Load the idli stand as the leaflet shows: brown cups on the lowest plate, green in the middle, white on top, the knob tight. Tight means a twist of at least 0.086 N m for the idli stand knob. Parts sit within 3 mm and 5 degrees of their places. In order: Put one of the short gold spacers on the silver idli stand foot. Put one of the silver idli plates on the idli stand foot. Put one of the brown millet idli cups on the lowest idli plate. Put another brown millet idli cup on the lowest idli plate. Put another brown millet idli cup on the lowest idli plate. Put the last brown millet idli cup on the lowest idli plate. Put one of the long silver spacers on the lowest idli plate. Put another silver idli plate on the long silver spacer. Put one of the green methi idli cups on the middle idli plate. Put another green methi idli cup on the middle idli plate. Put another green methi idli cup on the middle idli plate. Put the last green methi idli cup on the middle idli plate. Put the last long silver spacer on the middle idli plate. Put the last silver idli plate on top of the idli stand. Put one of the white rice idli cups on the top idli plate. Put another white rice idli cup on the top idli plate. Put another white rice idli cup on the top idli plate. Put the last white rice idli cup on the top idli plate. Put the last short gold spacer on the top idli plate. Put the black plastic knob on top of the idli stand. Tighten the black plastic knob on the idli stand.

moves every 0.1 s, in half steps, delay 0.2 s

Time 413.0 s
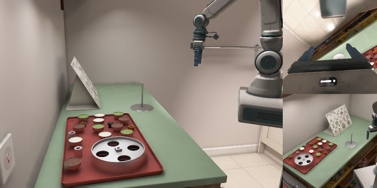C514 R577540583499600500463500407110e638434540

hold
B500500504
B500500514
B500500529
B500500544
R499500498 B500500555
B500500563
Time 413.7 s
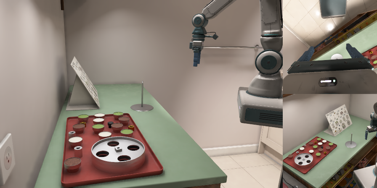C514 R574540578499600500468499405110e637434539

R499500498 B500500569
B500500573
B500500574
B500500572
B500500567
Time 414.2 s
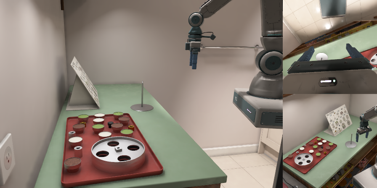C514 R563540553499600500493499400110e635434533

B500500559
B500500549
R501500502 B500500536
B500500523
B501500509
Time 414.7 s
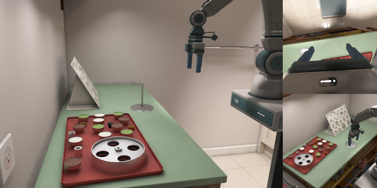C514 R560540530499600499515500401110e634434526

R500500503 B509500501
B522500498
B537500498
B549500499
B554500499
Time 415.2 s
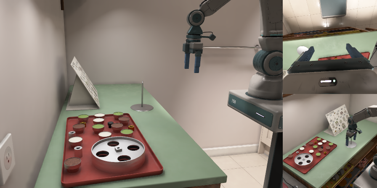C514 R554540527499600499518500402110e630434524

B554500499
B548500499
B538500500
B524500500
B511500501
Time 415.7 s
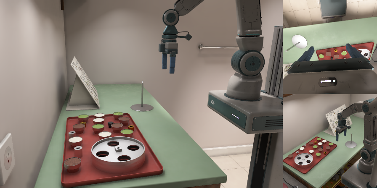C514 R526541522500600499518500402110e603434519

B511500503
B521500506
B528500508
B521500506
R503498500
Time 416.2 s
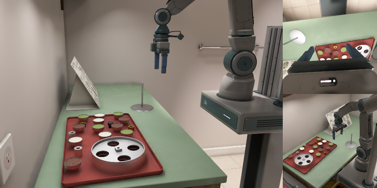C514 R517540519499600499519500402110e593434517

hold
hold
hold
hold
hold
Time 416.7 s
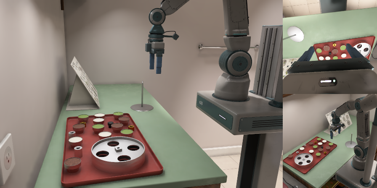C514 R513540517499600499520500402110e587434515

hold
hold
R489520493502500493500
R477544488503500485500
R462566482504498479500
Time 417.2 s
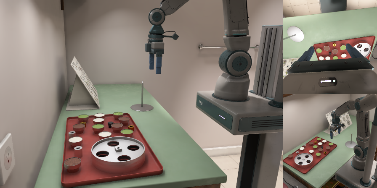C514 R513541518500600500519500402110e587434515

R458578480504498476500
R458582477505498475500
R457584476507498474460
R457584476507498474460
R456582477505498475460
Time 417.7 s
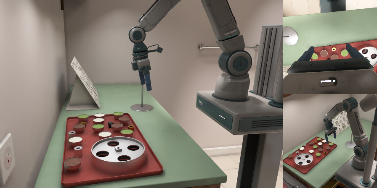C514 R503560512522598504521499402110e559443513

R457580478507500477463
R460578479507500477500
R466570481505498481500
R474556487503498487500
R488538494502500493500
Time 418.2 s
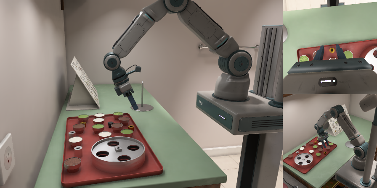C514 R491583506545589510522500402040e530466507

R496524498
R499512498
hold
R500500500
hold
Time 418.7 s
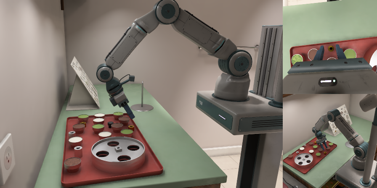C514 R488590504549587511522500402040e522478505

hold
R502518499
R500536497
R500546497
R500544497
R502538499
R500530500
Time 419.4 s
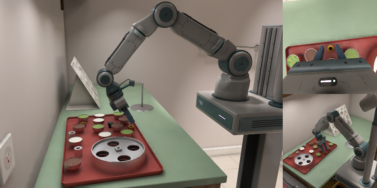C514 R488597504549587511522500402040e519482504

R500524500
R500516500
R500508500
hold
R500500500
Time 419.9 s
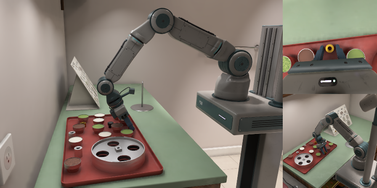C514 R489605504549587511522500402040e517487504

R500500500500500500481
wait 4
R500500500500500500490
hold
hold
R501478502
R502458509
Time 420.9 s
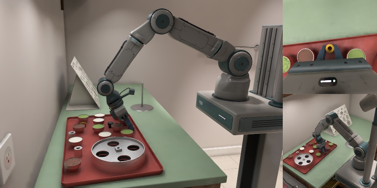C514 R488605504549587511522500402027e517487504

R505446535
R510446564
R513450582
R513456590
R513458592
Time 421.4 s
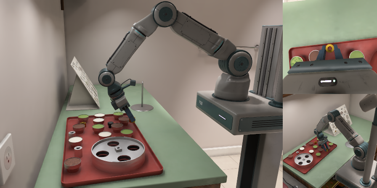C514 R490595511548587511522500402027e521479508

R514460594
R516460593499502498500
R515458591
R513458592
R513458592
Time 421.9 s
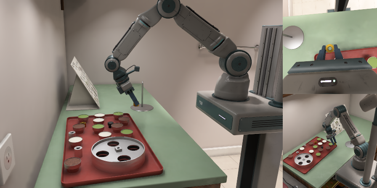C514 R494582539549587510521499402027e528469522

R514460594
R513460592
R515460591
R515458591
R513460590500502500500
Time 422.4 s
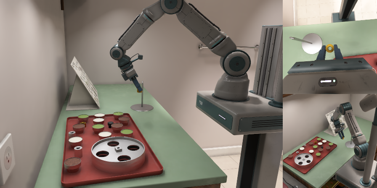C514 R497572562549587510521499402027e532465531

R514462587
R512470575
R509478559
R506496536
R503510516
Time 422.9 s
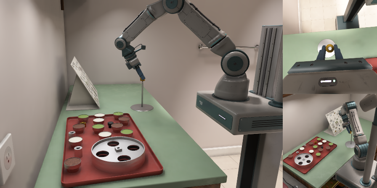C514 R501562586549587509520499402027e536464541

R499510506
hold
hold
hold
hold
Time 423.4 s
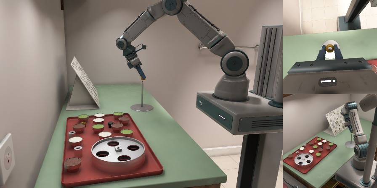C514 R502562591549587510520500402027e536466543

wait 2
R497504500
R496508501
R496514501
R496520501
R498524501
R500528500
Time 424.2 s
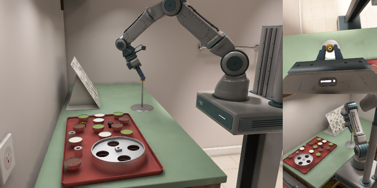C514 R501565591549587510520500402027e534468544

R502542499
R500558500
R500572500
R500584500
R502590499
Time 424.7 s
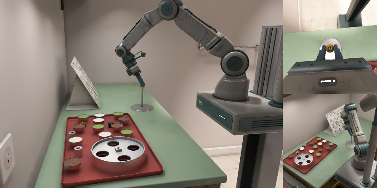C514 R501577591549587510520500402027e530474546

R500588500
R500576500
R500562500
R500544500
R500526500
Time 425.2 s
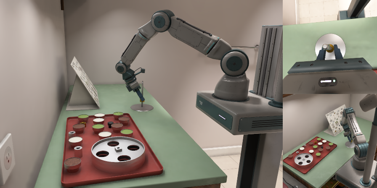C514 R501598591549587510520500402027e524486549

R502510499
hold
hold
R500500500500500500510
hold
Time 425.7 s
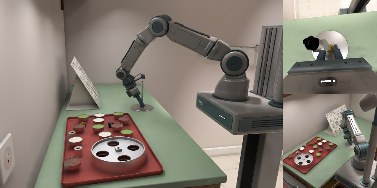C514 R501605591549587510520500402027e522490550

hold
hold
R499498498
R489482496
R478466489
R473462460500498500500
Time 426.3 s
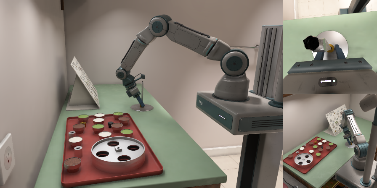C514 R501605591549587510520500402037e522490549

R474468426
R479478404502496499500
R485488396500494500500
R488492394500496500500
R490494392500496500500
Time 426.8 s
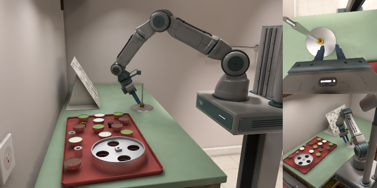C514 R495596577549587511522500402037e521484540

R487494392500496500500
R487492392500496500500
R488492394499496498500
R488494394499496498500
R488494394500496500500
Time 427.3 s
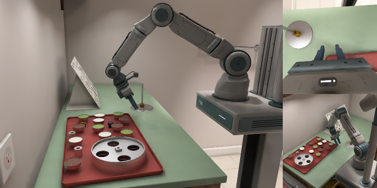C514 R491594547548587514526501404037e521479524

R487492392500496500500
R488492394500496500500
R488494394500496500500
R488494394500494500500
R487494392500494500497
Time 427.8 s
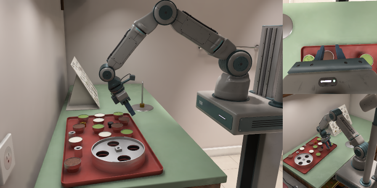C514 R488592517548587516530500405037e521478509

R487494392
R488494394498496501500
R487494395498494501500
R488494394
R487494392500496500500
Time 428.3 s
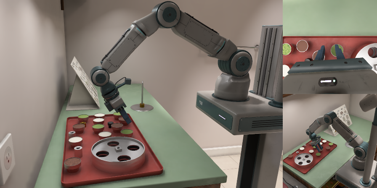C514 R484591488547587518535500406034e521482495

R488494394500496500500
R488494394500496500500
R488494396500496500500
R489498411500496500500
R493502428
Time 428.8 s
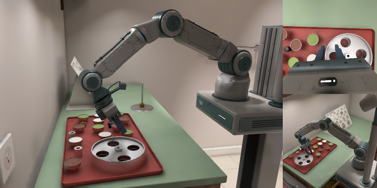C514 R481589458546587520539500408034e521492480

R496510457
R498516481498498501500
R499512496
hold
R500502500
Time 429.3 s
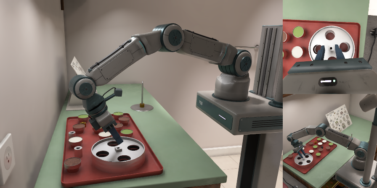C514 R479590442545587521541500409034e521503471

hold
hold
hold
R503518500
R504536499
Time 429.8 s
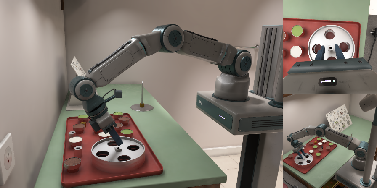C514 R479591442545587521541500409034e521503471

R504536499
R502524499
R500512500
hold
hold
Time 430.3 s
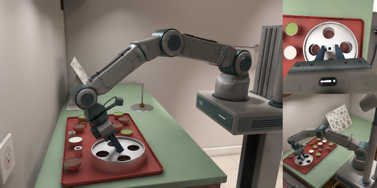C514 R480598441545587521541500409034e520507471

R501498502500500500479
hold
R500500500
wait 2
R500500500500500500490
hold
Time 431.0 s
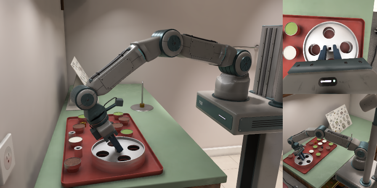C514 R480598442545587521541500409021e520507471

hold
R500478503
R500456510
R506448542
R510454576499502498500
R514464597500504497500
R515470601502506499500
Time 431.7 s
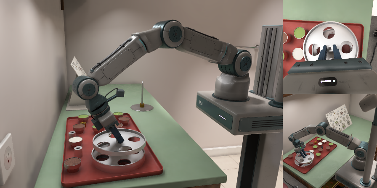C514 R481590448545587521541500409021e521499473

R515472601
R515472604500504500500
R515474604500506500500
R513474602
R513472602502504499500
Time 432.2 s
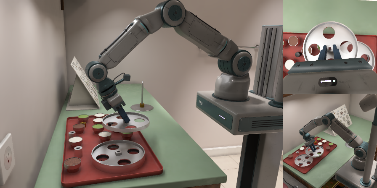C514 R485583476546587518537500407021e524481488

R513472602502504499500
R513474602500504500500
R515474601500504500500
R515474601502506499500
R513474602
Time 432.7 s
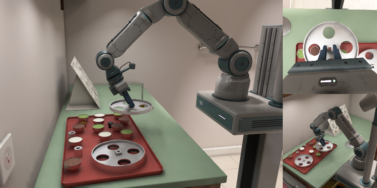C514 R489575507547587516533500406021e529468505

R513474602499504498500
R515472601500506500500
R515474601
R513474602500504500500
R513474602500504500500
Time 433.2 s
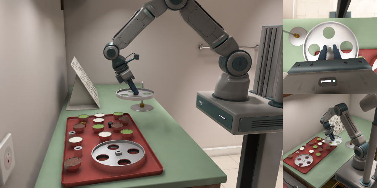C514 R493569532548587514528500404021e532463515

R513474602500504500500
R515474601502504499500
R515474601502506499500
R513474602
R513474602500504500500
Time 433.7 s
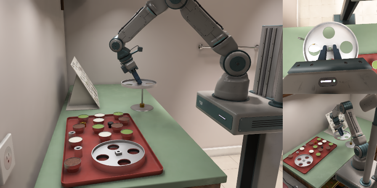C514 R497562560549587513525500403021e536461527

R514476600500506500500
R513480592
R511502571500502500500
R508524548502502499500
R503528523
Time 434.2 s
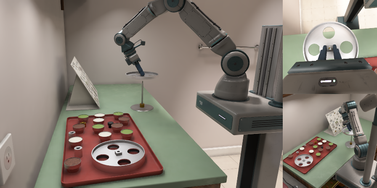C514 R501557587549587510521500402021e537463539

R499522506
R499510498
R500502497
hold
hold
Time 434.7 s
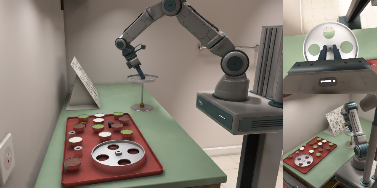C514 R501563591549586510520500402021e535467543

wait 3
R500508500
R499520498
R500524497
R502524499
R500530500
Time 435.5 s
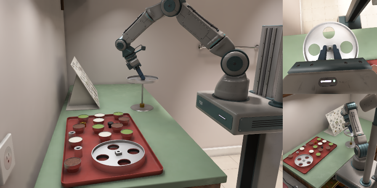C514 R501565591549586510520500402021e534468543

R500538500
R500558500
R500574500
R500584500
R500584500
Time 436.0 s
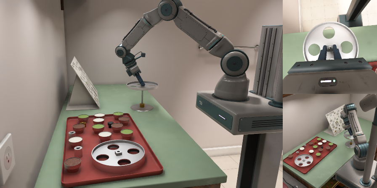C514 R501575591549586510520500402021e530473545

R502574499
R500560500498500501500
R500540500
R502522499
R502508499
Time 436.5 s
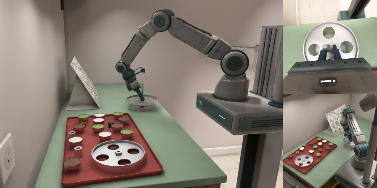C514 R501597591549586510520500402021e524485548

hold
hold
R500500500500500500510
hold
hold
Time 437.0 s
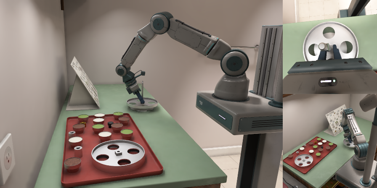C514 R501600591549587510520500402021e523487549

hold
R495492497
R483476495
R474466480500504503500
R467466452499512506500
R466476427499520511500
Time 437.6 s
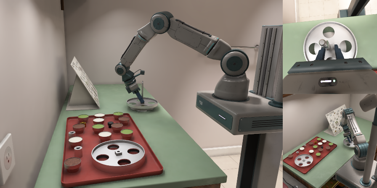C514 R500598591549587510520500402031e523486548

R471488410499524514500
R474496405498528517500
R475500402500528516500
R473500401501528517500
R473500401501528517500
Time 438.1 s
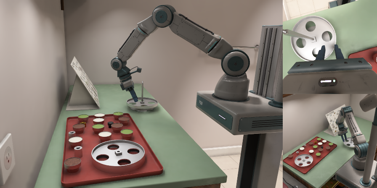C514 R491592571540592501501500400031e525479540

R475498402501528517534
R475498402503528516500
R475500402503526516500
R475500402505526516500
R475498402505528516500
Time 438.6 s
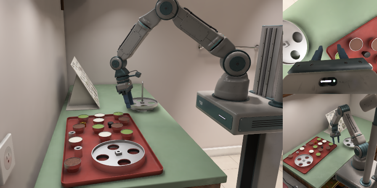C514 R484592544524597494475500403063e527471528

R475498402505528516500
R474500405507526515500
R474500408509526514500
R478500415507524512500
R482504430506520511500
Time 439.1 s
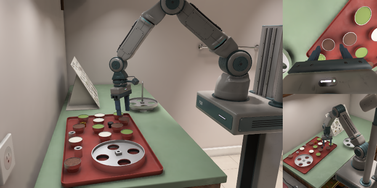C514 R477592517509600495451500413065e529467511

R487510452505514509500
R491514476
R499514493
R500508500500500500500
hold
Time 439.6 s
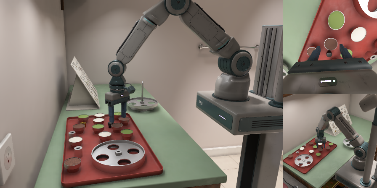C514 R472594501500600500437500422065e530469497

hold
hold
hold
R499516498
R497532497
R496534498
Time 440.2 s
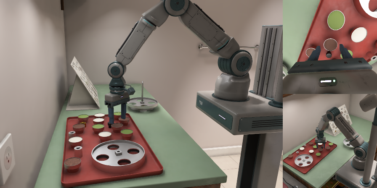C514 R472595501500600500437500422065e529469497

R499524498
R500512500
hold
hold
R500498500500500500483
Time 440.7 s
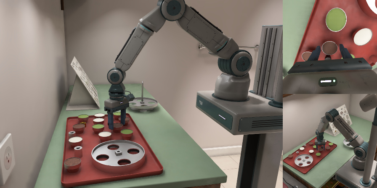C514 R472602500500600500437500422065e526474497

hold
R500500500
hold
hold
R500500500500500500495
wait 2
R501478502
R502456506
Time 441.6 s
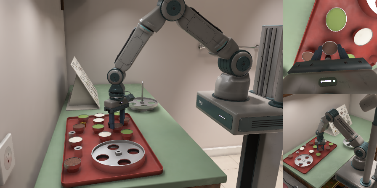C514 R472602500500600500437500422051e526474497

R511442527500506500500
R522444552500514500500
R530462576500520500500
R537486591500524500500
R540498594499524498500
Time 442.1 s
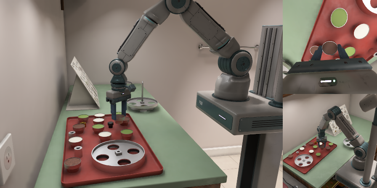C514 R474591506500600500434500425051e532466500

R538498595499524498500
R540498597502526499500
R541498595502526499500
R540498594500524500500
R538498595500524500500
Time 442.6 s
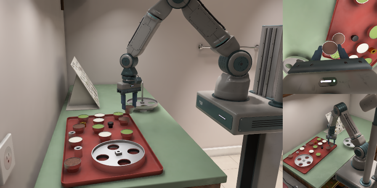C514 R485589532500600500418500443051e535461513

R538500595500524500500
R540500594500524500500
R540498594502524499500
R536498589502524499500
R530502576500520500500
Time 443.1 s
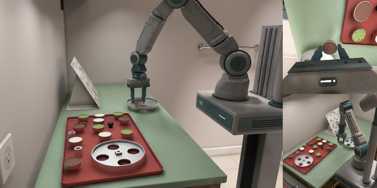C514 R496589558500600500407500463051e537459527

R523506561501516502500
R515512537501510502500
R507516515
hold
hold
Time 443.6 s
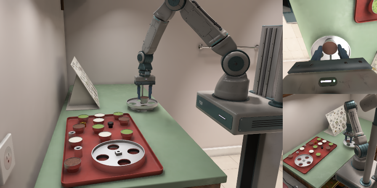C514 R503590576500600500402500479051e538461537

R502500499
hold
R500500500
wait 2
R498514501
R497528500
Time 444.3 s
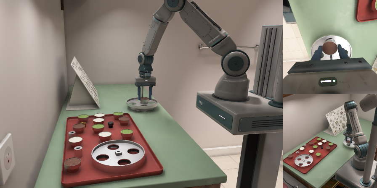C514 R503592577500600500402500479051e538462538

R497532500
R498528501
R500522500
R500516500
hold
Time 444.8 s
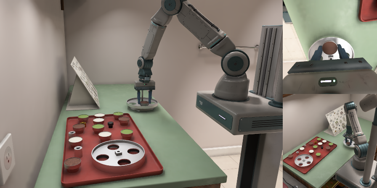C514 R503598577500600500402500479051e534466540

R500502500
hold
hold
R500500500500500500510
hold
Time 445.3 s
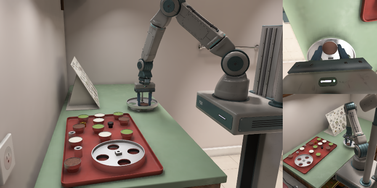C514 R503600577500600500402500479051e534467541

hold
hold
R500496500
R499480498
R497464493
R485464463
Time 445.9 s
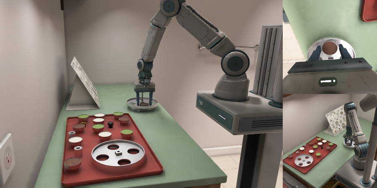C514 R503600577500600500402500479061e534467541

R471474433
R463486417
R459494412
R460498409
R459500407500500500504
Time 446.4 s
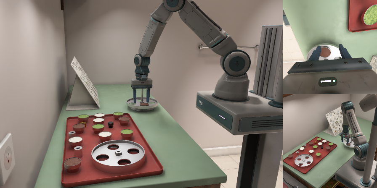C514 R497593564500600500402500479061e535462530

R460500409
R460498409
R461498411
R462500415
R468502428
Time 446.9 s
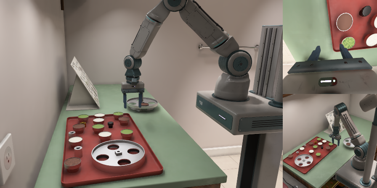C514 R486592539500600500402500479065e532463513

R475506443
R485512466
R494516487
R497510497
hold
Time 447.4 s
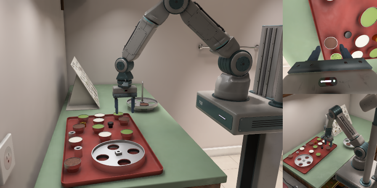C514 R478593522500600500402500479065e530467502

hold
hold
hold
R498512501
R497526500
R497530500
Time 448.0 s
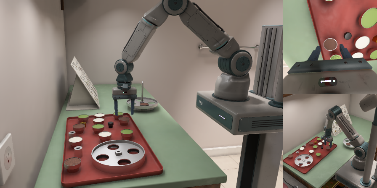C514 R478595521500600500402500479065e530467502

R500524500
R501516502
R501512502
R500508500
hold
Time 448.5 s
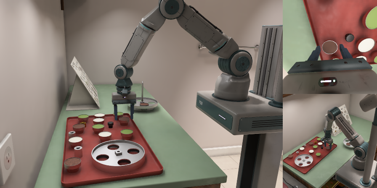C514 R478601521500600500402500479065e526472502

hold
R500498500500500500482
hold
hold
hold
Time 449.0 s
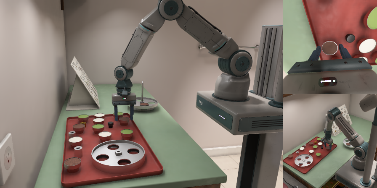C514 R478602521500600500402500479052e526472503

R500500500500500500494
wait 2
R500478500
R501454507
R501440530
R499440560
R498460587
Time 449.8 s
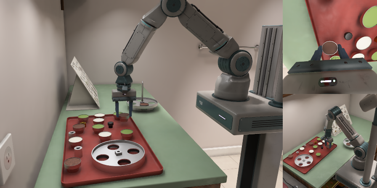C514 R478596522500600500402500479051e528469502

R498482599
R499494604
R499494607
R500494605
R500494605
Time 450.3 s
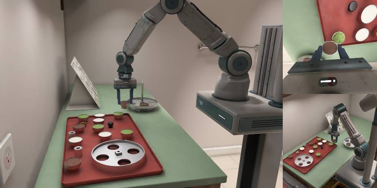C514 R478588547500600500402500479051e530466515

R499494604
R498492605
R503494606
R512494604
R528494598500502500500
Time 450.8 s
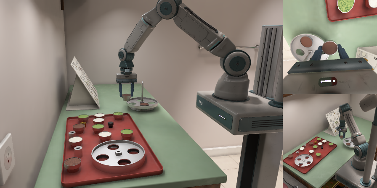C514 R477586576500600500402500479051e528470531

R545492590
R563494578
R573498562
R563514539
R545532520
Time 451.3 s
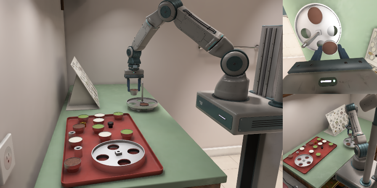C514 R489585601500600500402500480051e532472546

R522534508
R507524502
R500512500
hold
hold
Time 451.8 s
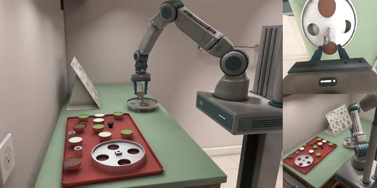C514 R497592605500600500402500480051e534473552

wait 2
R498512501
R498526501
R498532501
R500530500
R502524499
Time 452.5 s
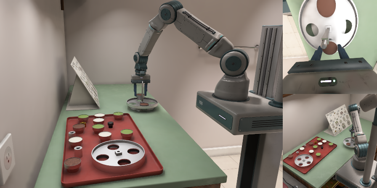C514 R497595605500600500402500480051e533475553

R500516500
hold
hold
hold
R502502499500500500510
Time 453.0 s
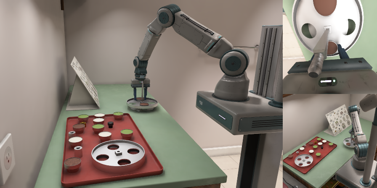C514 R497600606500600500402500480051e531478555

hold
R499496498
R497478500
R489460499
R457462494
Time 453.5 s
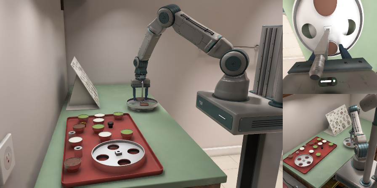C514 R497600605500600500402500480061e531478555

R423476485
R408492469
R410498452500498500500
R422500435
R433500420
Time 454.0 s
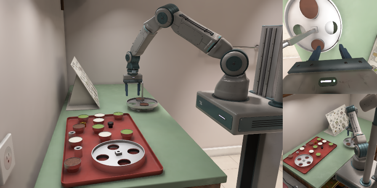C514 R483593602500600500402500480061e528479549

R445498410
R454498406
R458498403500498500500
R458498403
R460498403
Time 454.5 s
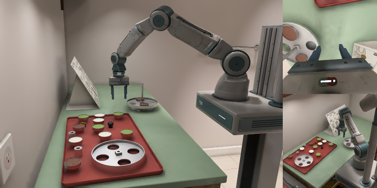C514 R465593580500600500402500479061e521482536

R460500403
R458500403
R458500403500498500504
R460500403
R460498403
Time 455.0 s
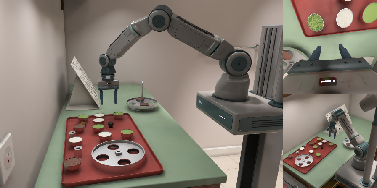C514 R454592553500600500402500478061e518483521

R458498403
R458500403
R459500405
R459500405
R459498405500498503500
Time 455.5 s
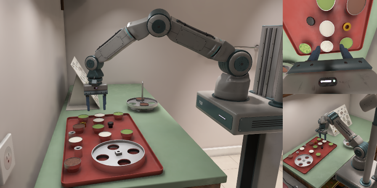C514 R442592526501600500403501477065e515489507

R459500407
R466502420
R472506437500500500500
R484512464
R493516485
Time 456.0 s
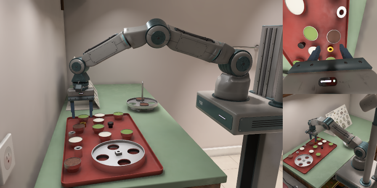C514 R432592501500600500403500476065e513500496

R499512496
hold
R500500500
hold
hold
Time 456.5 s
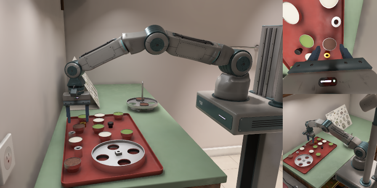C514 R430595496500600500403500476065e512505495

R502518499
R503534497
R502534499
R500522500
R500512500
hold
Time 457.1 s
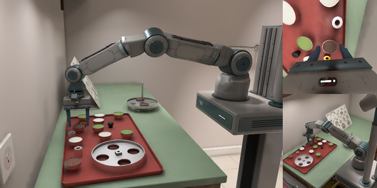C514 R430600495500600500403500476065e511508494

hold
R500500500500500500482
hold
hold
hold
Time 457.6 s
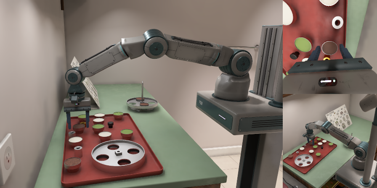C514 R430602495500600500403500476052e511509494

hold
R500500500500500500494
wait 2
R501476502
R505452506500496500500
R517440527500486500500
R532444552499474498500
R542464571499468498500
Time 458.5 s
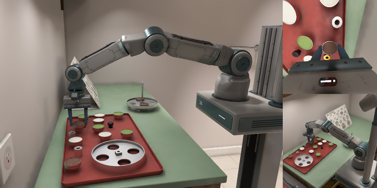C514 R430597496500600500403500475051e512505494

R549486576500464500500
R550498578502462499500
R549498579500462497500
R548498582499462498500
R549498579500462500500
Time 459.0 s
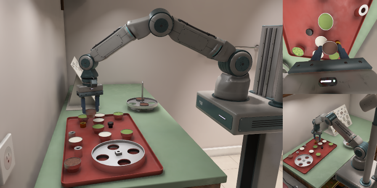C514 R441589514500600500415500447051e517487503

R549498579500462500500
R550500578499462498500
R550500581499462498500
R549498579500462500500
R547498577500462500500
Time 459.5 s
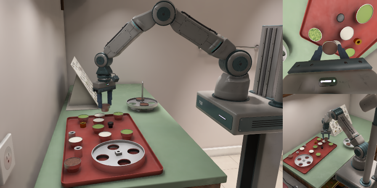C514 R456589538500600500442500418051e523475520

R549498579500462500500
R549498579499462498500
R547498580500462500500
R549500579500462500500
R549498579500464500500
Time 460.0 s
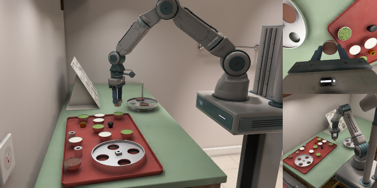C514 R468589558500600500472500404051e528471533

R549498579500464500500e525494550
R546500576500464500500
R541502567502468499500
R533504553500474500500
R519512533500484500500
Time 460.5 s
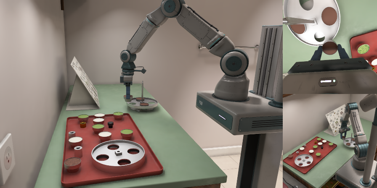C514 R481589580500600500507500400051e535469548

R510518515500492500500
R503512503
hold
hold
hold
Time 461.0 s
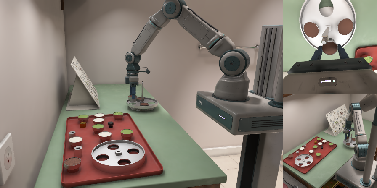C514 R486592588500600500521500402051e538470555

hold
R498512501
R500526503
R501532502
R500530500
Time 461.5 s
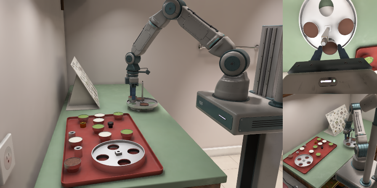C514 R486594588500600500521500402051e537471555

R500522500
R500516500
R500508500
hold
hold
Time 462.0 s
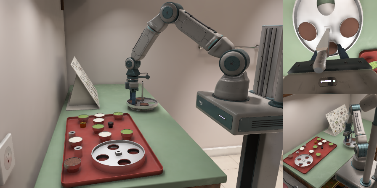C514 R486600588500600500520500402051e535475557

R500500500500500500510
hold
hold
hold
R499488498
R499466496
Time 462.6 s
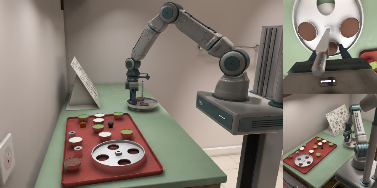C514 R486600588500600500520500402061e535475557

R494458474
R485470437498500501500
R478484410500498503500
R475494399498498504500
R474498398498498504500
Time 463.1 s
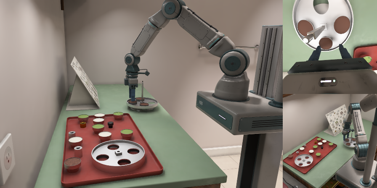C514 R484593582499600500520500402061e536470552

R474498398498500504500
R475498396499500506500
R475500396
R474500398500498503500
R474500398498498504500
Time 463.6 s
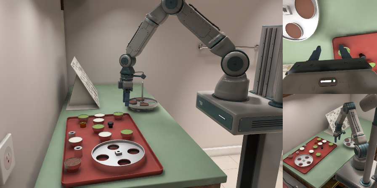C514 R477592554495600499521500402061e533466537

R474498398498498504500
R474498398498498504500
R474500398499500506500
R474498398499500506500
R474498398498498504500
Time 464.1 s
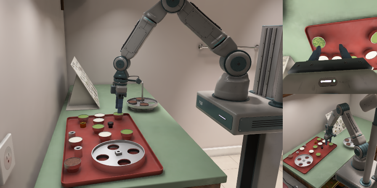C514 R470592525492600498523500403061e530466521

R474500398498498504500
R474500398498498504500
R474498398499498506500
R474498398499500506500
R474500398498500504500
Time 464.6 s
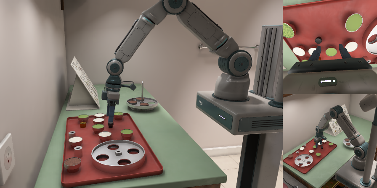C514 R463592497488599497524500403061e529468504

R474500398498498504503
R475500399499498506500
R474498398
R472498396498500504500
R472500399497498505500
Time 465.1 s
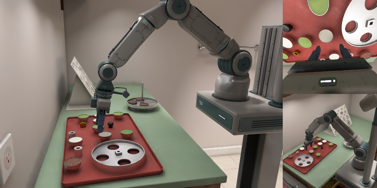C514 R455592469483599496525500403064e528475488

R473500401498498507500
R474500398
R474500398498500504500
R474500408498500504500
R480502424499498506500
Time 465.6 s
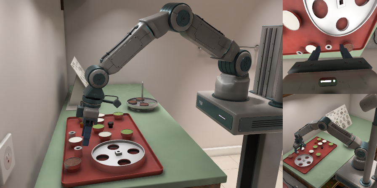C514 R447591437480598494526500403064e528489470

R487508446
R493516472
R495514491
R499508498
R500500500
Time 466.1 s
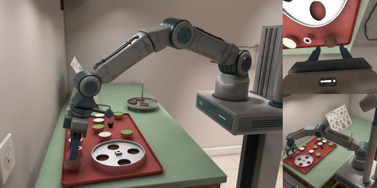C514 R444593422477597494527500404064e527499464

hold
hold
hold
R503512500
R504526499
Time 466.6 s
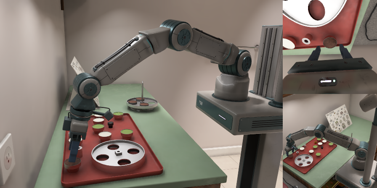C514 R443594422477597494527500404064e527500464

R502530499
R500524500
R500518500
R501512502
R500506500
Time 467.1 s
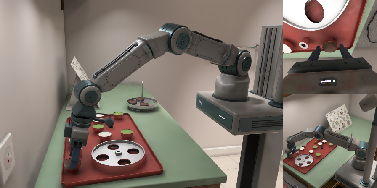C514 R444600422477597494527500404064e526503463

R500502500
hold
R501500502500500500483
hold
hold
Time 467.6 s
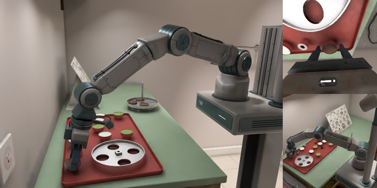C514 R444602422477597494527500404062e526504463

hold
R500500500500500500494
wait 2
R500478500
R502454506
R511438530
R523440556
R533460579500502500500
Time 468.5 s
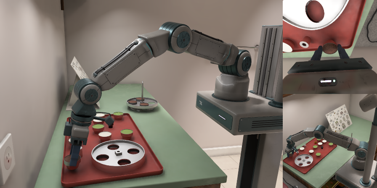C514 R444597422477597494527500404052e527500464

R540484591
R541496598
R541496598
R541496598499502498500
R540496597
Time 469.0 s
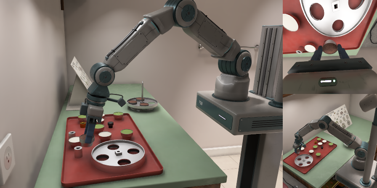C514 R453588443476597494526500403052e532479474

R540498597
R541498598
R541496598
R540496597
R540496597
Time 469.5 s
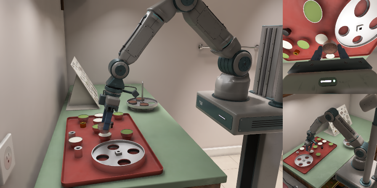C514 R464588470476597494525500403052e535466490

R540496597500502500500
R540496597
R540498597
R540498597500502497500
R540496597
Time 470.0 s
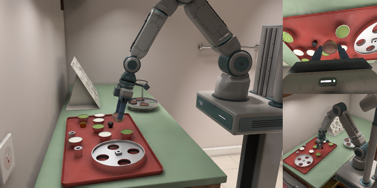C514 R475587497476597494524500403052e538458508

R541496595
R540496597
R540498597500502500500
R540498597
R540496597
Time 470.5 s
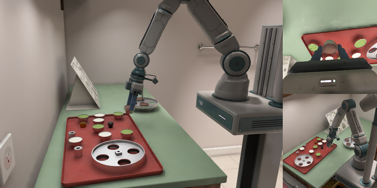C514 R486586524477597494523500403052e544453528

R540496597
R540498597500502500500
R540498597
R540496597
R540496597
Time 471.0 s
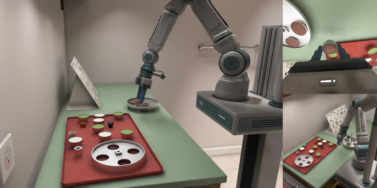C514 R497586551477597495522500402052e554452548

R540498597500502500500
R538498598
R537498596
R536500589
R528516570500502500500
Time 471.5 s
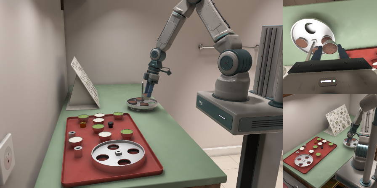C514 R509585580477597495521500402052e570455567

R519534546
R508536522
R502524506
R500512497
hold
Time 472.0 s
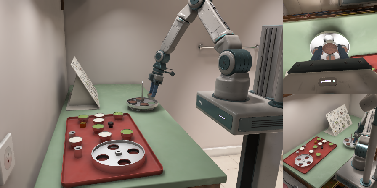C514 R515590594477597495520500402052e572460575

R500500500
hold
hold
hold
R501512504
R501524507
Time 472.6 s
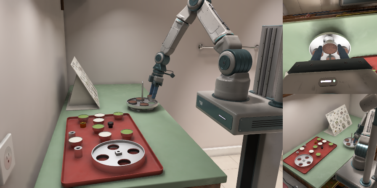C514 R515592594477597495520500402052e571461575

R499530506
R501528502
R502522499
R500516500
R500508500
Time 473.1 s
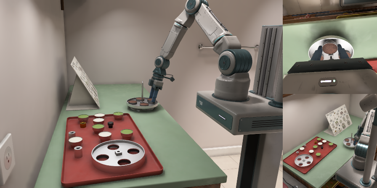C514 R515599595477597495520500402052e569466579

hold
hold
R500500500500500500510
hold
hold
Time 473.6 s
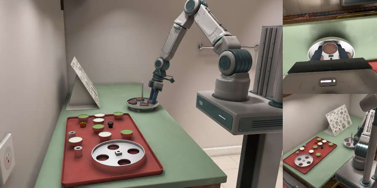C514 R515600595477597495520500402053e568467580

hold
R500488497
R500468497
R501460476500506497500
R499468439501516492500
R494482410501522489500
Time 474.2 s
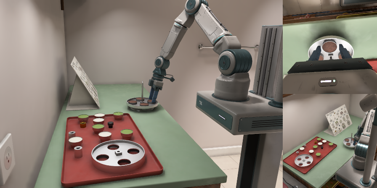C514 R515597595477597495520500402062e570464578

R486492400501526489500
R479496401501528486500
R468498403500528484500
R460498403499528486500
R454498408499528486500
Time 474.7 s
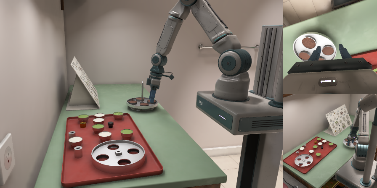C514 R512592572485599500499500400062e556455556

R453498410499528486500
R450498407497528487500
R450498407497530487500
R450498409497530487500e464522424
R449498408494528487500e466524432
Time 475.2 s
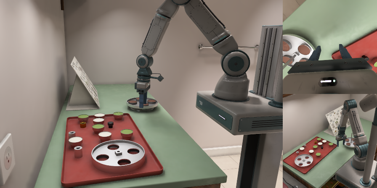C514 R499592546499600500472500404062e541457531

R449498408493528488500e470526444
R449498408494528489500e472528453
R449500408494530489500
R450500407491530489500
R450498407491528489500
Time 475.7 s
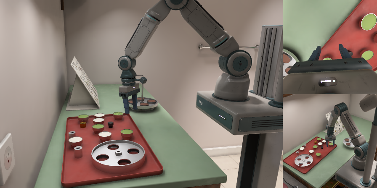C514 R485591521510599494447500415062e532463513

R449498408490528490500
R449498408490530490500
R450498409490530490478
R450498407489528493500
R450500407488528494500
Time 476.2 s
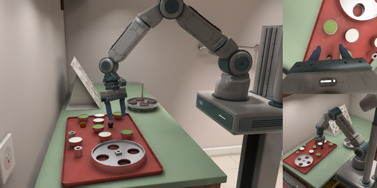C514 R471590495517597481425500433062e525473503

R450500407488530494500
R449498408488530494500
R447498406486530496500
R449500408486530496500
R450500409486530496500
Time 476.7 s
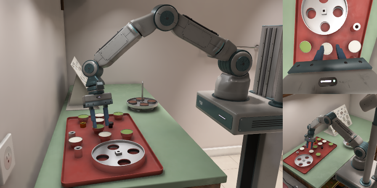C514 R457590469517593467410500456040e519485496

R455500416487526497500
R461502429489522499500
R471508451493516501500
R485516476496508501500
R494514492
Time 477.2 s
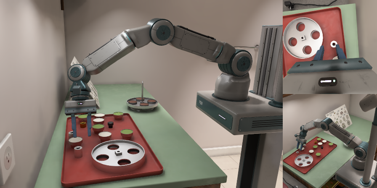C514 R445590446511587453402501480040e515498490

R498508501498502501500
hold
hold
R500500500
hold
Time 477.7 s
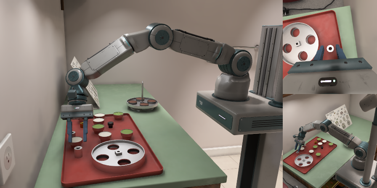C514 R443592442508586450401500484040e514501489

hold
R500516500
R500534500
R498538501
R500530500
R500522500
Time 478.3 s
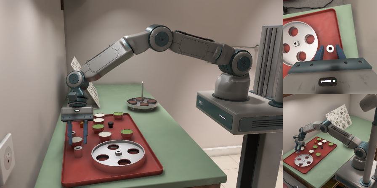C514 R443596442508586450401500484040e514504489

R500518500
hold
hold
R501498502500500500481
hold
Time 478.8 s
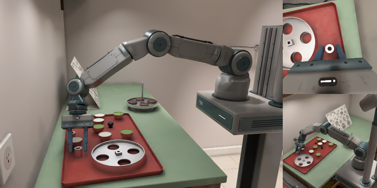C514 R442602442508586450401500484040e512508489

R500500500
hold
hold
R500500500500500500493
R500500500500500500504
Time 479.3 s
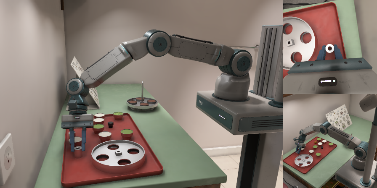C514 R443602442508586450401500484026e512508489

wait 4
R501478502
R504454512500496500500
R517448543500486500500
R530458576500476500500
R536466595500472500500
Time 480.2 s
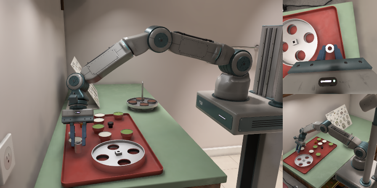C514 R443595444509587451402500481026e513504490

R539472599500470497500
R539474599500468497500
R539474599499468498500
R541474601500468500500
R541474601500468500500
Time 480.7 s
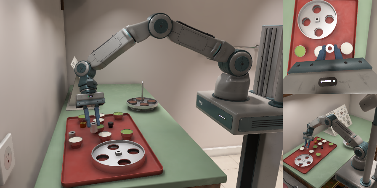C514 R453587470522587455410500456026e515491502

R539476599500468497500
R539476599500468497500
R539474602500468500500
R539474602500468500500
R541474601500468497500
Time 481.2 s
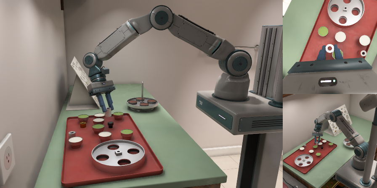C514 R464581497534587463427500432026e518483514

R539476599500468497500
R538476601500468500500
R538474601500468500500
R539474599502468499500
R539474599502470499500
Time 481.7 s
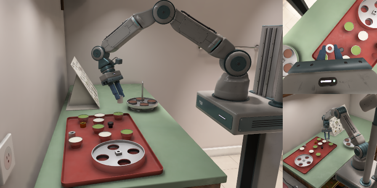C514 R475574525543587475450499413026e522477524

R537474599500470500500
R539476599500468500500
R539474599502468499500
R538474598502470499500
R538474598499470498500
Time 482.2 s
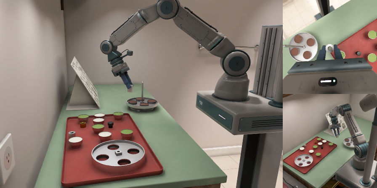C514 R487566555549587490481500402026e529470534

R538476598499470498500
R538476598500470500500
R537476596501470502500
R532478584502472499500
R527486568502478499500
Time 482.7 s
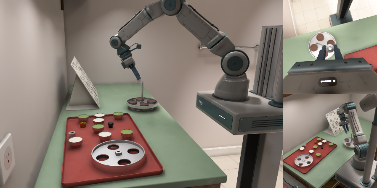C514 R496560579550587503506499400026e534467540

R516502541500488500500
R507514518500494500500
R501512504
hold
hold
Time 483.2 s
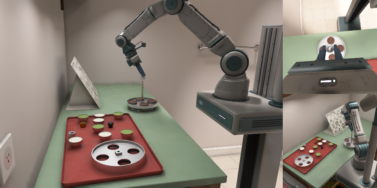C514 R501560592549587510521500402026e537465545

hold
hold
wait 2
R498500494
R497500490
hold
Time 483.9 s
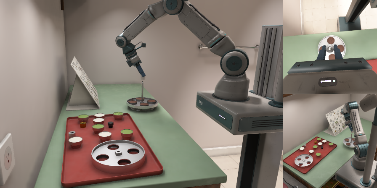C514 R502560592549587510521500402026e537465545

hold
hold
hold
hold
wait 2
R500508500
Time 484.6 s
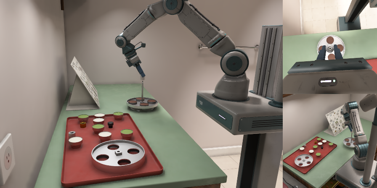C514 R501560591549587510521500402026e537465544

R500518500
R500524500
R500526500
R502528499
R502536499
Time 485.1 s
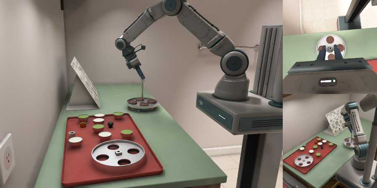C514 R501564591549587510521500402026e536466545

R500552500
R500570500
R500578500
R500576500
R500564500
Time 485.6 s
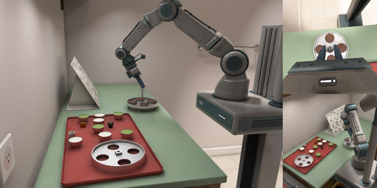C514 R501578591549586510520500402026e531473547

R502550499
R502534499
R500520500
R500510500
hold
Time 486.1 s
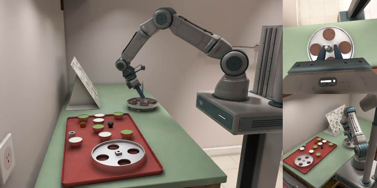C514 R501592591549587510520500402026e526481549

hold
R500500500500500500511
hold
hold
hold
R495490497
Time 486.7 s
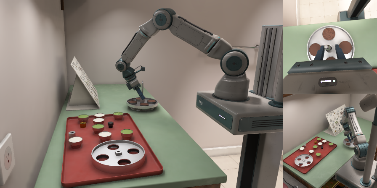C514 R501593591549586510520500402037e526482549

R482472494
R474464475
R473470442500498500500
R478482412500496500500
R482494399500496500500
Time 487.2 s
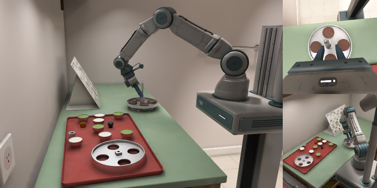C514 R498588589549587510520500402037e526481547

R488502394500496500500
R488504394500496500500
R490504392500496500500
R488504394500494500500
R487504392
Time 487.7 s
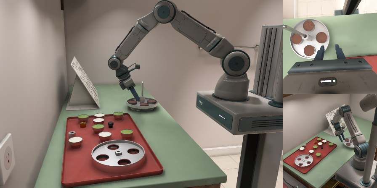C514 R493587562548587512524500403037e525475533

R487504392500496500500
R490504392500496500500
R490504392500496500500
R488504394500496500500
R488504394499496498500
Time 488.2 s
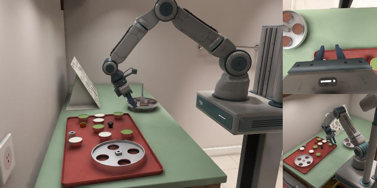C514 R490588532548587515529500404037e523474518

R487504392499496498500
R488504394500496500500
R487504392498494501497
R487504392
R488504394500496500500
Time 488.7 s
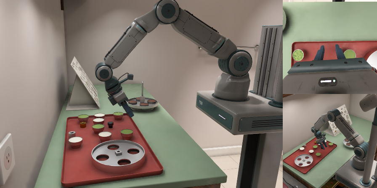C514 R487589502548586517533500405037e522478503

R488504394500496500500
R490506392500496500500
R488506394500496500500
R487504392498494501500
R488504394
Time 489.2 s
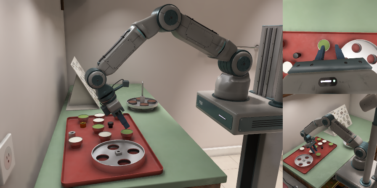C514 R483590473547586519537500407034e521486489

R489506404500496500500
R490508418
R493512441500498500500
R497518471
R500516490
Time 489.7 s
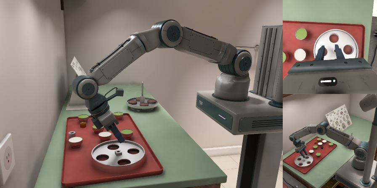C514 R480591445546586521541500409034e520501474

hold
hold
hold
hold
hold
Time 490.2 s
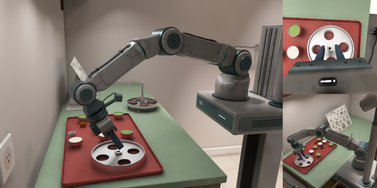C514 R480594441546586521541500409034e520506472

R501520502498498501500
R503538503
R503536503
R498524501
R500512500
hold
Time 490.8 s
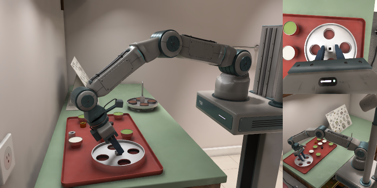C514 R480600442546587520542500409034e519508471

R500500500
R500500500500500500479
hold
hold
hold
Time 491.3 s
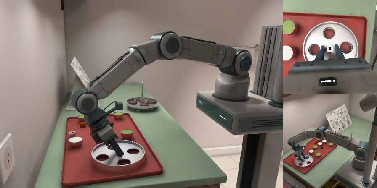C514 R480602442545587520542500409032e519510471

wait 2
R500476503500500500490
R500454510
R506448542500502500500
R510454576
R512460598500504500500
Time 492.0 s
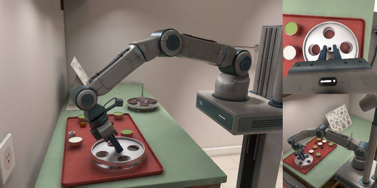C514 R480597442545587520542500409021e520506472

R515466601500506500500
R515470601
R513472602502504499500
R515472604502504499500
R515472604502504499500
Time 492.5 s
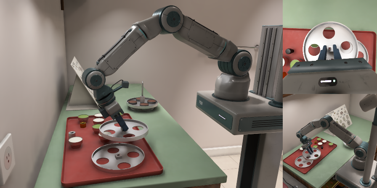C514 R484587467546587519538500408021e522485486

R513470602500504500500
R515470601500506500500
R515472601
R513472602502504499500
R513472602502504499500
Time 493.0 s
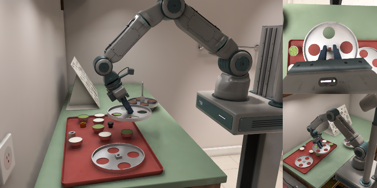C514 R488580495546587517534500406021e526472501

R515472601500504500500
R515472601500506500500
R513472602
R513472602500504500500
R515472601499506498500
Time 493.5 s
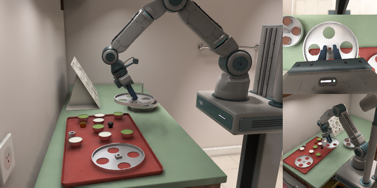C514 R492573524547587515530500405021e531465514

R515470601
R513472602502504499500
R512472601503506500500
R513472602
R516472603500504500500
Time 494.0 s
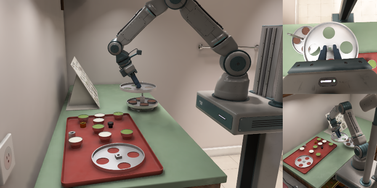C514 R496566552548587513526500403021e535461526

R515472601500504500500
R514474600500504500500
R512478594500504500500
R510500572502504499500
R508522548
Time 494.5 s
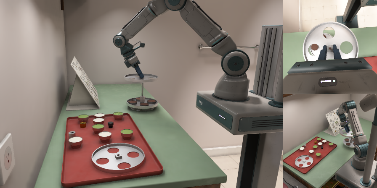C514 R500558580548587511522500402021e537462538

R502528522
R501522504
R500510500
hold
hold
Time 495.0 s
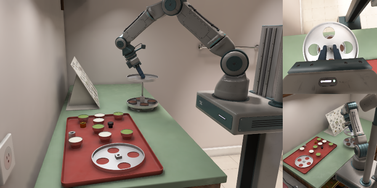C514 R501562591549586510520500402021e535466544

hold
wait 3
R500504497
R502510496
R502518496
R502522499
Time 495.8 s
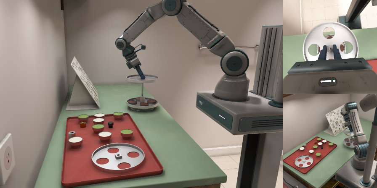C514 R501563591549587510520500402021e535467544

R500526500
R500530500
R499548498
R500568497
R500570497
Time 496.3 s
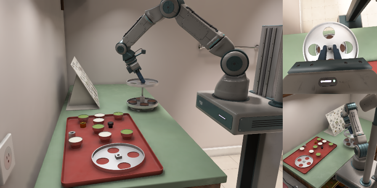C514 R501570591549586511520501402021e533469545

R500562497498502501500
R500542497
R500526497
R500512497
hold
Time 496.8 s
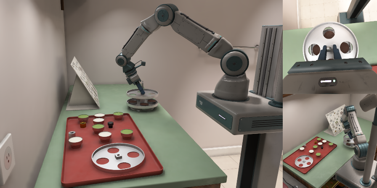C514 R501586591549587510520500402021e528478547

hold
R500500497500500500510
hold
hold
hold
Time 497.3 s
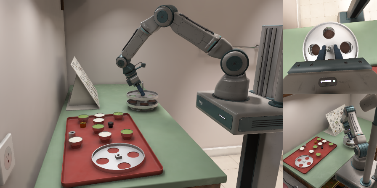C514 R501588591549587510520500402031e527479547

R493494501
R479482496
R458468490
R441454484500502500500
R428456471498506504500
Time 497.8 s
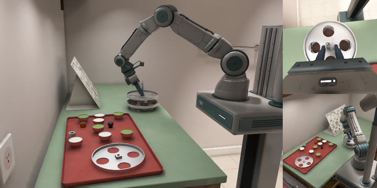C514 R498585590549587510520500402031e527479547

R419472455498514510500
R420492439499520514500
R425510430499524518500
R428518424499528521500
R428520424499528521500
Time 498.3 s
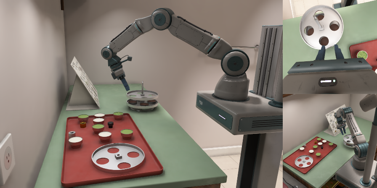C514 R478578578542591504508500400031e523483543

R428520424500526523534
R428520424502528522500
R428518424502528522500
R428520424505528522500
R430520426506528521500
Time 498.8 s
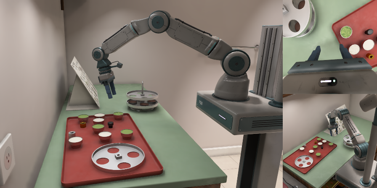C514 R458583558523597496482500402065e519486536

R428518424506526521500
R428518427508526522500
R428520427509528521500
R436520434509524518500
R446520443507520515500
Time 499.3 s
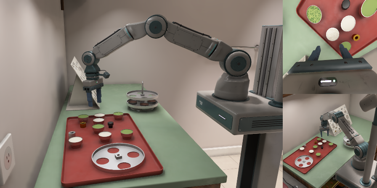C514 R438589537503600499457500410065e515491524

R464518462506514511500
R482518481502506506500
R494516492500502503500
hold
R500502500
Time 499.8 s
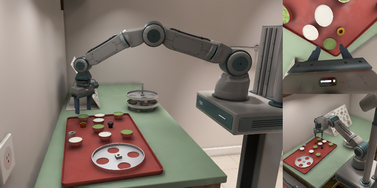C514 R428594526494600504445500417065e511500514

hold
hold
hold
R500512503
R500524503
R500530503
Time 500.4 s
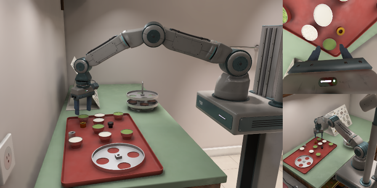C514 R427595526494600504445500417065e511501514

R500524500
R500518500
R500512500
hold
hold
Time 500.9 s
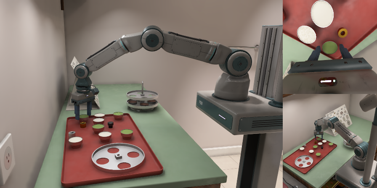C514 R427601526494600504445500417065e510504515

R500500500500500500483
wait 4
R500500500500500500494
hold
hold
R501478502
R505454503500502500500
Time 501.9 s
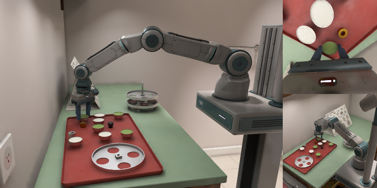C514 R427602526494600504445500417051e510505515

R524436517500506500500
R545434530500512500500
R566448544500520500500
R581468553502524499500
R587478556500526497500
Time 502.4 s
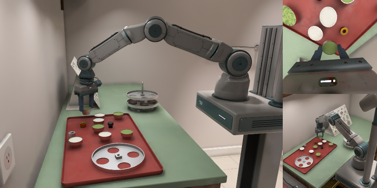C514 R432590530494600504441499420051e514492515

R588478558499526498500
R586480559500526500500
R585480557502524499500
R587480556500524497500
R587480556499526498500
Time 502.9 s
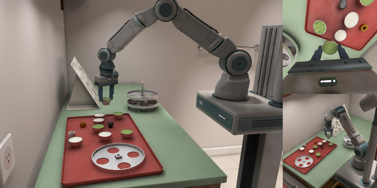C514 R455583545495600505423499436051e525472519

R586480559500526500500
R585480557500524500500
R587480556500526500500
R587480556502526499500
R584480556502524499500
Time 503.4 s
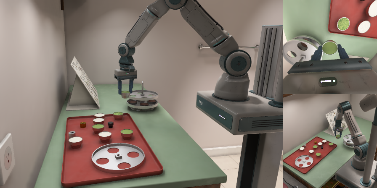C514 R479578561496600506410499456051e537459524

R580484554499524498500
R564504544499520498500
R543526527500512500500
R520530512
R505522503502502499500
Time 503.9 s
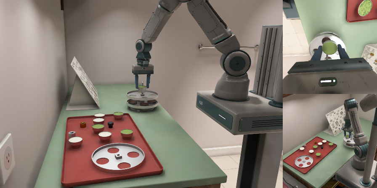C514 R502575576498600506402500479051e546453531

R500512500
R499504498500500500500
R500500500
hold
hold
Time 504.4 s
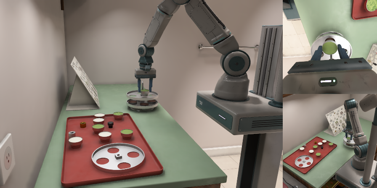C514 R503580577499600507402500480051e544454532

hold
hold
R497512500
R497526500
R498532501
R500530500
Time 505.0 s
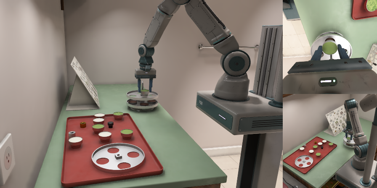C514 R503581577499600507402500480051e543455532

R500522500
R502516499
R500508500
R500502500
hold
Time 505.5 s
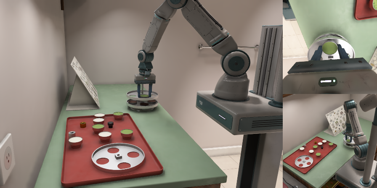C514 R503588577499600507402500480051e539459535

hold
R500500500500500500510
hold
hold
hold
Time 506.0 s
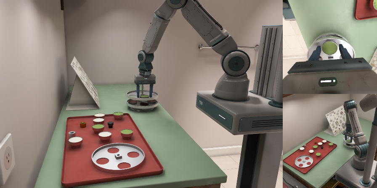C514 R503588577499600507402500480061e539459535

R499488498
R497468497
R484462480
R457478450497500500500
R436498428496498498500
R431510422496498498500
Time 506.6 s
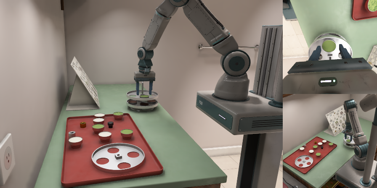C514 R501583575498600507402500480061e541456532

R431512422496500498504
R430512420496500501500
R430514420496498501500
R431514422
R441522434497500500500
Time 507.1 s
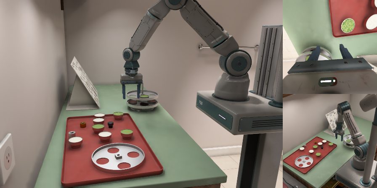C514 R483585554499600503402500479065e534461520

R458538452497500500500
R477542475497500500500
R490532490
R499518498
R501508502
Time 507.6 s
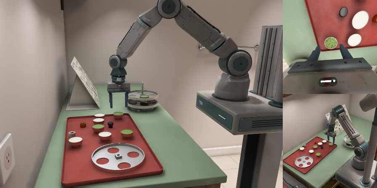C514 R470592539500600500402501479065e526471513

hold
hold
hold
hold
R500512500
R498524501
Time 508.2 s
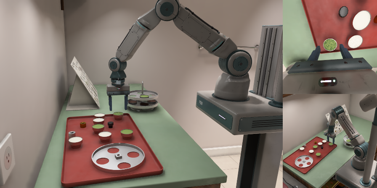C514 R469595539500600500402500479065e525472514

R498528501
R498524501
R500518500
R502512499
R500506500
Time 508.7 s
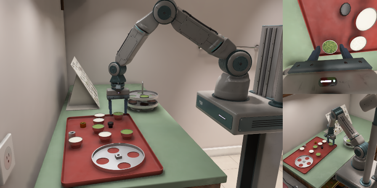C514 R469601539500600500402500479065e522476515

hold
R499500498
R499500498500500500482
hold
hold
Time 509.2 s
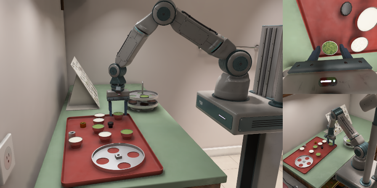C514 R469602539500600500402500479065e522477515

hold
hold
R500500500500500500494
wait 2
R501476502
R501450504
R507424518
R511412535
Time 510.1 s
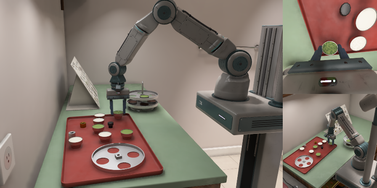C514 R469598539500600500402500479051e522476515

R518422563
R521442583
R525460598
R526470602
R526476602
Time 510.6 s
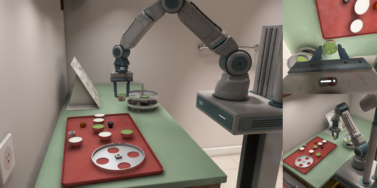C514 R474578557500600500402500479051e532464523

R526476602500502500500
R529474603
R532474603
R538474598
R547476593
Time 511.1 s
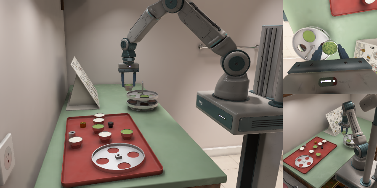C514 R481572583500600500402500479051e535463534

R561488579
R566504562
R547532536
R523554515
R505552503
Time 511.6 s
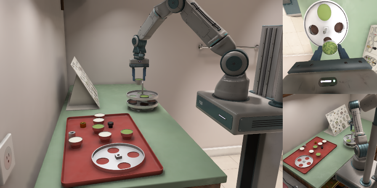C514 R497571605500600500402500480051e541463548

R502532499
R502512499
hold
hold
hold
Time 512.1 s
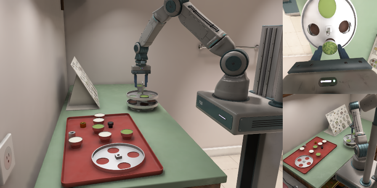C514 R498579605500600500402500479051e539466550

hold
R498514501
R498528501
R497534500
R499530498
R500524500
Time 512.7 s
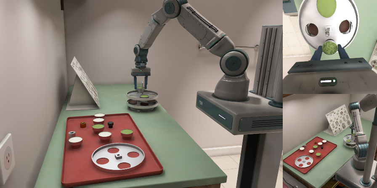C514 R497584605500600500402500480051e538468551

R501516502
R500508500
hold
hold
hold
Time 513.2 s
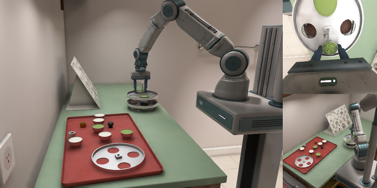C514 R497588605500600500402500479051e536471553

R500502500500500500510
hold
hold
hold
R502496499
R502476499
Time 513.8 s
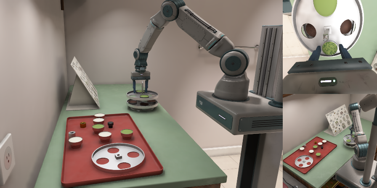C514 R497589605500600500402500479061e536471553

R504458489
R516464456
R527482422500496500500
R522496400
R511502393499496498500
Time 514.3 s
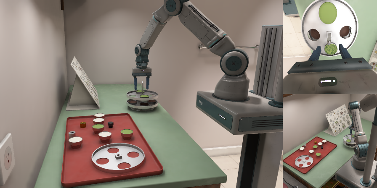C514 R499582599500600500402500479061e539465548

R500506392499494498500
R492506391500494500500
R484504392500496500500
R480504393500496500500
R478506394500496500500
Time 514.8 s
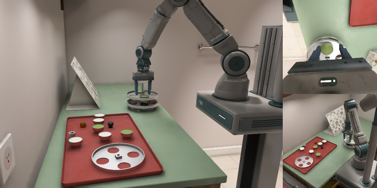C514 R500583569500600500403500474061e541457533

R480506393499494498500
R480506393500494500500
R480506395500496500503
R480506395500496500500
R478506394498494501500
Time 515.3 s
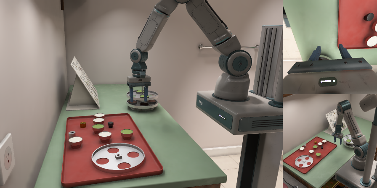C514 R494584540500600501405500470063e541455517

R480506393498494501500
R480504393500496500500
R478504394500496500500
R478506394500494500500
R480506395500494500500
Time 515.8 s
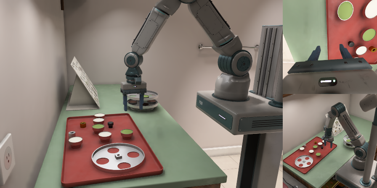C514 R489586510500600500406500466064e541457500

R481508400
R484524420498496501500
R490538446
R495536475
R498526494
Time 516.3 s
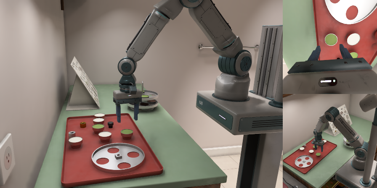C514 R484590485500600500408500462064e540462485

R500512500
hold
R500500500
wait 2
R501514502
R503526503
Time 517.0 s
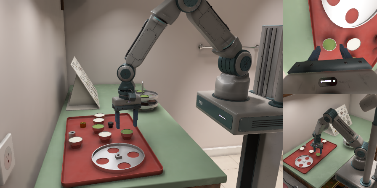C514 R483595483500600500408500462064e537466483

R501528502
R500522500
R500518500
R500512500
R500506500
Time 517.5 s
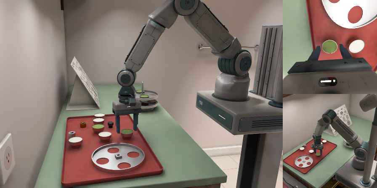C514 R483600483500600500408500462064e534470483

hold
hold
R500500500500500500483
hold
hold
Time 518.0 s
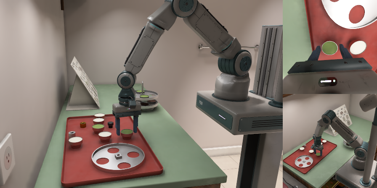C514 R483602483500600500408500462064e533471483

hold
hold
R500500500500500500494
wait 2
R500476503
R502454512500496500500
R504452543500482500500
R502462578500470497500
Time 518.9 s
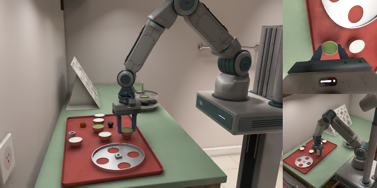C514 R483599484499600500408499461051e534469483

R500470595500464497500
R502476598499462498500
R504476600500462500500
R502478601500464500500
R502478601500464500500
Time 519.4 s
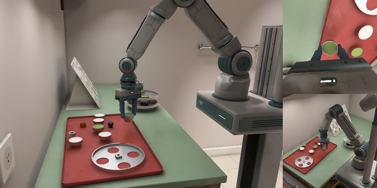C514 R484590506500600500423500436051e536461498

R501478600500462500500
R501478600500462500500
R502478601500462500500
R502478601500462500500
R501478600500462500500
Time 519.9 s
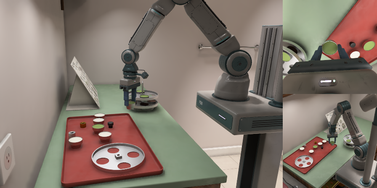C514 R485584534500600500451500413051e538457518

R502478598500462500500
R502478601500462500500
R502478601500462500500
R501480600500462500500
R501480600500462500500
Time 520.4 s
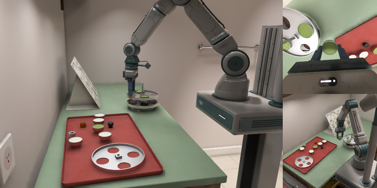C514 R486577565500600500489500401051e543457539

R503482596500464500500
R502502578500472500500
R500522554500480500500
R501530527502490499500
R501524507
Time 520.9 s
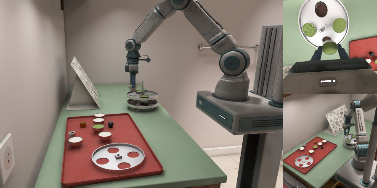C514 R486575586500600500517500401051e545460551

R500512500
hold
R500500500
hold
R502500499500498500500
hold
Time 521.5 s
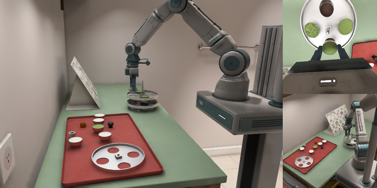C514 R486580588500600500520500402051e543464554

R500498500
hold
hold
hold
R500514500
R500528500
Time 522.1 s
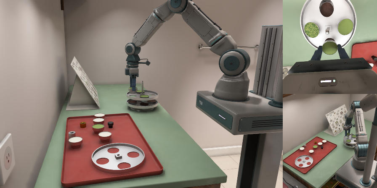C514 R486580588500600500520500402051e543464554

R499532498
R500528500
R500522500
R500518500
hold
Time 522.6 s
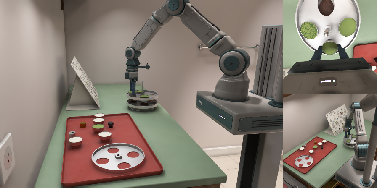C514 R486586588500600500520500402051e541467555

hold
hold
R500500500500500500510
hold
hold
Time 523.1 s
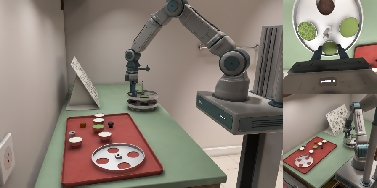C514 R486588588500600500520500402051e540468556

hold
R500488500
R500468497
R491464476
R478478441
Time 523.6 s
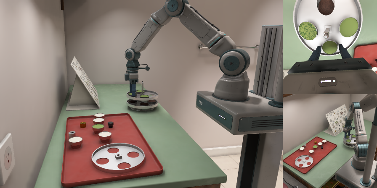C514 R486586588500600500520500402061e540468555

R466494414500498500500
R463504404
R465510402
R465512402500498500500
R463512401
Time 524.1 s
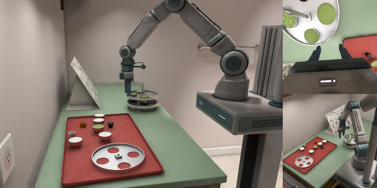C514 R479583569500600500521500402061e539464546

R462512402500498500500
R463512404498498501504
R463512404498498501500
R465510402500498500500
R463512401
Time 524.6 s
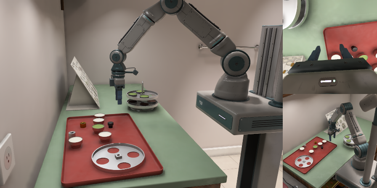C514 R468586542500600500523500403065e532466532

R462512402500498500500
R463512404
R464510405
R464512405498498501500
R468512413
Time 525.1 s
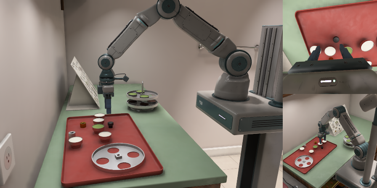C514 R458589515500600500524500403065e525472517

R472514427
R481516451500498500500
R491518476
R497514493
hold
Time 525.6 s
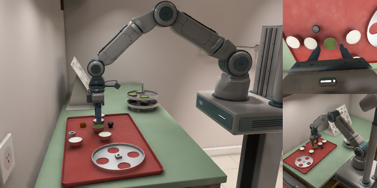C514 R451593496500600500526500403065e520480506

R500502500
hold
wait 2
R501512502
R504524505
R504526505
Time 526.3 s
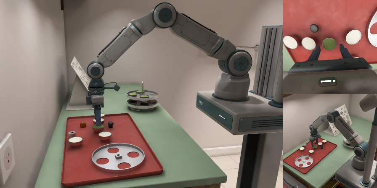C514 R451595495500600500526500403065e519482506

R501522502
R500518500
R500514500
R500506500
hold
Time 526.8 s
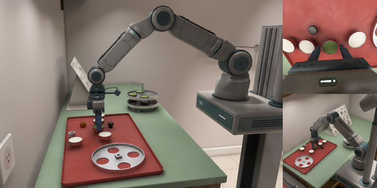C514 R451601496500600500526500403065e517485506

R500500500500500500482
hold
hold
hold
hold
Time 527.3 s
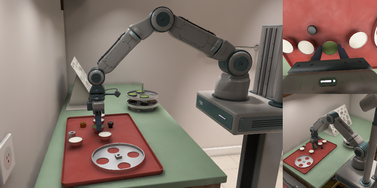C514 R451602496500600500526500403051e517486506

R500498500500500500495
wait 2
R500500500
R500496500
R501476502
R505454506
R520438525
R535436546500502500500
R551452567
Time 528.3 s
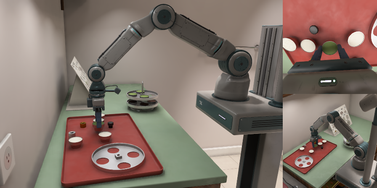C514 R452597497500600500526500403051e519482506

R563472581
R566482585
R566484585500502500500
R565484584
R565484584502502499500
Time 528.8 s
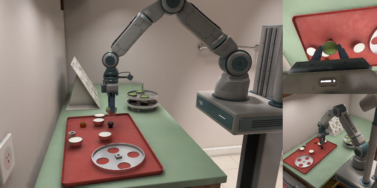C514 R466586515500600500525500403051e530466516

R565484584
R565484584499502498500
R565484586
R566484585500502500500
R565484584
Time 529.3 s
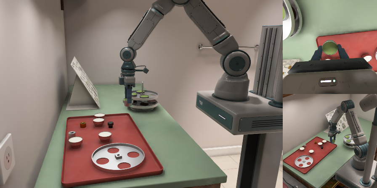C514 R484582538500600500523500403051e541456528

R565484584502502499500
R565484584
R564484585
R559484589500502500500
R551484592
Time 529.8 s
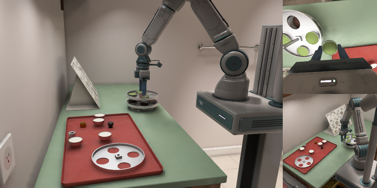C514 R502577561500600500522500402051e553450539

R540484597499502498500
R526488595
R510510576
R502528550
R499532524
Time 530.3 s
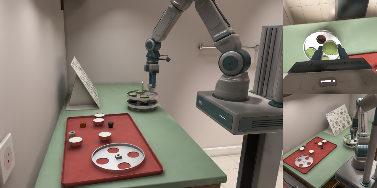C514 R515573589500600499520499402051e560451553

R498524507
R500512500
hold
hold
hold
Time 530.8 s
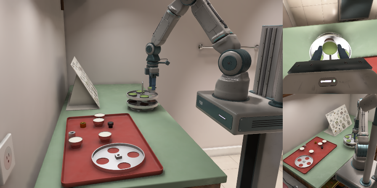C514 R515580594500600500520500402051e558454556

R499500498
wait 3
R500512503
R500526503
R500532503
R500530500
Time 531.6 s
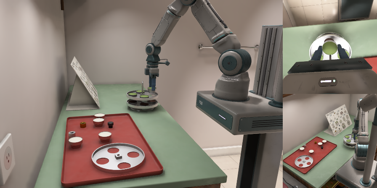C514 R515581594500600500520500402051e557455557

R500524500
R500516500
R500508500
hold
hold
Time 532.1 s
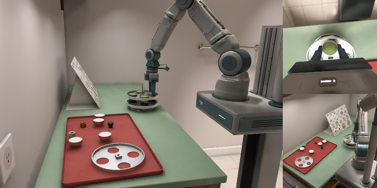C514 R514588594500600500520500402051e554459560

R500500500500500500510
hold
hold
hold
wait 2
R500488497
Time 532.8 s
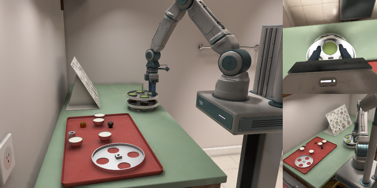C514 R514588594500600500520500402061e554459560

R500468497500502500500
R495460475500510497500
R489472439501520494500
R478488412501528492500
R467496406502534490500
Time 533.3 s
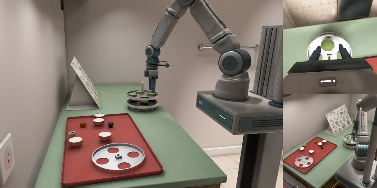C514 R514582590501600500515500401061e555456556

R459502407501536489500
R449504412498536488500
R442504419498536488500
R440502423498536491500
R437504422498536491500
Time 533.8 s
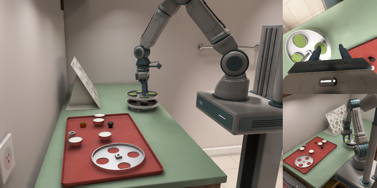C514 R503582565511599498483500402061e546455539

R435504424497536490500
R435504424495534491500
R435502424494534492500
R435502424494536492500
R434504422494536492500
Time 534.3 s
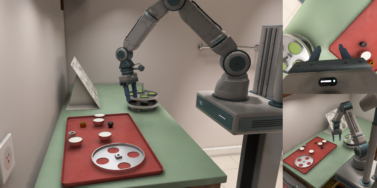C514 R485583544518598490451500413061e534462528

R434504422494536492500
R435504424492536493500
R435504424493536495500
R435504424493536495500
R436502421491536495479
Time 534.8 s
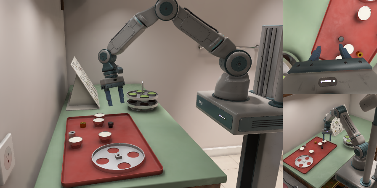C514 R467583523520595477424500435061e524473521

R436504421489536496500
R435504424490536498500
R435504424490536498500
R435504424490536498500
R434504425492536499500
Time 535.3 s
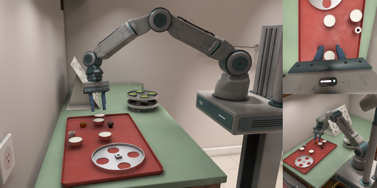C514 R449584501515592464407500463040e517485515

R434504425490536500500
R435504424490536500500
R444514434491530502500
R459530453494522502500
R476536473496514501500
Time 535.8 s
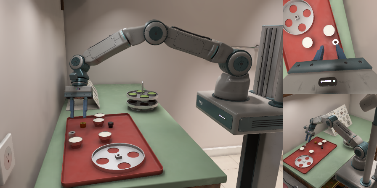C514 R432585480503588453400501496040e512498509

R490532490
R497520500
hold
hold
hold
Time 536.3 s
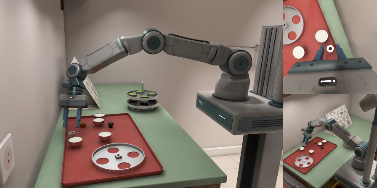C514 R428592475498587450400501504040e509507506

R500500500
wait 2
R500516500
R501532502
R501536502
R500530500
R500522500
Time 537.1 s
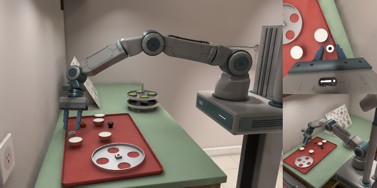C514 R428596475498587450400500504040e509509507

R500516500
R500510500
hold
hold
R500498500498500501481
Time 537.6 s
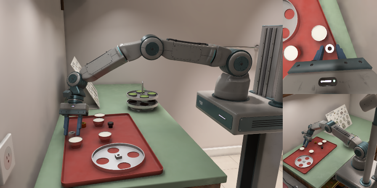C514 R428602475498587450400500504040e508513507

hold
R501500502
hold
R500500500500500500492
hold
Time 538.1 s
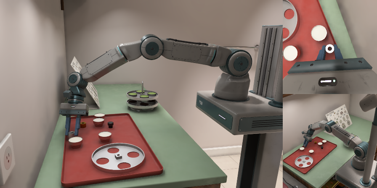C514 R428602475498586450400500504026e508513507

hold
R501478502
R506456508500496500500
R523448535500484500500
R539456564502472499500
R549462579500466500500
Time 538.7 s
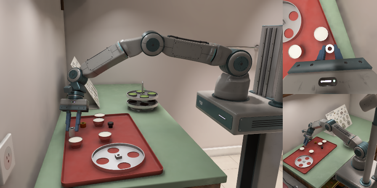C514 R429596476499586450400499501026e509509507

R554470582499462498500
R555472584500460497500
R554472585500462497500
R552472584499462498500
R555472584499462498500
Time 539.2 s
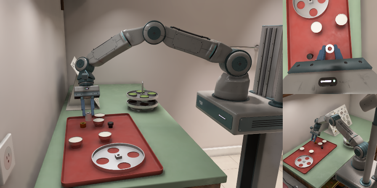C514 R442587498515587453405500469026e512498518

R555472584500462500500
R554472585500460500500
R554474585500460497500
R552474584500462497500
R552472584502462499500
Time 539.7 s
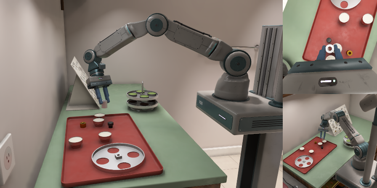C514 R457579521531587461422499437026e516490527

R552470584500462500500
R555472584499462498500
R554474585500462500500
R552472584502462499500
R552472584502462499500
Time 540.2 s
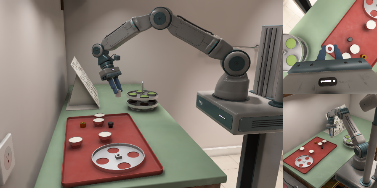C514 R472572544543587474449499414026e521482534

R552472584500462500500
R552472584500462500500
R551472582502462499500
R551474582502462499500
R553474581499462498500
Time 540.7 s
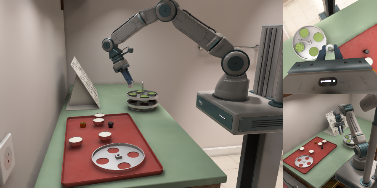C514 R486565567549587491482500402026e528474539

R551474579500464500500
R544478570500470500500
R534484555502476499500
R521500535502484499500
R510512515500492500500
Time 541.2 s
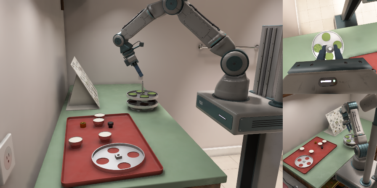C514 R499558588549587507514500401026e536465544

hold
R500504500
R500500500
hold
hold
hold
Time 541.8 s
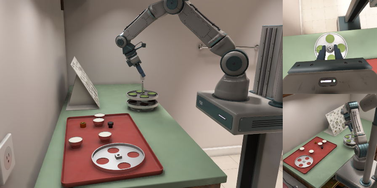C514 R501560591549587510520500402026e537465545

hold
R500508500
R501518502
R501522502
R500522500
R500526500
R500530500
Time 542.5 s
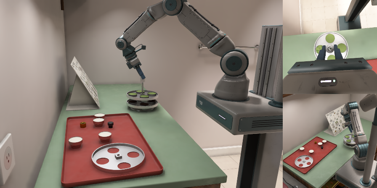C514 R501564591549587510520500402026e536466546

R500544500
R502556499
R500556500
R499544498
R499528498
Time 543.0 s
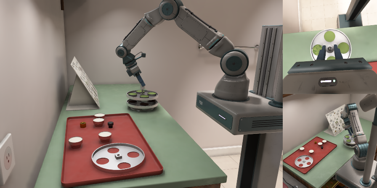C514 R502575591549587510520500402026e533471547

R500518500
R500508500
R500502500
hold
hold
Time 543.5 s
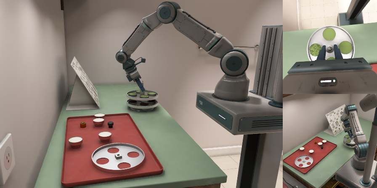C514 R501581591549587510520500402026e530475548

R500500500500500500511
hold
hold
hold
R494492499
R482476497
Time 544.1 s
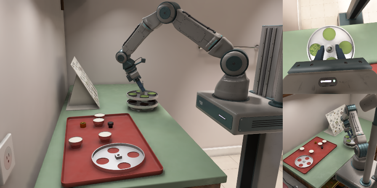C514 R501581591549587510520500402037e530475548

R466460484
R454448468500498500500
R456456443
R472484417500496500500
R485506402
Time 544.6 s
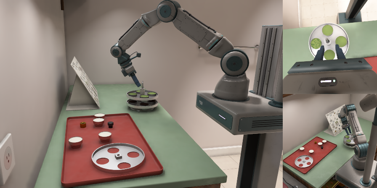C514 R493572586548587510521500402037e530474546

R491514397500496500500
R491518397500494500500
R491518397
R492518395500496500500
R494518397500496500500
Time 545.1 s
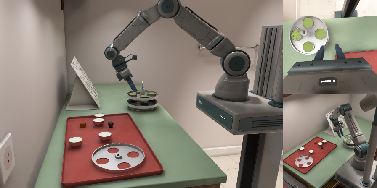C514 R489574559548587513525500403037e528470533

R492518398500496500500
R491518397499496498500
R491518397499496498500
R492518398500496500500
R494518397500494500500
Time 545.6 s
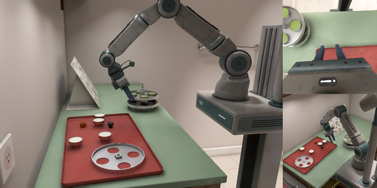C514 R487579531548586514528500404037e526471519

R492518395
R491518397498496501500
R492520398498496501500
R492518398500496500497
R491518397500496500500
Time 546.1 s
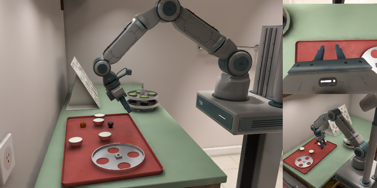C514 R484585499547587516533500406037e522477503

R491518397500494500500
R492518398
R494520397498496501500
R492520395498496501500
R491518397500496500500
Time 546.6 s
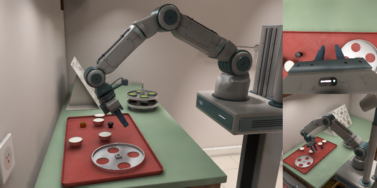C514 R482589474547586519536500407034e520485491

R491518399500496500500
R493520408498496501500
R495518424498496501500
R497518448
R499520473
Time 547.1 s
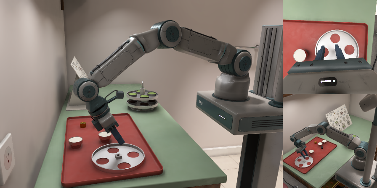C514 R480594447546587520540500409034e520500476

R498516491500500500500
R500508500
R500502500
hold
hold
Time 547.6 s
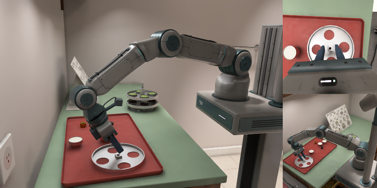C514 R480598441546587521541500409034e520508472

hold
R501518502
R501536502500498500500
R501536502
R501524502
R501512502
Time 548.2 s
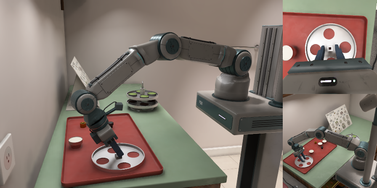C514 R480603441545587521542500409034e519510471

R500504500
hold
R500500500500500500479
hold
hold
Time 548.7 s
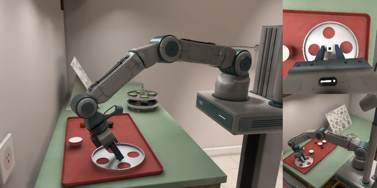C514 R480605442545587521542500409025e519513471

hold
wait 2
R500476500500500500490
R501450507
R504432530500502500500
R508428558
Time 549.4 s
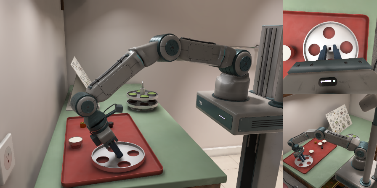C514 R480602442545587521542500409021e519511471

R511442584500504500500
R515460598500504500500
R516470605500504500500
R515470604502504499500
R515470604502504499500
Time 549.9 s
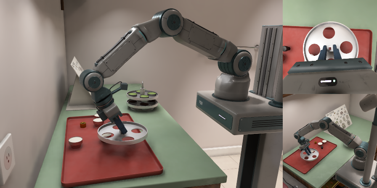C514 R483588461545587519539500408021e521490482

R513472605499504498500
R514472607499506498500
R516472605502506499500
R515472604502504499500
R515472604500504500500e515468557
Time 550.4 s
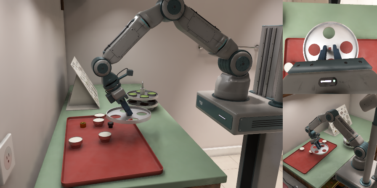C514 R487581491547587517535500406021e525475497

R515472604500504500500e518470557
R515472604500504500500
R513472602502504499500
R515472604502506499500
R515472604
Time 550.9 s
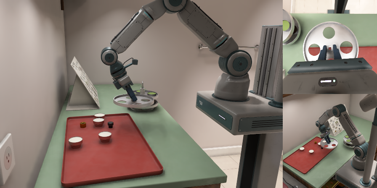C514 R491573519547587515531500405021e530466512

R515472604500504500500
R515472604500506500500
R515472604
R515472604502504499500
R513472602502506499500
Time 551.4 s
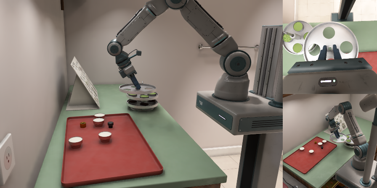C514 R495566548548587513526500404021e535461524

R513474602500506500500
R515474604500504500500
R516474603500504500500
R514478597500504500500
R509498575
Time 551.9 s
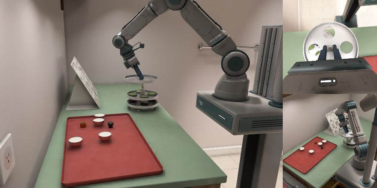C514 R499559576549587511522500402021e538461536

R507522551502502499500
R503528523
R499522506
R499510498
hold
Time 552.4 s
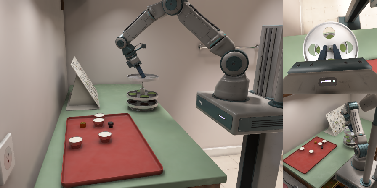C514 R502562591549586510520500402021e537466545

hold
hold
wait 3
R500508500
R500516500
R500520500
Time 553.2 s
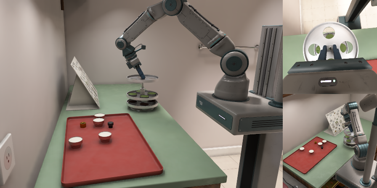C514 R501563591549587510520500402021e536466545

R500520497
R500522497
R500524500
R500530500
R500532500
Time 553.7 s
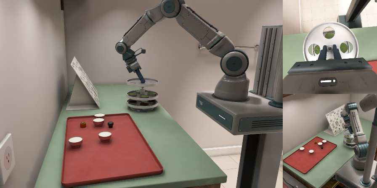C514 R501569591549586510520500402021e534469546

R500526500
R500516500
R500508500
hold
hold
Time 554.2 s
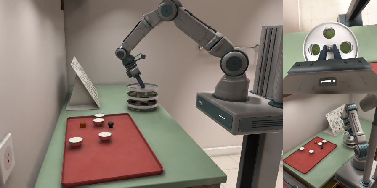C514 R501576591549586510520500402021e532472547

R500502500500500500510
hold
hold
hold
R493490498
R481474495
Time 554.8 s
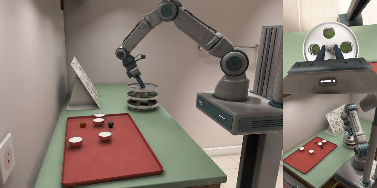C514 R501576591549587510520500402031e531473547

R465460485500500503500
R448448470
R441458450499500506500
R445488426498500510500
R453510407496500511500
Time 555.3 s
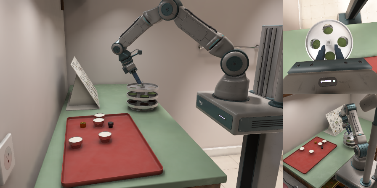C514 R492567586547588510520500402031e531471543

R456518402497502513500
R458520403497502513500
R459520405497500513500
R459522405497500513500
R458522403497500513500
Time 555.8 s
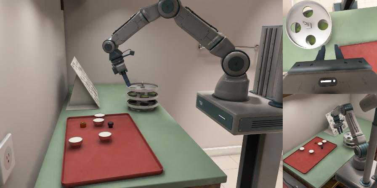C514 R480569564539592508520500402031e529470535

R458520403497500513500
R458520403497502515500
R458522403497502515500
R458522403497500513500
R458522403497500513500
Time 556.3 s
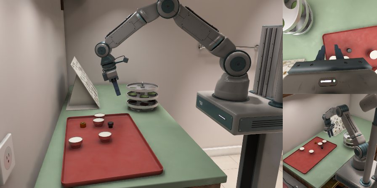C514 R469575537527596506519500402031e526471524

R458520403497500513500
R459520405496500514534
R458522403496500514500
R459522405499500514500
R456522404499500514500
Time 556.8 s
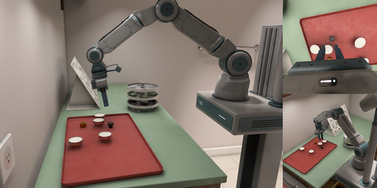C514 R457581511516599503519500402036e522476513

R456520404497500513500
R456520404496500514500
R459522405497502515500
R459522405499502514500
R462520412497500513500
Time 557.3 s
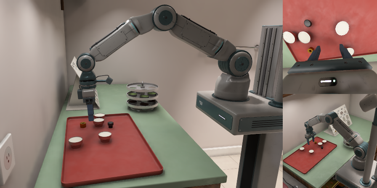C514 R445587484504600501518500402065e518485500

R468520428498500510500
R478520451498500507500
R490522475
R495516491
hold
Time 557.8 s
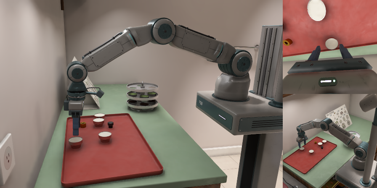C514 R436592463494600499518500402065e516498488

hold
hold
hold
hold
R501514502
R501526502
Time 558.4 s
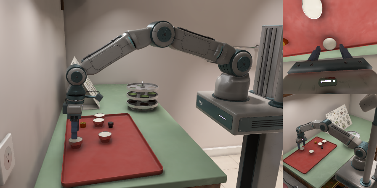C514 R435594462494600499518500402065e515500488

R501530502
R498524501
R500518500500500503500
R500512500
R500506500500500500500
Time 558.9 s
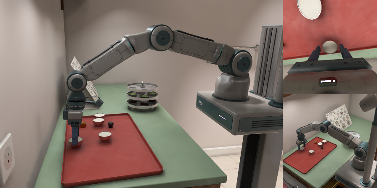C514 R435600462493600499518500402065e514503487

hold
hold
R501500502500500500483
hold
R500500500
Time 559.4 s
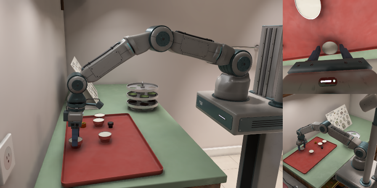C514 R435602462493600499518500402065e514504487

hold
hold
R500498500500500500494
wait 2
R500500500
R500496500
R501476502
R508456509
R524450540
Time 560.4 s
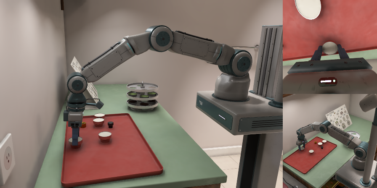C514 R435602462493600499518500402051e514503487

R541456570
R552462587
R555468590
R555470590
R556472591499498498500
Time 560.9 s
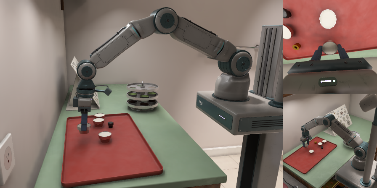C514 R443590475492600499518500402051e520485495

R556472591
R556472591
R555472590
R555472590
R555470590
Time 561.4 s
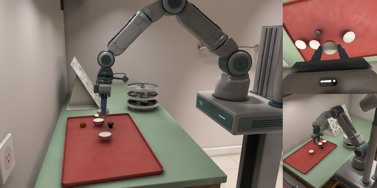C514 R458583500492600498518499402051e529467510

R555470590502498499500
R554472592
R554474592
R553472591
R555472590
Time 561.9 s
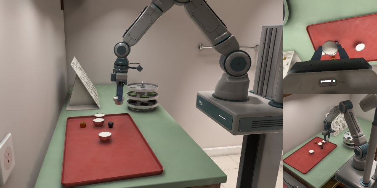C514 R473575525493600499519500402051e541455523

R555472590
R553472591
R553472591
R555472590
R555472590
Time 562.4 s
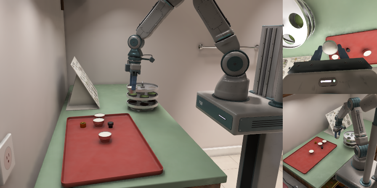C514 R488568550493600499519500402051e554448533

R553472591
R553474591499498498500
R553474591
R553484591
R552500584
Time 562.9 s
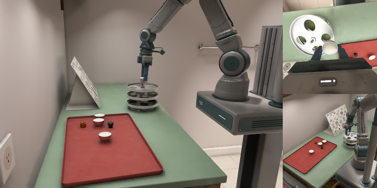C514 R505559578493600498520500402051e567444543

R536530561
R518552532
R506548511
R501530502
R502512499
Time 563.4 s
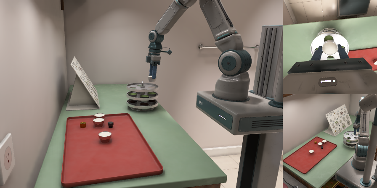C514 R514564594493600498520499402051e567447550

hold
hold
hold
hold
R500512503
R499526506
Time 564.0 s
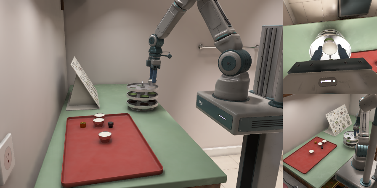C514 R515568594493600499520500402051e565448552

R500532503
R500528500
R500522497
R500516500
hold
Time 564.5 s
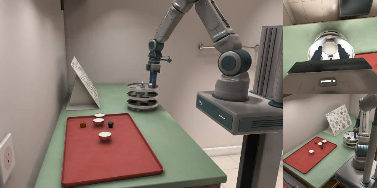C514 R515575594493600498520500402051e563451555

hold
R500500500
hold
hold
R500500500500500500510
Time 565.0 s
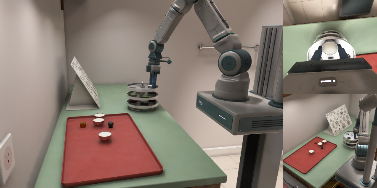C514 R515576595493600499520500402051e562452556

hold
hold
hold
R500496500
R499478498
R496454495500502500500
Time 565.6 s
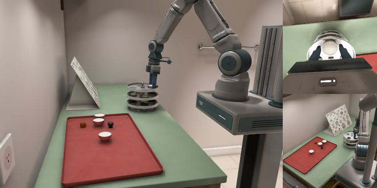C514 R515576595493600499520500402061e562452556

R485434481500508500500
R470430463500516500500
R449460441502524499500
R437496425500530497500
R432520419500532497500
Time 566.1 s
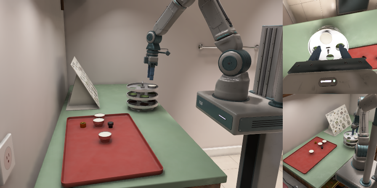C514 R510562589493600499511500401061e565447548

R433528420500532497500
R435530419499532498500
R433530420499532498500e449522469
R433530420499532498500e447526466
R433530420500534500504e446530459
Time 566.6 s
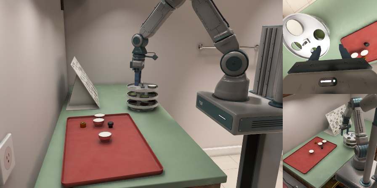C514 R491568567496600501481500402061e553450538

R433530418502534499500e448532455
R433530418500532497500e447536453
R433530420499532498500
R431530422498532501500
R433530420500532500500
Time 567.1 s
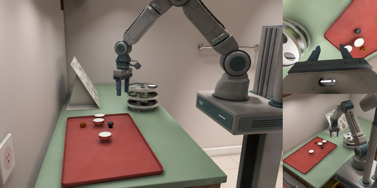C514 R473576544498600501452500412065e538458526

R433530420499534498500
R433530420497534500500
R437532425500530500500
R452540441500522500500
R469548461498516501500
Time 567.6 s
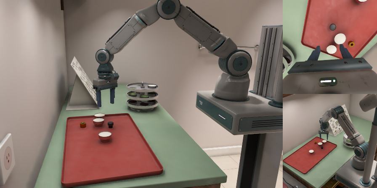C514 R454585522500600500427500432065e525472513

R486540486
R496528498
hold
R500504500
hold
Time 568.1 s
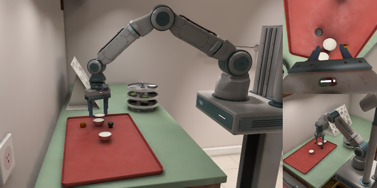C514 R448595515500600500421500439065e518483507

hold
hold
R500512503
R500524503
R500528500
R500524500
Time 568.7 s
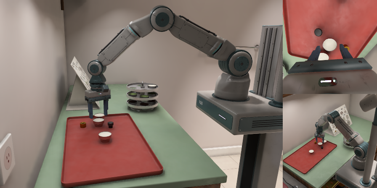C514 R448597515500600500421500439065e518484507

R500518500
R500514500
hold
hold
R500500500500500500482
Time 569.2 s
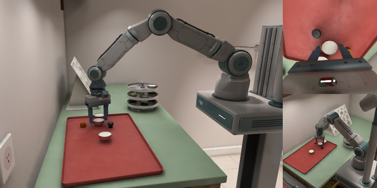C514 R448602515500600500421500439065e516488507

hold
R500500500
hold
R500500500500500500494
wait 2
R501478502
R503454503
R507428512500502500500
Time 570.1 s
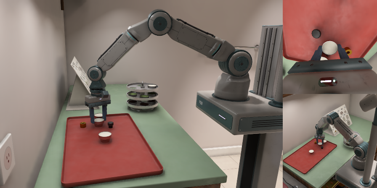C514 R448602515500600500421500439051e516488507

R514416527500504500500
R526420548500508500500
R536436566500510500500
R543454578500512497500
R546464586500512497500
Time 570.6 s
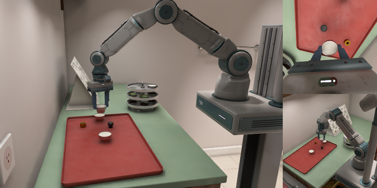C514 R451584521499600500419499442051e523475510

R548470587500512500500
R549470586500512500500
R549472586500512500500
R548472587500514500500
R548470587500514500500
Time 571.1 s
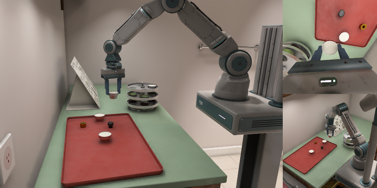C514 R464574544500600500413500451051e532464520

R548470587500512497500
R548472587500512497500
R548472587500512500500
R548470587500512500500
R549470589500514500500
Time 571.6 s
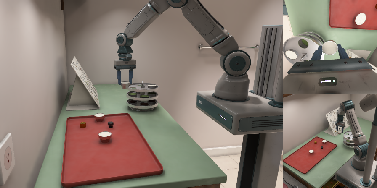C514 R477566569500600500407500462051e539458530

R548472587500514500500
R546474586500512500500
R545488584502512499500
R543506578502512499500
R528532554500508500500
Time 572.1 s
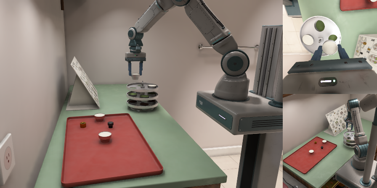C514 R491558593500600500403500474051e545455540

R514548527
R506544508
R501526502
R500512500
hold
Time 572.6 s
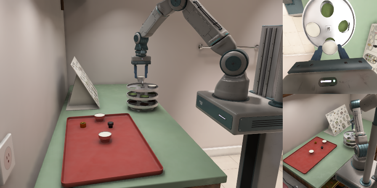C514 R497566605500600500402500480051e544460548

hold
hold
hold
R499512498
R499526498
R500532500
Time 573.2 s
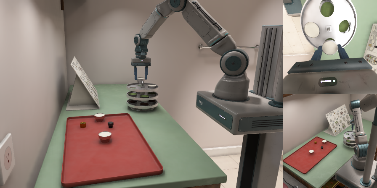C514 R497568605500600500402500480051e543461548

R501530502
R500524500
R500516500
R500508500
hold
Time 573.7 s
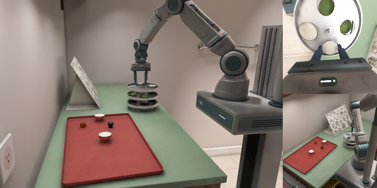C514 R497576605500600500402500480051e541464550

hold
R500500500500500500510
hold
hold
hold
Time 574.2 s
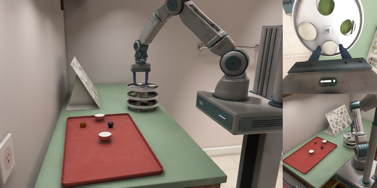C514 R497576605500600500402500480061e540464550

R500488500
R499464498
R493442488
R479426468500502500500
R462442446
R448478426500502500500
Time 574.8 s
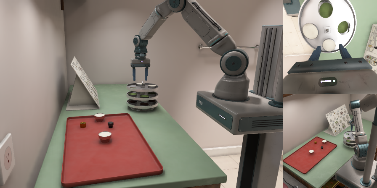C514 R496567603500600500402500480061e543461548

R439508415
R438522411500502500500
R439528413
R439528413500502500500
R439528413500502500504
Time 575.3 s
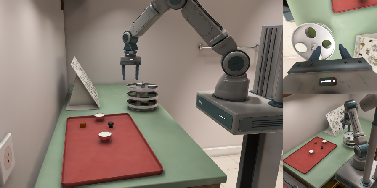C514 R481565582500600500402500482061e540459536

R439528413
R439528413500502500500
R439528413
R439528413
R441528414501502502500
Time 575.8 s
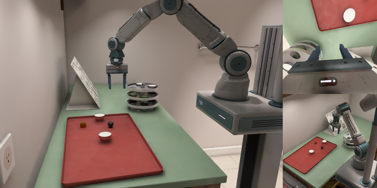C514 R464573558500600500401500483065e531466525

R443536417
R447548422498502501500
R457560440
R474566465
R490558485
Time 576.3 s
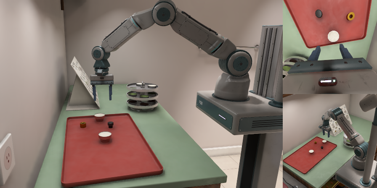C514 R449583535500600500401500485065e521477514

R499540496
R500520500
hold
R500502500
hold
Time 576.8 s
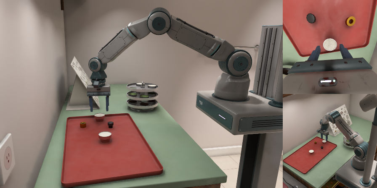C514 R446595532500600500401500485065e516486512

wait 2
R498512501
R498524501
R498528501
R500524500
R503518500
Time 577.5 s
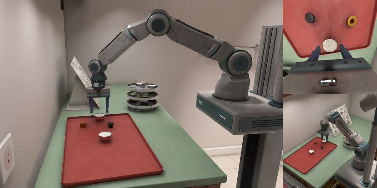C514 R446597532500600500401500485065e515488512

R501512502
R500506500
R500502500
R500500500500500500482
hold
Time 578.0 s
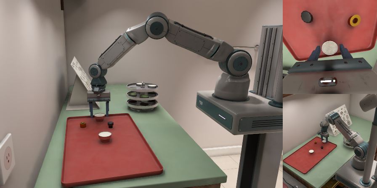C514 R446602532500600500401500485065e514491513

hold
hold
R500500500500500500495
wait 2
R501478502
R505452503
R519428513
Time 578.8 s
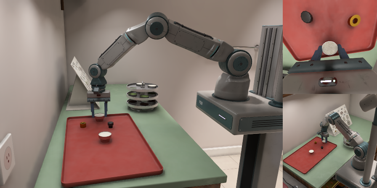C514 R446602532500600500401500485051e514491513

R535422528
R556430544500498500500
R571442556
R576450559502498499500
R575452558
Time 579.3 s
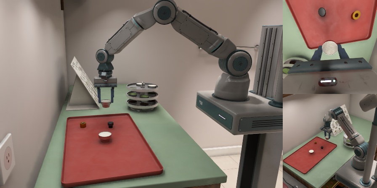C514 R456584540499600500401499484051e522476515

R575452558499498498500
R578452558499498498500
R576452559
R575452558502498499500
R575452558
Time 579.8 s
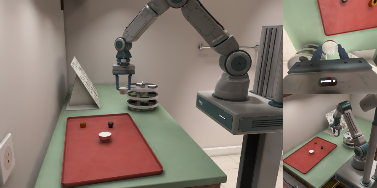C514 R477570556499600500402499483051e536459522

R576454559499498498500
R578464561499498498500
R574480556
R551514538500498500500
R528544521
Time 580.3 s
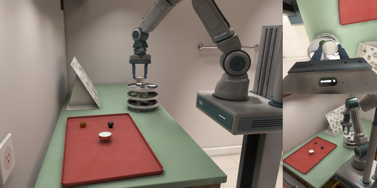C514 R498559572500600500402500481051e551448527

R509546508
R503530503
R500512500
hold
R500500500
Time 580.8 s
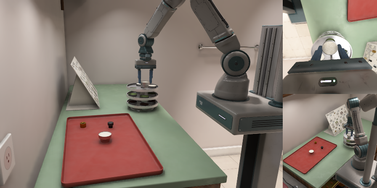C514 R504568577500600500402500480051e551449532

hold
hold
hold
R498512501
R498526501
R498532501
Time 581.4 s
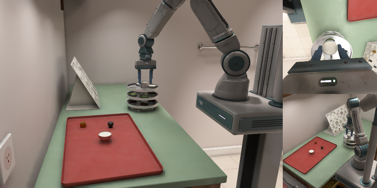C514 R503568577500600500402500480051e551450532

R500530500
R502524499
R500516500
R500508500
hold
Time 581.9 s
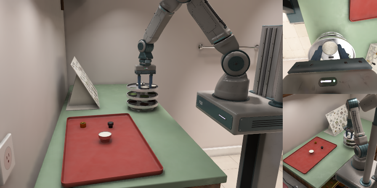C514 R503575577500600500402500480051e547453534

hold
R500500500500500500510
hold
R500496500
R499478498
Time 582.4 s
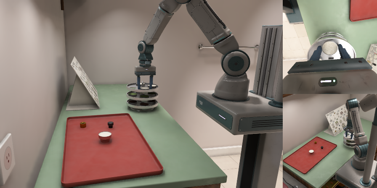C514 R503576577500600500402500480061e546453534

R496462488500498500500
R483470457500494500500
R470492424500490500500
R462508405500488500500
R461516401500488500500
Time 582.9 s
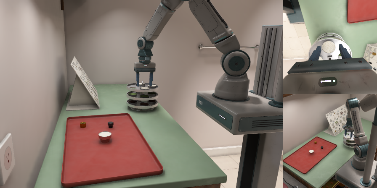C514 R502571573499600500402499478061e549451531

R459518402500486500500
R459518402500486500500
R459518402500488500500
R460518403500488500500
R460518403500486500500
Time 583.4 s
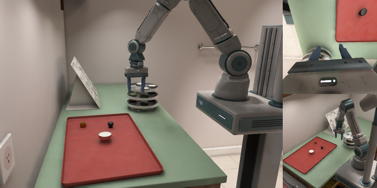C514 R490574546500600500406500466061e545452519

R460518403500486500504
R459518402500488500500
R459518402500488500500
R459518402498486501500
R460518403498486501500
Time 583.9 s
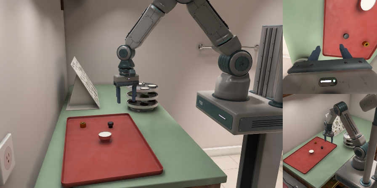C514 R479579519500600501411500455065e539457506

R460518403500488500500
R462518402500488500500
R460518403498486501500
R463520409498488501500
R469532430500490500500
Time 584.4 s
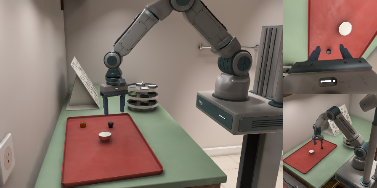C514 R468584492500600500417501445065e533466493

R481542454500494500500
R491538479
R498526494
R500514500
hold
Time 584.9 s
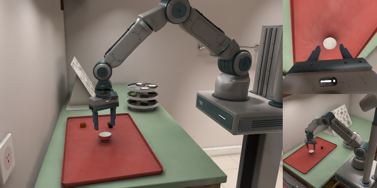C514 R462593476501600500421501439065e527477485

hold
hold
hold
R501516502
R501532502
R501534502
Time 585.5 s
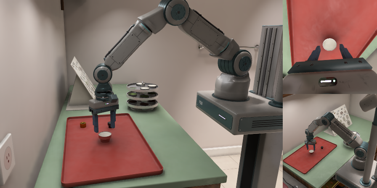C514 R462595476500600500421500439065e527478484

R500524500
R500512500
hold
hold
R500500500500500500482
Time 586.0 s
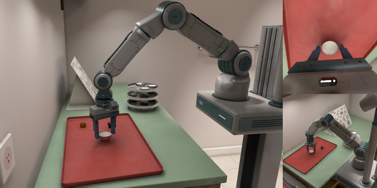C514 R462602476500600500421500438065e524482484

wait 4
R500500500500500500494
hold
hold
R500476503
R501452507500498500500
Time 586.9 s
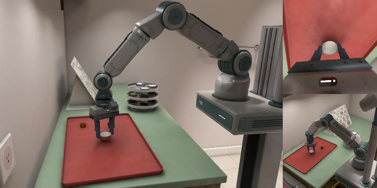C514 R462602476500600500421500438052e524482484

R507434528500492500500
R513432554500484500500
R517444579500478500500
R522462593500474500500
R522472600500472500500
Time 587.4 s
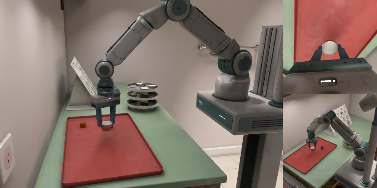C514 R463589482500600500425500434052e529473489

R522474600499470498500
R522474600500470497500
R522474600502472499500
R522472600500472500500
R522472600500472500500
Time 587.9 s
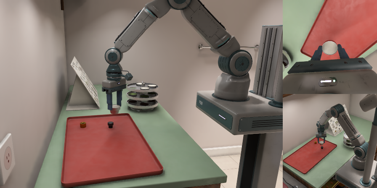C514 R469581509500600500446500416052e534462506

R522474600500472500500
R522474600500472500500
R523474602500472497500
R521472602500472497500
R521474602500472500500
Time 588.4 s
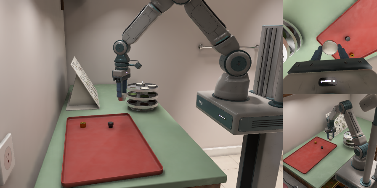C514 R475573537499600500470500405052e540456523

R522474600500472500500
R522472600500472500500
R519472600500472500500
R521474599500472500500
R521480596500472500500
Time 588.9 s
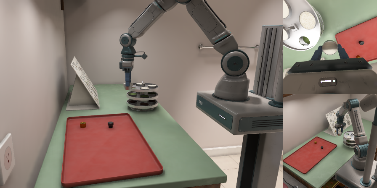C514 R481566565500600500497500400052e546454537

R516500577500478500500
R512520552500486500500
R505528525503492500500
R501522507
R500512500500500500500
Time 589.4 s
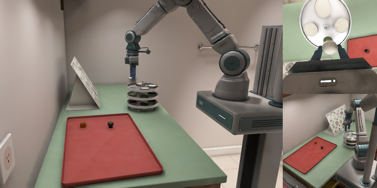C514 R486564587500600499519499402052e549457549

hold
hold
hold
hold
hold
R500514500
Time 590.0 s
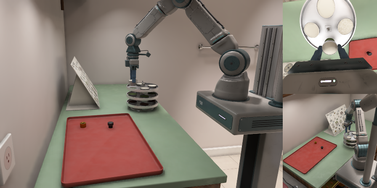C514 R486567588500600500520500402052e548458550

R500528500
R500532500
R500528500
R502524499
R500516500
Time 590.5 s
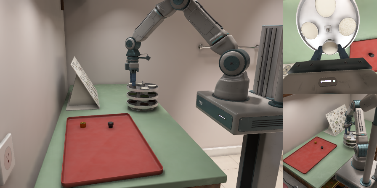C514 R486573588500600500520500402052e546460551

R500508500
hold
hold
R500500500500500500510
hold
hold
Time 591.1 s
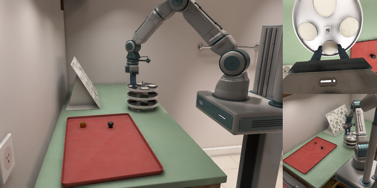C514 R486576588500600500520500402052e544462552

hold
R502488499
R499468496500498500500
R488464482500490497500
R469482458502476490500
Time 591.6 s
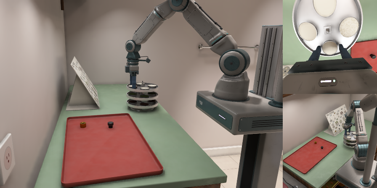C514 R486574588500600500520500402062e546460551

R454502440503468487500
R449514433506466488500
R453516435507466489500
R451516434507466489500
R451518434507464489500
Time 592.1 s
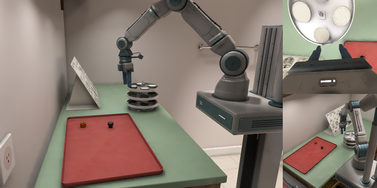C514 R477572576507600503541500409062e539463545

R451518434508464488500
R451518434510466490500
R451518434508466491500
R451518434509466492500
R451516434509466492500
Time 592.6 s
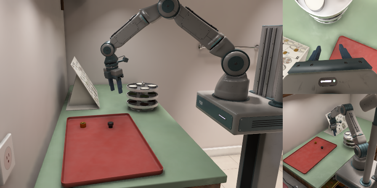C514 R464577558515598514568500427062e528471535

R451516434512466493478
R451518434512464493500
R451518434511464494500
R451518434512466496500
R451518434513466497500
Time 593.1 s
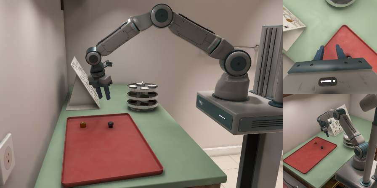C514 R450582538515594531590500456040e517485519

R451518434513466497500
R453518435512466498500
R453518435513466500500
R457526444513470500500
R469540458508478501500
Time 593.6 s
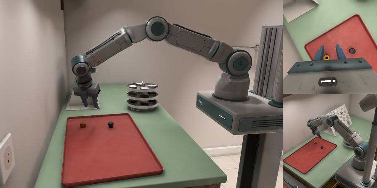C514 R438586522507590543599500484040e512496507

R481542477504486499500
R494532492
R499520498
R500508500500500503500
hold
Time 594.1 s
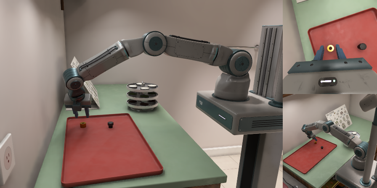C514 R430595512500586550600499502040e510510499

hold
hold
hold
R501516502
R504530502
R503534503
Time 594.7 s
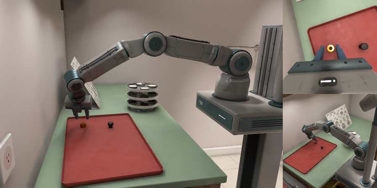C514 R430596512499586550600500502040e510510499

R501528502
R500522500
R500516500
hold
hold
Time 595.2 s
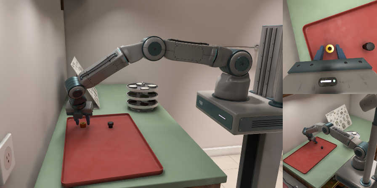C514 R431604512499586550600500502040e509514499

R500500500499500498481
hold
hold
hold
hold
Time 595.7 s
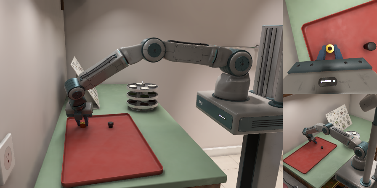C514 R431605512499587550600500502026e509515499

R500500500500500500493
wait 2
R501478502
R505458506500502500500
R524446527501514502500
R545448549500526500500
R557452564500532500500
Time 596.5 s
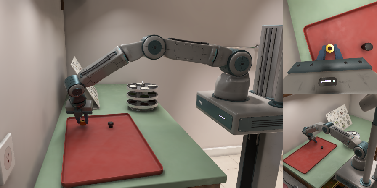C514 R431601513499587550600500502026e509511499

R562458571500536500500
R564460572502536499500e517442546
R564460572500536497500e518448547
R564462572499536498500
R565462571500538500500
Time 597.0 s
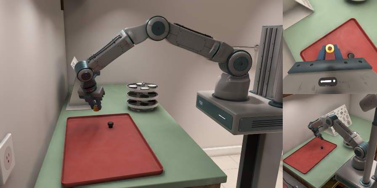C514 R446588529513587548596501473026e514493508

R565460571500538500500
R564460572502536499500
R562462573502536499500
R562462571499536498500
R564460569499536498500
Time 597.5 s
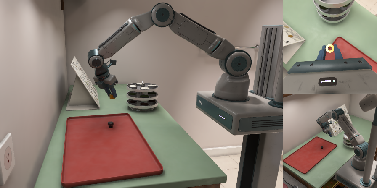C514 R464578549529587541581501442026e520479519

R562460571500536500500
R562462571500536500500
R562462571502536499500
R562462571502536499500
R564462569500534500500
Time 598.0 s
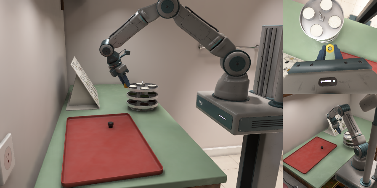C514 R481568568541587528557500418026e528470530

R561464569500534500500
R557470564500532500500
R541494547500524500500
R527518530502516499500
R514526514
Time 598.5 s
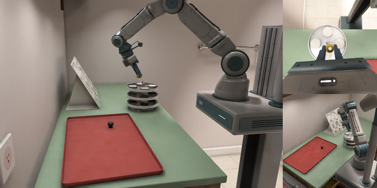C514 R498558587548587514527500404026e536464541

R504522505500502500500
R500512500
hold
hold
hold
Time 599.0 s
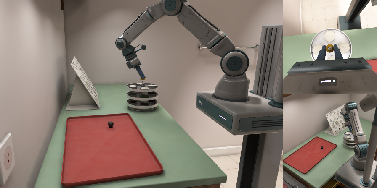C514 R501563591549587510520500402026e535466544

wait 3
R502508499
R502518499
R500522500
R500522500
R500522500
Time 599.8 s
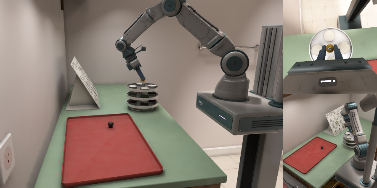C514 R501566591549587510520500402026e535467544

R500522500
R500520500
R500516500
hold
R500502500
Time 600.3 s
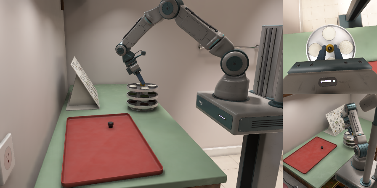C514 R501572591549587510520500402026e533470545

hold
hold
R500500500500500500511
hold
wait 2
R493496498
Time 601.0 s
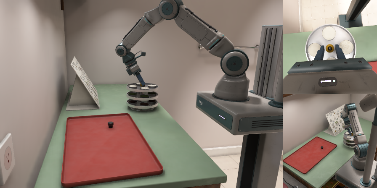C514 R501572591549587510520500402037e532471545

R478488495
R458480490
R442472488
R438478471500496503500
R443496443498490510500
R453514420496484514500
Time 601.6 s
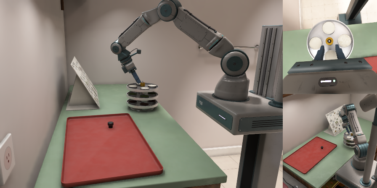C514 R493568589549587510520500402037e530473544

R463526409495480517500
R468534407494478518500
R473534406494478518500
R473534406493478516503
R472534405491478518500
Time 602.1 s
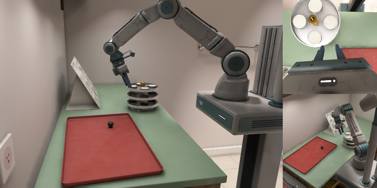C514 R481572568536592513535500406037e529470535

R472536405490478516500
R473534406490478516500
R472534405490478516500
R470534406487480516500
R471534407487480516500
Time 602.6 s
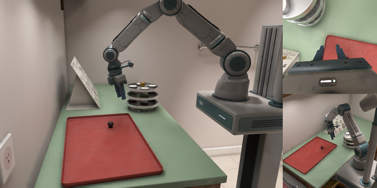C514 R473582543518598512554500416040e529468526

R473534409489478514500
R476532416489480512500
R480530431490484510500
R485528453492490506500
R494524477495496504500
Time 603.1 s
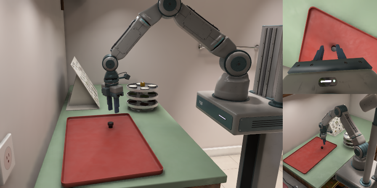C514 R465591518504600504569500428040e526471520

R498516491
hold
hold
hold
hold
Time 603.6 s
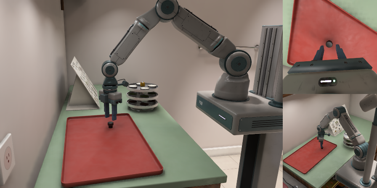C514 R463596511500600500572500431040e524474519

hold
R498514504
R498526507
R498528504
R500524500
R500518500
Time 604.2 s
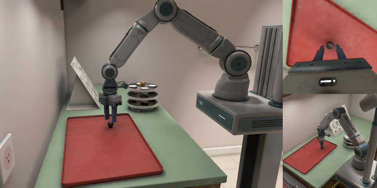C514 R463600512500600500572500431040e522476520

R500512500
R500508500
hold
R500500500
R500498500500498500481
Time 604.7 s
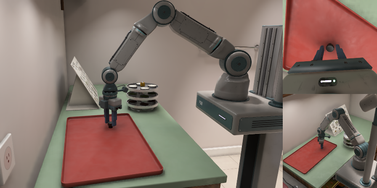C514 R463604512500600500572500431040e520479519

hold
R500500500
hold
R500500500500500500493
R500500500500500500504
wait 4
R501478502
R503456507500498500500
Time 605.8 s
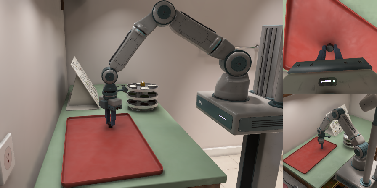C514 R463604512500600500573500432026e520479519

R516444533500488500500
R528444560500476500500
R536448576499468498500
R538454582499466498500
R540456584500464500500
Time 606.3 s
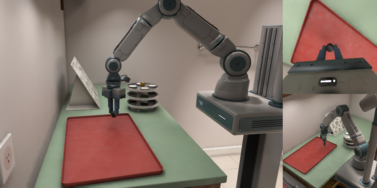C514 R467591521500600500581500441026e527470525

R540454584500464500500
R540454584500464500500
R540456584499464498500
R540456584499466498500
R540456584500466500500
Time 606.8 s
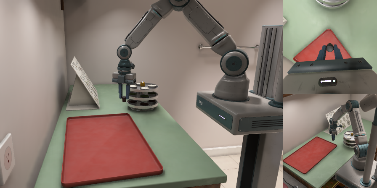C514 R478579544500600500596501472026e540460540

R540456584500464500500
R537454583500464500500
R538454585500464500500
R540456584502466499500
R538456582502466499500
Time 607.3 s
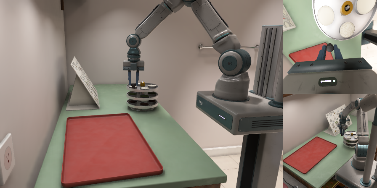C514 R490565569500600500600500509026e558453553

R536458579500466500500
R534466570499470498500
R525476557499476498500
R514496533500486500500
R506510513
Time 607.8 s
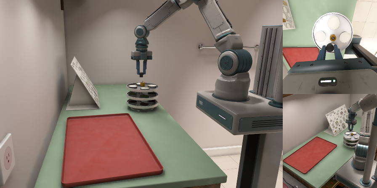C514 R499556588500600500594500535026e568451559

R503510503500498500500
hold
R500500500
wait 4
R500512500
R500524500
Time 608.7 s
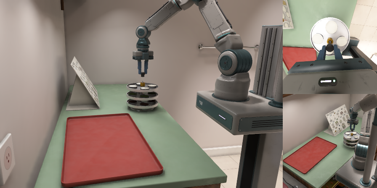C514 R500557591500600500592500540026e569452561

R500526500
R501522502
R501518502
R500514500
R500512500
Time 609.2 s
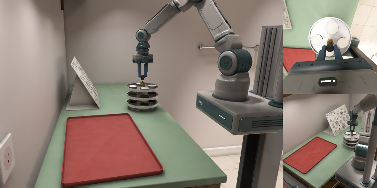C514 R500562591500600500592500540026e567453563

R500510500
hold
hold
R500502500500544500500
R500502500500588500500
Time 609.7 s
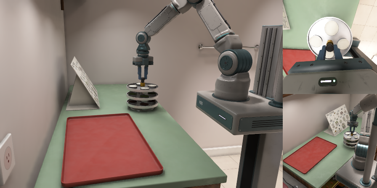C514 R500565591500600500592500539026e566455564

R500502500502602499500
R500502500502604499500
R500502500500604500500
R500502500500604500500
R500502500502604499500
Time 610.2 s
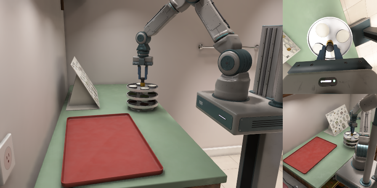C514 R500565591500600500592500461026e562453557

R502502499502604499500
R500502500502604499500
R500502500502604499500
R500502500503604500500
R500502500501604502500
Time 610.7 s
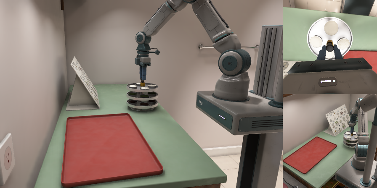C514 R500565591500600500518500402026e556452550

R500502500503604500500
R500502500502602499500
R500502500502602499500e485502481
R500502500502604499500
R501502502500604500500
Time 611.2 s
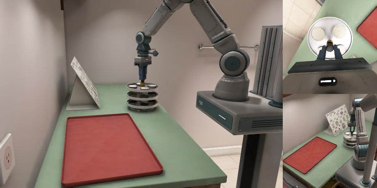C514 R500565591500600500435500424026e552452545

R501502502502604499500
R501502502502602499500
R501502502502602499500
R501502502502604499500
R501502502502604499500
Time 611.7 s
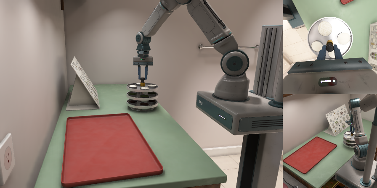C514 R500565591500600500401500511026e548454539

R503502500502604499500
R503502500502604499500
R503502500502604499500
R504502502502602499500
R504500502502602499500
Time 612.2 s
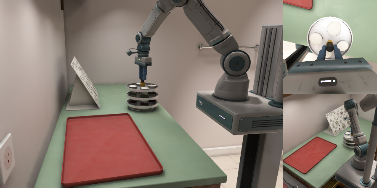C514 R500565591500600500454500589026e542456532

R504500502502596499500
R504500502502560499500
R504500502502522499500
hold
hold
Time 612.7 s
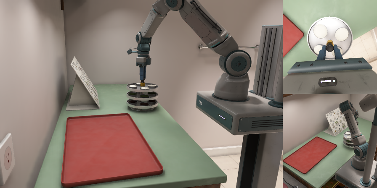C514 R500565591499600499537501593026e536460526

R504500502502498499512
hold
hold
hold
R499502498
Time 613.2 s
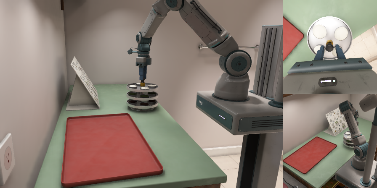C514 R500565591499600500538501593038e536460525

R500506500
R500508500500492500500
R500506500500456500500
R500502500500416500500
R500500500499398498500
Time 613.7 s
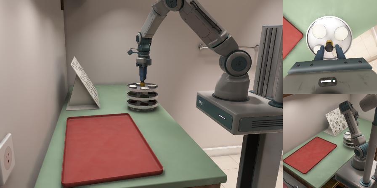C514 R500566591500600500531500595038e536460527

R500498500499396498500
R499500498498396501500
R499500498498396501500
R500500500500396500500
R500498500499396498500
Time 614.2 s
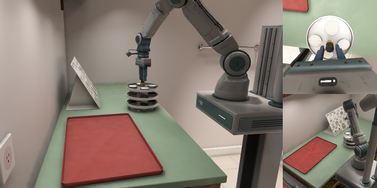C514 R500566591500600500440500580038e543456534

R500500500497396500500
R500500500497394500500
R500500500498394501500
R499498498498396501500
R500500500500396500500
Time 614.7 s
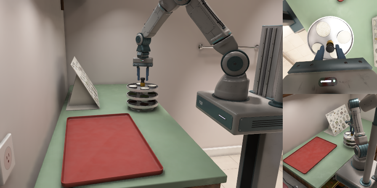C514 R500566591500600500400500503038e547454540

R500500500500396500500
R500500500499396498500
R500500500499396498500
R500500500498396501500
R500500500498396501500
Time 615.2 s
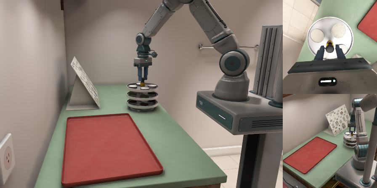C514 R500566591500600500443500418038e553453546

R500500500500396500500
R499500498500396500500
R500500500500396500500
R501500502499396498500
R500500500499394498500
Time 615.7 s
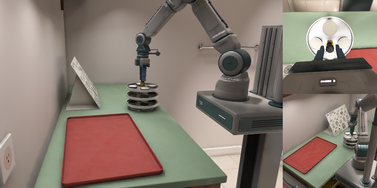C514 R500566591500600500537500407038e558453553

R499500498498394501500
R502500499498396501500
R500500500500404500500e522508531
R498500501500440500500
hold
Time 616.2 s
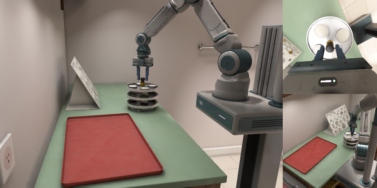C514 R501566591500600500600500490038e564454562

R499498498500498500500
R500500497500500500477
hold
hold
hold
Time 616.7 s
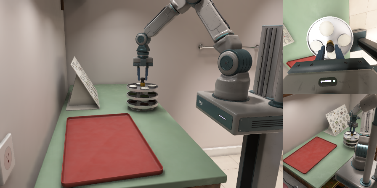C514 R501566591500600500600500508026e565455563

R500500500500508500500
R500500500500544500500
R500500500500584500500
R500500500500602500500
R500500500500604500500
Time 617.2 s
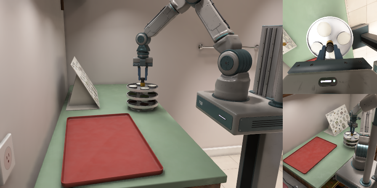C514 R500566591500600500597500475026e563454560

R500500500502604499500
R500500500502604499500
R502500499503604500500
R502500499503606500500
R502500499502606499500
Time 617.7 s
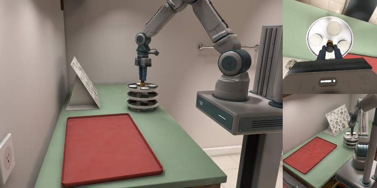C514 R500566591500600500542500409026e559453555

R502500499502604499500
R502500499502604499500
R502500499502604499500
R502500499503604497500
R502500499503604497500
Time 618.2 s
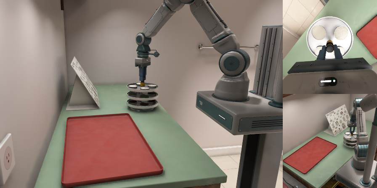C514 R500566591499600499446499416026e554453548

R503500500503604497500
R503500500503604497500
R503500500502604496500
R503500500500604497500
R503500500500606497500
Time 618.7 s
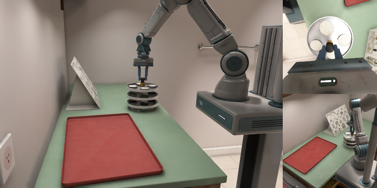C514 R500566591499600500400499499026e549454541

R503500500500606497500
R503500500500604497500
R503500500500604497500
R503500500500604497500
R503500500500604497500e477514478
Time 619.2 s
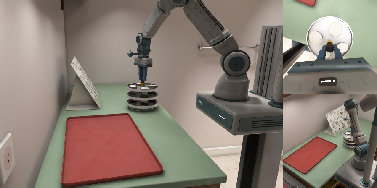C514 R500566591499600500445499583026e543456533

R503500500500604497500
R503498500502598499500
R501498502502562499500
hold
hold
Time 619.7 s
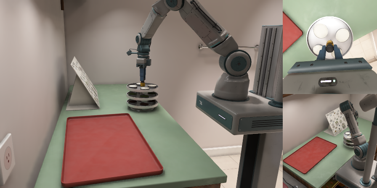C514 R500566591500600500534500594026e536460526

hold
R503498503500500500512
hold
hold
hold
R500502497500476500500
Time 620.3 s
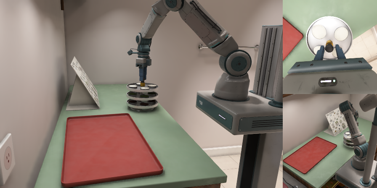C514 R500566592500600500538500593038e536460526

R500502497500434500500
R500500500499404498500
R498498501499396498500
R500500500498396501500
R502500499498394501500
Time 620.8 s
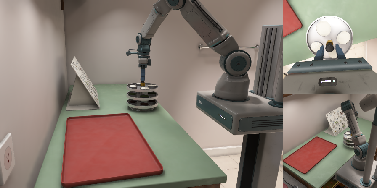C514 R500566591500600500496500600038e538459529

R500498500500394500500
R499500498500396500500
R499500498497396500500
R500500500497396500500
R500498500500396500500
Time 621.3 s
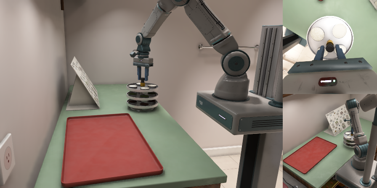C514 R500566591500600501414500551038e545455536

R500500500500396500500
R500500500497396500500
R500500500497396500500
R500500500500396500500
R499500498500396500500
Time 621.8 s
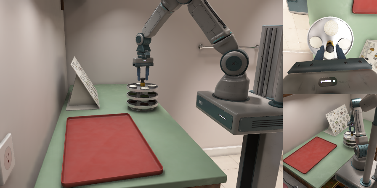C514 R500566591500600500411500455038e550453543

R500500500500396500500
R501500502498394501500
R502498499497394500500
R500498500499396498500
R498500501500396500500
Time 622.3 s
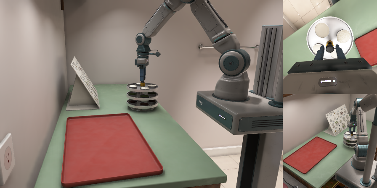C514 R500566591500600500489500401038e555452550

R500502500500396500500
R502500499500396500500
R499500498498396501500
R498500501498396501500
R498500501500396500500
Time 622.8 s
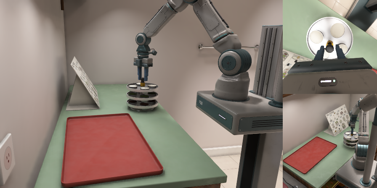C514 R501566591500600500577500436038e560453556

R500500500500420500500
R502500499500462500500
R502500499500490500500
hold
R500500500500502500477
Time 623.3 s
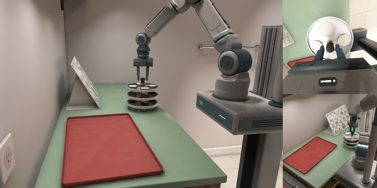C514 R501566591500600500600500507038e564454562

hold
hold
hold
R500498500500524500500
R500500500500566500500
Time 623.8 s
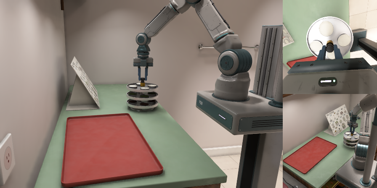C514 R501566591500600500600500507026e564454562

R500500500500594500500
R500500500500604500500
R500500500500604500500
R500500500502604499500
R500500500502604499500
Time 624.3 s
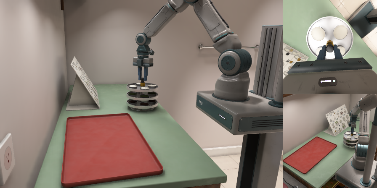C514 R500566591500600500580500440025e561453558

R502500499502604499500
R502498499502604499500e488498479
R502498499502604499500
R502498499503606500500
R502498499503606500500
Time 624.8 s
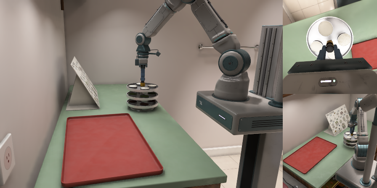C514 R500566591500600499493499400025e556453551

R502498499502604499500
R502498499502604499500
R502498499502604499500
R503498500502604499500
R503498500502604499500
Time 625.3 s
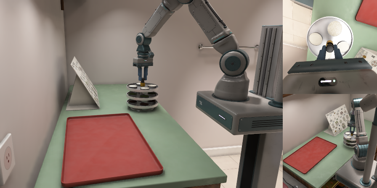C514 R500566591499600500412499452025e551453544

R503498500500604497500
R503498500500604497500
R503498500500604497500
R503498500500606497500
R503498500500606497500
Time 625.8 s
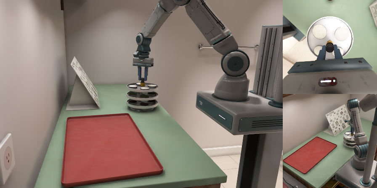C514 R500566591499600500412499547025e546455537

R503498500500604497500
R503498500500604497500
R503498500502604499500
R503498500502604499500
R501498502502582499500
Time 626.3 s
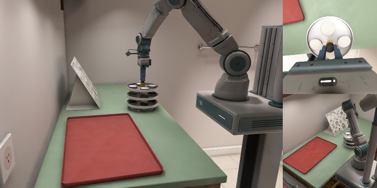C514 R500566591499600500491500600025e539458530

R501498502502538499500
R501498502502508499500
hold
hold
R503498503502500499513
hold
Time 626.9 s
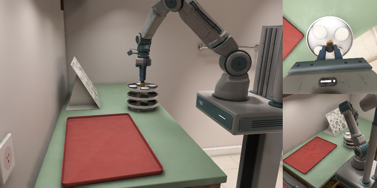C514 R500566591500600500537501593025e535461525

R502498499
hold
R500500500500476500500
R500502500500434500500
R500500500497406500500
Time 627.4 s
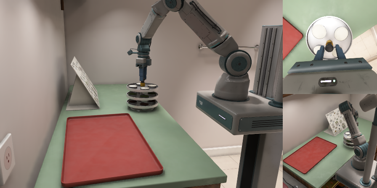C514 R500566591500600500537500593038e535461525

R500500500497396500500
R500500500498394501500
R500500497500396500500
R499498498500396500500
R500500500497396500500
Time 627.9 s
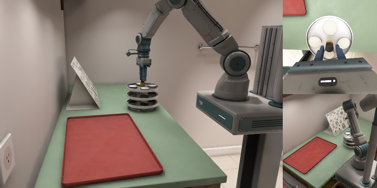C514 R500566591500600500457500590038e541457532

R500500500497396500500
R500500500500396500500
R499500498500396500500
R500498500497396500500
R500500500497394500500
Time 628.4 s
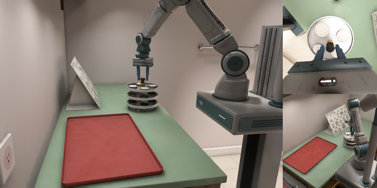C514 R500566591500600500401500513038e547454539

R500500500500394500500
R500500500500396500500
R500498500498396501500
R500500500498396501500
R500500500500396500500
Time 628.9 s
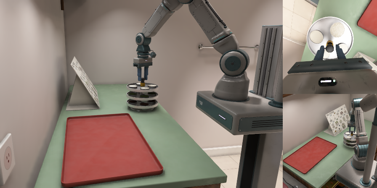C514 R500566591500600500443500418038e553453547

R500500500499396498500
R500500500499396498500
R500500500500396500500
R500500500500396500500
R500500500498396501500e524504532
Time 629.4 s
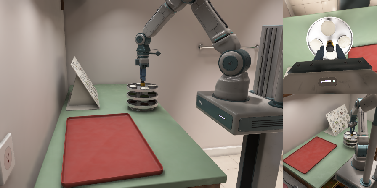C514 R500566591500600500528500404038e557453552

R500500500498396501500
R500500500500396500500
R499500498500396500500
R499500498500418500500
R501500502500462500500
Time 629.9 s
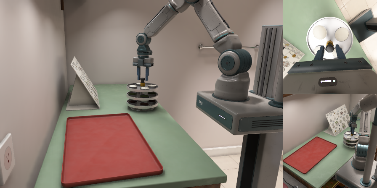C514 R500566591500600500598500481038e564454561

hold
R499498498500500500500
R500498500500500500477
R500500500
hold
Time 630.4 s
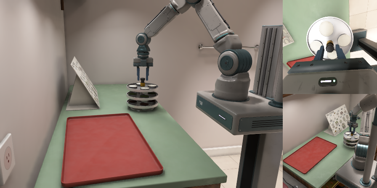C514 R500566591500600500600500508038e565454562

hold
hold
hold
hold
hold
R500500500500524500500
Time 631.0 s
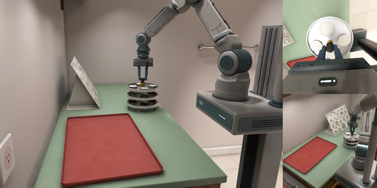C514 R501566591500600500600500508026e565454562

R500500500500566500500
R500500500500594500500
R500500500500604500500
R500500500500604500500
R500500500502604499500
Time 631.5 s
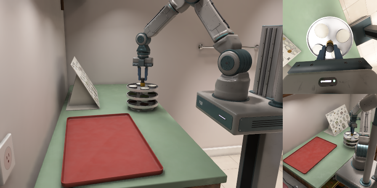C514 R500566591500600500594500466026e562454559

R500500500502604499500
R502500499502606499500
R502500499502606499500
R502500499502604499500
R502500499503604500500
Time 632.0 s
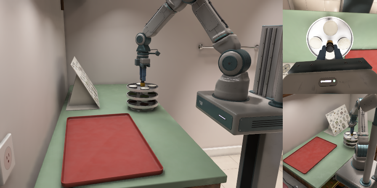C514 R500566591500600500522500403026e557453552

R502500499503604500500
R502500499502604499500
R502500499502604499500
R502500499502604499500
R503498500502604499500
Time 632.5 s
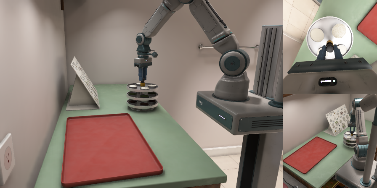C514 R500566591499600499431499428026e552453545

R503498500500604497500e482506478
R503498500500604497500
R503498500500606497500
R503498500500606497500
R503498500500604497500
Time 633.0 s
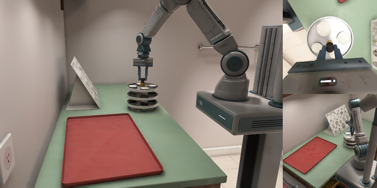C514 R500566591499600500402499519026e547454539

R503498500500604497500
R503498500500604497500
R503498500500604497500
R503498500500604497500
R503498500500604497500
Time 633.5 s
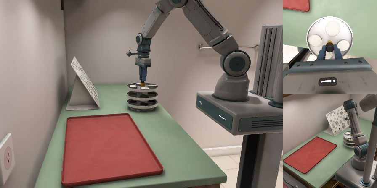C514 R500566591499600500462500593026e541457531

R503498500502582499500
R503498500502540499500
hold
hold
R504498502502498499512
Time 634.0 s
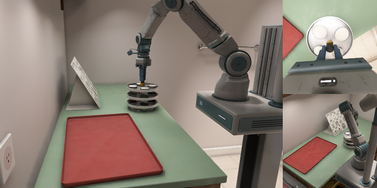C514 R500566591499600500537500593026e535461525

hold
hold
hold
R499500498499492498500
R500500500499456498500
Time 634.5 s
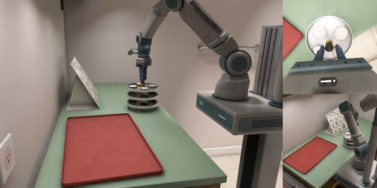C514 R501566591500600500538500593038e535461525

R498500501498416501500
R500500500498398501500
R502500499500396500500
R499500498500396500500
R499498498497396500500
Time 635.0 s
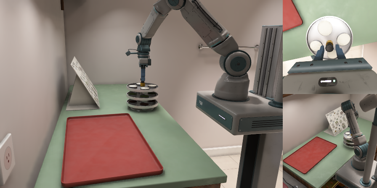C514 R500566591500600500486500599038e539458529

R500500500497394500500
R500500500498394501500
R500500500500396500500
R500500500500396500500
R499500498499396498500
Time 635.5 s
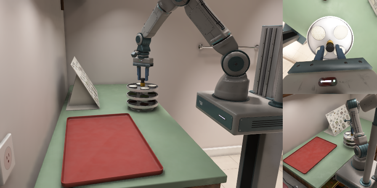C514 R500566591500600500409500542038e545455537

R500498500499396498500
R500500500498396501500
R500500500498396501500
R500500500499396498500
R500498500499396498500
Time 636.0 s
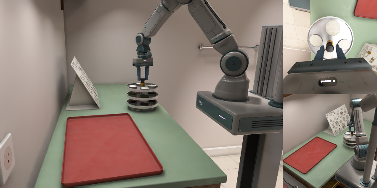C514 R500566591500600500415500447038e551453543

R500500500498396501500
R500500500498396501500
R500500500500394500500
R500500500500394500500
R500500500500396500500
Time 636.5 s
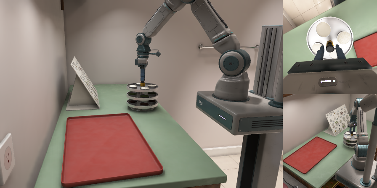C514 R500566591500600500498500400038e556453550

R500500500500396500500
R499500498499396498500e521504532
R500500500499396498500
R501500502498396501500
R500500500498404501500
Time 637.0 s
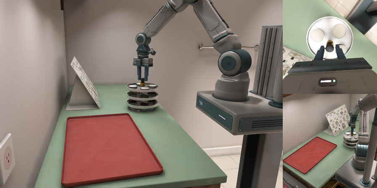C514 R500566591500600500583500445038e561453557

R499500498500440500500
R500500500500478500500
hold
R500500500500502500477
hold
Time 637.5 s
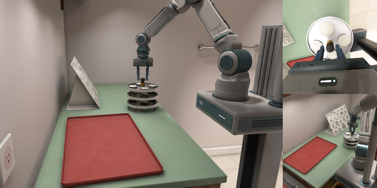C514 R500566591500600500600500508038e565454563

hold
hold
R500500500500508500500
R500500500500544500500
R500500500500582500500
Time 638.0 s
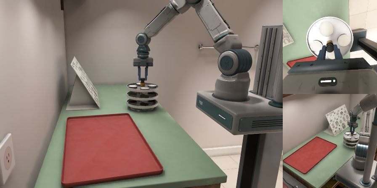C514 R501566591500600500600500508026e565454563

R500500500500602500500
R500500500502604499500
R500500500502604499500
R500500500502604499500
R500500500503604500500
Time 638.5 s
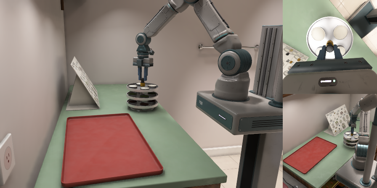C514 R500566591500600500580500440025e561453557

R500500500503604500500
R500500500503606500500
R500500500503606500500
R500500500503604500500
R500500500503604500500
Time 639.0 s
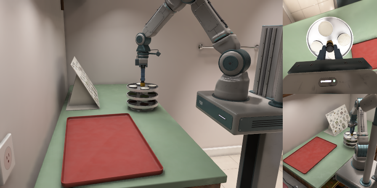C514 R500566591500600499493499400025e555453550

R500500500502604499500
R500498500502604499500
R500498500503604497500
R501498502503604497500
R501498502502604499500
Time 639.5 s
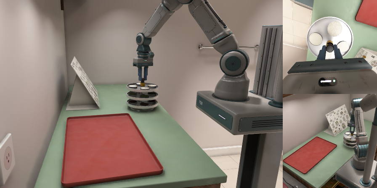C514 R500566591499600499412499452025e550453543

R501498502502604499500
R501498502502606499500e481508477
R501498502502606499500
R503498500502604499500
R503498500502604499500
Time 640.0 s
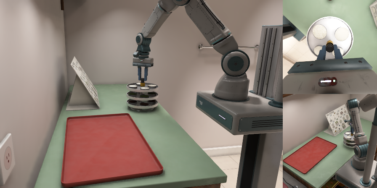C514 R500566591499600500412499547025e545455536

R503498500502604499500
R503498500502606499500
R504498502502606499500
R504498502502598499500
R504498502502562499500
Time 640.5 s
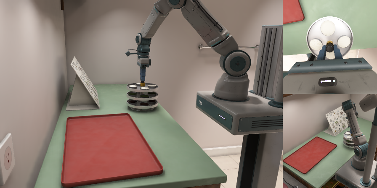C514 R500566591500600500491500600025e539458529

hold
hold
hold
R504498502502502499520
hold
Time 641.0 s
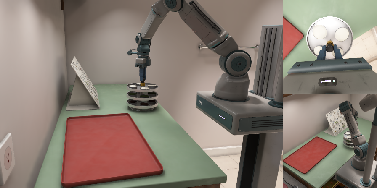C514 R500566591500600500537501593025e535461526

hold
hold
R499488498
R499462498
R501440489
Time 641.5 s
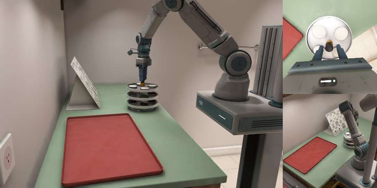C514 R500566591500600500538500593045e535461525

R506432472
R508438460
R509452451
R509466457
R506480469
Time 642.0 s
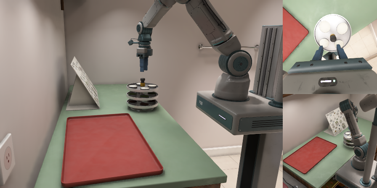C514 R502550585500600500538500593045e543453519

R503490485
hold
hold
hold
hold
hold
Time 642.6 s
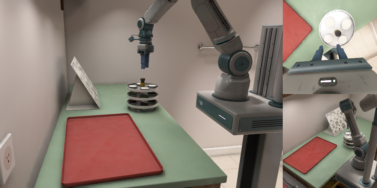C514 R503546579500600500537500593045e549449514

R500498500
hold
hold
hold
hold
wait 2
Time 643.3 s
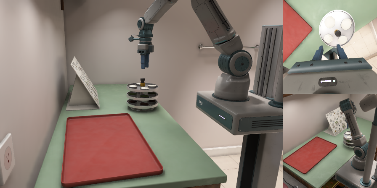C514 R503546579500600500537500593045e549449514

hold
hold
hold
hold
hold
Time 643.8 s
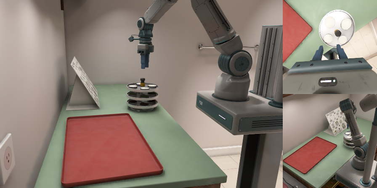C514 R503546579500600500537500593045e549449514

done
